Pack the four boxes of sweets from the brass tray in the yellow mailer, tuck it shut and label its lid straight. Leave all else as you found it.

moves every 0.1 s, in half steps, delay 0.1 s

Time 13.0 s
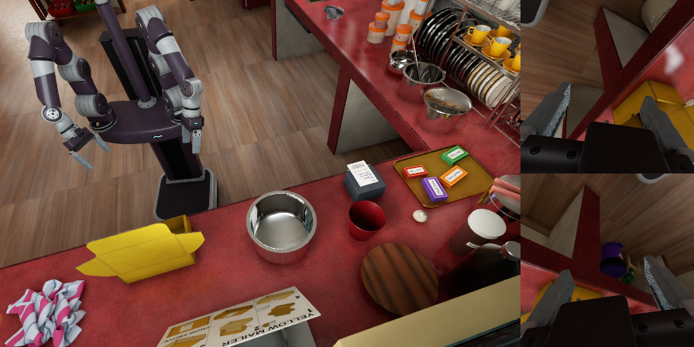C552 R322716446539590481534505594094e302614505 L419707450482591462557477421094e396613516

hold
R500496500 L500496500
R500488500e500488500 L500488500e500488500
R501476502e499476498 L500476500e500476500
R501466502e499464498 L498466501e502464499
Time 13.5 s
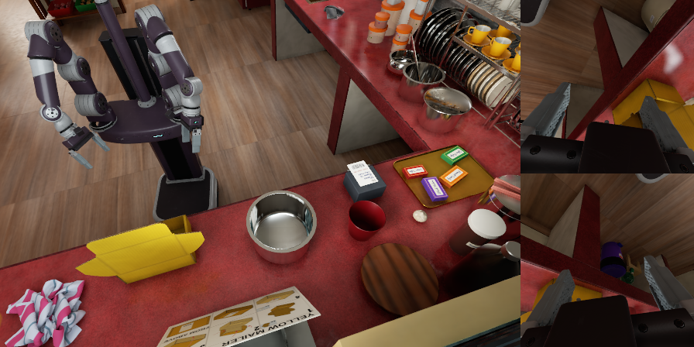C552 R322713446539590481534505594094e302612505 L419704450482591462557477421094e396611516

R500456500e501460502 L498456501e499458502
R498446501e500456508 L501446502e497456505
R498446501e500456508 L501446502e495456506
R500452500e501456502 L500452500e499458502
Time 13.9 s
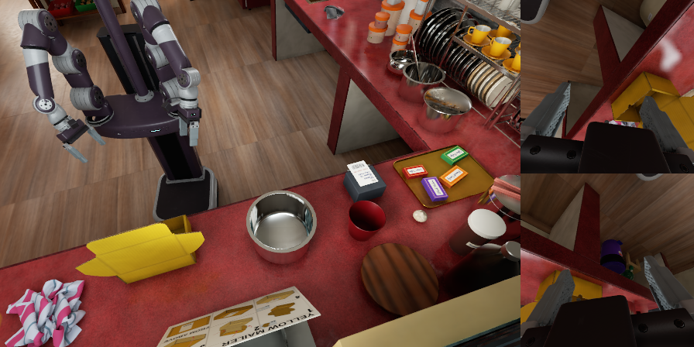C552 R322703446539590481534505594094e302603507 L419694450482591462557477421094e395602517

R500458500e500458500 L500456500e500458500
R500458500e500458500 L500458500e500458500
R500460500e499458498 L498460501e501458498
R500458500e499458498 L500458500e502458499
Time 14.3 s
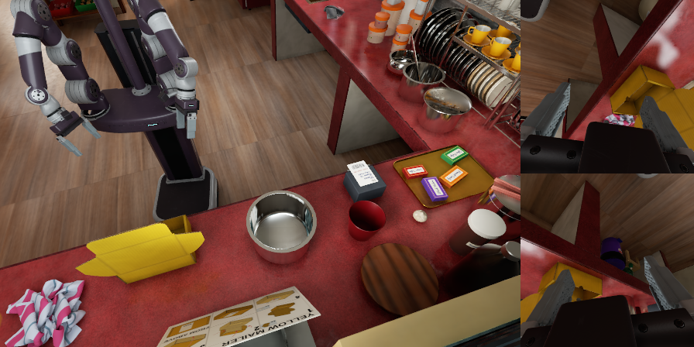C552 R322694446539590481534505594094e302593507 L419685450482591462557478421094e395593517

R498456501e500458500 L500456500e500458500
R498456501e501458502 L500456500e500458500
R501460502e499458498 L498460501e502458499
R501458502e500458500 L498458501e500458500
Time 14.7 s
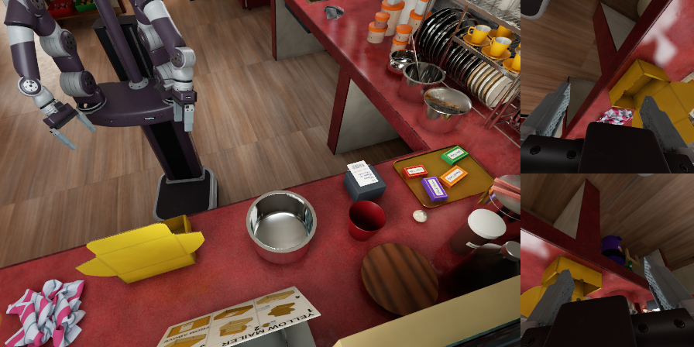C552 R322685446539590481534505594094e302584507 L419676450482591462557477421094e395584517

R500458500e500458500 L500456500e500458500
R500458500e499458498 L500456500e500458500
R500458500e499458498 L500458500e502458499
R498458501e500458500 L500458500e500458500
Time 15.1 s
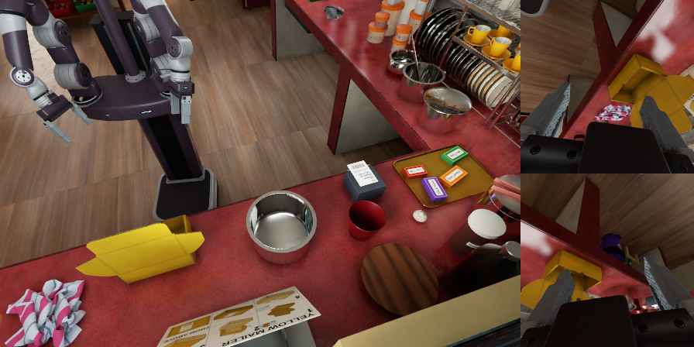C552 R322676446539590481534505594094e302575507 L419666450482591462557477421094e395574517

R498458501e500458500 L500458500e500458500
R500464500e501458496 L498464501e501458498
R500474500e499462488 L498474501e506460492
R500484500e500478492 L500486500e505476494
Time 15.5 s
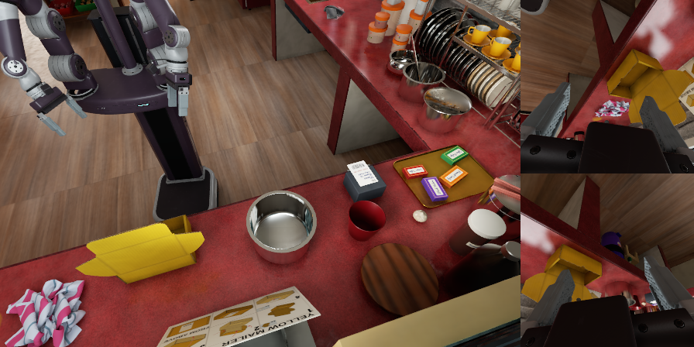C552 R322668446538590481534505594094e302567505 L419659450482591462557477421094e396566516

R500494500
hold
L499496502
hold
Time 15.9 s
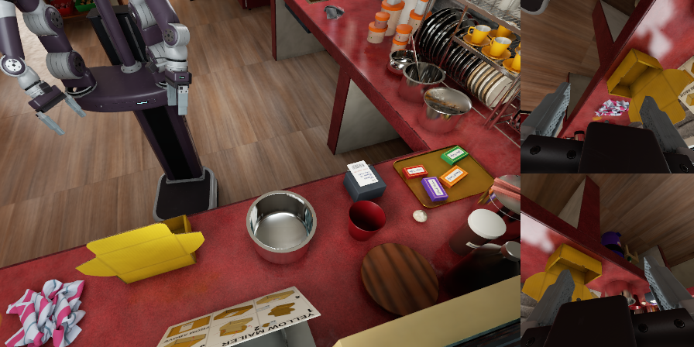C552 R322668446538590481534505594094e302566505 L419659450482591462557477421094e396565516

hold
R502502491493484506500 L507508496505512488500
R503506480486464510500 L516518489509526474495
R506510469480446516500 L526526482515540458500
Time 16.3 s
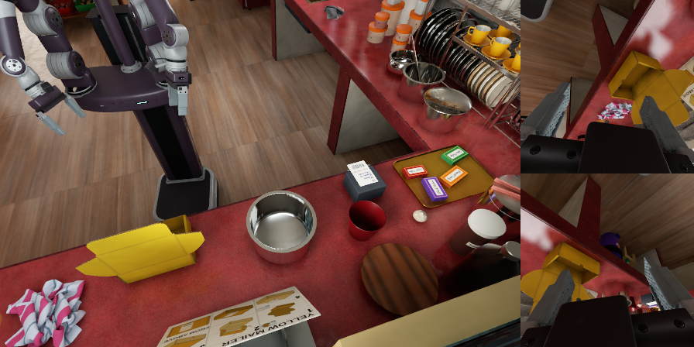C552 R322669444537591482522510597094e302566503 L421660450487593466547476415089e397565514

R505514461475432522496 L533534478518552447500
R506516457474424524500 L536536473521558442497
R506516455472422525500 L538534472520558440494
R506514457471422523500 L538532472520558440500
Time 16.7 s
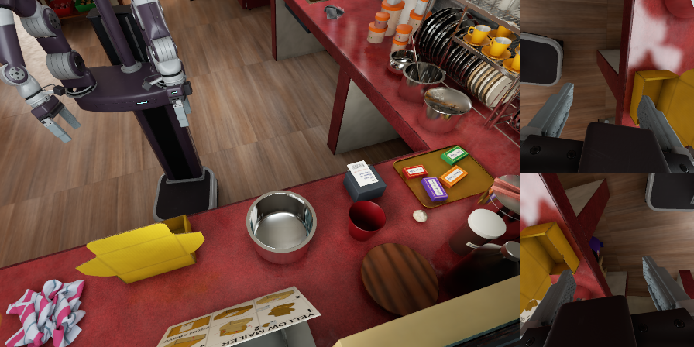C552 R324672435531594483466527590090e303568493 L429668444515597481499481402083e401566503

R506514457471424523497 L536528473519556442500
R506512457469424524500 L529520477513546452500
R506512457469422524500 L518514484509532466500
R506514457471422523500 L510506493505518482500
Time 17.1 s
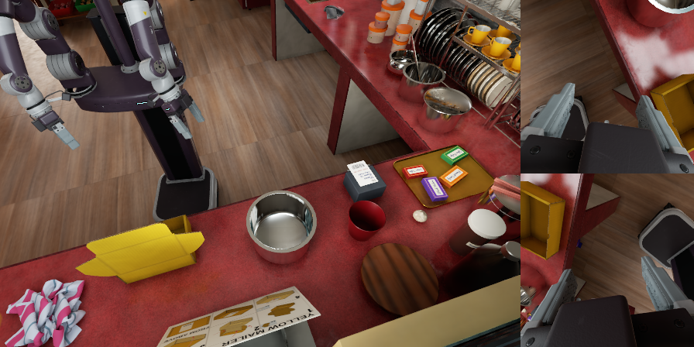C552 R325675425525595480419532549087e305571485 L435674439541589482462499407083e401569493

R508514456471424523497 L504500499500506494500
R508512456469424524500
R508512456469422524500
R508512456469424524500
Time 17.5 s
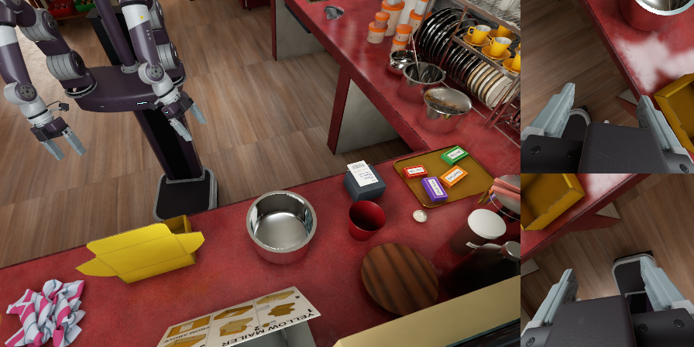C552 R327679415522594474403520489084e307575478 L436674439543588481460500408083e401570493

R507512458471428523500
R505508467478442519500
R503504476483458513497
R503502489490478507500
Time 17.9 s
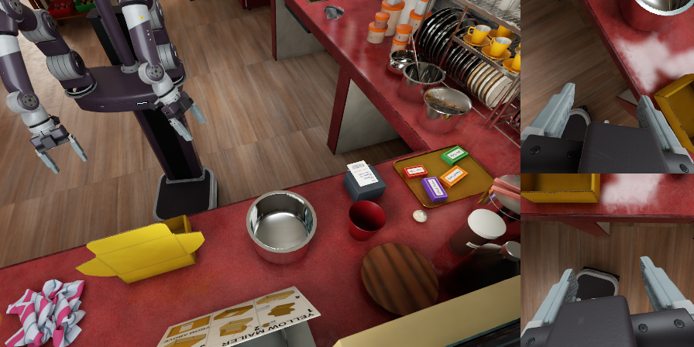C552 R329681407522592469416502446081e308578474 L436674439543588481460500408083e401570493

hold
hold
hold
hold
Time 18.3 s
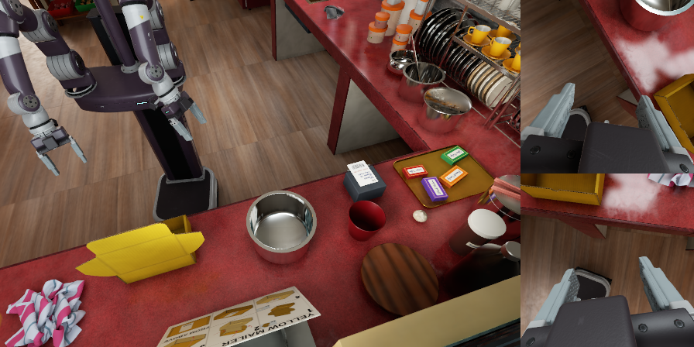C552 R329682407522592468418500443081e308578473 L436674439543588481460500408083e401570493

hold
hold
hold
R497496505 L500496506
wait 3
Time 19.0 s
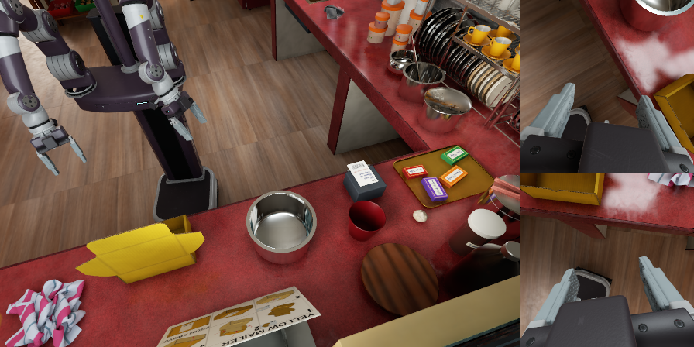C552 R328681407522592468417500444081e308578474 L436674439543588481460500408083e401569493

L499498502
hold
B501503501
B502508502
B504513504
B506519506
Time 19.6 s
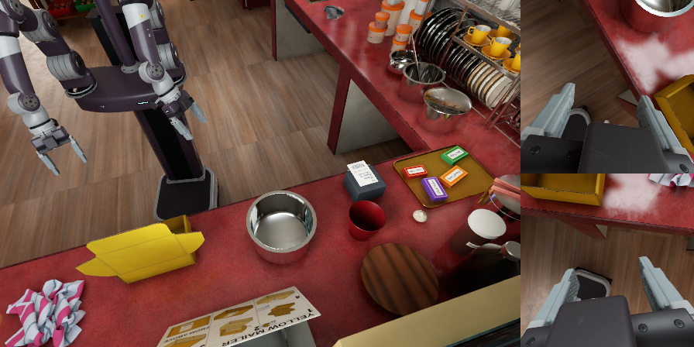C552 R330681407522592468418500443081e311578473 L437673439543588481460500408083e404569493

B508525507
B509530508
B510535510
B511540512
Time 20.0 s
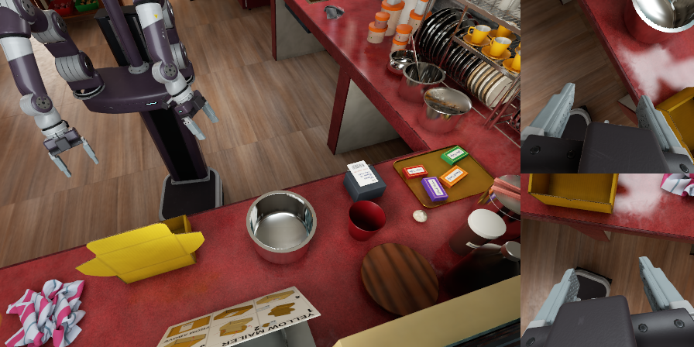C552 R345681404523592468419500441081e325578469 L451673439543588482462500407083e417569492

B513545514
B514550515
B516554515
B517557516
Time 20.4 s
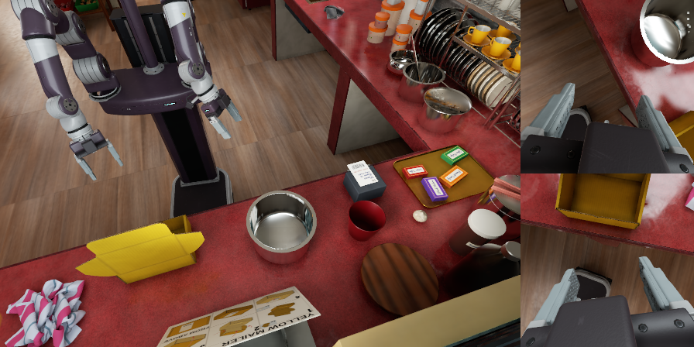C552 R370681400524592469421500438081e349578464 L475673439544588484466500406083e440569491

B517560518
L501500502 B518563519
B519566519
B519569520
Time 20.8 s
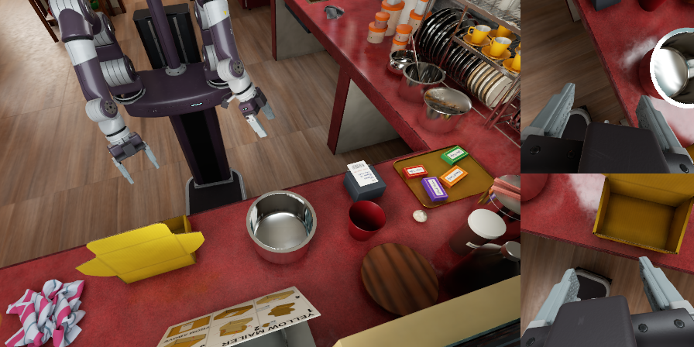C552 R404681396526592470425500434081e379578459 L506674441545588486471500404083e469569490

B519570521
B520571521
B521572521
B521573521
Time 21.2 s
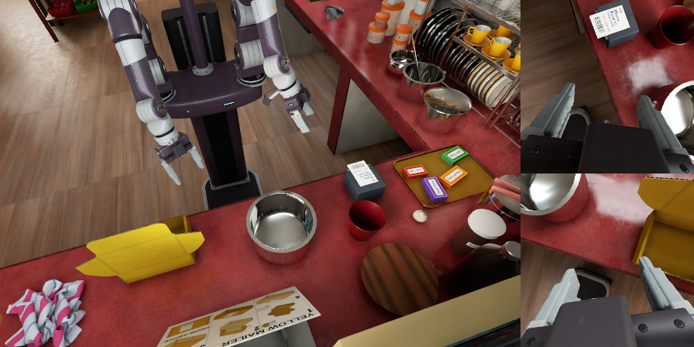C552 R443681394527592472429500429081e415578455 L542674445546588489477500403083e502569492

B521572521
B520572521
B520571521
B520569520
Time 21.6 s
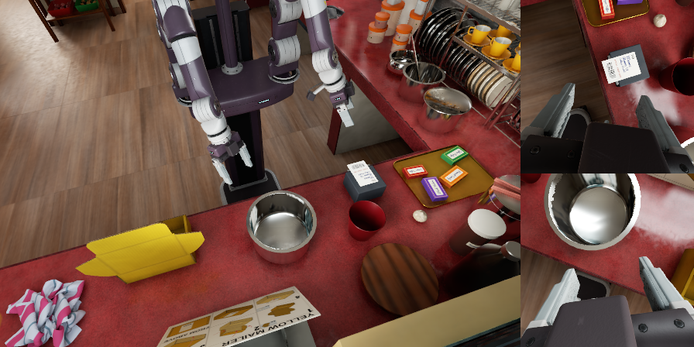C552 R483681394529592474434500425081e450578454 L579674451546588492484500401083e535569496

B519567519
B518565519
B518562518
B517559517
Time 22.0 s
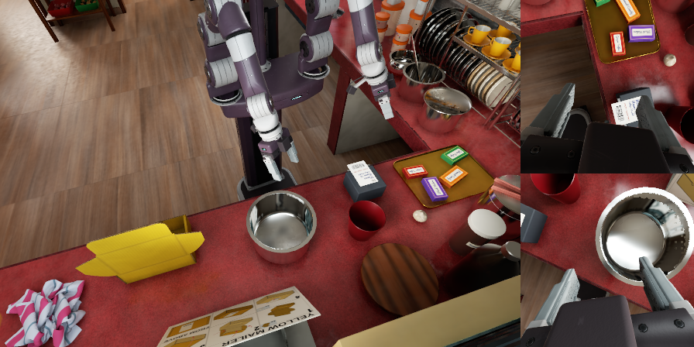C552 R519681397531592476438500421081e483578454 L612674459546588495489500401083e565569501

B516556516
B515552516
B514547514
B512543512
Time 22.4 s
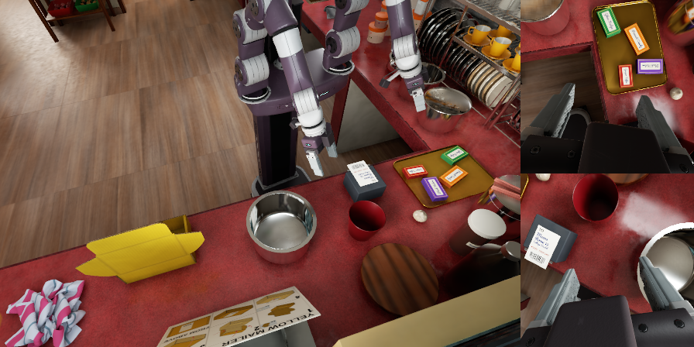C552 R549681401532592477442500419081e509578456 L639674467547588497494500400083e589569507

B511538511
B510533510
B508527508
B506522507
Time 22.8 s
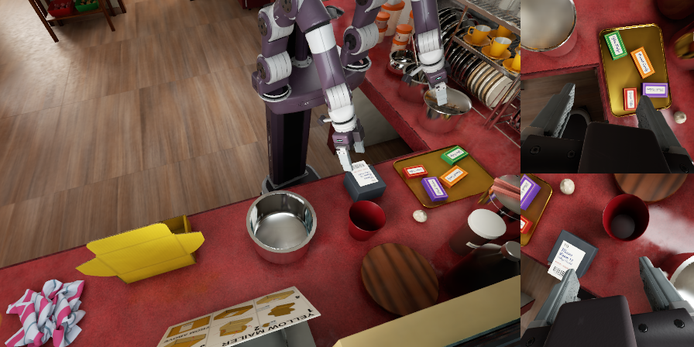C552 R569681404532592478444500417081e526578458 L657674473547588498497500400083e605569511

B505517505
B504511503
R496498501 B502505501
hold
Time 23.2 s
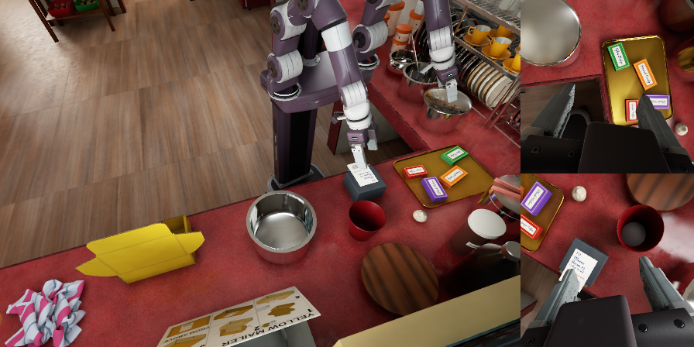C552 R577681405533592478446500416081e532578459 L664674476547588499498500400083e610569513

hold
hold
hold
hold
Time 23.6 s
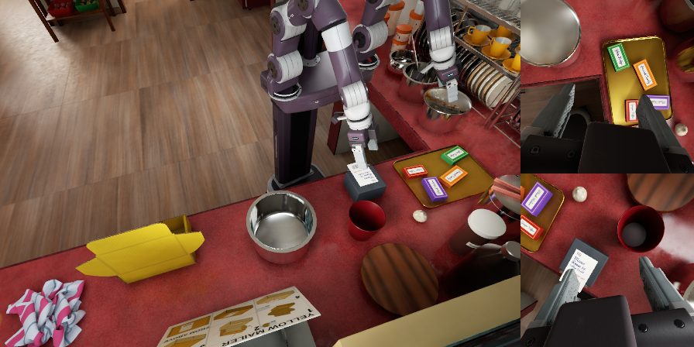C552 R577681405533592479446500416081e532578459 L663674476547588499498500400083e610569512

R516512512500494500500 L509518495500494500500
R534528523500486500500 L517542487500488500497
R560548535499478498500 L529570477499482502500
R580564545499470498497 L539592468499476502500
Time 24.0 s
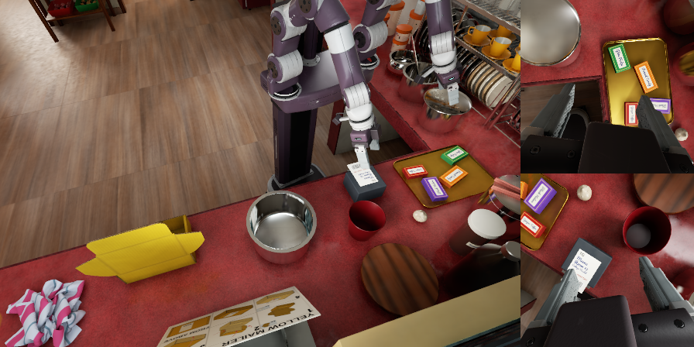C552 R582685408534592481451500413081e536582457 L666680474546589502505500400080e616574504

R592574552499466498500 L545608462499472502500
R596578557501464496500 L547614461499470502500
R597578561501464496500 L545616462497470503500
R595576562499464496497 L543614462496470501500
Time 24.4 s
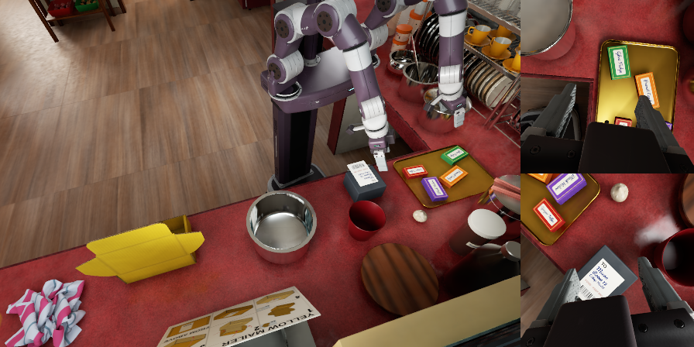C552 R601702419538592490474500403078e550596454 L676703466542590512526501403080e631594485

R595576560499462496500 L541608463498472501500
R595578560501462496500 L540600465498474501500
R592574557501464496500 L530576473496480501500
R582568553500468494500 L520550482496486501500
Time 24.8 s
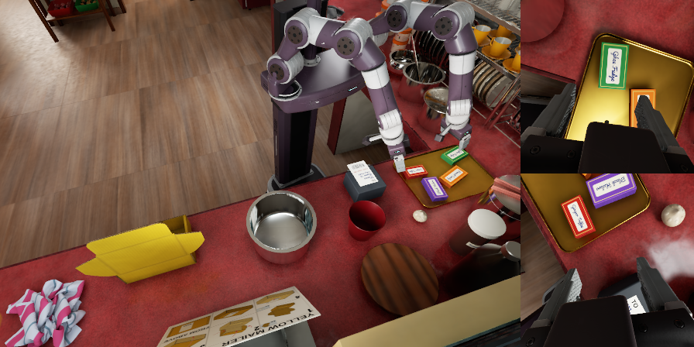C552 R622719431540592501501500400075e565613455 L685726459537591520545501411080e640616474

R562550542500476494500 L507524490498494499500
R539532528499484496497 L499506498
R518514513499492498497
R506504505
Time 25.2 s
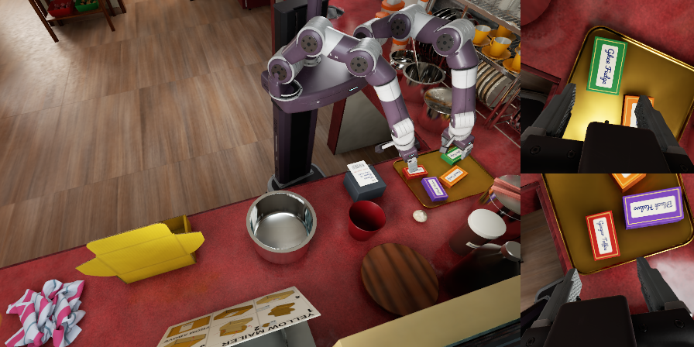C552 R634730439541591507517500401072e571624456 L687731457537591521549500413080e641619473

hold
R498498501499500498500
hold
hold
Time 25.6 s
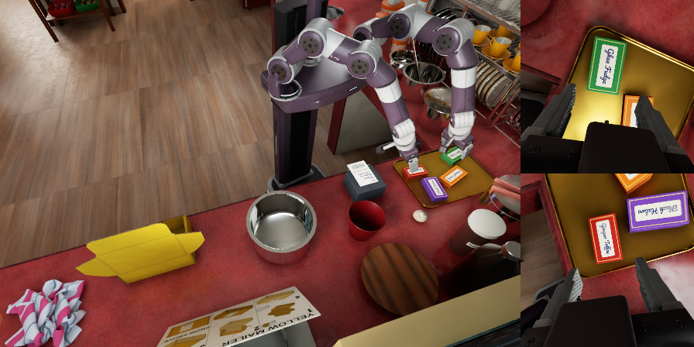C552 R634730439541591507517500401072e571624456 L687731457537591521549500413080e641619473

hold
hold
L498498499
L498496499
hold
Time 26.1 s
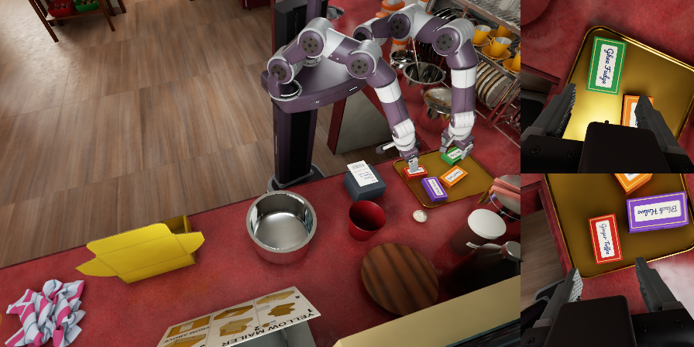C552 R634730439542591507517500402072e571624456 L687731456537591521549500413080e641619473

hold
hold
R509522502 L506512507
R522548504 L517526514
R531568508 L527544521500498500500
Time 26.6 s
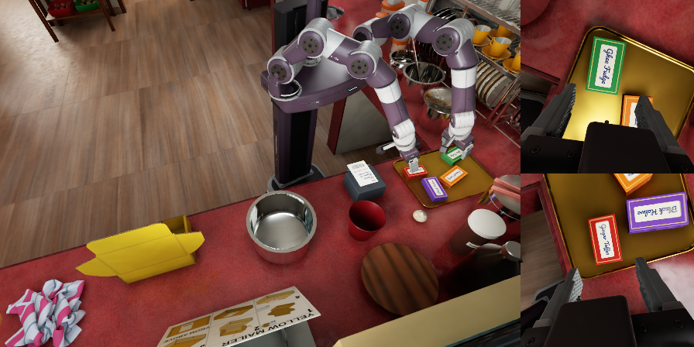C552 R636733439541591507517500402072e574629456 L688732457537591521549500413080e643622473

R533572507 L532554524
R524560505 L527554521
R514538504 L519546515
R505516503499500498500 L511532509
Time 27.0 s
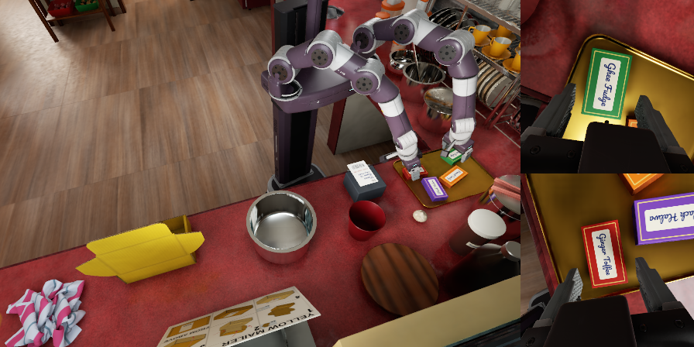C552 R642747440541591507518500402072e578642456 L695744462536591521550501413080e648632475

L508520506
L503508503
R498498501 L501502502
hold
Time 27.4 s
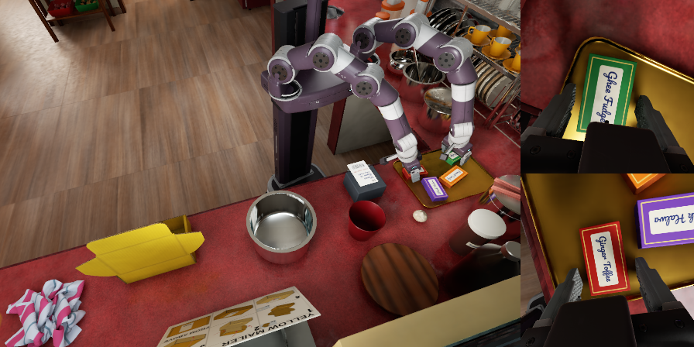C552 R643748440541591507518500402072e578643456 L696748463536591521550500413080e649636475

R498498501500500500467 L498498501500500500467
hold
hold
R498500501
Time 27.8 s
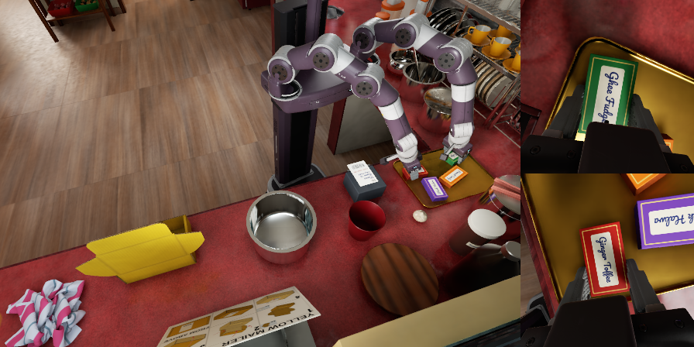C552 R643748440541591507518500402049e578643456 L696748463536591521550500413057e650636475

hold
hold
R496476501 L496474501
R492448500 L494450500
R480416495 L479422498
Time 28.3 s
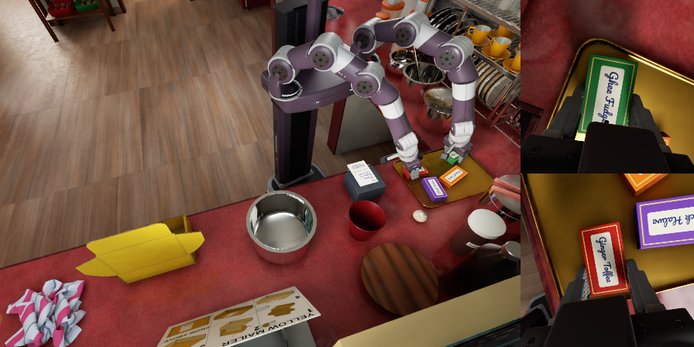C552 R643744440541591507517500402049e577638456 L696744462536591521549500413057e649631475

R466400489 L462404497
R451390483 L448394494
R439394476500502500500 L439396491500502500500
R418416463501520502500 L422414483502518499500
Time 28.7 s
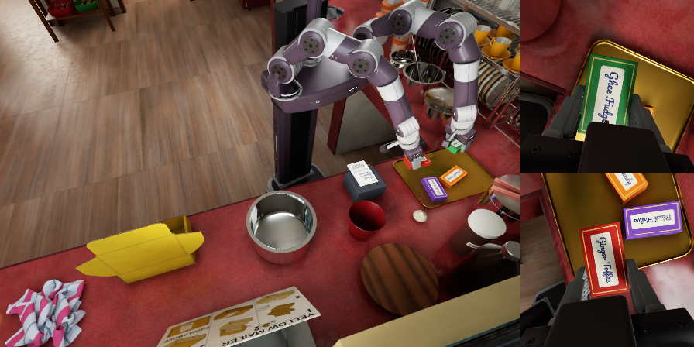C552 R634722436542590506517499401049e569618456 L687723461537591520548499412057e640612477

R399442452502542501500 L404436478502538499500
R382466445502554501500e432442495 L386458473502554499500
R372480441501556502500 L371472471501562502500
R368486439499558502500 L364482471501566502500e419462501
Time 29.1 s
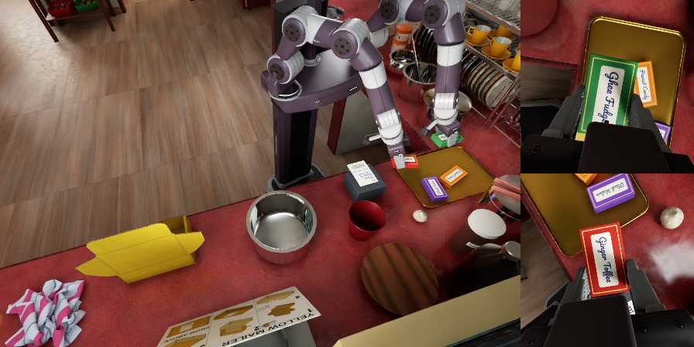C552 R611713425542590493482501402049e553605455 L664713455543590506514500401057e624599479

R366486439499560502500 L364484469501566502500e420468503
R366486439501560502500 L364486469501566502500e423476506
R368488441501558502500 L364486471501566502500
R375488443499556502500 L362484469501568502500
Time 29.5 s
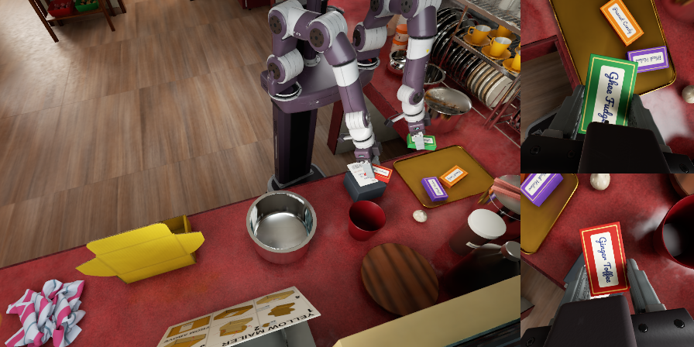C552 R583710412535590476443501418049e538601457 L636710448541590486467500406057e606593481

R385488450499550502500 L364484471501566502500
R410490464499538502500 L372486475501562502500
R441494476500526500500 L387486477501556502500
R471496488500516500500 L416490483501542502500
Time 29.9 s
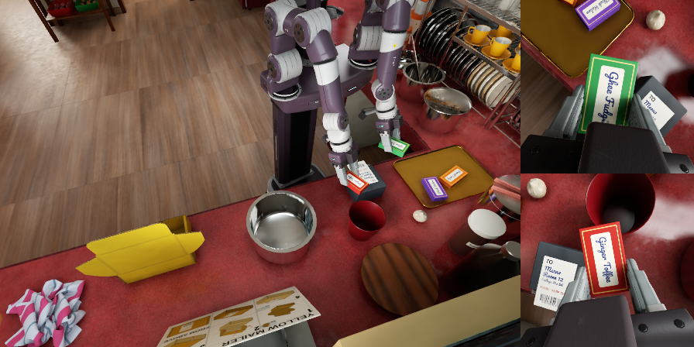C552 R564709404527590467422501437049e530598457 L610707441531590470429501430057e593590485

R491496496 L443492490501528502500
L471496494
L489498499498506501500
hold
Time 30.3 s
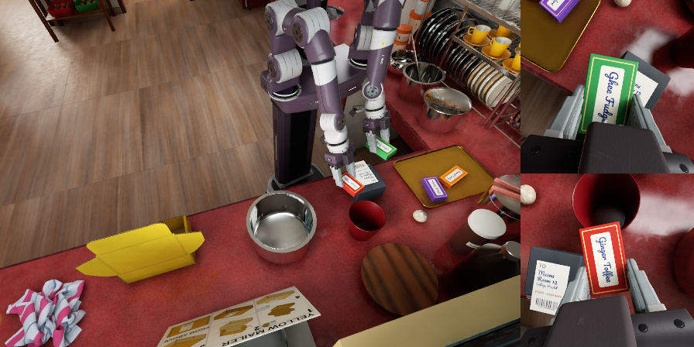C552 R563708403526591466420501440049e530598457 L602706439526590466420500440057e590590486

hold
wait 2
L501498504
R501498504 L503498503
hold
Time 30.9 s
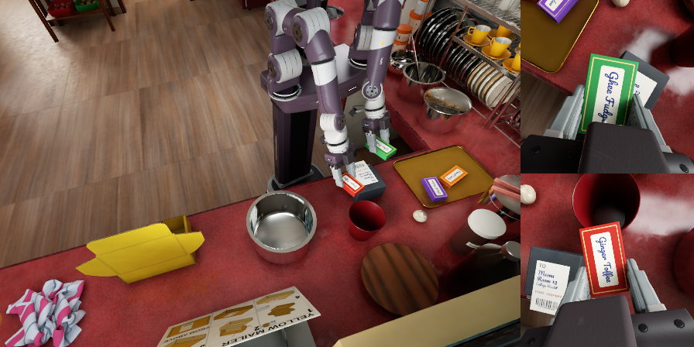C552 R563708403526591466420501440049e530598457 L602706439526590466420500440057e590590487

R501498502
hold
hold
B500498499
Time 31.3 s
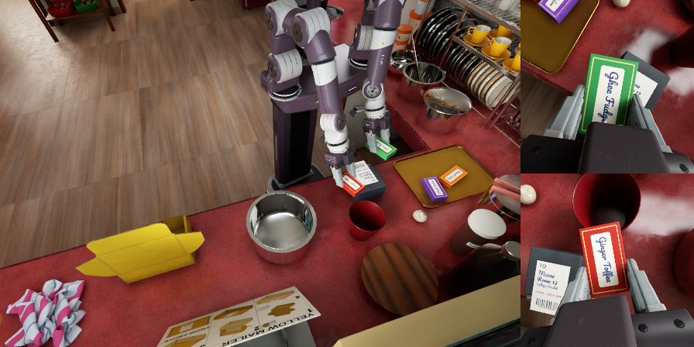C552 R563709403526591466420501440049e530598457 L603706439526590466420500440057e590590487

B500493498
B499486496
B499479493
B498471490
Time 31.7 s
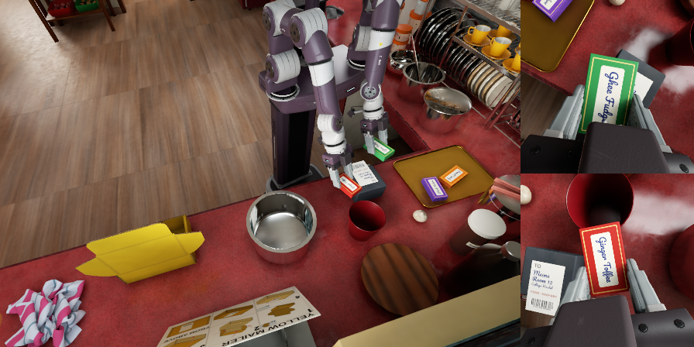C552 R557708401525591466419500441049e524598455 L597706437525590465419500441057e585590484

B498464487
B497457485
B497451484
B496446482
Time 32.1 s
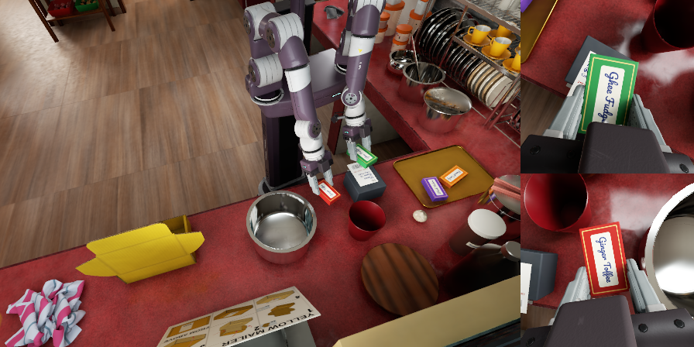C552 R536708394524591465417500444049e505598449 L577706428524590464417500444057e567590475

B496441480
B496437479
B495433478
B495430476
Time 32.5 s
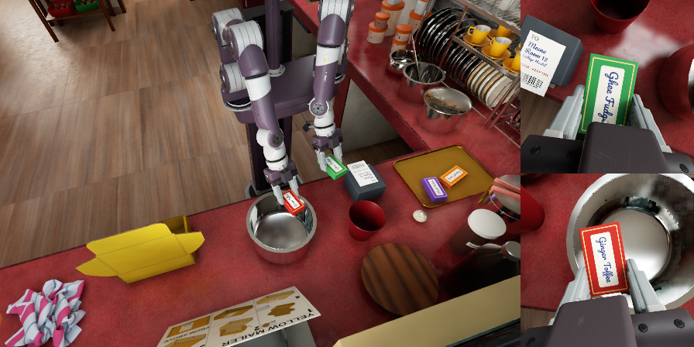C552 R503709384522591464414500449049e476598442 L546706416522590463414500450057e539590464

B495428475
B495428475
B495427476
B495428476
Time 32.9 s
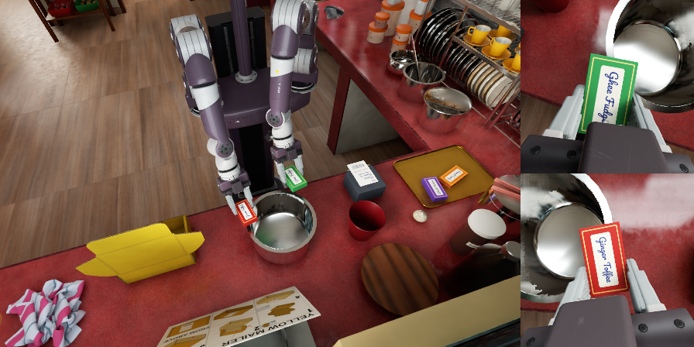C552 R464709376519591462410501456049e441598435 L509706405519590462410500456057e506590453

B495429476
B495431477
B495434478
B495438479
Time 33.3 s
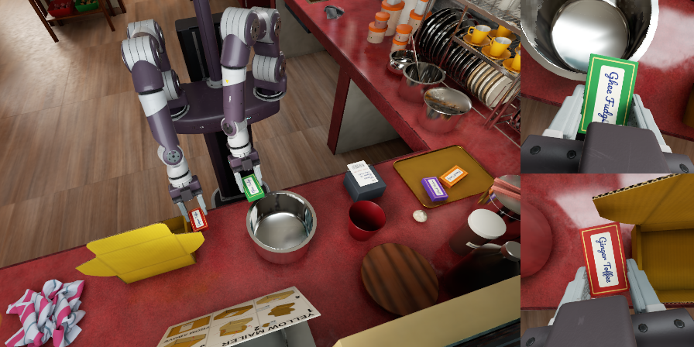C552 R426709371517591461407501462049e408598432 L474706396516590460407500462057e474590445

B496442480
B497447482
B497453484
B497459486
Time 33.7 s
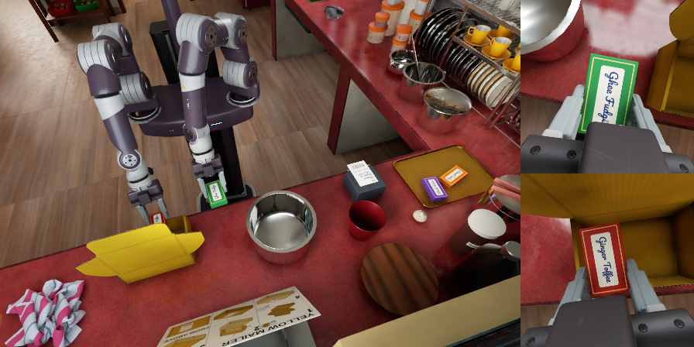C552 R397709369515590460406501467049e382598431 L446706392514590460405500467057e449590440

B498465488
B498472491
B499480493
B499488496
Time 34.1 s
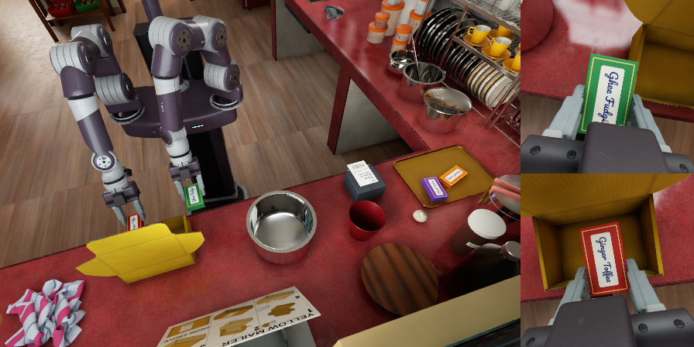C552 R381709369514590460405501470049e368598431 L430706390513590459405500470057e435590438

hold
hold
hold
hold
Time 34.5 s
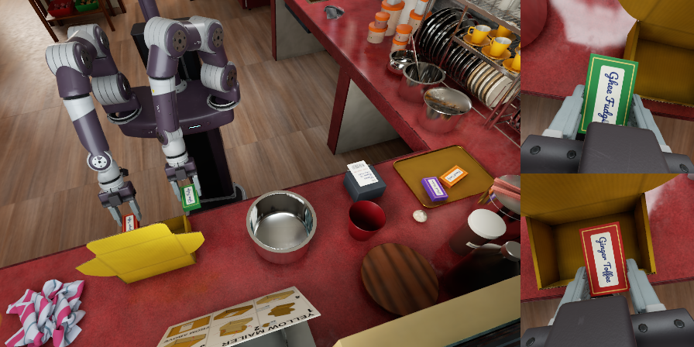C552 R380708369513591460405500470049e367598431 L430706390513590459404500470057e434590438

hold
R500516492
R504536478
R506556465
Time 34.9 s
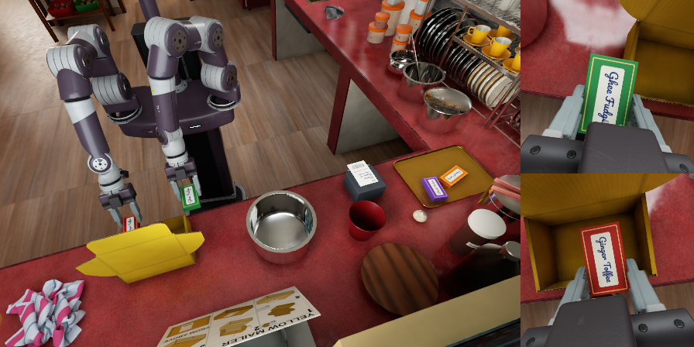C552 R380712367513591460405501470049e367602428 L429706390513590459404500470057e434590438

R507568458
R505578461498502501500
R505580467
R506582477
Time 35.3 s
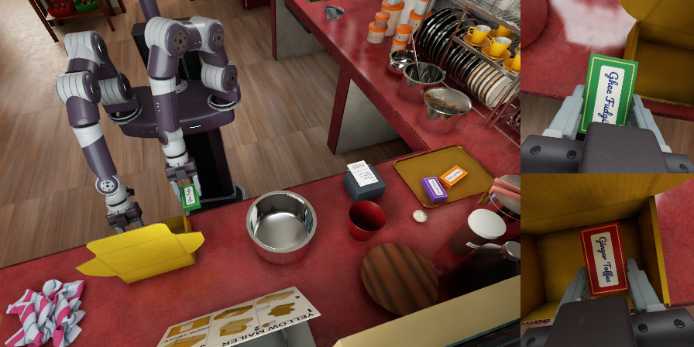C552 R381729358512591460404501471049e369618419 L429706390513590459404500470057e434590438

R506580484
R504570493
R502558499
R501540502
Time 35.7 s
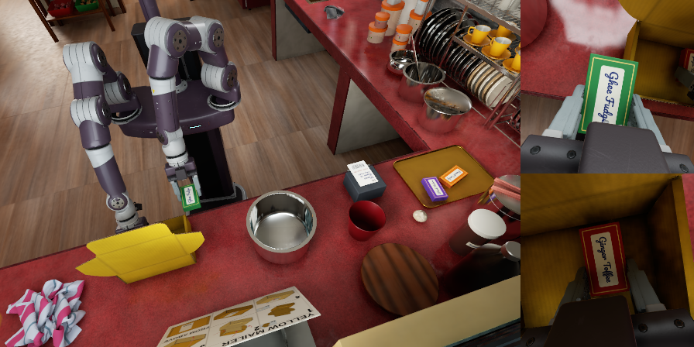C552 R382745356513591460404500471049e369634417 L429706390513590459404500471057e434590438

R501524502
R501510502
R501502502500500500511
hold
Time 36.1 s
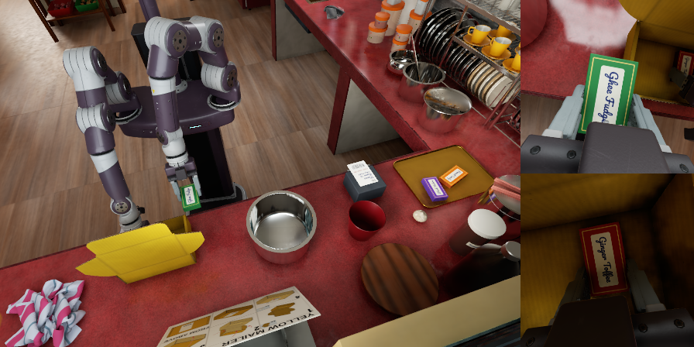C552 R382749356512591460404500471061e369638417 L429706390513590459404500470057e434590438

R502498499
hold
R501492504 L498498501
R498472507 L489506491
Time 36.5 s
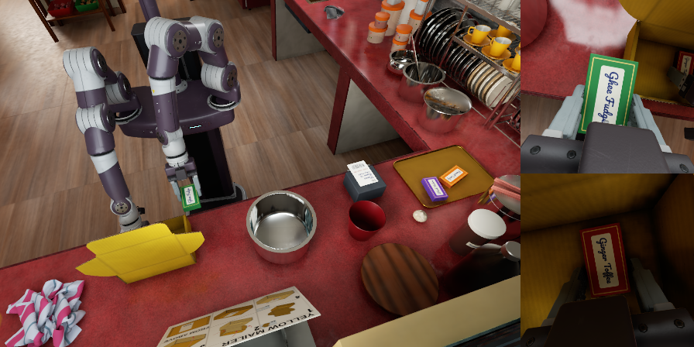C552 R382748356513591460404500471060e369638417 L429706390513590459404500470057e434590438

R497448511 L477514478
R492416517 L459524460
R483392522500502500508 L444530445
R449392519500512500500 L437534441
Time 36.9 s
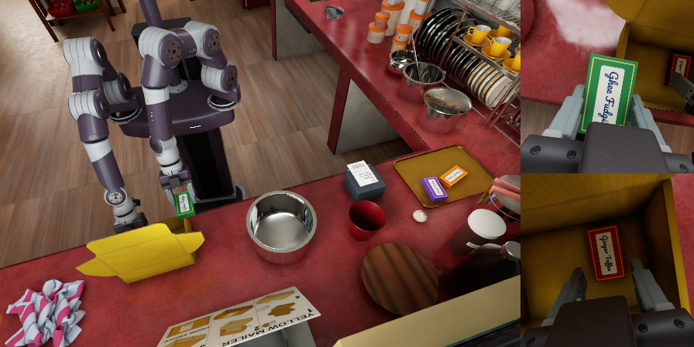C552 R380732359512590459404500472068e368622421 L422712381514591460405501470057e427596431

R416408512502524501509 L436536439
R393424506504534501500 L436536437499502502500
R390440501504534501504 L441532440
R411458501502528501500 L453524453
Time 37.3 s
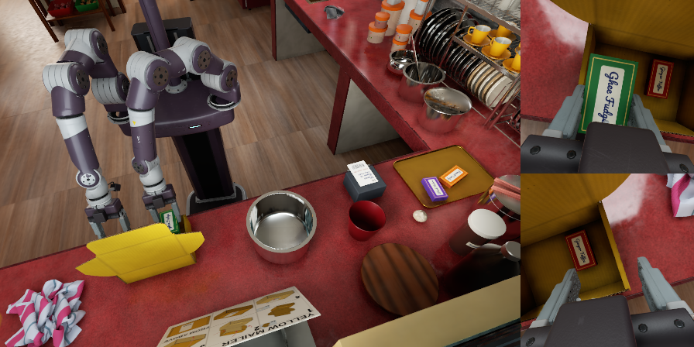C552 R360715360504591458400501492081e360605423 L409720368513591460405501470057e419607421

R438470503502520501500 L466516468
R470482505 L483506486
R490494503501504502500 L495498497
hold
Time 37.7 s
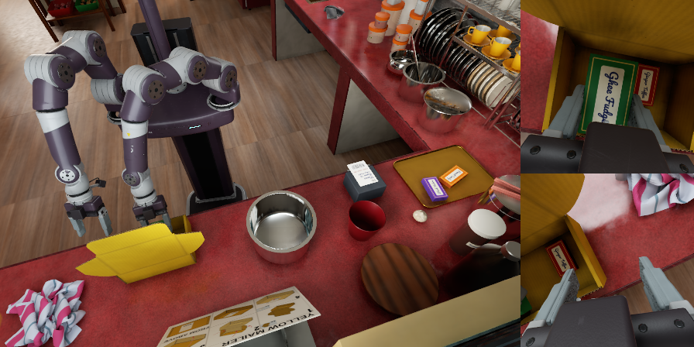C552 R352711360500591459400501501081e356600422 L404722364513590459404500471057e416612419

hold
R501498504 L505522494
L509548487500502500500
L511570482
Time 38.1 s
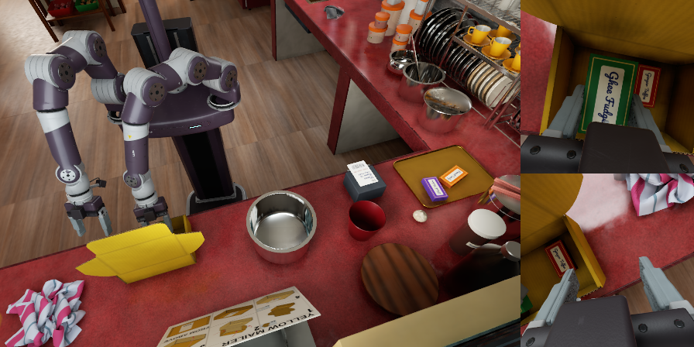C552 R351711360500591459400500501081e356600422 L405728362513591460404500471057e416616417

L513582482
L511582488498502501500
L505568494
L502548499
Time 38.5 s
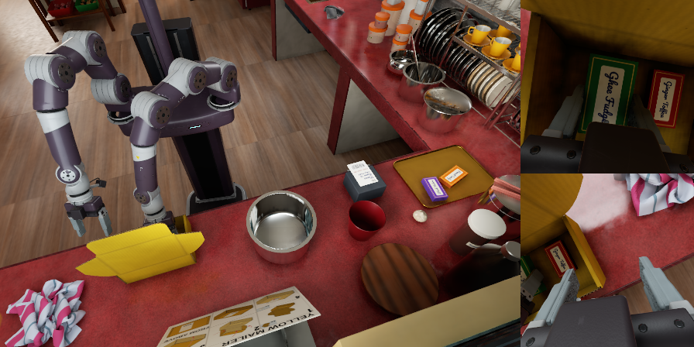C552 R352711360500591459400500501081e356600422 L407745359512591459404500472057e416632413

L501530502
L501512504
L501502502500500500511
L502500501
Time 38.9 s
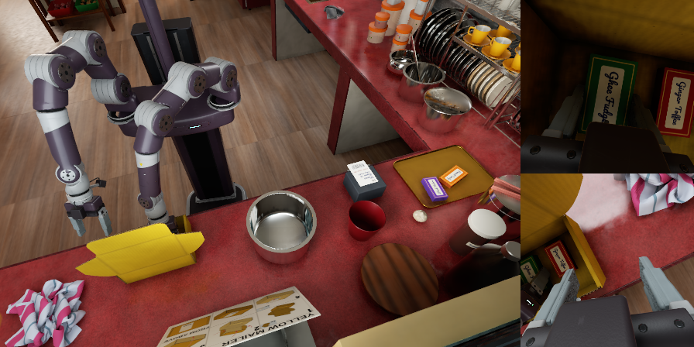C552 R351711360500591459400500501081e356600422 L407749359512591459404500472069e416636413

hold
hold
L501496502
hold
L501494502
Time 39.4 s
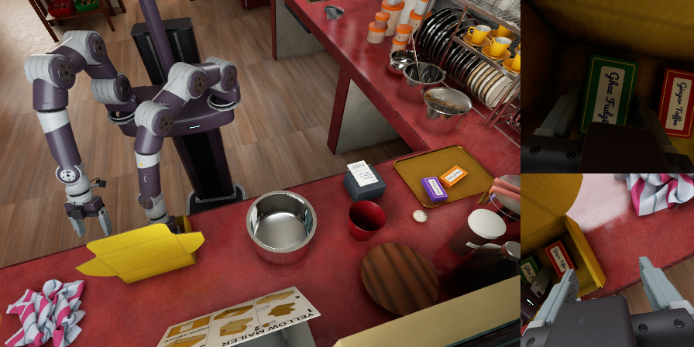C552 R351711360500591459400500501081e356600421 L407749359512591459404500472068e416636413

L502478506
L501454510
L497426518
L501406525
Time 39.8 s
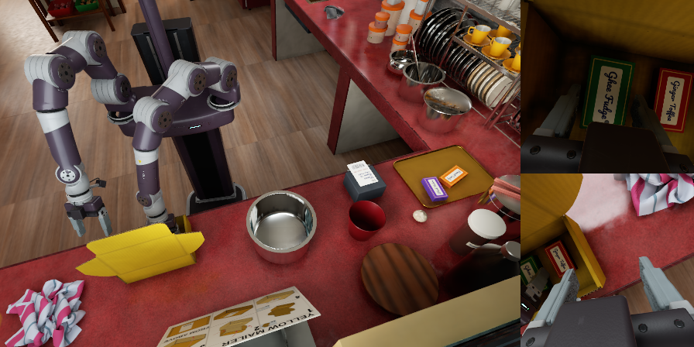C552 R351712360500591459400500501081e356600421 L406742360512590459404500472068e416627415

L530404531500494500500
R505498503 L564416535502486499503
R524496505500502500500 L597438538502478499500
R550496508500506500500 L618458539502476499500e558446514
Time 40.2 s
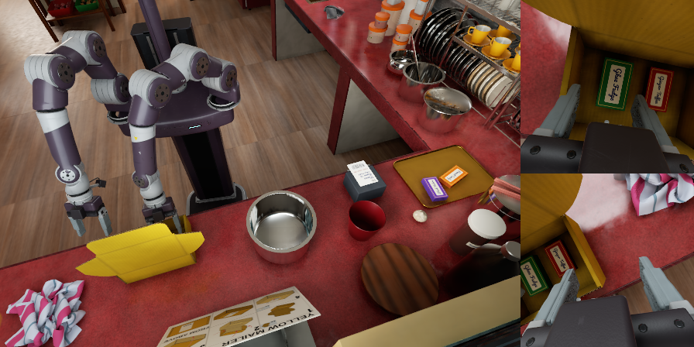C552 R352711360500591459400501502081e357600421 L414723366514590460406500466071e424609421

R581494514500510500500e521496500 L626470540502474499500e564454511
R604494520500512500500 L628470540502474499505e566460512
R617494524500512500500e540494503 L628470540499474498500e568464518
R622494525500512500500 L628470540499472498500
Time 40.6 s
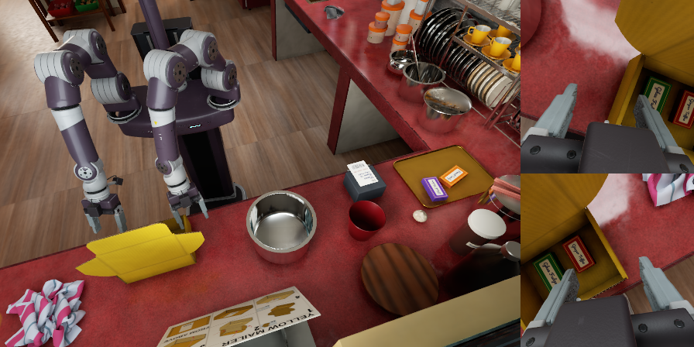C552 R370711363496591459400500509081e369598422 L440716374520591463413499450076e438600424

R624494524500514500500 L626470540501472498500
R623494522502514499500 L624468539501474498504
R621494521501512498500 L619472538501476498500
R612494519499510498500 L608474535501476498500
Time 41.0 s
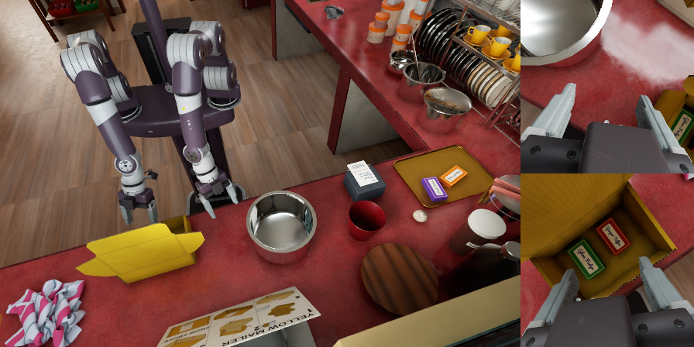C552 R396710368491591460402499520081e387596422 L465710382527591467424499435080e453594430

R586494517499508498500 L584480530501482498500
R558496512499506498500 L556484521499488498500
R529498506 L528490511
L507496504501496498500
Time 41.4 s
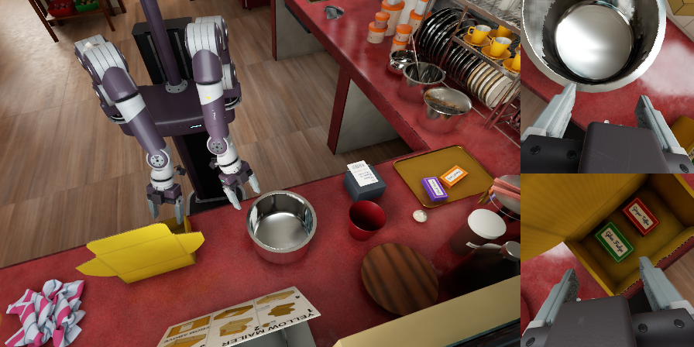C552 R412709371489591460403499525081e396597423 L481706387530591471432499427080e460591434

R498498501
hold
hold
hold
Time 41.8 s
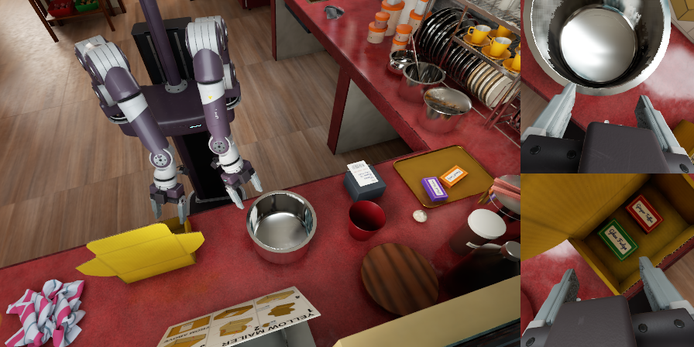C552 R413709370489591460403500525081e396597423 L482706387531591472432500426080e459591433

R498498501
R496498499 L497498503
L497498503
hold
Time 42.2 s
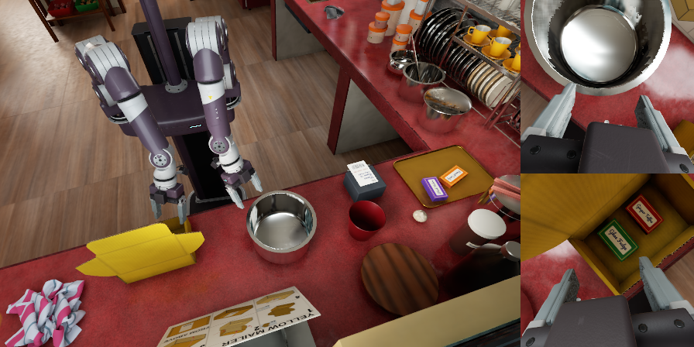C552 R412709370489591460403500525081e396597422 L481706387531591472432500426080e459591433

hold
hold
B500503501
B501509504
B502517507
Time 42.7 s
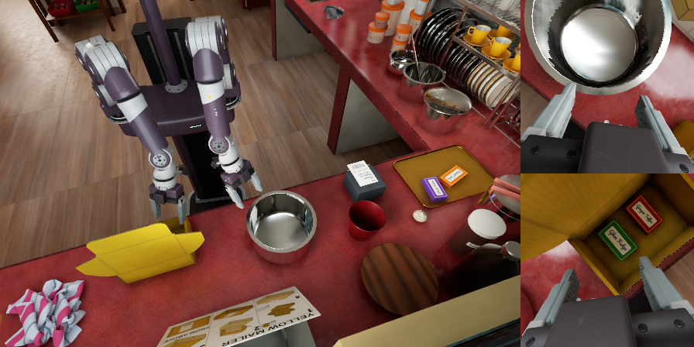C552 R413709370490591460403500525081e398597422 L482706388532591472433500426080e461591433

B503524510
B504531513
B504537516
B504543519
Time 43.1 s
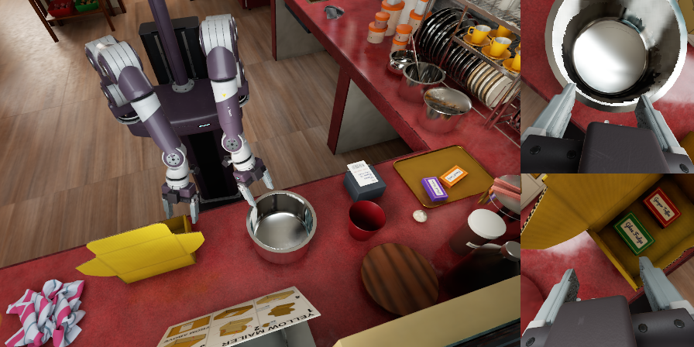C552 R428709371491591460402500522081e413597422 L497706390532591473435500424080e476591435

B505548521
B506553523
B506558525
B506563527
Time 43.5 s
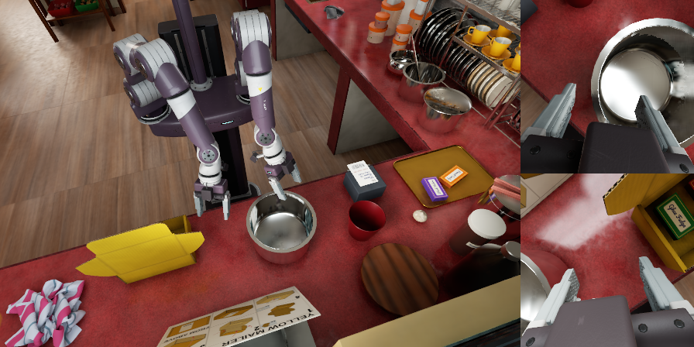C552 R457709373494591460401500515081e439597424 L524706397534591475440500420080e501591441

B507566529
B507569530
B507571531
B507573532
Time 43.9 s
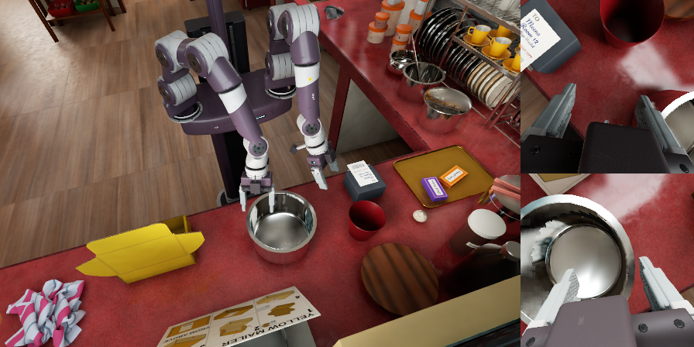C552 R495709379497591459400500507081e474597428 L560706409536591478447500415080e534591451

B507573532
B507574532
B507574532
B507572531
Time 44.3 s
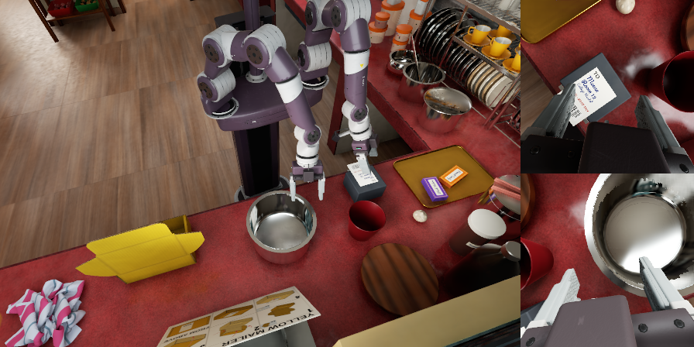C552 R537709390501591459400500497081e511597437 L599706426538591482456500410080e569591465

B507570530
B506568529
B506565528
B506560526
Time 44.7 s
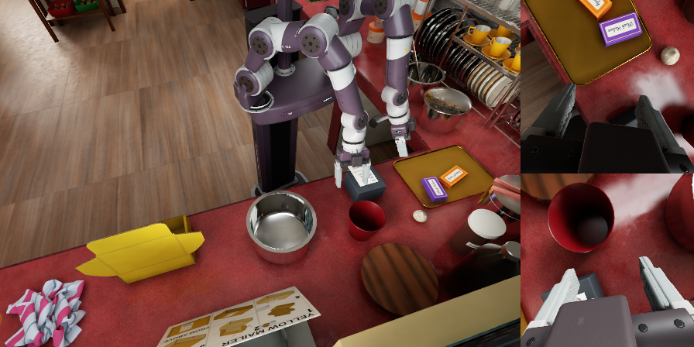C552 R575709403504591459401500488081e544597447 L633706445539591485464500407080e599591481

B506556525
B506551522
B505546520
B504540517
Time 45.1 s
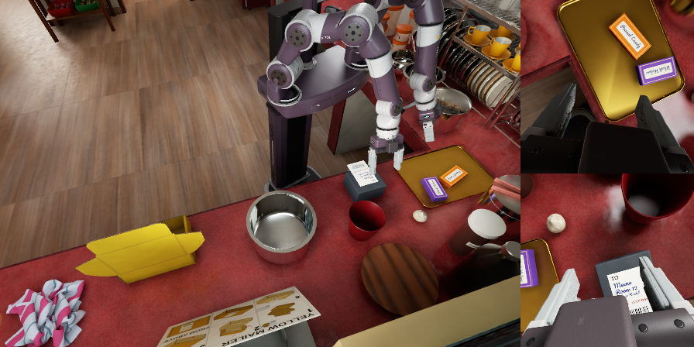C552 R604709416507591460402500481081e569597457 L659706462540591488470500404080e622591494

B504534515
B503527512
B502521509
B502514506
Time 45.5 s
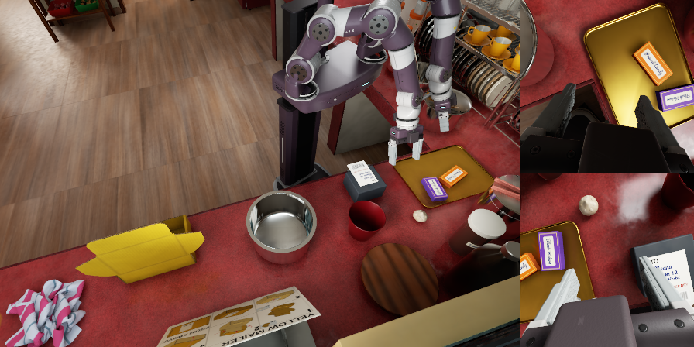C552 R621709425509591460403500477081e582597464 L674706473541591489474500403080e633591503

hold
hold
hold
hold
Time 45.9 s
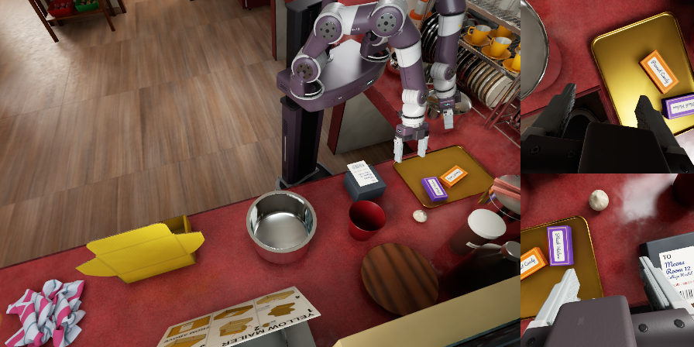C552 R623709426509591460403500476081e584597464 L676706474541591490475500403080e635591504

hold
R501498504
hold
hold
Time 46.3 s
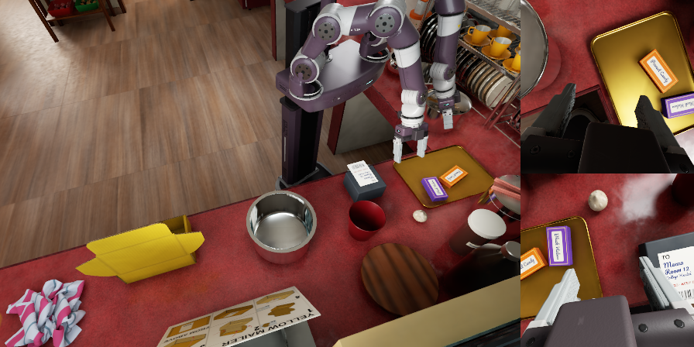C552 R623709426509591460403500476081e584597465 L676706474541591490475500403080e635591504

hold
R477500498500502500500 L499508482500490500500
R453500497500504500497 L501520460500478500500
R429502494499506498500 L502534429499462498500
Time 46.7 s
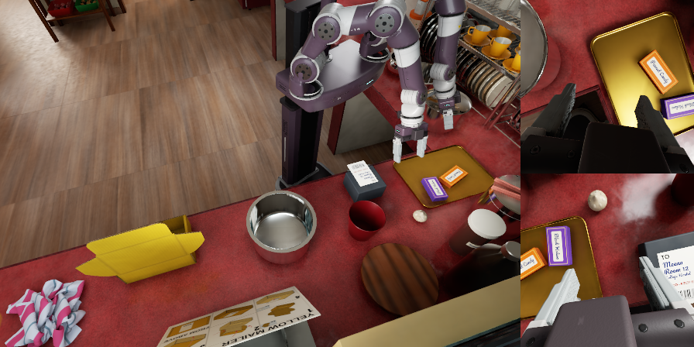C552 R620709426509591460403500477081e581596464 L676708472541591492480500402080e636593498

R414504492498508499500 L502546406499448498500
R421504494498506501500 L499556390499440498500
R443502498499506502500 L499558384498436499500
R471500500 L499558388498438499500
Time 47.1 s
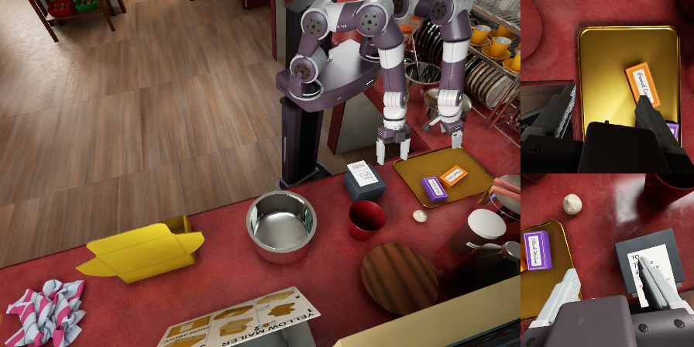C552 R605710425509591459402501481078e572595465 L678718451542590510520501402080e637611477

L499552398498446499500
R499498502500500500500 L499538425498460499500
L497524455498476499500
L498510480497488497500
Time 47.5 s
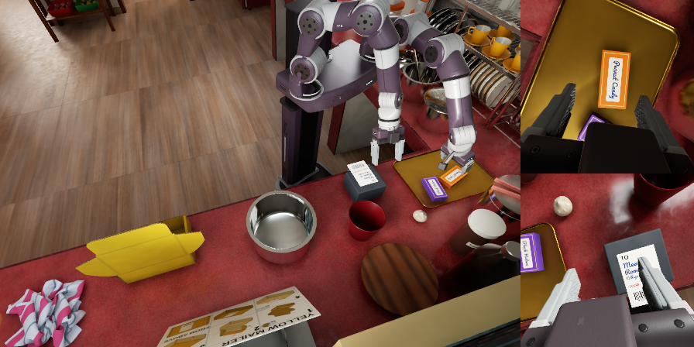C552 R603710424508591458402500482078e571595465 L678729432536590525553502415080e636634467

hold
hold
L502496499498502501500
hold
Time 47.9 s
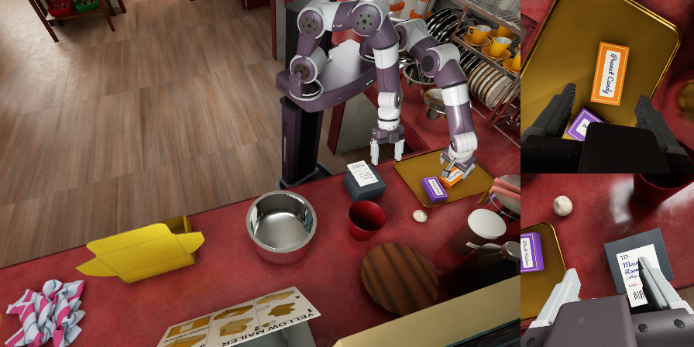C552 R603710425508591458402500483078e571595465 L677730431537590525556500417080e636635467

hold
L499498502
hold
hold
R499500502
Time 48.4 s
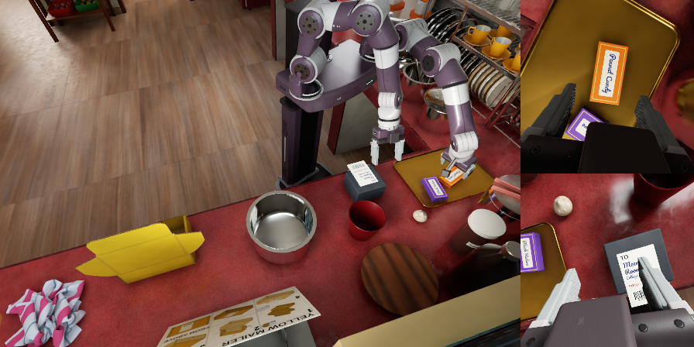C552 R603710425508591458402500483078e571595465 L677729430536590524555500417080e636635467

hold
hold
hold
L511522509
L523546516
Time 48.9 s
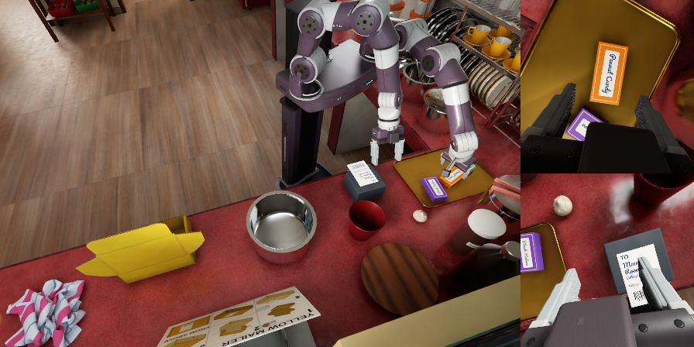C552 R603710425508591458402500482078e571595465 L678731431536590524555500417080e637636467

R501498502 L531566520
L533572522
L526558519
L516538512
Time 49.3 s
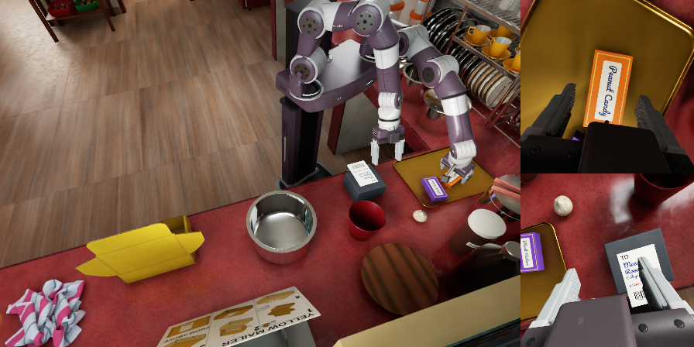C552 R603710425508591458402500483078e571595465 L685745435536590525556501417080e641648468

L506518507
hold
hold
L498496501500500500464
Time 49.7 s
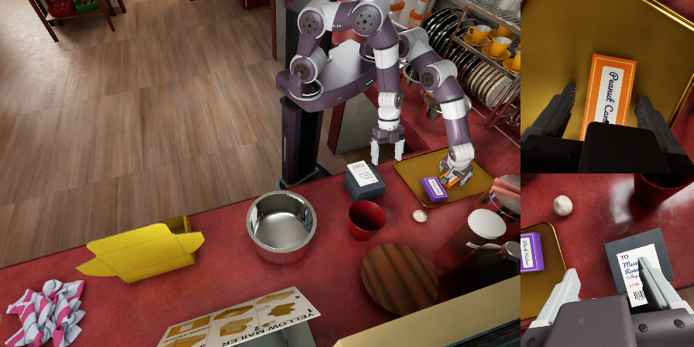C552 R603710425508591458402500483078e571595465 L686748436536590524555500417080e642650469

hold
L501498502
hold
L499500502
hold
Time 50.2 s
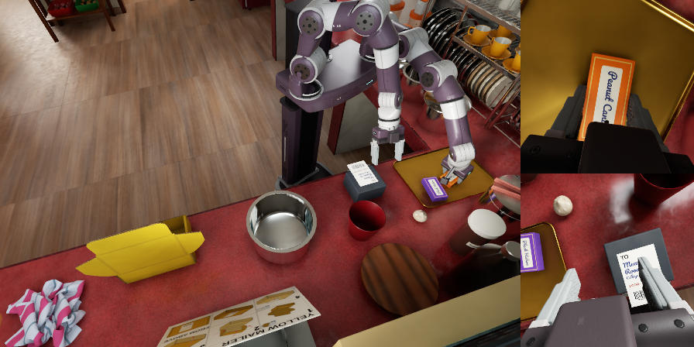C552 R603710425508591458402500483078e571595465 L686748436536590525556500417054e642651469

hold
L499476502
L500450506
L508420512
L513402523500502500500
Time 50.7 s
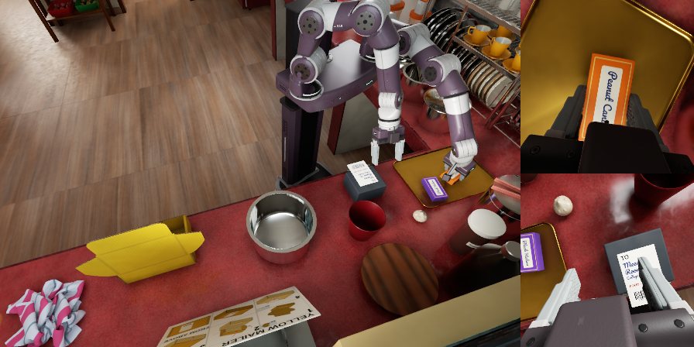C552 R603710425507591458402500483078e571595465 L687739437537590524555500417054e642640469

L521396536500506500500
R503500503 L527404544502516499500
R524508503e504502499 L529428542502542499500e512406534
R549516504e509514502 L529452535502568499500e513416538
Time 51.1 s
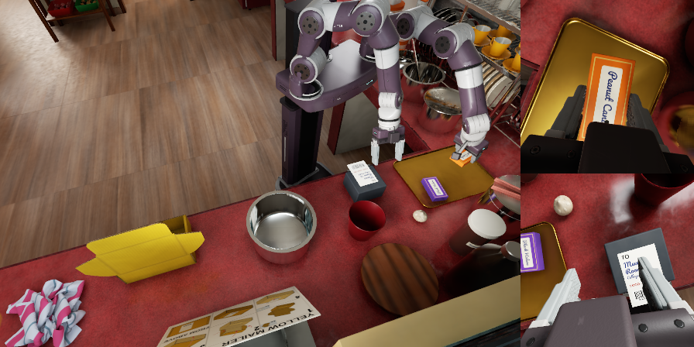C552 R605710425508591458402500483078e573596465 L692720444540590517541500409054e644618476

R585528506498502501500 L528466531502580499500
R613540509498504501500 L527470536502580499500
R630546510 L528472538500580500500
R634546511499502498500 L526474540500580500500
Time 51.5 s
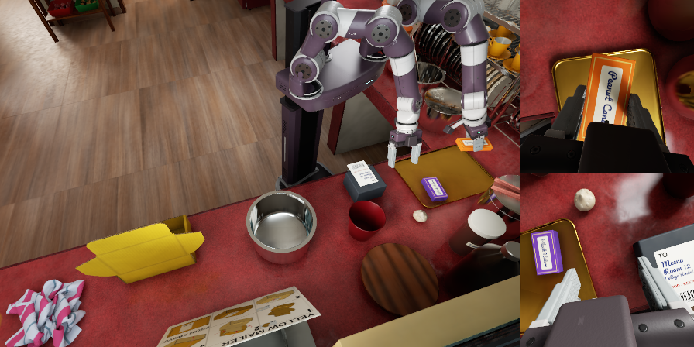C552 R627719426505590458401499485078e589608465 L698714451543590492482500402054e649604487

R631542512499502496500e588574503 L522474539502580499500
R622540510497502497500e575580507 L518474539502576499500
R595532506497502497500e554572507 L511480532500560500500
R564522504e531556506 L507488523500540500500
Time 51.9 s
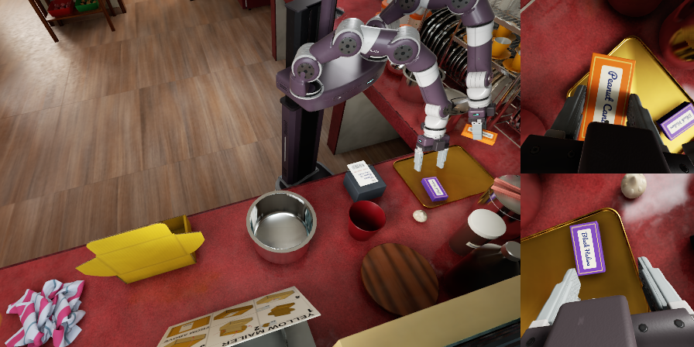C552 R652728428504590457401498488078e604624466 L702709459532590471433500425054e654599501

R532508501 L501492512500520500500
hold
hold
R498498501 L498496501499500498500
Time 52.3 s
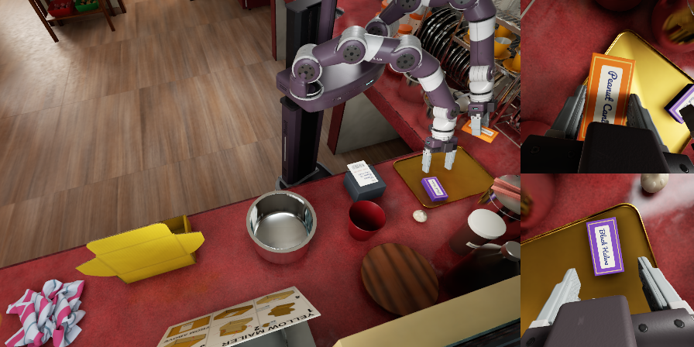C552 R656729428505590456401500488078e606627466 L703709460529590468427499432054e655598503

hold
hold
R501522489
R504546478500502500500
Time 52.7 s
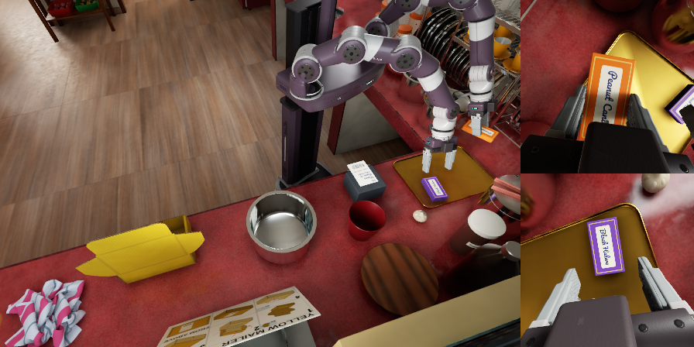C552 R657731427505590456401500487078e606629466 L703708460530590468427500432054e655599503

R506564469
R505570467
R502558472
R499538482
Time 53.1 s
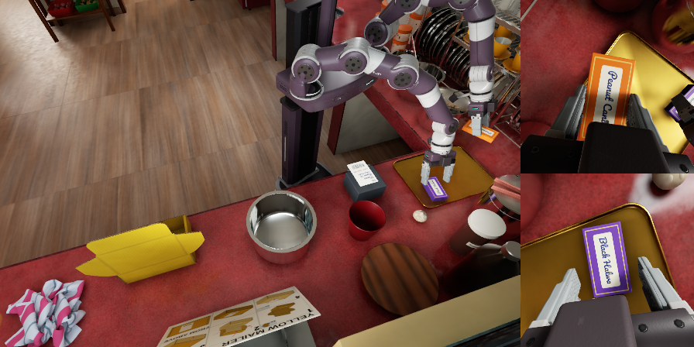C552 R658745421504590457401499489078e608644462 L703709460530590468427500432054e655599503

R498516492
R498502499499500498500
R498498501
R498498501499500498466
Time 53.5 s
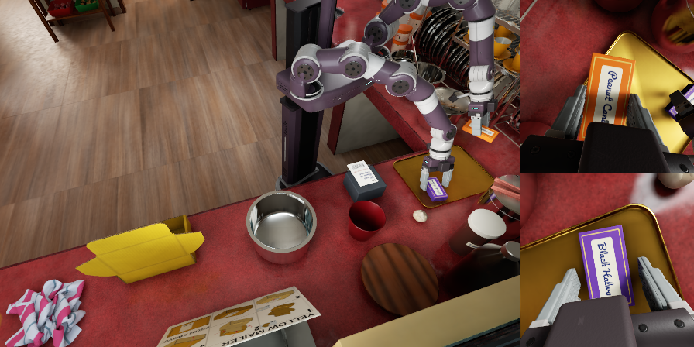C552 R658747420505590456401500489078e608647461 L703708460530590468427500432054e655598503

R498498499
R498498499500500500500
L496498501
hold
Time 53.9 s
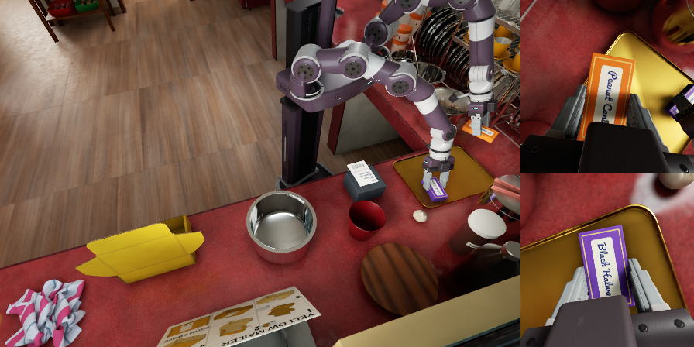C552 R658747419505590456401500489055e608647461 L703709460530590468427500432054e655599503

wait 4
R496500499
hold
hold
hold
R494476502
R492448502
R488416501
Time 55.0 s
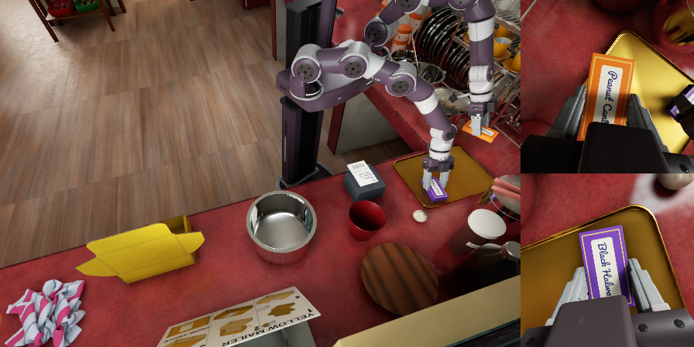C552 R658744419505590456401500488055e607642461 L703709460530590468427500432054e655599503

R476398505 L492496502
R465386508 L472494504500502500500
R449388511501498502500 L444492508500504500500
R423406516501484502500 L412492511500506500500
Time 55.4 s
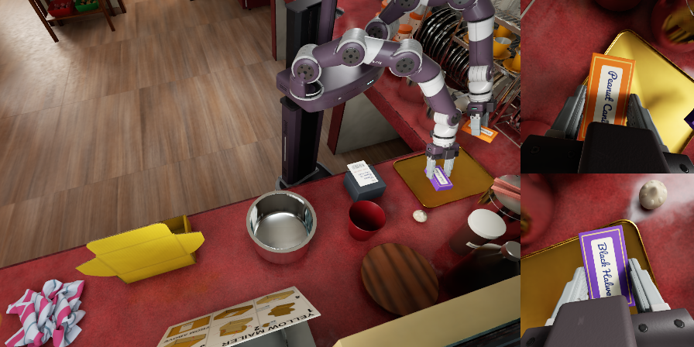C552 R653724421506590456401500488055e602618463 L700708460529590468426500432054e651598505

R398430521500470500500 L390490515500508500500
R379452527500462500500 L380490516500510500500
R372468531501460502500 L378492517500510500500
R374476533501462504500 L382492516501510502500
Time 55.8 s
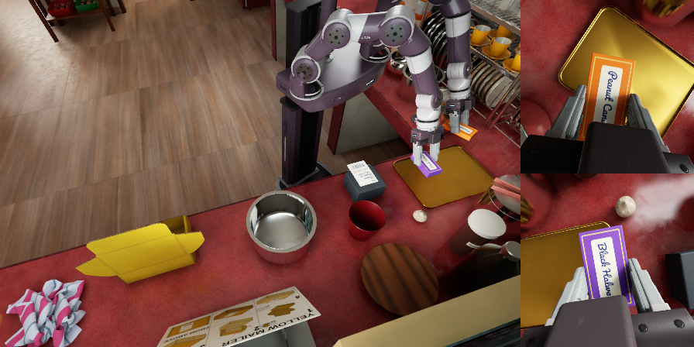C552 R632710425516590459406501465055e584599465 L677706463528590466422500437054e633597513

R384480530501464504500 L388494516501510502500
R413486523501474502500 L410496512
R442490515501482502500 L436496508502504501500
R469494507501490502500 L464498504501504502500
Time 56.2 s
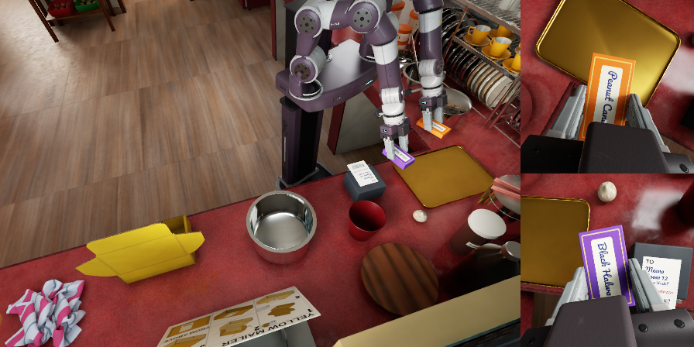C552 R611706431525590464417501445055e566594469 L656705466526590465419501441054e622595519

R488498503 L486498502e501486489
hold
hold
hold
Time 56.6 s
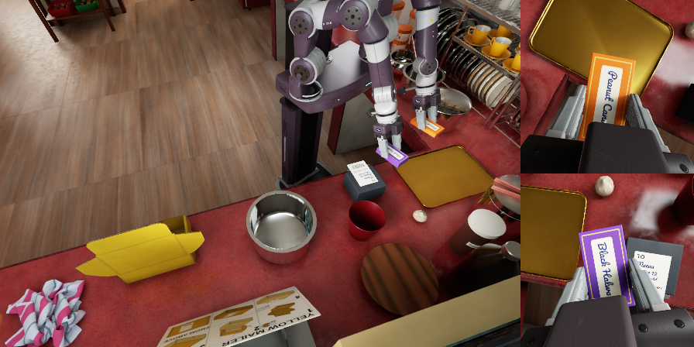C552 R608706432525590465418500442055e564593469 L653705466525590465418500442054e622593517

hold
hold
B500499500
B499495499
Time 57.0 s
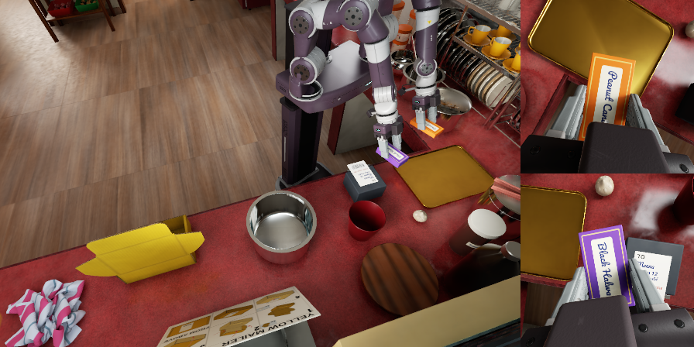C552 R608706432525590465418500442055e564593469 L653705466525590464418500442054e622593517

B498489497
B497483496
B495477495
B494472494
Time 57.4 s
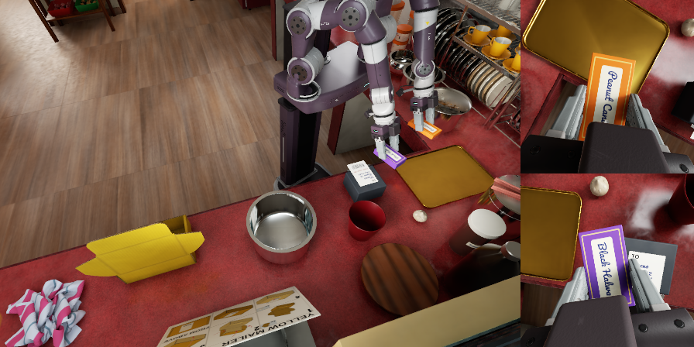C552 R603706429525590465418500443055e557593466 L648705463525590464418500443054e616593514

B493467493
B492462491
B491458490
B491453489
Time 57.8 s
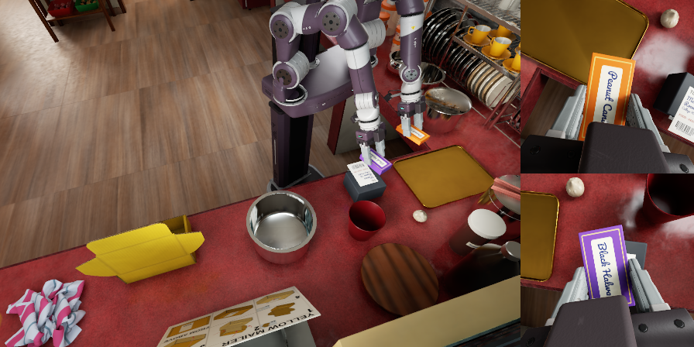C552 R587706422524590464416500445055e541593460 L633705455524590463416500445054e601593506

B490449488
B489445487
B487441487
B487438486
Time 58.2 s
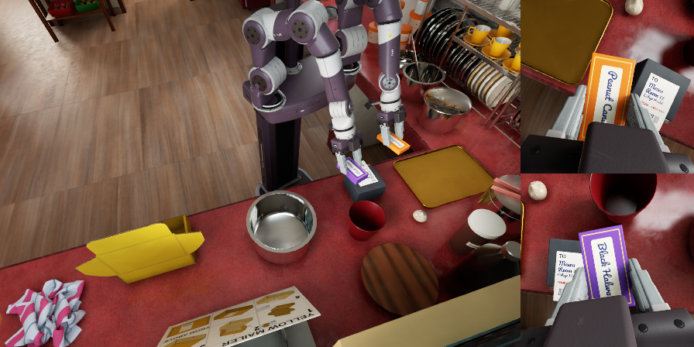C552 R562706412523590463415500448055e517593451 L609705443523590463415500448054e578593495

B486435485
L496498501 B486432484
B485430484
B485429484
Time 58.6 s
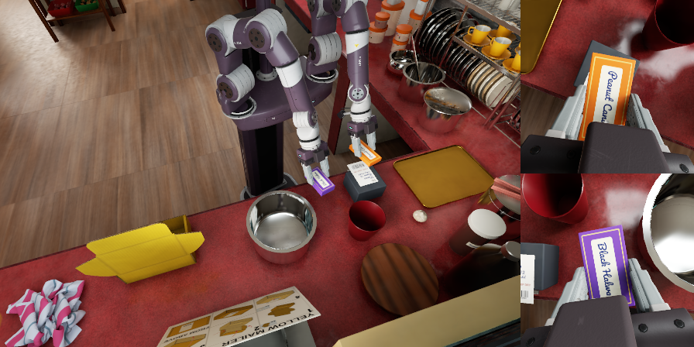C552 R530706401521590462412500452055e486593442 L579705430521590462412500452054e550593483

B485427484
B485426483
B484426483
B484427483
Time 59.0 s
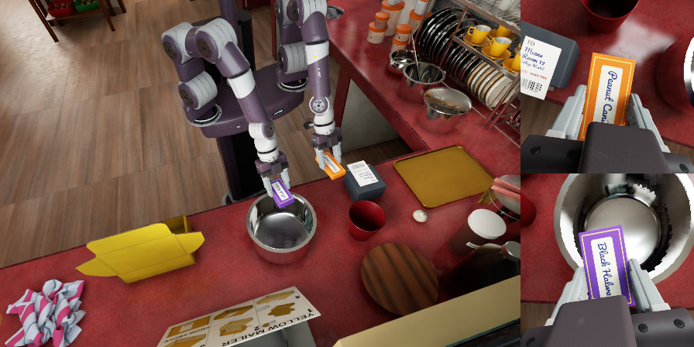C552 R494706390519590461410500456055e453593434 L544705417519590461410500456054e518593471

B484427483
R499496502498500501500 B485428483
B485429484
B485430484
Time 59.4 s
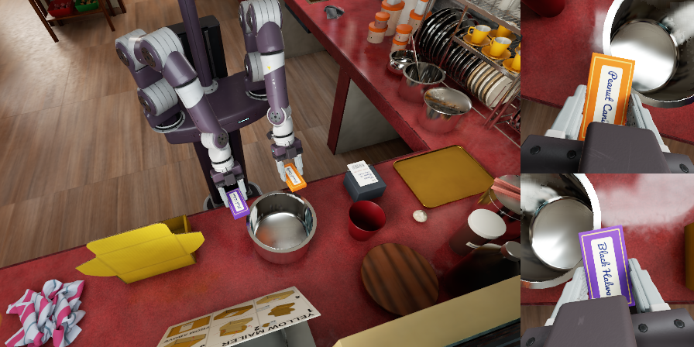C552 R458706382517590460408500461055e419593427 L509705406517590460408500461054e486593461

B486433484
B487435485
B487438486
B487442487
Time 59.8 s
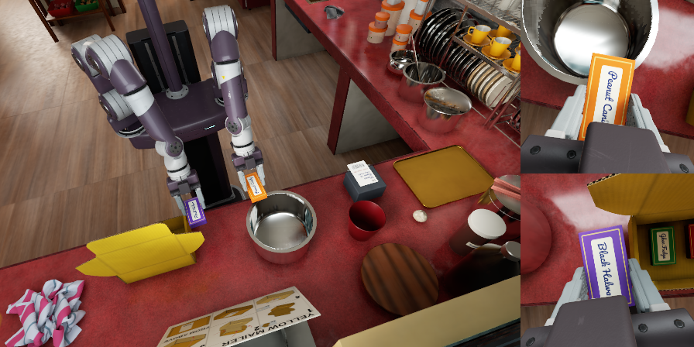C552 R425706375515590459406500465055e388593422 L477705397515590459406500465054e457593454

B488446488
B490449488
B491453489
B491458490
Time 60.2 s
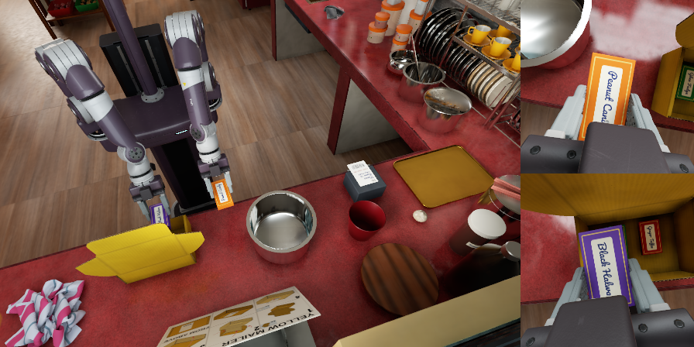C552 R398706371514590459405500469055e364593420 L451705391514590458405500469054e434593449

B492463492
B494468493
B495473494
B496479495
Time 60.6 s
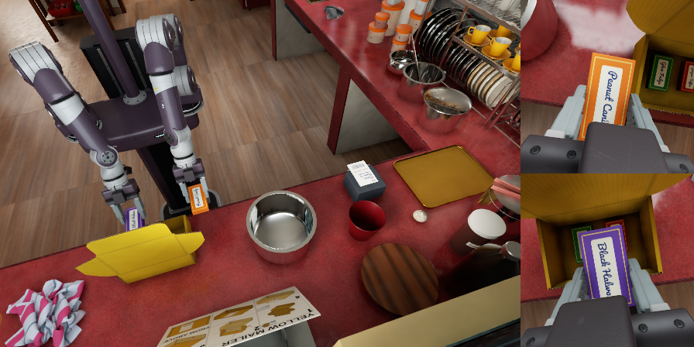C552 R380706369513590458404500471055e349593418 L433705387513590458404500471054e419593446

B497484496
B498490497
B499495499
hold
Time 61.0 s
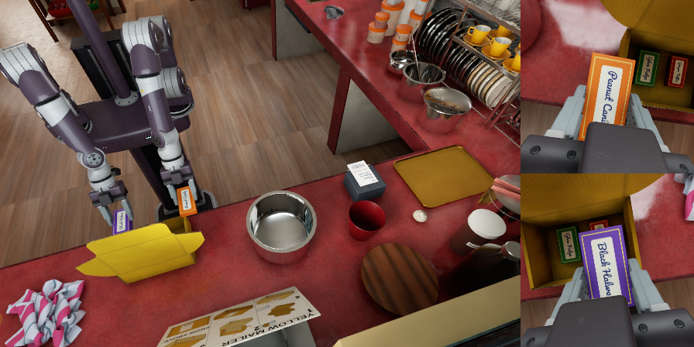C552 R372706368512590458404500472055e343593418 L426705386513590458404500472054e414593445

hold
hold
hold
hold
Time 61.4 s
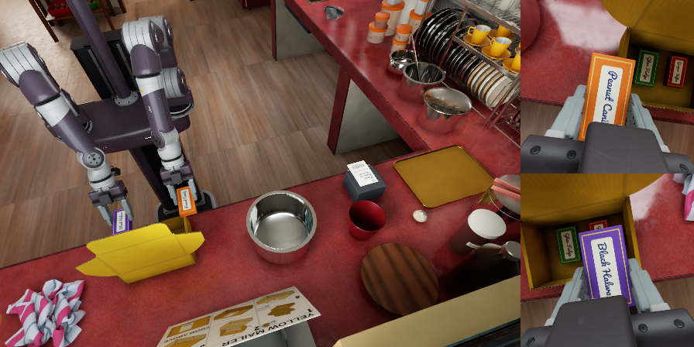C552 R373706368512590458404500472055e343593418 L427705386512590458404500472054e414593445

R505514490
R517530478
R525548466500498500500
R531560456
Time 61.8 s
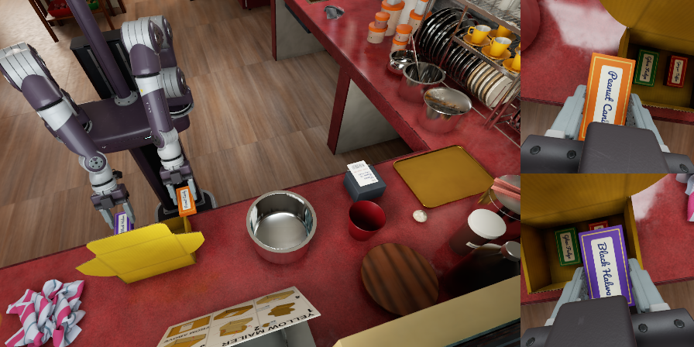C552 R375711365512590458404500472055e347599413 L426705386512590458404500472054e414593445

R530568454
R527570457498498499500
R518572468
R510572478
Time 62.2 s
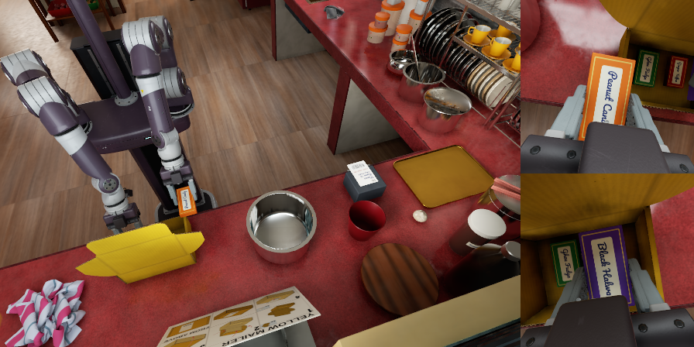C552 R381726355512590459404499471055e353615404 L426705386512590458404500472054e414593445

R505566488
R501556496
R498538501
R499522502
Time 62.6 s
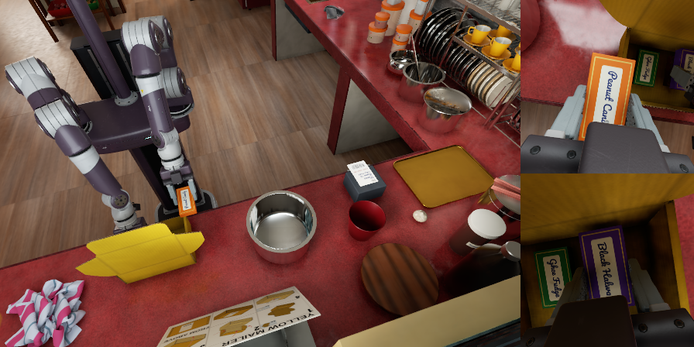C552 R382740353512590458404500470055e354628402 L426705386512590458404500472054e414593445

R499510502
R499502502499500498510
hold
hold
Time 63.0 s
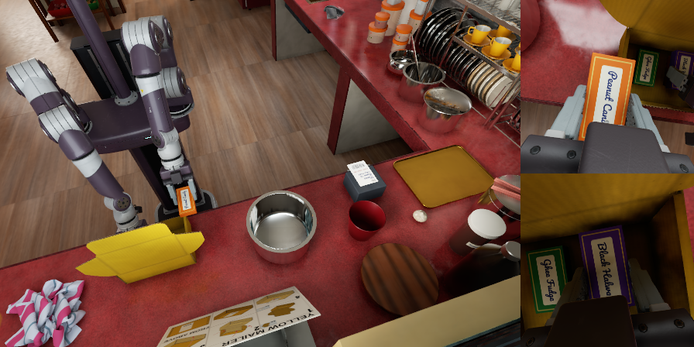C552 R382742353513590458404501470065e354629403 L426705386512590458404500472054e414593445

R500498500
hold
hold
R499492502
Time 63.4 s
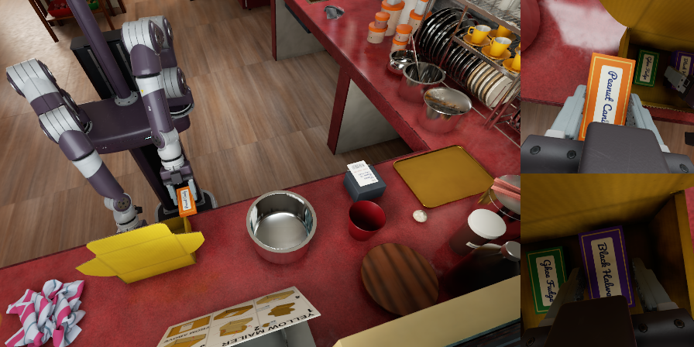C552 R382742353513590458404500470065e354629403 L426705386512590458404500472054e414593445

R498472507
R493448512 L496500499
R478420519498498501500 L483508486
R464408521498496499492 L471518473
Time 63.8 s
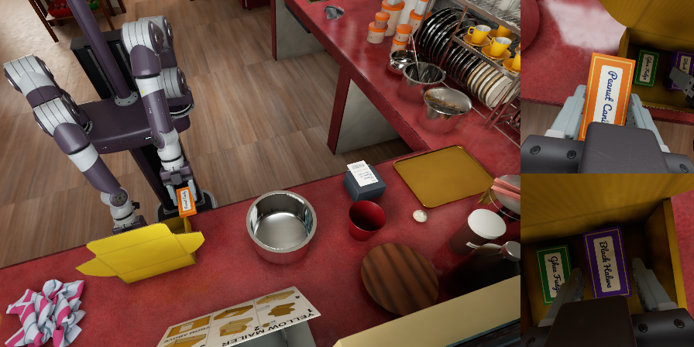C552 R381732355514589457405500470065e351620406 L425706385512590458404500472054e413594443

R458432512496496499500 L469518472
R456466500496494499500 L472514477
R458484493496494499500 L477512480
R461486495493494498500 L479510479
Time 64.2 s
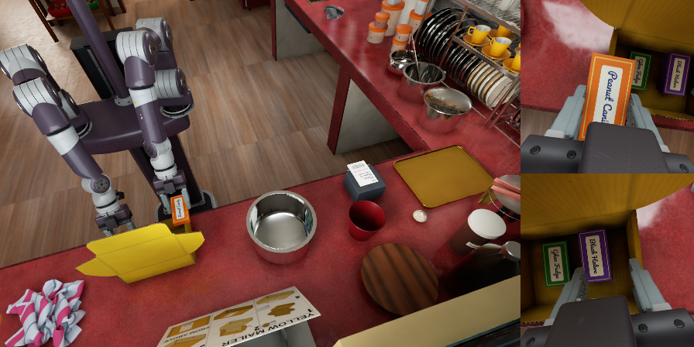C552 R372722355517588455406501466057e342613412 L420710379513590458404500472054e411597436

R461484495493494498500 L480510481
R459484495494494500500e474488503 L478512481
R455484494492494500493e477484500 L477514478498498501500
R445482491491492496500e473478493 L471518471e493510490
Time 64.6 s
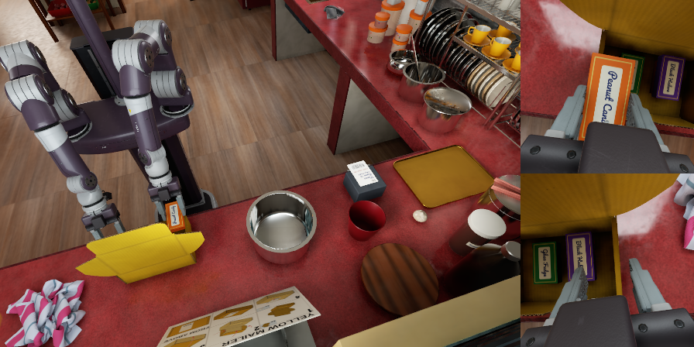C552 R364719354520585452408500461049e335612416 L415714374513590458404500471054e408600430

R436480489491490496500 L465522466
R432478489491488496500 L460524464
R436478487489490497500 L462524461
R443480490491492496500 L464522463
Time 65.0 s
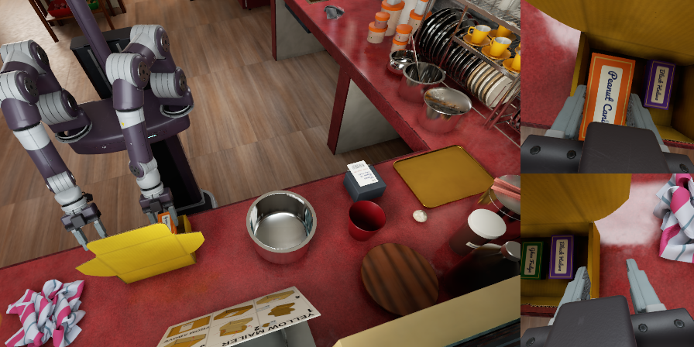C552 R351715352528581448411501454050e328606412 L408719366513590458404500471054e404606423

R458484493493494498497 L474516474
R481492499 L486506489
hold
R501498504
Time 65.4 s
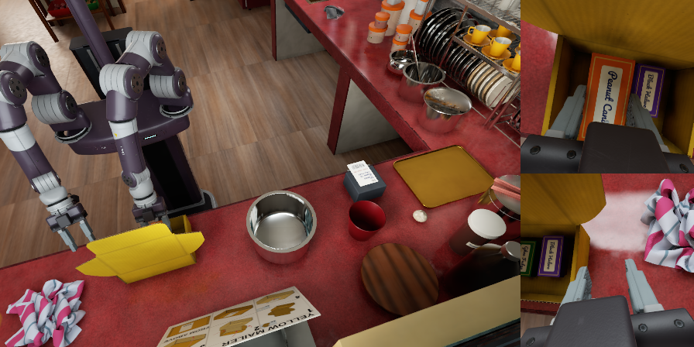C552 R345713351530579447413501451047e324604411 L404722362513590458404500471054e401609420

hold
hold
hold
hold
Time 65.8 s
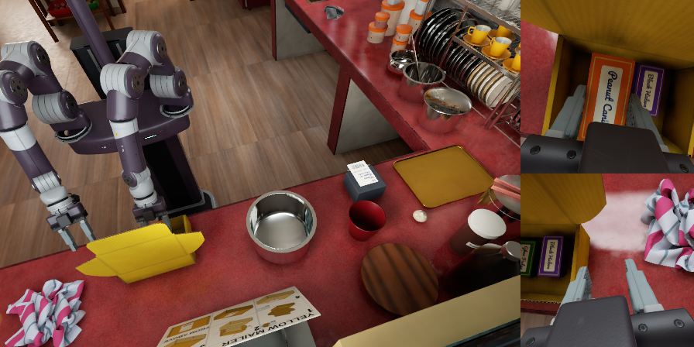C552 R345713351530579446413500451047e324604411 L404722362513590458404500471054e401609420

hold
R503498503 L502496501
hold
hold
hold
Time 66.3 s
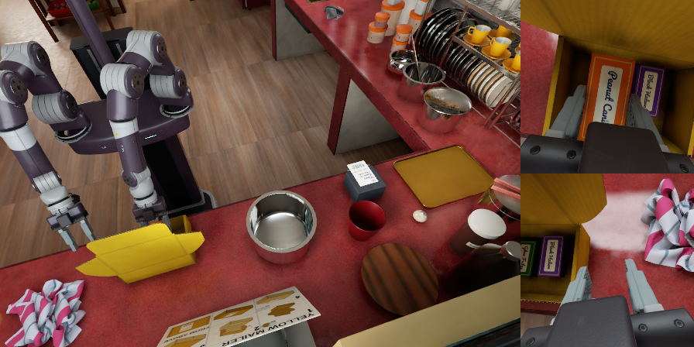C552 R346713351530579446413500451047e324604411 L405722362513590458404500471054e401609420

L504516499
L508538493
L509558489
L509568489
L507564496
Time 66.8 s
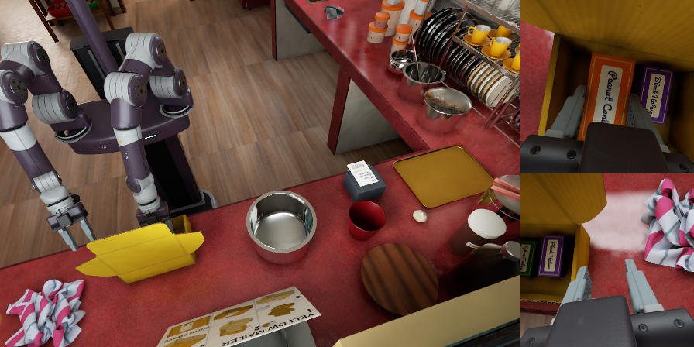C552 R346713351530579446413500451047e324604411 L406731360513590458404500471054e402620416

L504552501
L501536502
L501522502
L501510502500502500500
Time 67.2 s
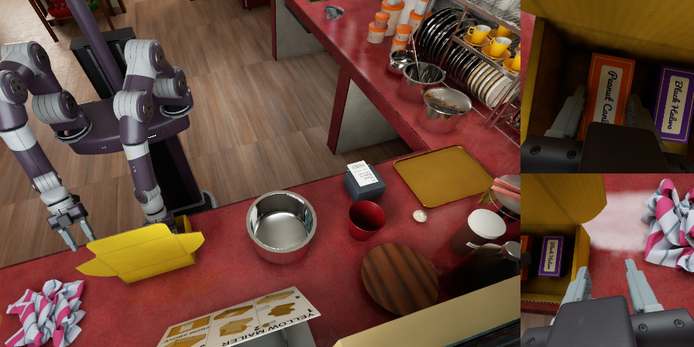C552 R346713351530579446413500451047e324604411 L407742359513590458404500471054e402629416

L501502502500502500510
hold
hold
L501496502
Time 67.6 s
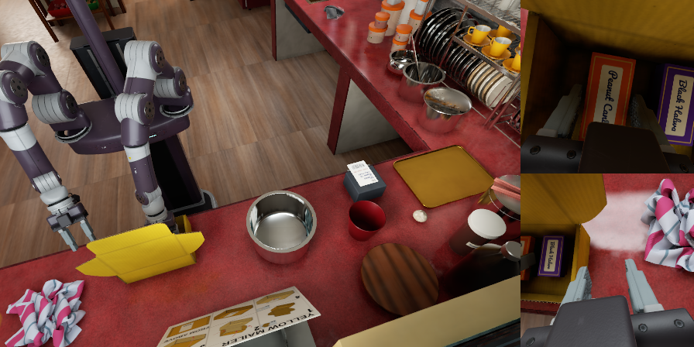C552 R346713351530579446413500451047e324604411 L407743359513590458404500472064e403630416

hold
hold
hold
L500474506500498500500
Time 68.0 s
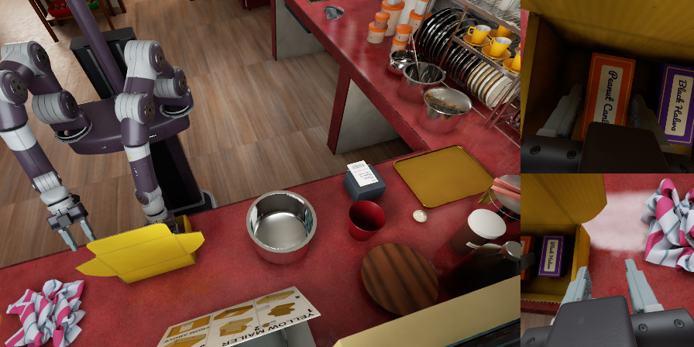C552 R346713351530579446413500451047e324604411 L407743359513590458404500472064e403629416

L500446513
L501414525502498501500
L509398537505496503500
L535406540514496504500
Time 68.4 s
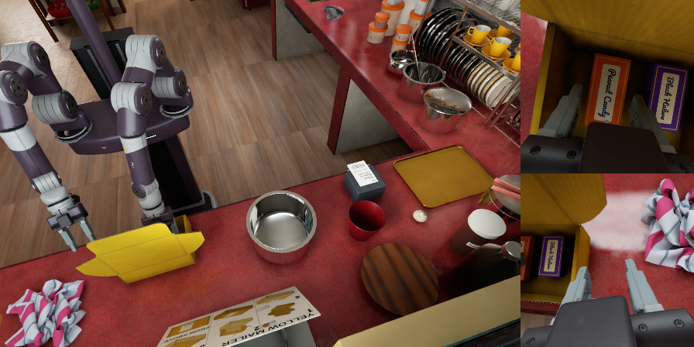C552 R346713351530579447413500451047e324604411 L407729363512590459405500470064e403613421

L561426538521500506500
R505490494500492500500 L589446532514520504500
R506478486500480500497e493478469 L608462527498546501500e546472514
R510462476498464501500 L616470527489564499500
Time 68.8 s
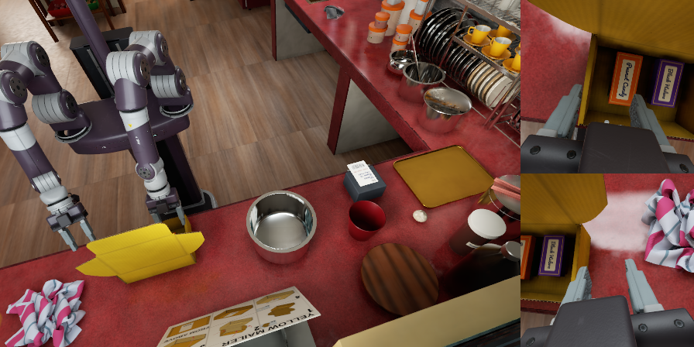C552 R346712350533579448415501448047e324602408 L420715370506594466402499478064e415598422

R511450468498450499500 L631468520480578497497e613488536
R514444463498442499497 L624466503477580498500
R516444462498438499496 L582474495481568506493
R514452461499438498500 L550478479481562512500
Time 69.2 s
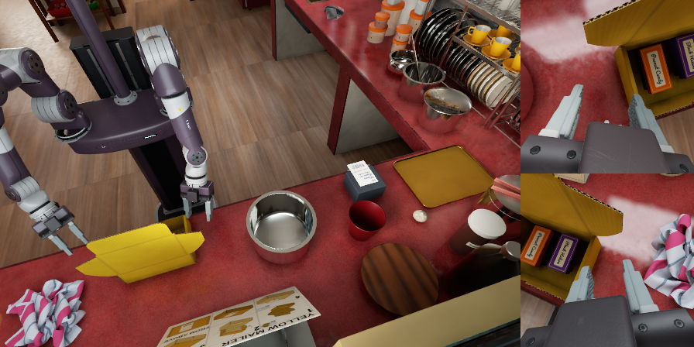C552 R349701343550578462440500420039e319595397 L442709372485589458404498530054e437597425

R510464462499438498500 L533478470480562516493
R508474464499436498500 L523478464479562521500
R509484466499436498500 L517478460478562523494
R509492466498438499500 L517476458478562523500
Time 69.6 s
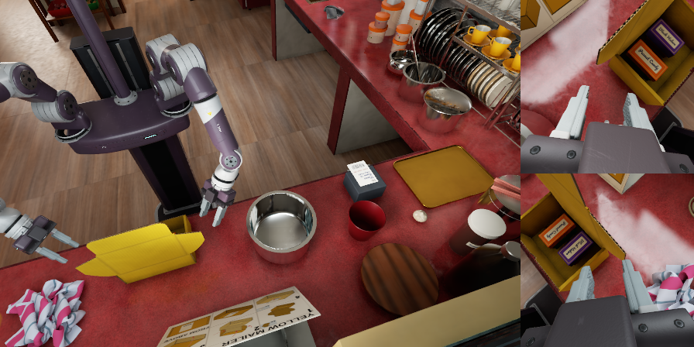C552 R351694335563577489482501402040e317599385 L450705365453578459429494570041e451606421

R509498466498440499500 L516476456478562523496
R506500471498448499500 L514480463481554520500
R504502478499460498500 L509486472484540515500
R501500489499476498500 L502490485488524510500
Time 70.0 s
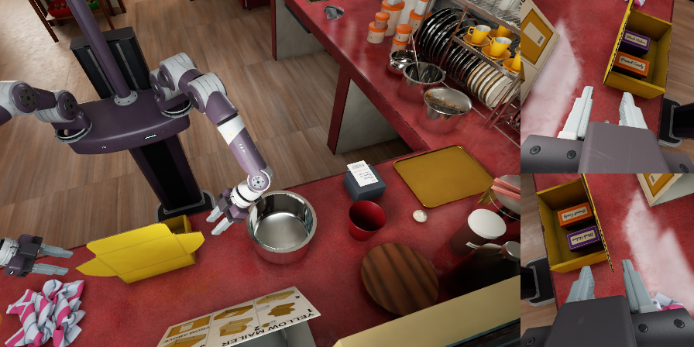C552 R353694327562577515523500403040e318611375 L454700357428565475464497593037e459624414

R500498500
Le492540507
hold
hold
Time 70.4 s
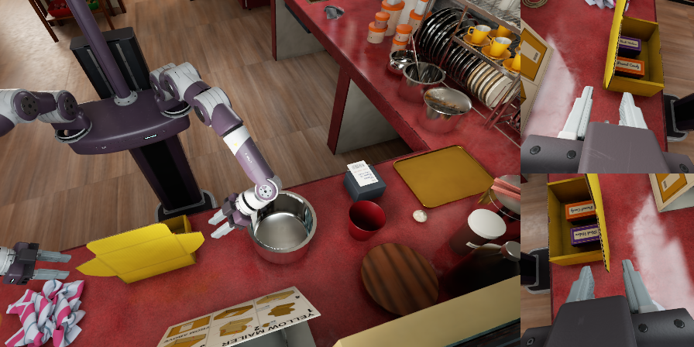C552 R353694327561576519530500405040e318613374 L454700356425562477471500596037e459627413

hold
hold
R500498500 L498500499
hold
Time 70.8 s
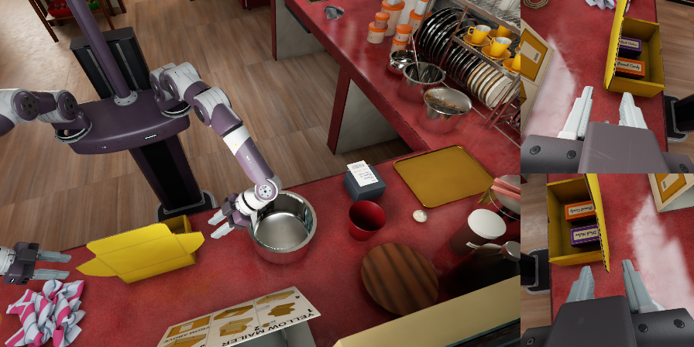C552 R353695326561576519530500405040e318613374 L454700355425562477471500596037e459627413

L498498501
hold
hold
R514510511 L482508501500498500500
R528522519501500502495 L462520499500498500497
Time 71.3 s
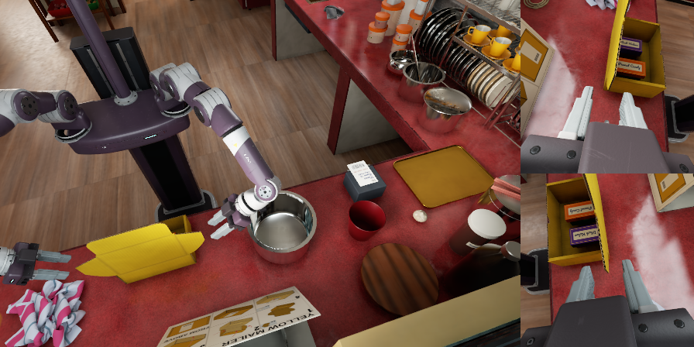C552 R354695327562576519530500405040e319613374 L452701355425561477470500596037e459627412

R537534520 L450530494500498500500
R539540518 L449536490
R536540515 L455534490
R528532511 L464526492
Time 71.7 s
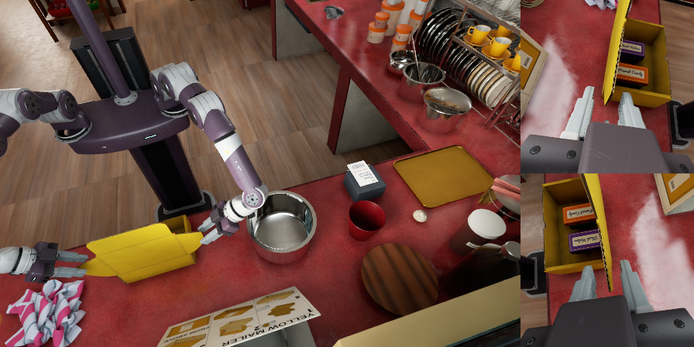C552 R362704330561577520530501405035e323616373 L442708352425561476470500595034e454629409

R515518508 L479514498
hold
hold
R499498502500502500465 L499496502498500501466
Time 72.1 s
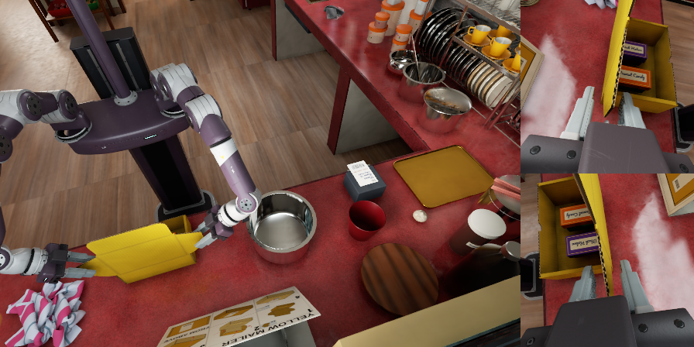C552 R364706331561577519530500405035e325617373 L440710352425561476470500595034e453629408

L498498501
hold
R501498502
hold
hold
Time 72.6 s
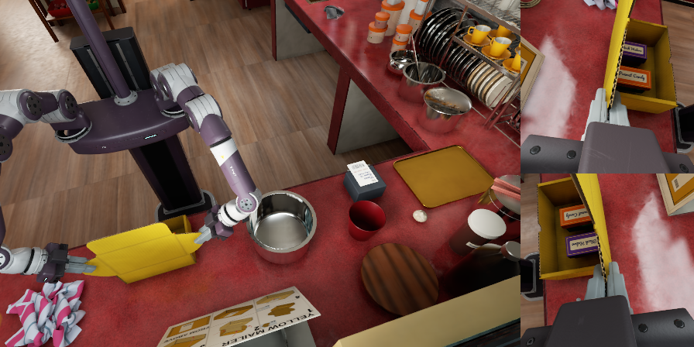C552 R364706331561577519529501404007e325617373 L440710352425561476470500595006e453630408

R499498504499506498500 L497500505499492498500
R498498507499516498500 L495500510501482498500
R495498512501528498500 L492498515501470498500
R496498516502538499500 L489498518500462500500
R499498517500550500500 L485498519498452501500
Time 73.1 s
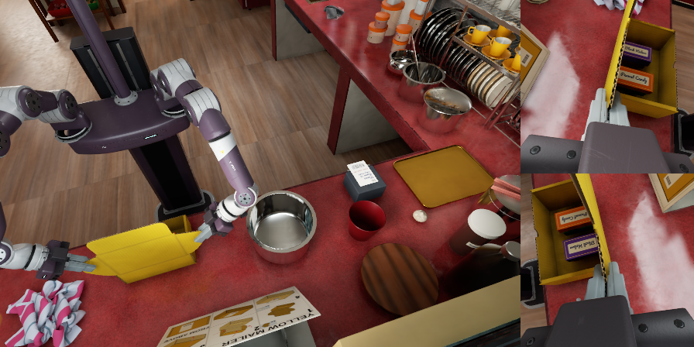C552 R364706332564576510515501401007e323612376 L439710354430562464455500589006e452621412

R499496519500558500500 L481498520500444500500
R502496520500562500500 L477498521500438500500
R504496522500564500500 L475498520500436500500
R508498521502564499500 L474498518500436500500
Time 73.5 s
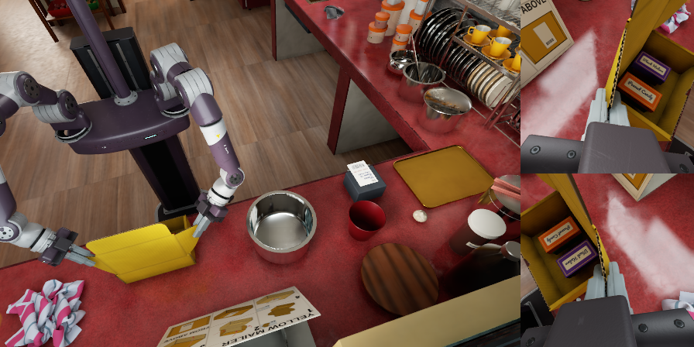C552 R364706335562576481471500404007e325603386 L435710358451561438422501562006e445611419

R510498520502562501500 L473498514500436500500
R514498519502562501500 L472498510500434500500
R514498519500562500500 L471498508500436500500
R513498517500554500500 L473500506500444500500
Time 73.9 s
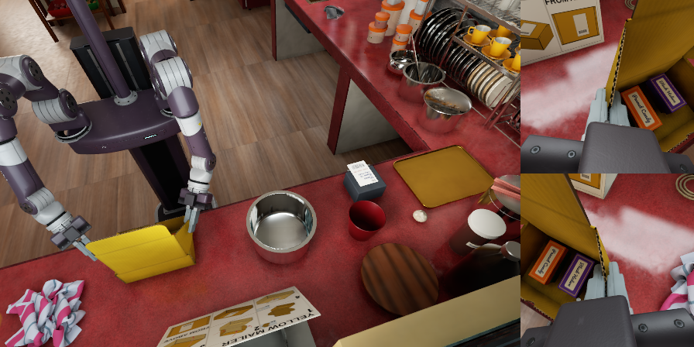C552 R366706338546577455430501429007e332601399 L430710360485562423402500519006e429607422

R514496513500546500500 L476500503498452501500
R515496510500540500500 L480500502498456501500
R518498511499534498500 L484500501498462499500
R518500511499530496500 L484500501498466499500
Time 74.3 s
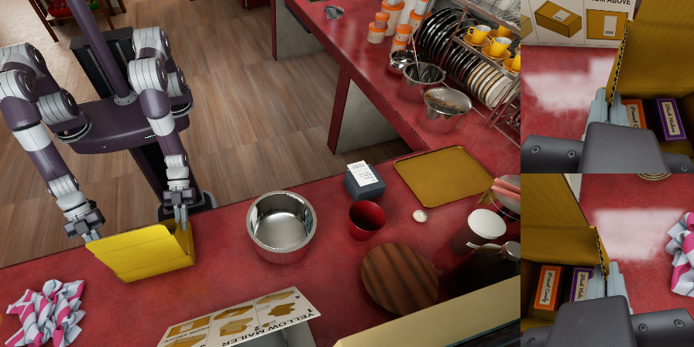C552 R367706340527576441409500458007e336605411 L426710361513561422401500484006e414607421

R512502513497526497500 L484502501493472498500
R506502515491518496500 L487506504487480498500
R501504518479510494500 L491510511477488494500
R497510524471504492500e515526502 L493516519471494492500
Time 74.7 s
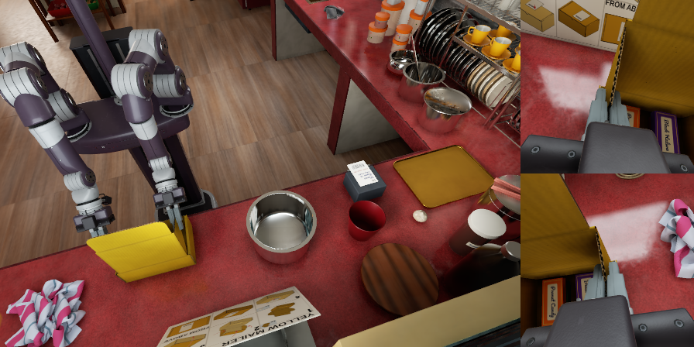C552 R368707343518572433403500474007e340606412 L423711362528555421406500467006e406613419

R495514526466502489500 L492522521466498489500
R495520526463500488500 L492526523461500488500
R495522524463500488500e536564475 L492526521461502488500
R495522520465500487500 L493526519466502489500
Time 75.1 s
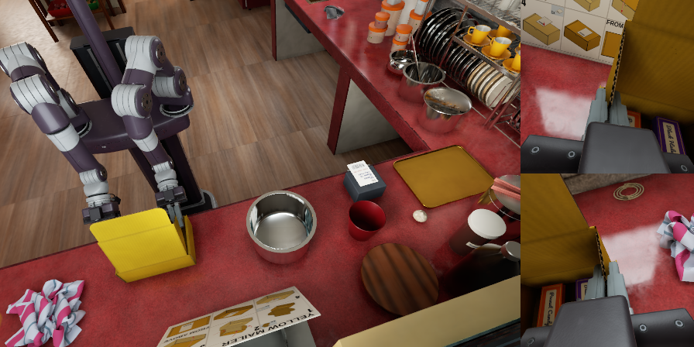C552 R367710349522550416403501475007e346616410 L422715366533531411406499465006e401632417

R496520516470500490500 L494522514471500492500
R497516511477500492500 L495516512476500495500
R498510509486500496521e526538474 L496510509484502494500
R499504504495500497500e523516472 L497504505
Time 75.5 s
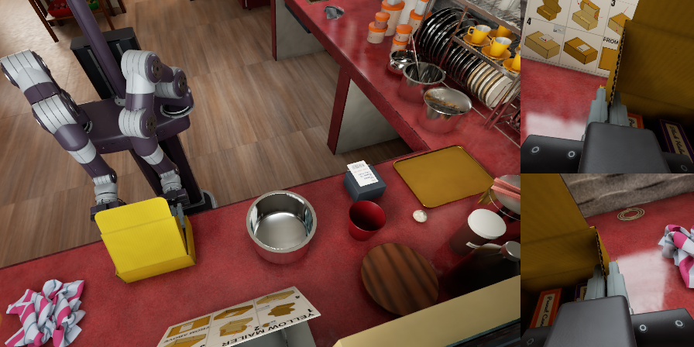C552 R366714352525530408403502474007e351628407 L421720369534510406406497466006e399646417

hold
hold
hold
hold
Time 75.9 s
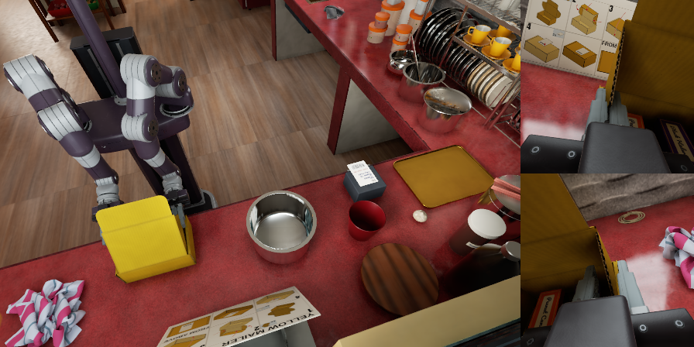C552 R366714352525529408403503474028e352628406 L421720369533509406406498467006e399647417

R494482521
R486464539
R477450550504502501500
R463446544514504504500
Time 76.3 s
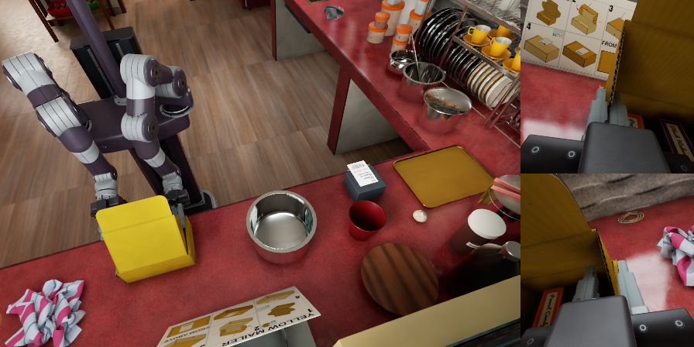C552 R364709358525530408403503475028e352621410 L421720369533509406406498467006e399647417

R441452511532502509500
R421454473546498514500
R427428450537488512500
R449400446520480511505
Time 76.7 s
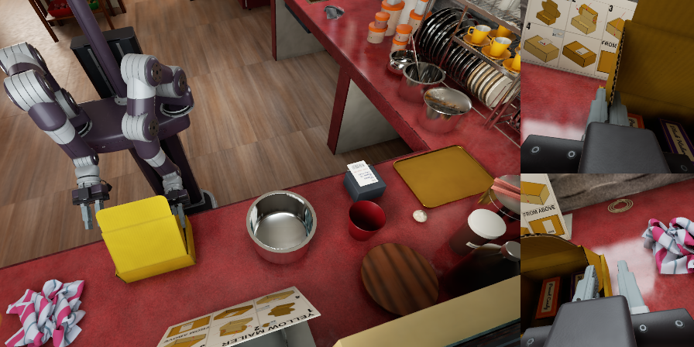C552 R352699358523553418403503475028e333596411 L421720369533509406406498467006e399647417

R481394458504474515500
R513406473492466523510
R543428490482460530500
R562446505473454535510
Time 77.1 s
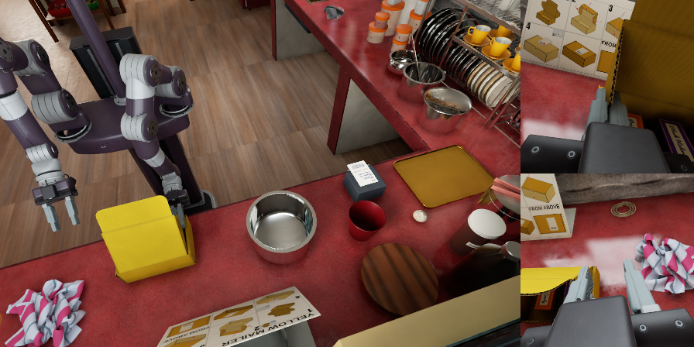C552 R350678350533557425412491454043e325582423 L420720369533509406406498467006e399647417

R573456514468452539500
R578460519466450539509
R581466520468450539500
R579474521468450539504
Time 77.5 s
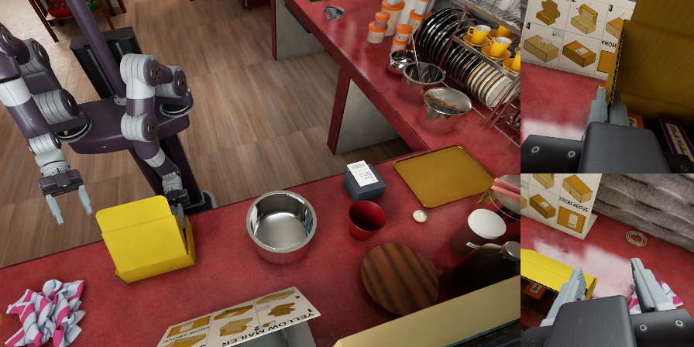C552 R366670353544551426440456434061e327580428 L421720369533509406406498467006e399647417

R579482521468450539500
R580488523467450537500
R580496523467448537500
R580504523468448539505
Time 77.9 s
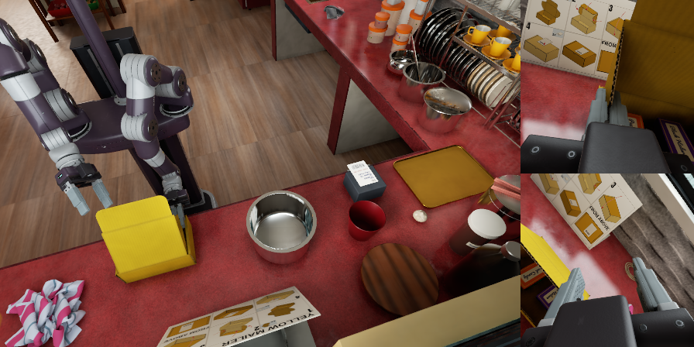C552 R382667357555548432482428433065e331581428 L421720369533509406406498467006e399647417

R580508523468450539500
R576512526468450539500
R566520527469454536500
R550532529474460531500
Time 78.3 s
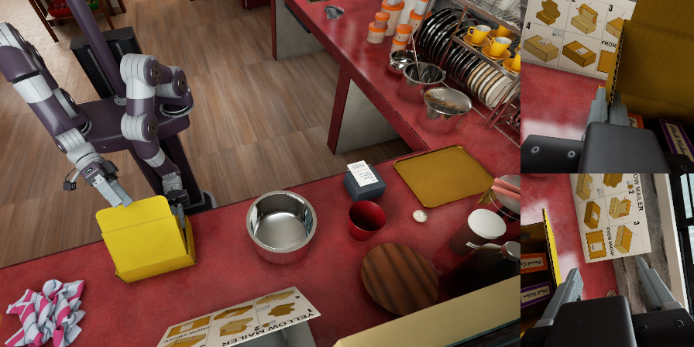C552 R399669361564551442526415454070e337583425 L421720369533509406406498467006e399647417

R518550539487474520500
R491568546500490513500
R485582542507498510503
R491592528510500512500
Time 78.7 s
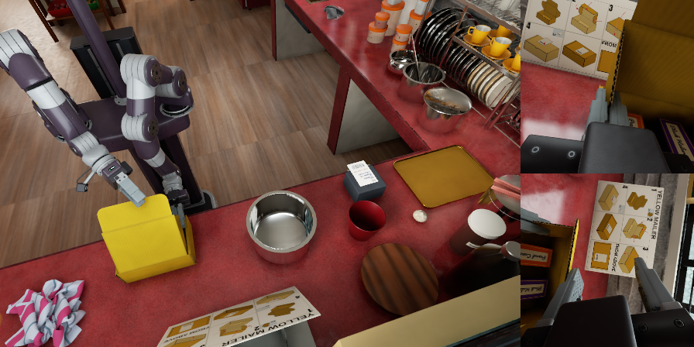C552 R402680369565556448544417465069e342588423 L421720369533509406406498467006e399647417

R497584505510500512500
R500564492509500510500
R500536492
R498516499
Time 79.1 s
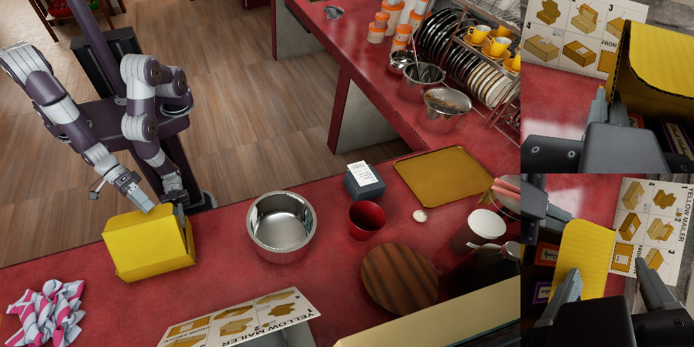C552 R402695369561563452549422461071e347595417 L421720369533509406406498467006e399647417

hold
hold
hold
L498498501500498500510
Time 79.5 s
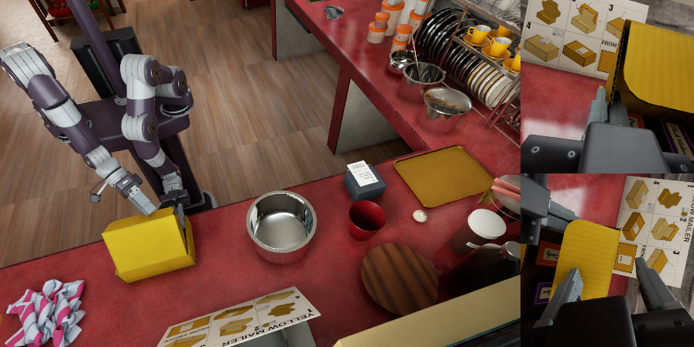C552 R402695369561563452550423461072e348595417 L421720369533509406406498467006e399647417

hold
L499498502500500500500
hold
L496500514
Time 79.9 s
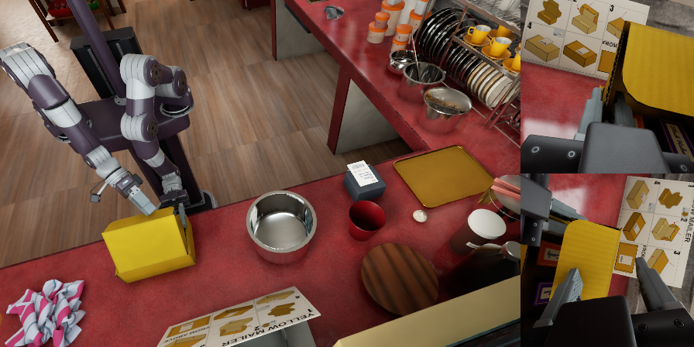C552 R402696370561564452550423461072e348595416 L421720369534509406406498466016e398647417

L490502536
L485504554
R496502501 L482506561499498502500
L501504554499494502500
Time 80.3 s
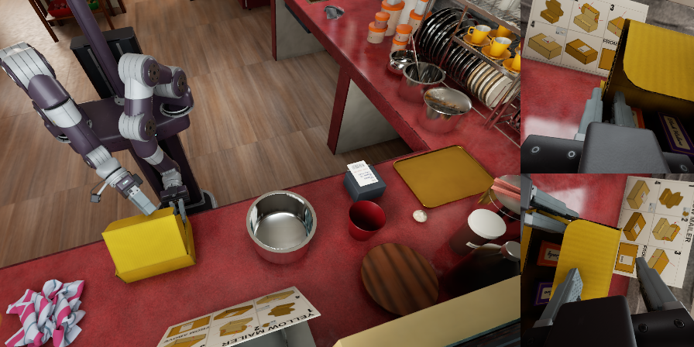C552 R402696370561564452550423460072e348595416 L418721377534509406406497466016e393649421

L530502539500488500500
L558498521504488499500
L576492503507494502500
L573490485511506503500
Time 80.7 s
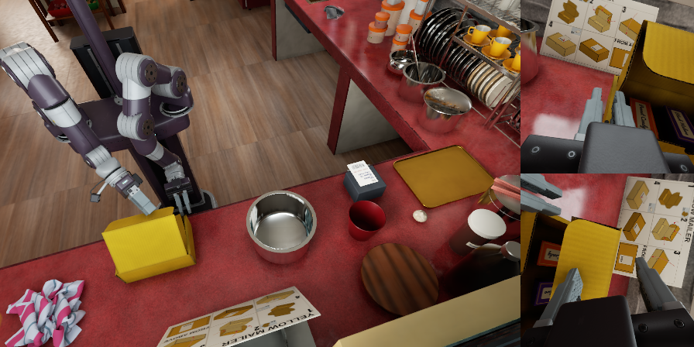C552 R402696370561564452550423460072e348595417 L426721384540511409408497460016e401648420

L554490470513524502500
L534488459513538502500
L521484456515546500500
L510480455517552495497
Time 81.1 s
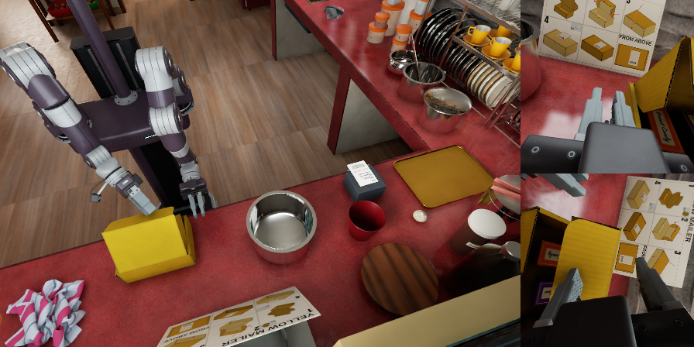C552 R402696370560564452550423460072e347595417 L437719377522521405403498477016e430639420

L502478456519560488500
L496478457520566484500
L493478460520568482497
L491476463520568484496
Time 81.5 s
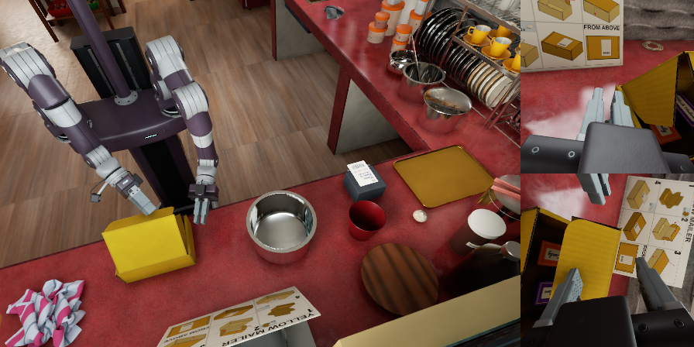C552 R402696370560564452550423460072e348595417 L437715368483533407402506520010e445626425

L493476462522568483500
L494480464522568481500
L492484467520568482500
L493490469520566482500
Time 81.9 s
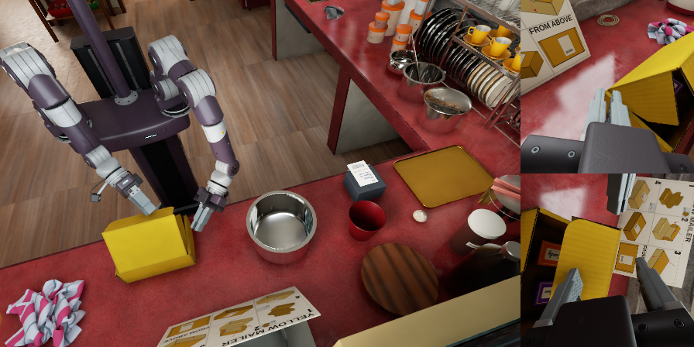C552 R402696370560564452550423460072e348595417 L436711360447549431425511565009e449619421

L494496473522564481500
L490508467520560484497
L485524450517554487500
L478546440513544488492
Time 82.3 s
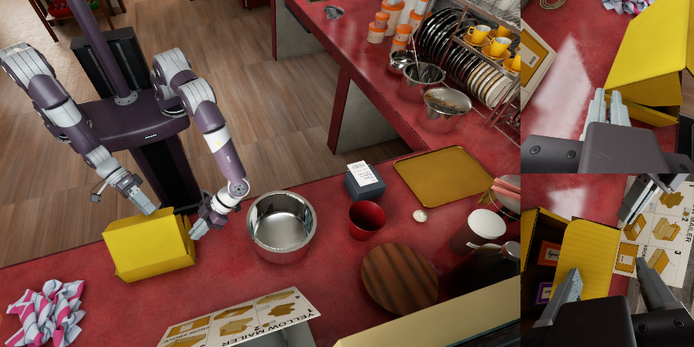C552 R402696370560564452550423460072e348595417 L435711353430564468463506593001e449627409

L471570438510532491500
L470576446506524492500
L474562462503518495500
L480540475501510498500
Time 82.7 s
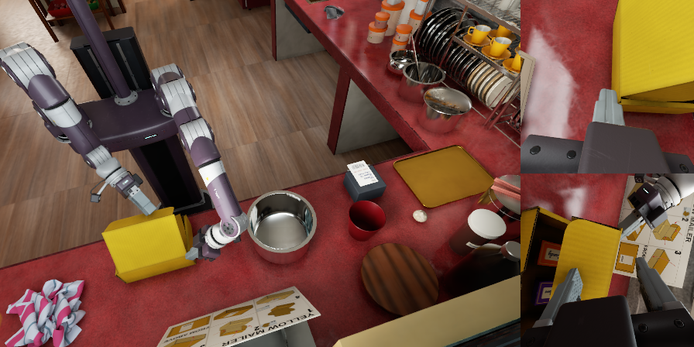C552 R402696370560564453550423460072e348595417 L431725340429570490486500599000e444656400

L486522489
L491508498498500501500
hold
hold
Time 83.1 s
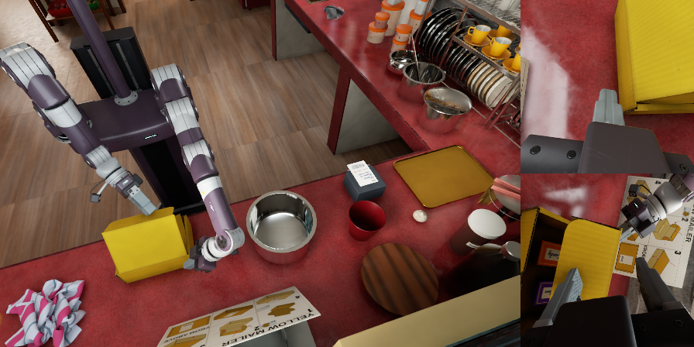C552 R402696370560564452550423460072e348595417 L429729338430571493489499599000e442665400

hold
L497498503
L487506506
L478516511
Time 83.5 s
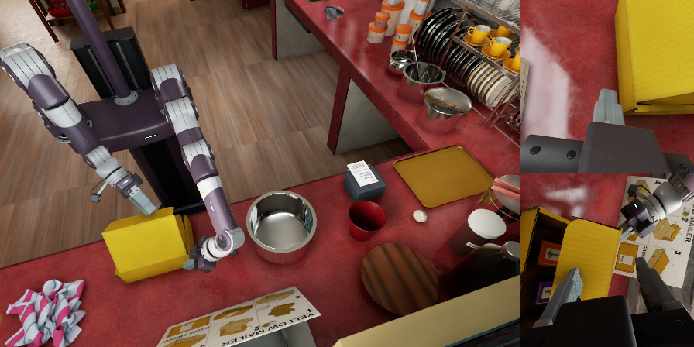C552 R402696370560564452550423460072e347595417 L428730338429570492489500599000e442664400

L471524515
R496504499500502500497 L469524515
R494510493500512500500 L471520515
R493518490500520500500 L479516512
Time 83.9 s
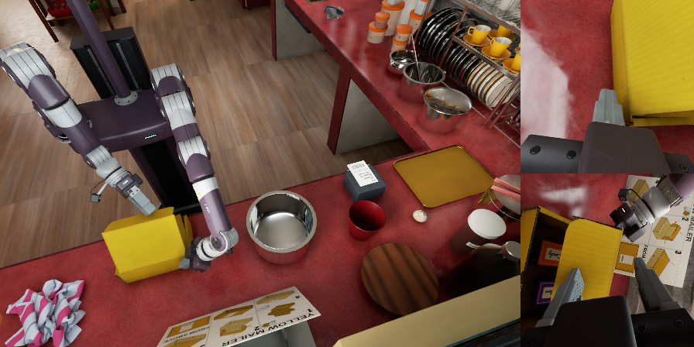C552 R402696369559564450549423459068e348595417 L422735341429570492489500599000e439659399

R492524488500526500500 L488508508
R492524486500528500500
R490526488500528500500
R490528493500528500493
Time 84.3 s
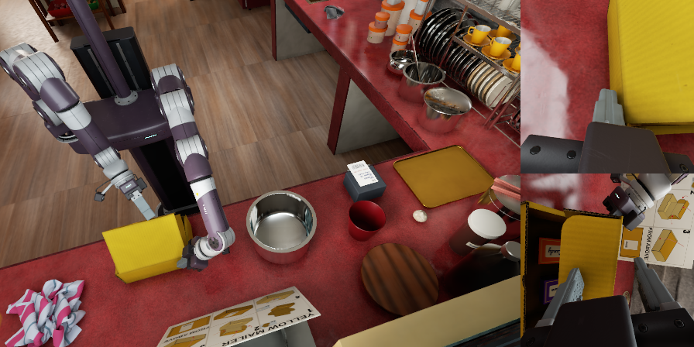C552 R400701366548564440541423450069e353599417 L421737342429570492489500599000e439659399

R489528499500526500500
R491526505499524498494
R490526509499524498500
R490528509500522500493
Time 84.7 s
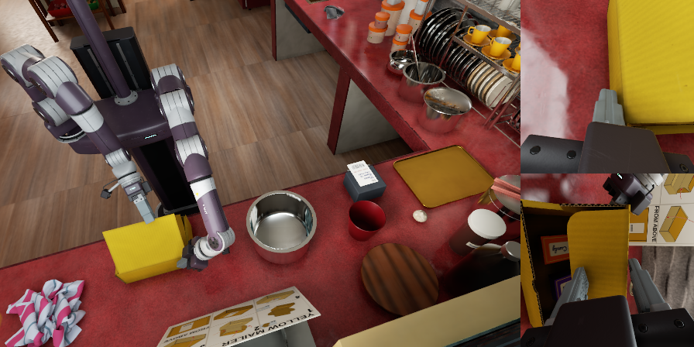C552 R398706367536564433531423444055e360603418 L421737342430571492489500599000e439659399

R492526507502520499500
R492526507502520499494
R492528507500518500500
R494528508500514500497
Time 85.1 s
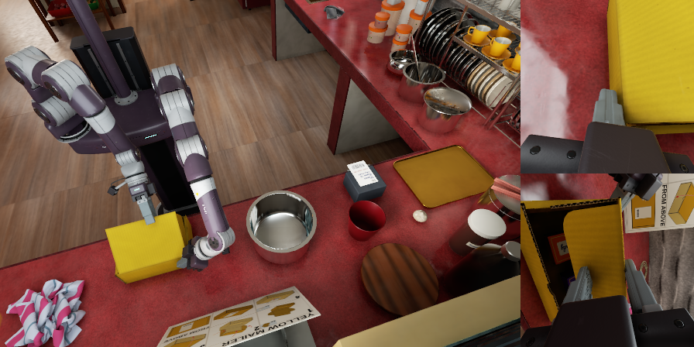C552 R397712369526565429523424439045e365607420 L421737342430571492489500599000e439659399

R494526508502512501500
R493526506502512501497
R493528506502508501500
R495530506504504501500
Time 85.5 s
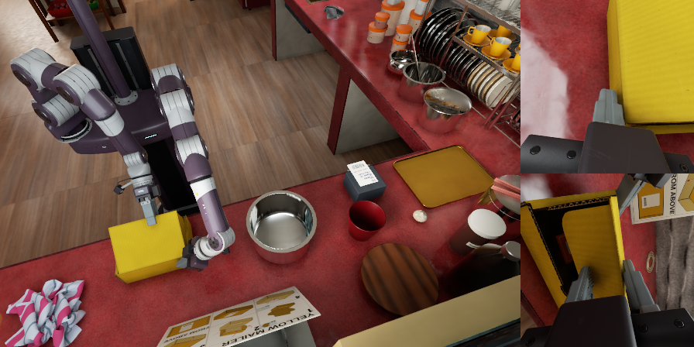C552 R396717371520566428518425437041e369612420 L421737342429571492489500599000e439659399

R495528504504502501500
R497526503504500501500
R496518501504500501496
R498506499502500499509
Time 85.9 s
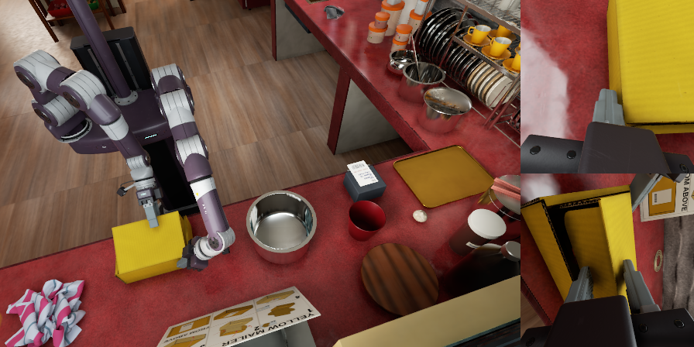C552 R396722372519568429518427434040e371615420 L421737342429570492489500599000e439659399

hold
hold
hold
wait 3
L497498503
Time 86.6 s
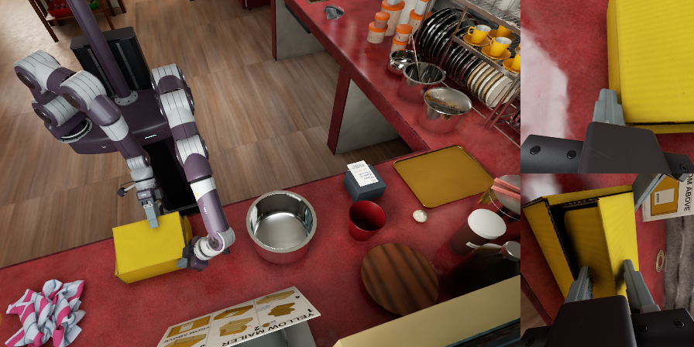C552 R396722372520568430519427434042e371615420 L421737342429570492489500599000e439659399

hold
hold
hold
R497500503514502504505
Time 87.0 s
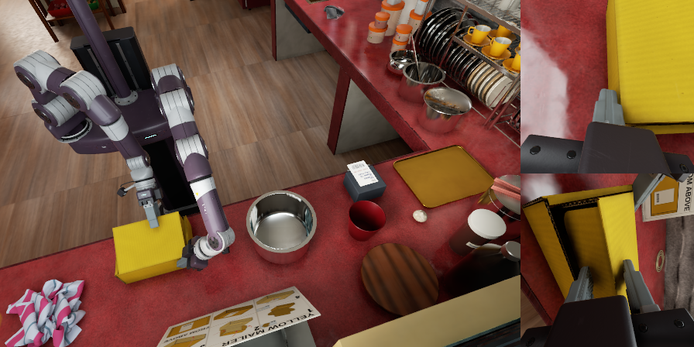C552 R396722372520568430519427434042e371615420 L421737342429570492489500599000e439658399

R495498512529500508500
R492502523540500509500
R489508532541500511521
R489522534529500508500
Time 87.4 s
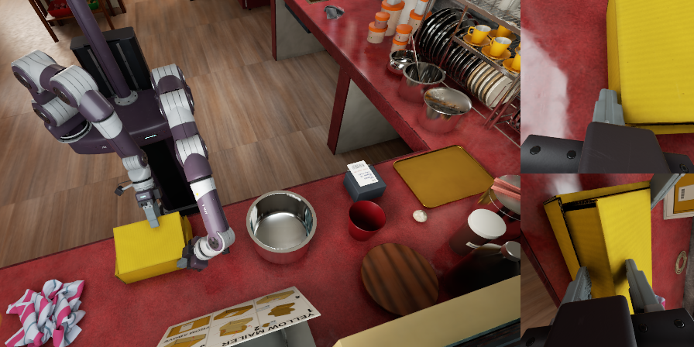C552 R395723376514585449523447418069e369607416 L421737342429570493489500599000e439658399

R492532529513500502509
R492540523
R492540517
R495534510502500499500
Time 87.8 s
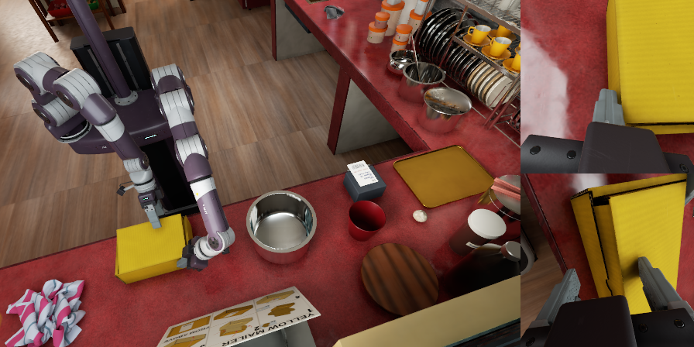C552 R394730380513588454523452415079e371612416 L421737342429570492489500599000e439658399

R495528506
R497524503
R497520503
hold
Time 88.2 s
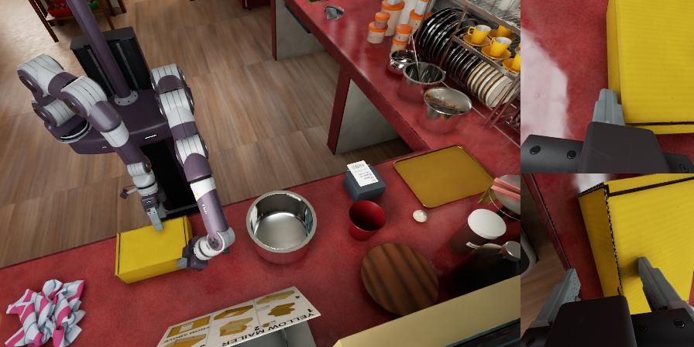C552 R393735381513588454523452415079e372617416 L421737342429570492489500599000e439658399

R496506501
hold
hold
R496482507 L516480497
R495456512500498500500 L536456494500500500520
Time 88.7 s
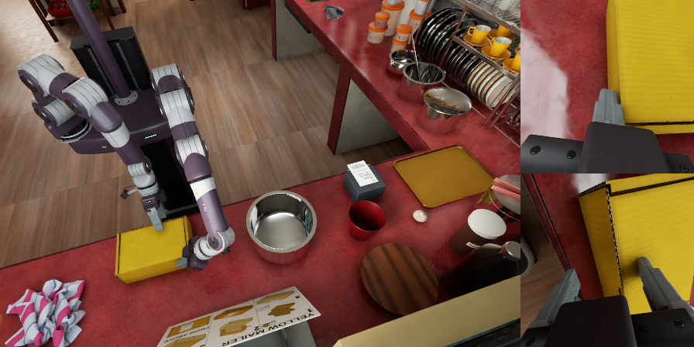C552 R393735381513588454523452415079e372616416 L421736342429570493489500599000e440658399

R500424506488490495500e464448527 L545424497
R498408494474480491494 L539402505500502500518
R489414470472470491500 L526406509
R480434445479466494491 L515430510499500498500
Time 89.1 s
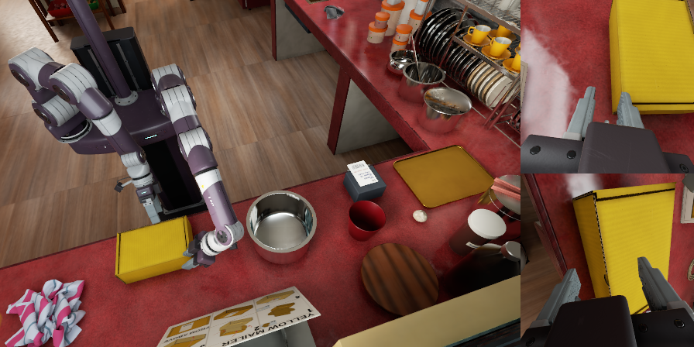C552 R393720381522581446530442424072e362605421 L430720341429570492489500599032e444645400

R474458426488466495500 L518464518496496495500
R470476419496468499490 L528488533490490488500
R466484420499468502500 L548498559482484480500e515408552
R463482423499468502491 L568498582476480474500e517404572
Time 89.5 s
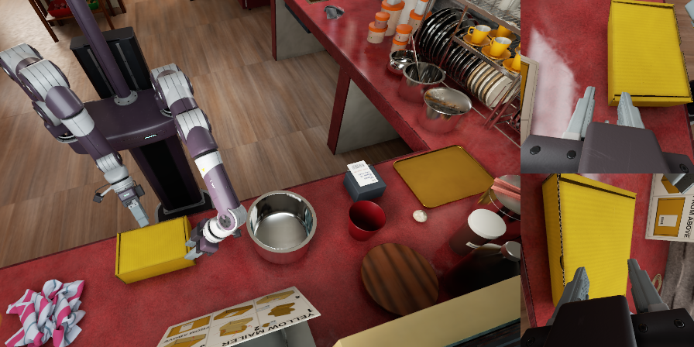C552 R388713365537578449546437437053e348603412 L436714346434574485484506599032e446628407

R462482426499470502500 L577498598472476469500
R463486423501470502490 L585500604472472467500
R464488421501468502500 L587502606473472464500
R464488421499468502490 L589502605473472464500
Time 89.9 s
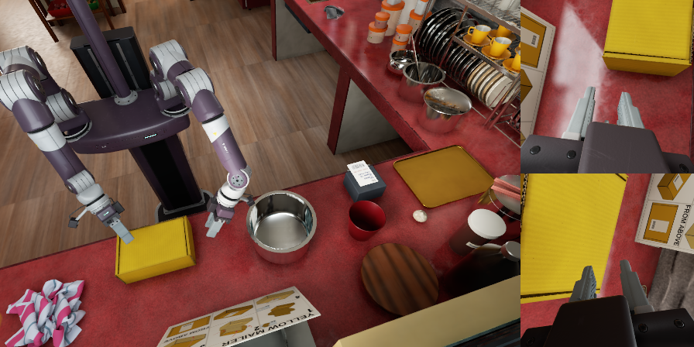C552 R381710349547578459559438449034e340602398 L453714367458580457470532590032e449612426

R465488423499470502500 L591502605473474464500
R464486425498470501490 L595502604473474466500
R466486425500468500500 L598504601477478471500e505522588
R466486425501468502493e481512462 L601506598480480475500e515528579
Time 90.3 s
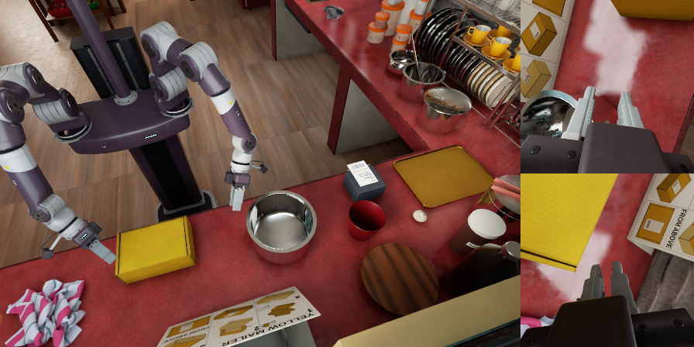C552 R374707332555579471570438464014e333603383 L472715389487576436465557575032e450611447

R466486425499468502500e470536453 L605508594481482476500e523532570
R466488427498470501495e471542456 L606510592481482476500
R470490440501476502500e478542461 L606508592481482476500
R477492457501482502500 L607508594481480478500
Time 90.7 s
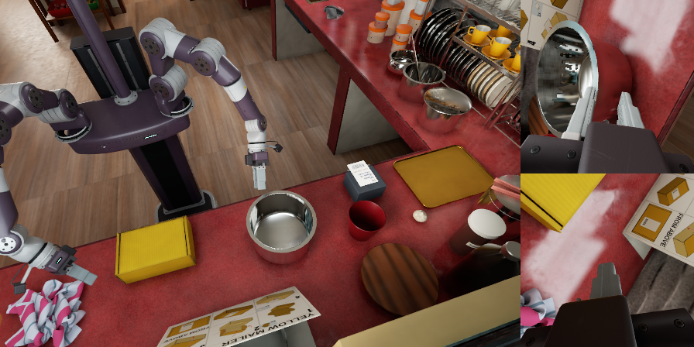C552 R367705316559579485577439480000e327612374 L493717409508566426467572561032e456619462

R488494479498490501500 L607506596481480478500
R494496495 L608508598481480476500
L608506598481480476500
L605506596481480476500
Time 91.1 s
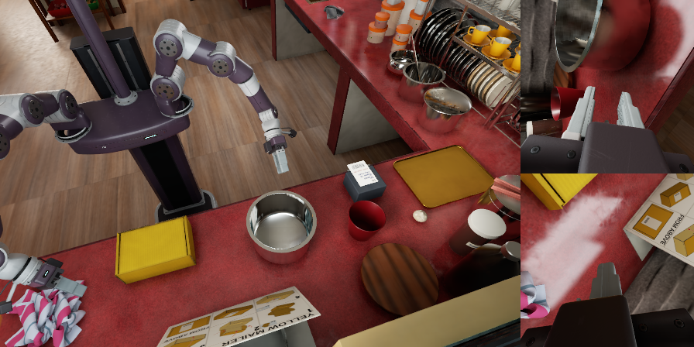C552 R364704312559580489579440485000e325614372 L515719429528553420472584546032e464631475

L600506592481482476500
L591504584483482478500
L572502567487486483500
L547500547490490488500
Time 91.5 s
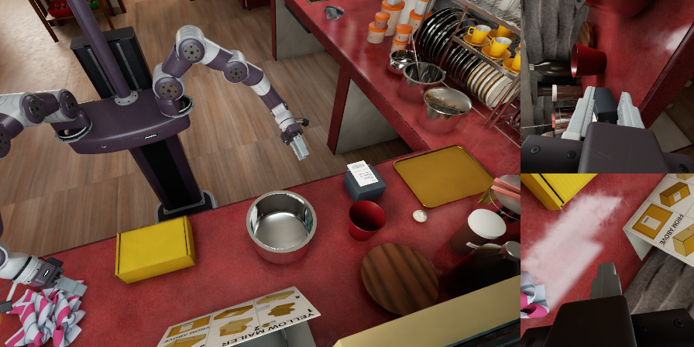C552 R365704312559580489579440485000e325614372 L536720448544537418481593531032e470645486

L524498524
hold
hold
hold
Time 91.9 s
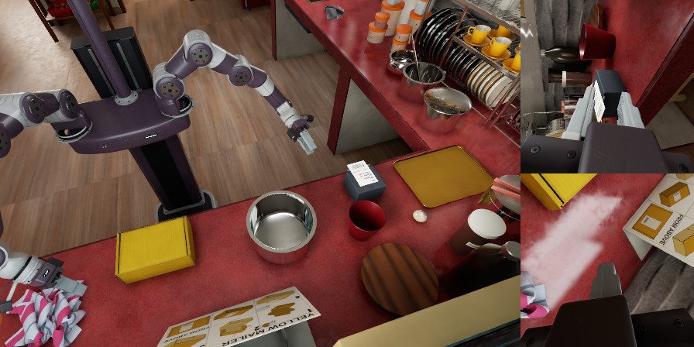C552 R365704312559580489578440485000e325614372 L540720452548533419483595528032e471648487

hold
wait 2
R497498503
hold
R496498501
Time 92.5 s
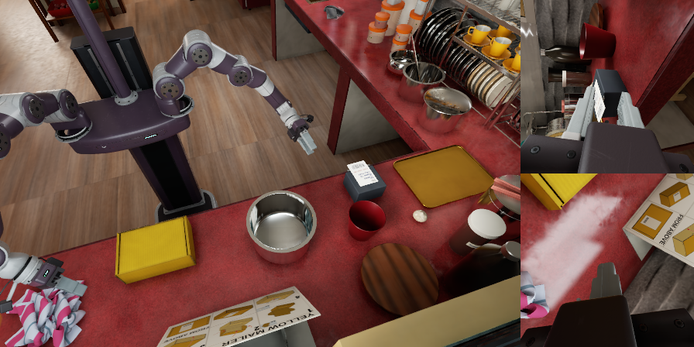C552 R365704312559580489578440485000e325614372 L540720452548533419483595528032e471648487

R496498501
hold
B499503499
B495512495
B491524490
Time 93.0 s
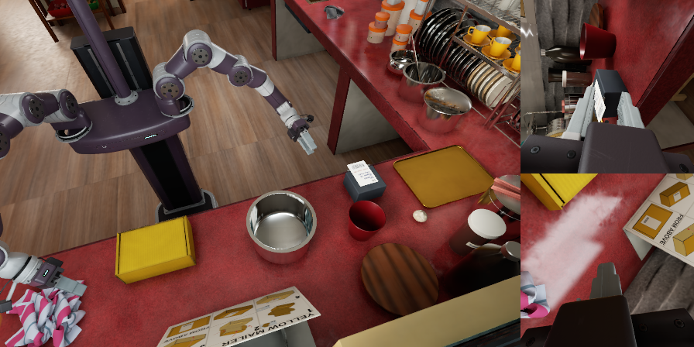C552 R364705313559580488578440485000e326614374 L541720452548533419484594528032e472648488

B486537485
B483547482
B480554479
B479558477
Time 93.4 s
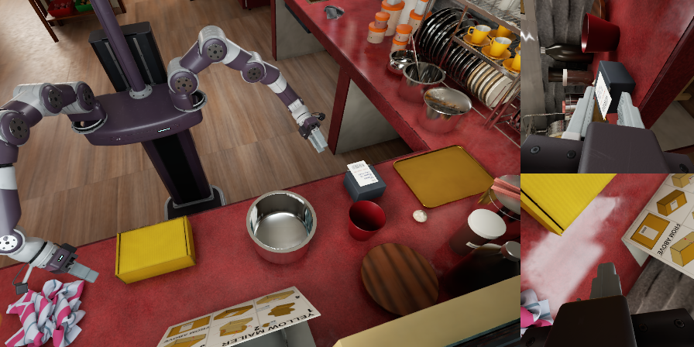C552 R373704326558580485577440481000e338614387 L557720455544533416485595529032e489648494

B479559476
B480557477
B481551480
B484542483
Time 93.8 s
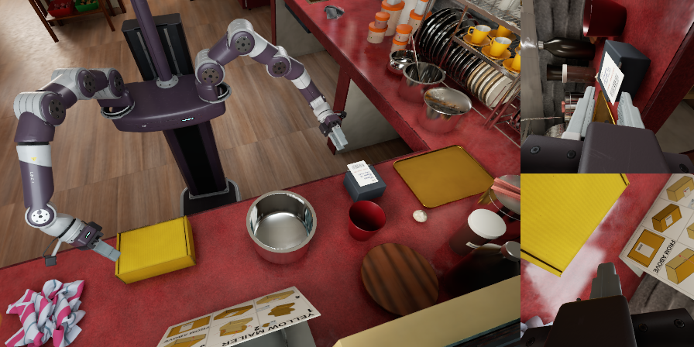C552 R384704340557580481576440476000e352614404 L576721457538533413487595530032e511648500

B489531488
B493519493
hold
hold
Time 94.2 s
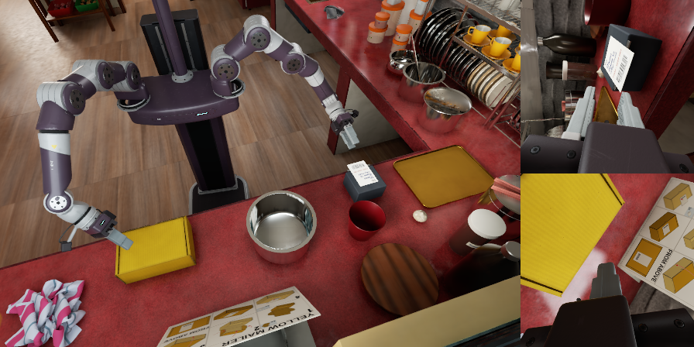C552 R389704346557580480576440474000e358614410 L583721458536533412488595530032e519647502

hold
hold
hold
hold
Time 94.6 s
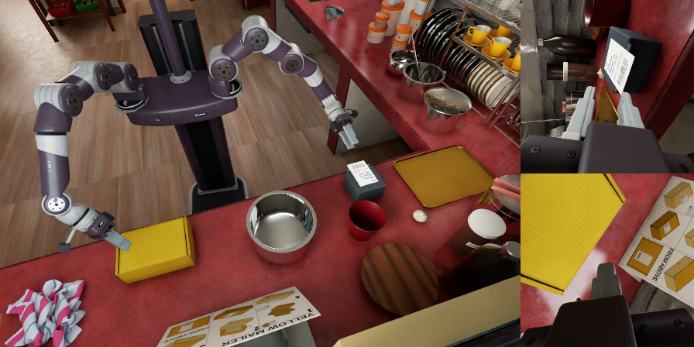C552 R388704345557580480575440474000e359614410 L583720457536533412488595530032e519648502

hold
hold
L497510490491502496500
L499528482481506493500
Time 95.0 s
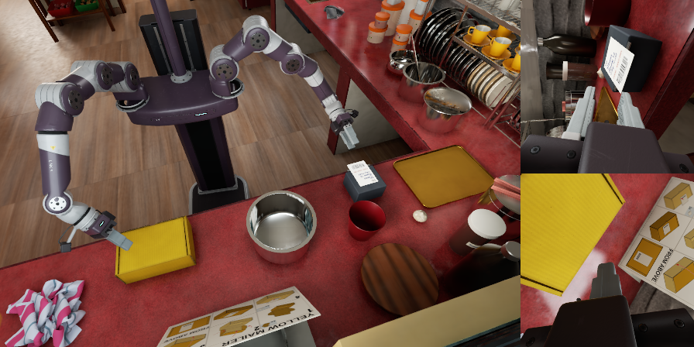C552 R388704345557580480575440474000e358614410 L583721457536530412489595528032e520650502

L500546471470510490500
L500552465465510487497
L499542461472508489500
Re500498500 L500522458484502494500e504564478
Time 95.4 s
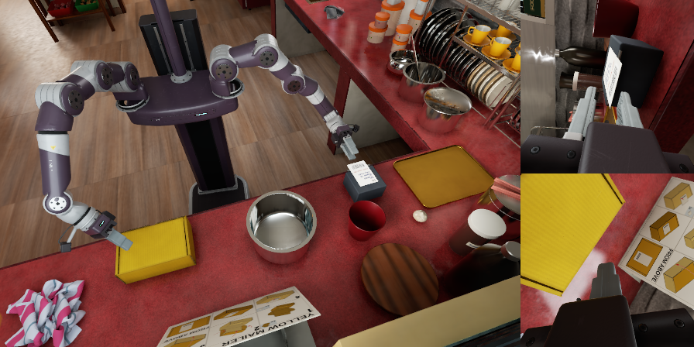C552 R389704345557580480576440474000e359614410 L584731449530509405497600508029e521675500

Re499498498 L505506459493500498500e507526475
L508500462498498499471e504512478
L506498477e500506485
Le500500494
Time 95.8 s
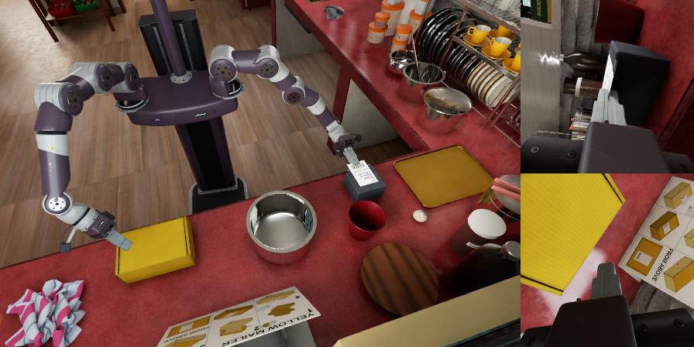C552 R388704345557580480575440474000e358614410 L585732442530505405499600505000e522678496

hold
hold
hold
hold
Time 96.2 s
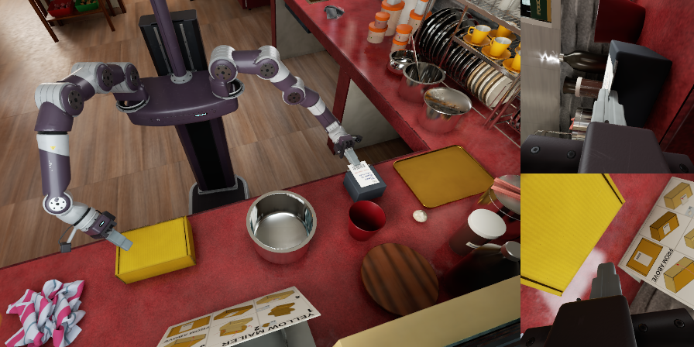C552 R388704345557580480575440474000e358614410 L586732441530505405498600505000e522678495

L498482499
R499498502 L499464496
L500446494
L500438494
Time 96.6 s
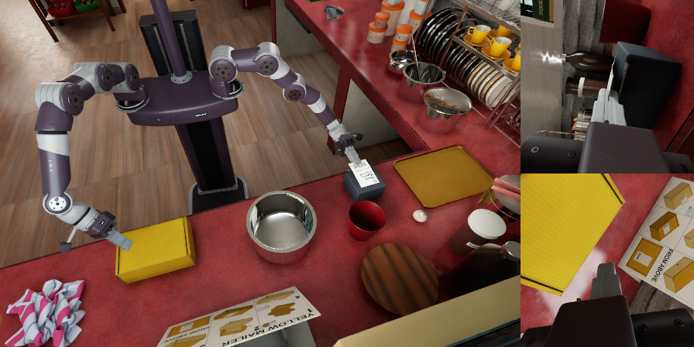C552 R389704345557580480575440474000e359614410 L586726440531505405498600505000e523671495

L500434494
L499442496
L498464499
L498484501
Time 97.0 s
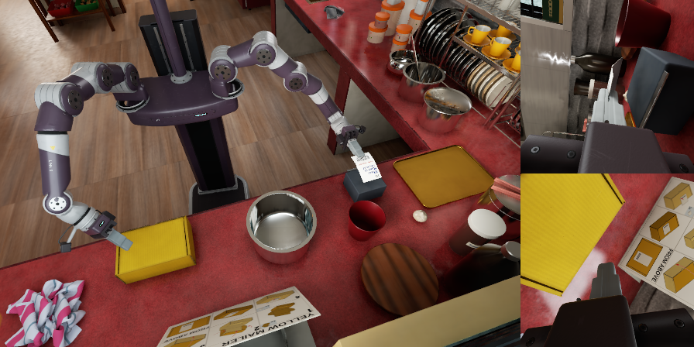C552 R388704345557580480575440474000e359614410 L586716439531506405498600505000e523660494

hold
hold
L476492490
L452486477
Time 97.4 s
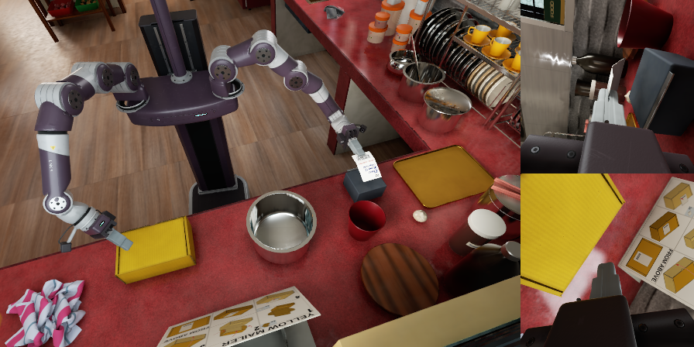C552 R389704345557580480575440474000e359614410 L584715438530505405498600505000e523659494

L421478458500502500500
L396474445
L382470439502502499500
L377470436
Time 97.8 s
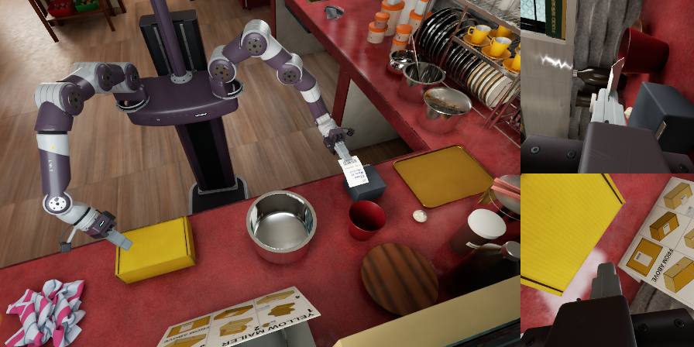C552 R388704345557580480575440474000e358614410 L565710427530507405498600506000e515646487

Re498500501 L377470434e452442449
Re500502500 L377470434500502500500e460444443
Re500504500 L377470436e464446435
L374474439501504502500
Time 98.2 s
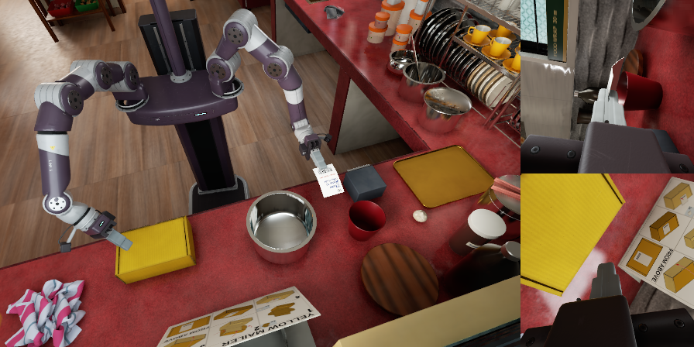C552 R388704345557580480575440474000e359614410 L540704413530508405498600508000e505634475

L371476442
L369478444500502500500
L366484449502502499500
L364488456
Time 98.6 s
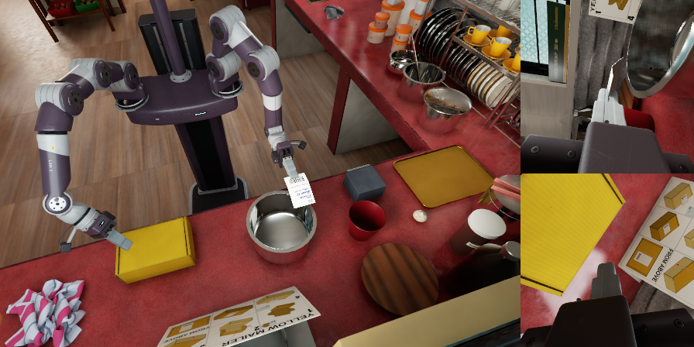C552 R388704345557580480575440474000e359614410 L512701401529510405497600510000e489627462

L364492461
L363496465501502502500
L361496468
L361498468
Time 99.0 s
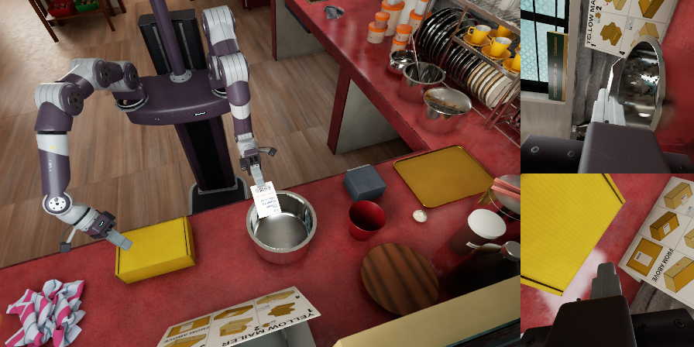C552 R388704345557580480575440474000e359614410 L484700392529511405497599511000e465625452

L361500468500502500500
L363504467502504501500
L366508470
L369512472502502501500
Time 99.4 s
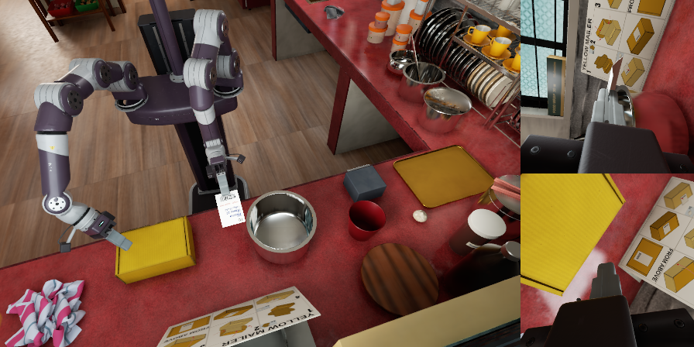C552 R388704345557580480575440474000e359614410 L455701385528512405497599511000e441626450

L373516470
L375520470502502501500
L377522471
L378524473502502501500
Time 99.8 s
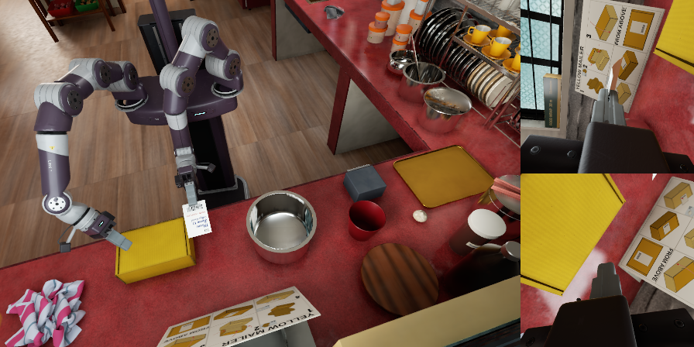C552 R388704345557580480575440474000e359614410 L428705377528513405497599512000e423633451

Re499504498 L378526473504502501500e420532482
L379526471
L381526470502504501500
L388526474502504501500
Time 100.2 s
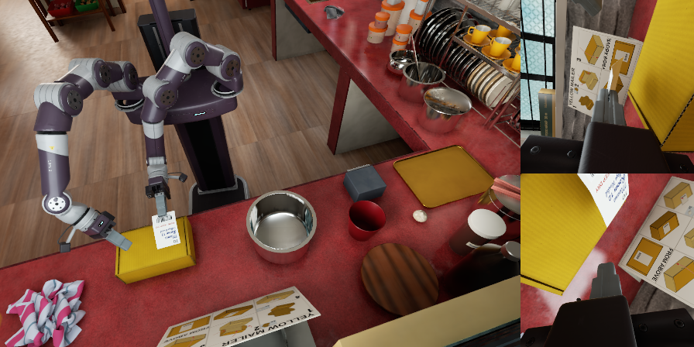C552 R388704345557580480575440474000e359614410 L401711371528514405496599514000e408642450

L417532480
L448542486
L477546492
L496544499
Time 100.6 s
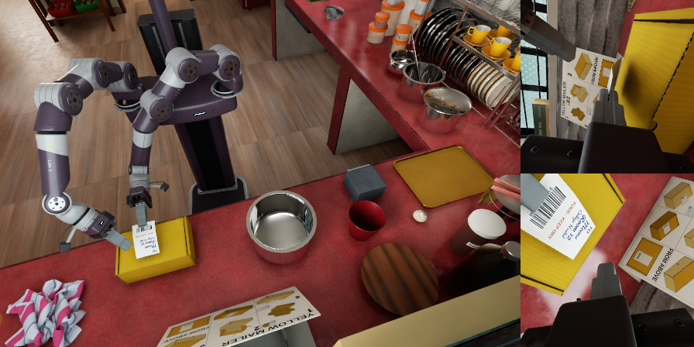C552 R388704345557580480575440474000e359614410 L388720367527515405496599515000e402656451

L504526501
hold
hold
hold
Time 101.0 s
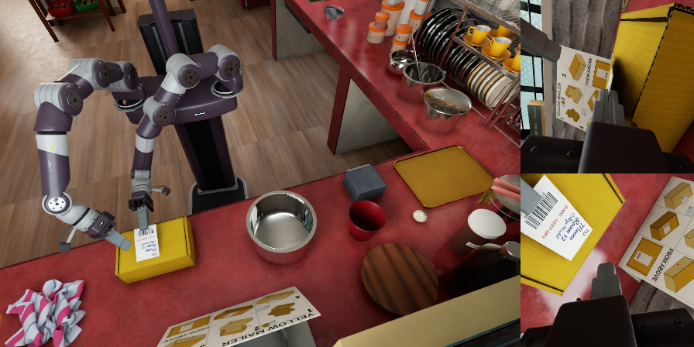C552 R388704345557580480575440474000e359614410 L388724367526515405496599515000e403660451

hold
hold
L504498501
L506498500
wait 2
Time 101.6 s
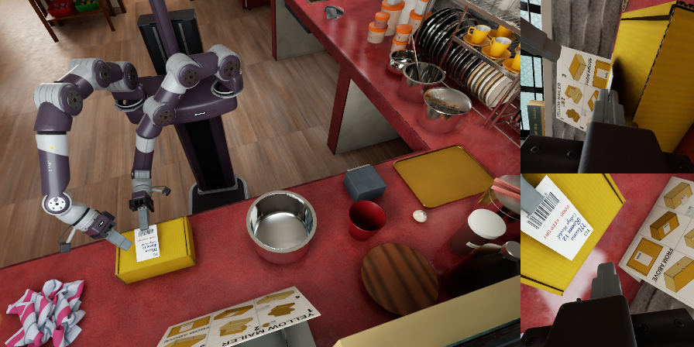C552 R388704345557580480575440474000e359614410 L389724367526515405496599515000e403659450

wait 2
Le491492492
hold
R506512505 L499500502
R511534509 L494506500
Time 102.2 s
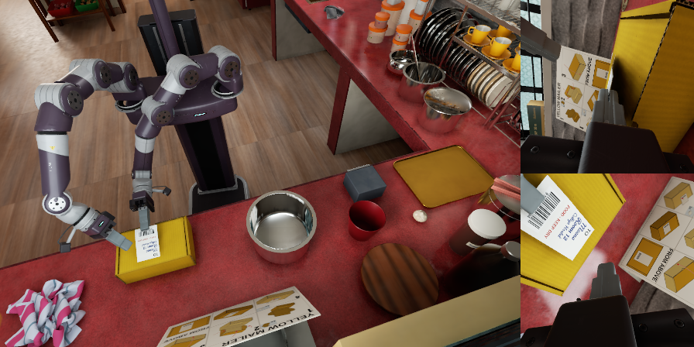C552 R388704345557580480575440474000e359615410 L389724367526515405496599515000e402659449

R515556514 L496510501
R517568516
R517568516 L501498502
R517560516
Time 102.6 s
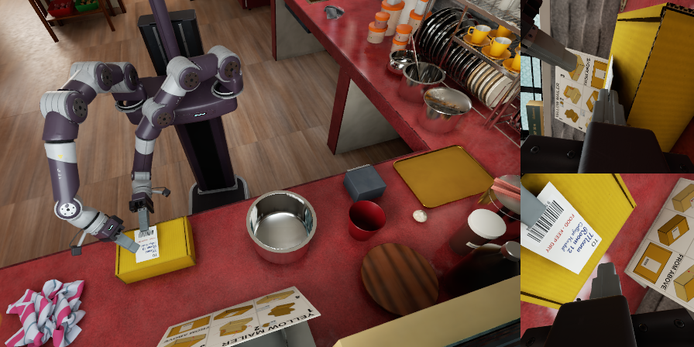C552 R391717347557580480575440474000e360623408 L388726367526515405497599515000e402661450

R512538511
hold
R501500504
hold
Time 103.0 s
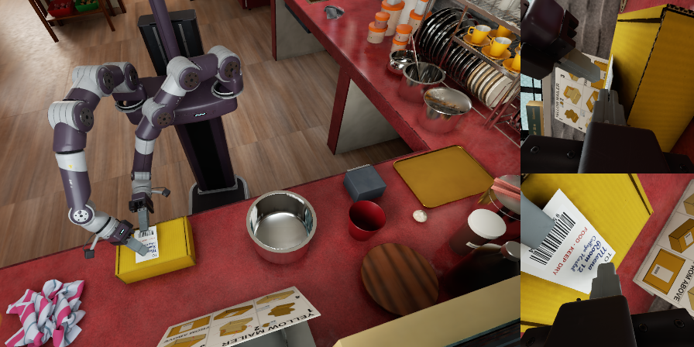C552 R393724349557580480575440474000e361626407 L388725367526515405497599515000e402661450

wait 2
R502498501
R504498501
R505498503
hold
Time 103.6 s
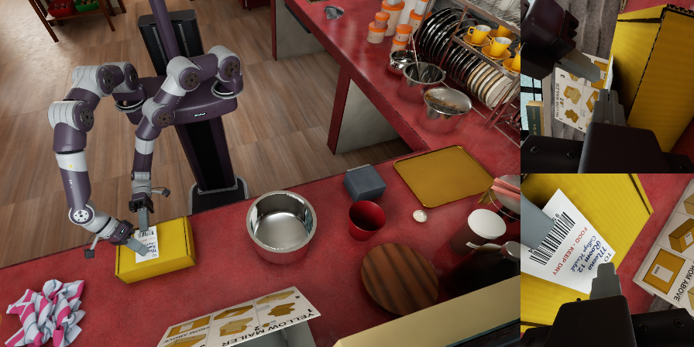C552 R393724349557580480575440474000e361626407 L388725367526515405497599515000e402661450

hold
hold
R502500501
R502504501
R501508502
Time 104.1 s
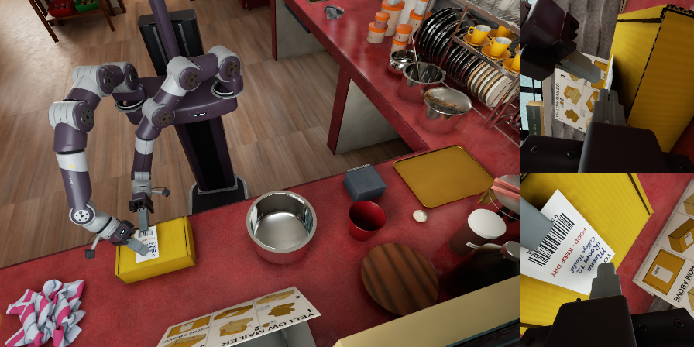C552 R393725349557580480575440474000e362627407 L388725367526515405497599515000e402661450

R501508502
R501508502
R501508502
R501510502
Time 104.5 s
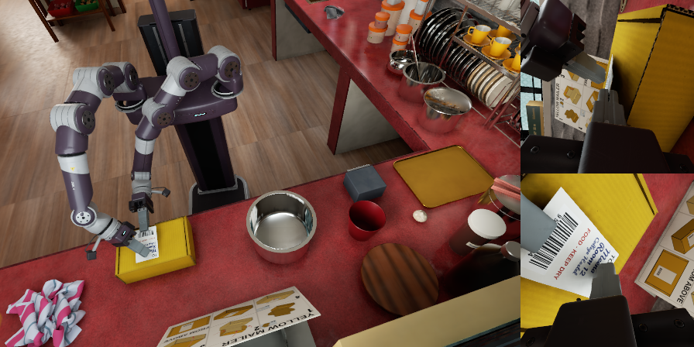C552 R393727349557580480575440474000e361629407 L388725367526515405497599515000e402661450

R501510502
R501508502
R501508502501502502500
R501498502500500500500
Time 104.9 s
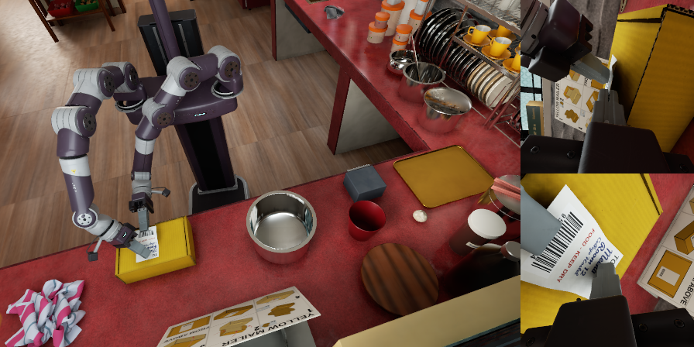C552 R393729349557580480575440474000e361630406 L388725367526515405497599515000e402661450

R501496502500500500500
hold
hold
hold
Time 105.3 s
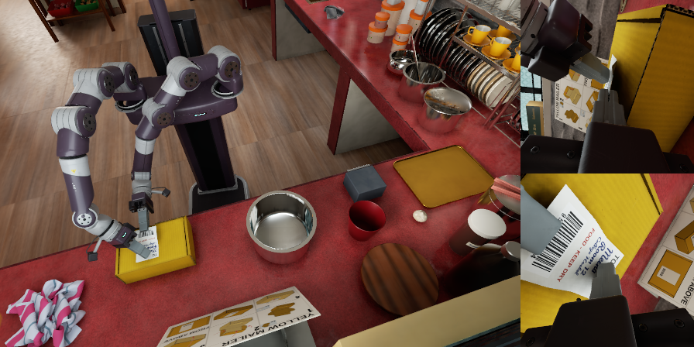C552 R393729349557580480575440474000e361630406 L388726367526515405497599515000e402661450

hold
R502500501 L503496503500500500510
L501496504500500500509
L502496501
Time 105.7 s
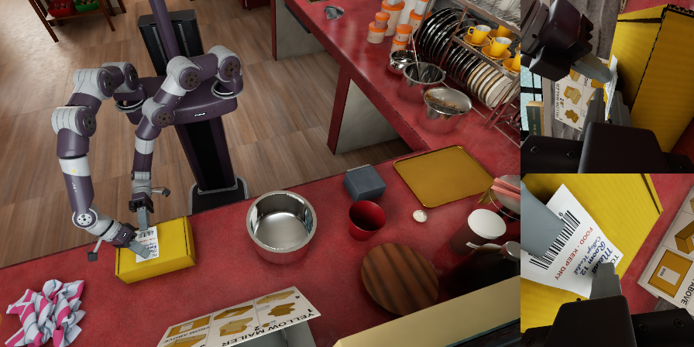C552 R393729349557580480575440474000e361630406 L388725367526515405497599515009e402660450

R503500503 L501494504
L500494513
L495496524
L492494536
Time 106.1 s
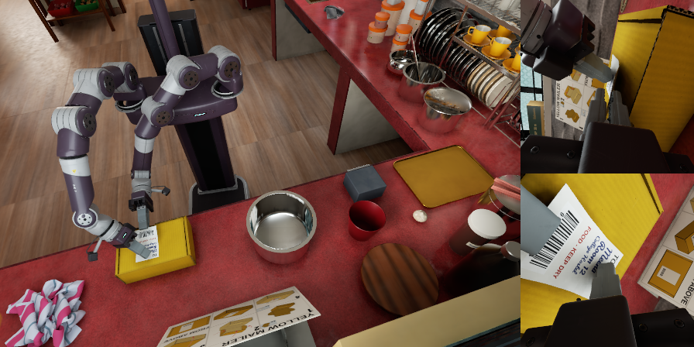C552 R393729349557580480575440474000e361630406 L387725369526515405497599515009e401659451

L491492540
L496494528
hold
hold
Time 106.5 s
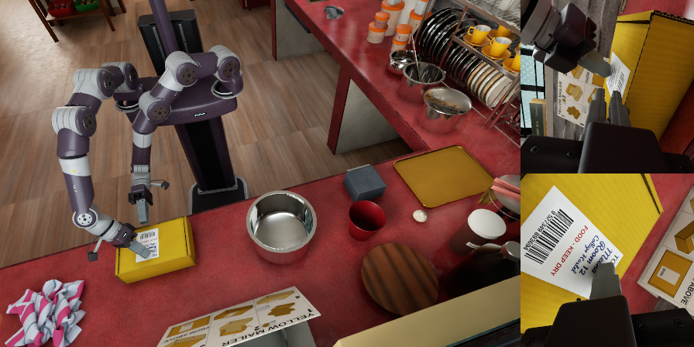C552 R393729349557580480575440474000e361630406 L385724374526515405497599515009e399657454

hold
R501496504 L520494513
R501490504 L542488523500498500514
R501484510 L569482530500492500500
R497480520 L592480529498484501523
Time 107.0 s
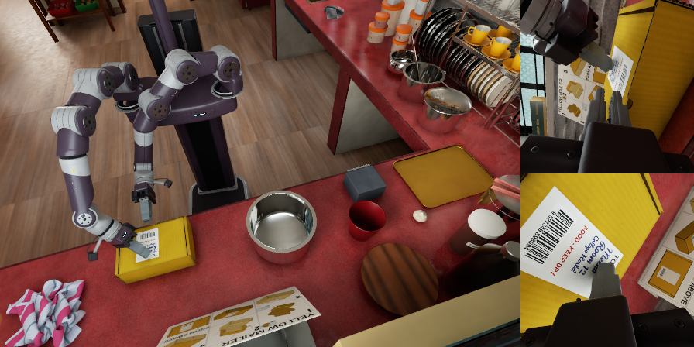C552 R393728349557580480575440474000e361629407 L391723377527516405496599515023e401651454

R489488541 L606478527498478501500
R485498554 L609478524500472500520
R491506540 L607478525500470500500
R499512517 L603480524500472500510
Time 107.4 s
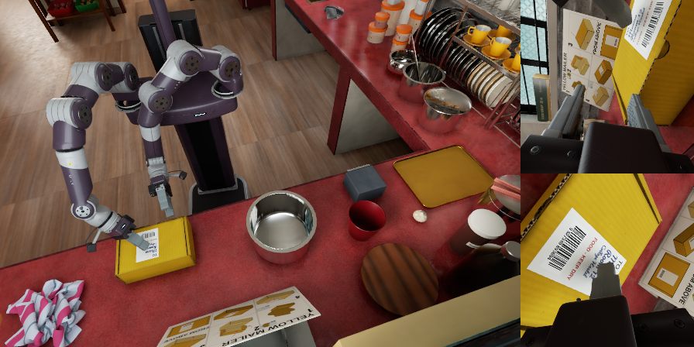C552 R391726357557580480575439474000e360624409 L413718383542516410494599514065e405644451

R501516504 L585484519499478498500
R501512502 L560488514499484498500
R501504502 L532492509498490501500
hold
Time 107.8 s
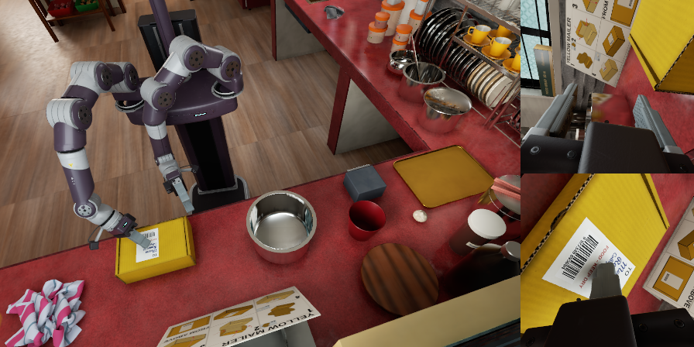C552 R390729358557580480575439474000e359626409 L428716387553516417492599513075e409640449

hold
hold
hold
hold
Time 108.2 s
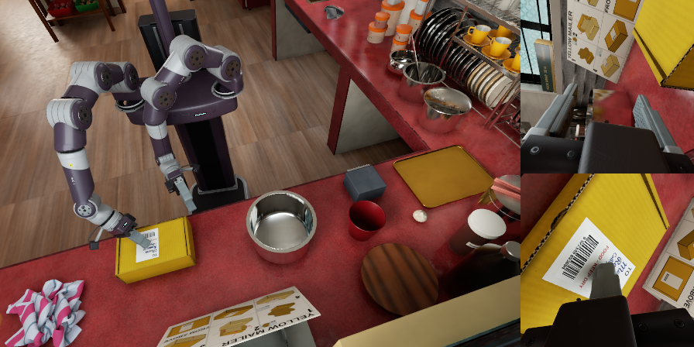C552 R390729358557579480575439474000e359626409 L428715387554515417492599513075e409641449

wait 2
R501496502
R501490504
R499484511
R495482520
R491488540
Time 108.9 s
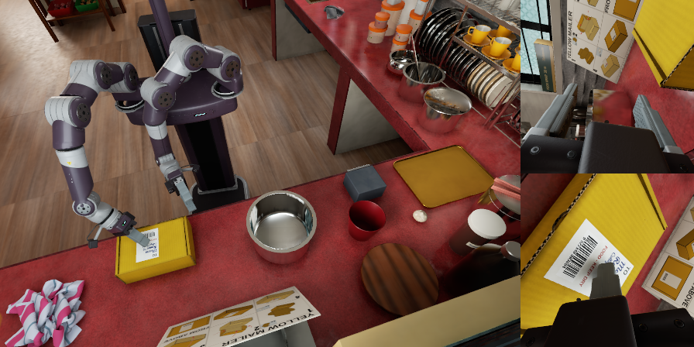C552 R390727360557580480575440474000e359623410 L428716387554515417492599513075e409641449

R487496556501500502500
R491506540
R499514517
R501516504
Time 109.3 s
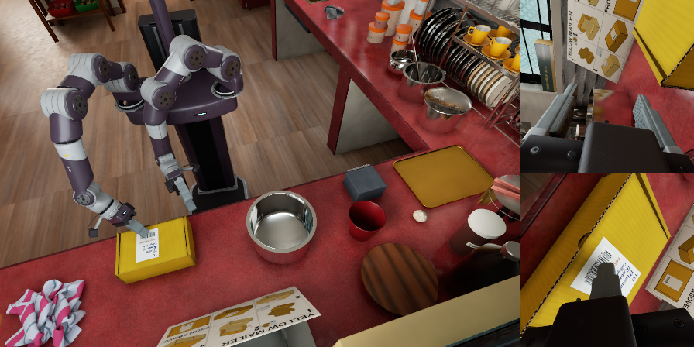C552 R388728367556580480576440474000e358621412 L428715387554515417492599513075e409641449

R502512501 L502500499
hold
hold
R501496504
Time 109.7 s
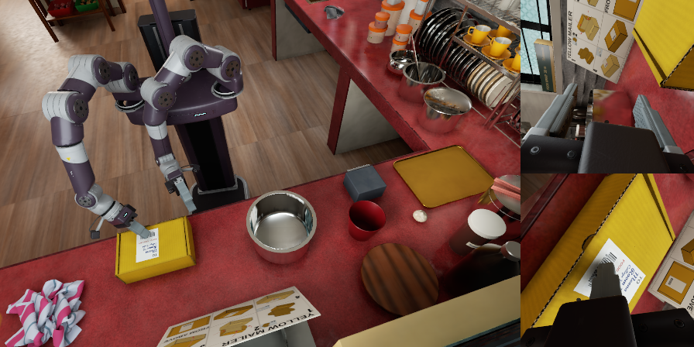C552 R388729367557580480576440474000e358622412 L428716387554515417492599513075e409641449

R501486504
R501468502
R494452502500500500520 L501498504
R467444501
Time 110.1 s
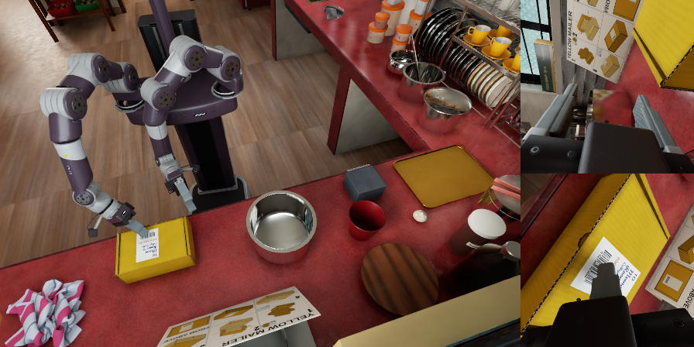C552 R387724367556580480576440473008e357617413 L428716387554515417492599513075e409641449

R437442498500500500534
R418446497
R410452497500500500522
R408454498
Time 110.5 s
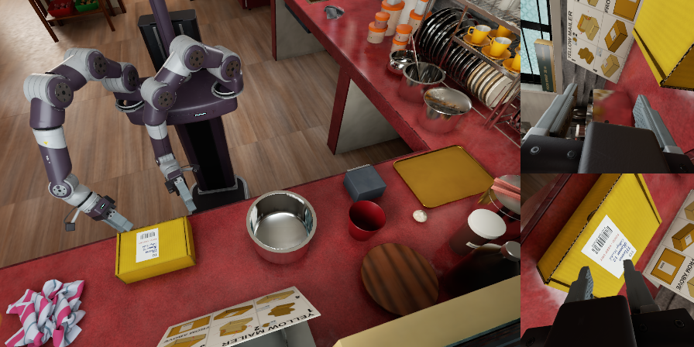C552 R371713366557580479575440473065e348610417 L428716387554515417492599513075e409641449

R414454498500498500510
R430462497
R450474500
R473486502
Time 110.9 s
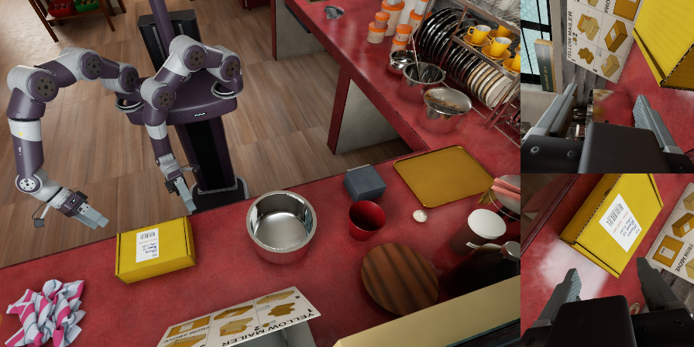C552 R356705365557580480575440474075e339607420 L428716387554515417492599513075e409641449

hold
hold
hold
hold
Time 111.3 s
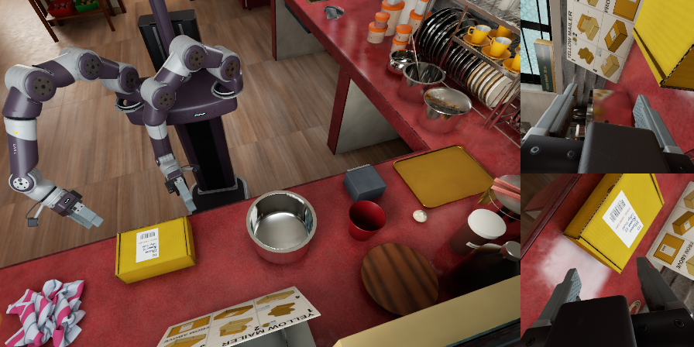C552 R355705365557580480575440474075e339607420 L428716387554515417492599513075e409641449

hold
hold
hold
hold
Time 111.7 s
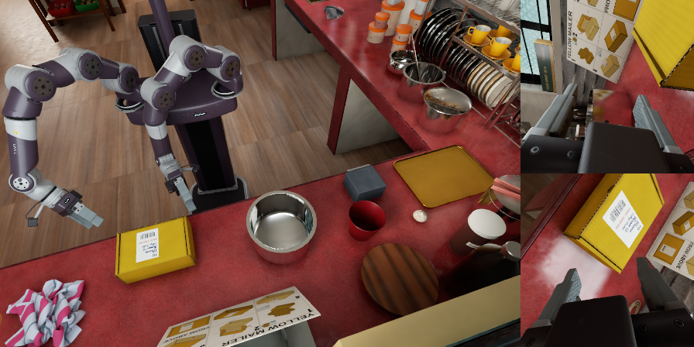C552 R354705365557580480575440474075e339607420 L428716387554515417492599513075e409641449

hold
hold
hold
hold
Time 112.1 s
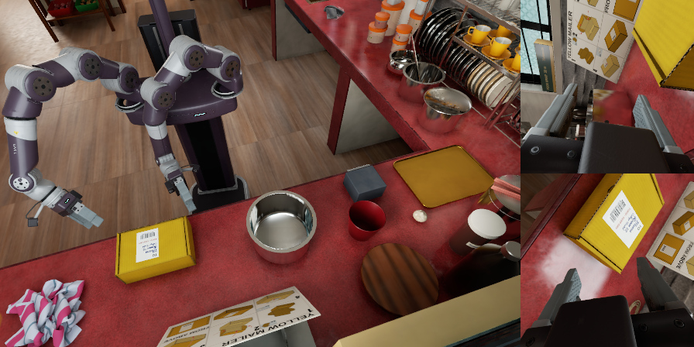C552 R355705365557580480575440474075e339607420 L428716387554515417492599513075e409641449

done
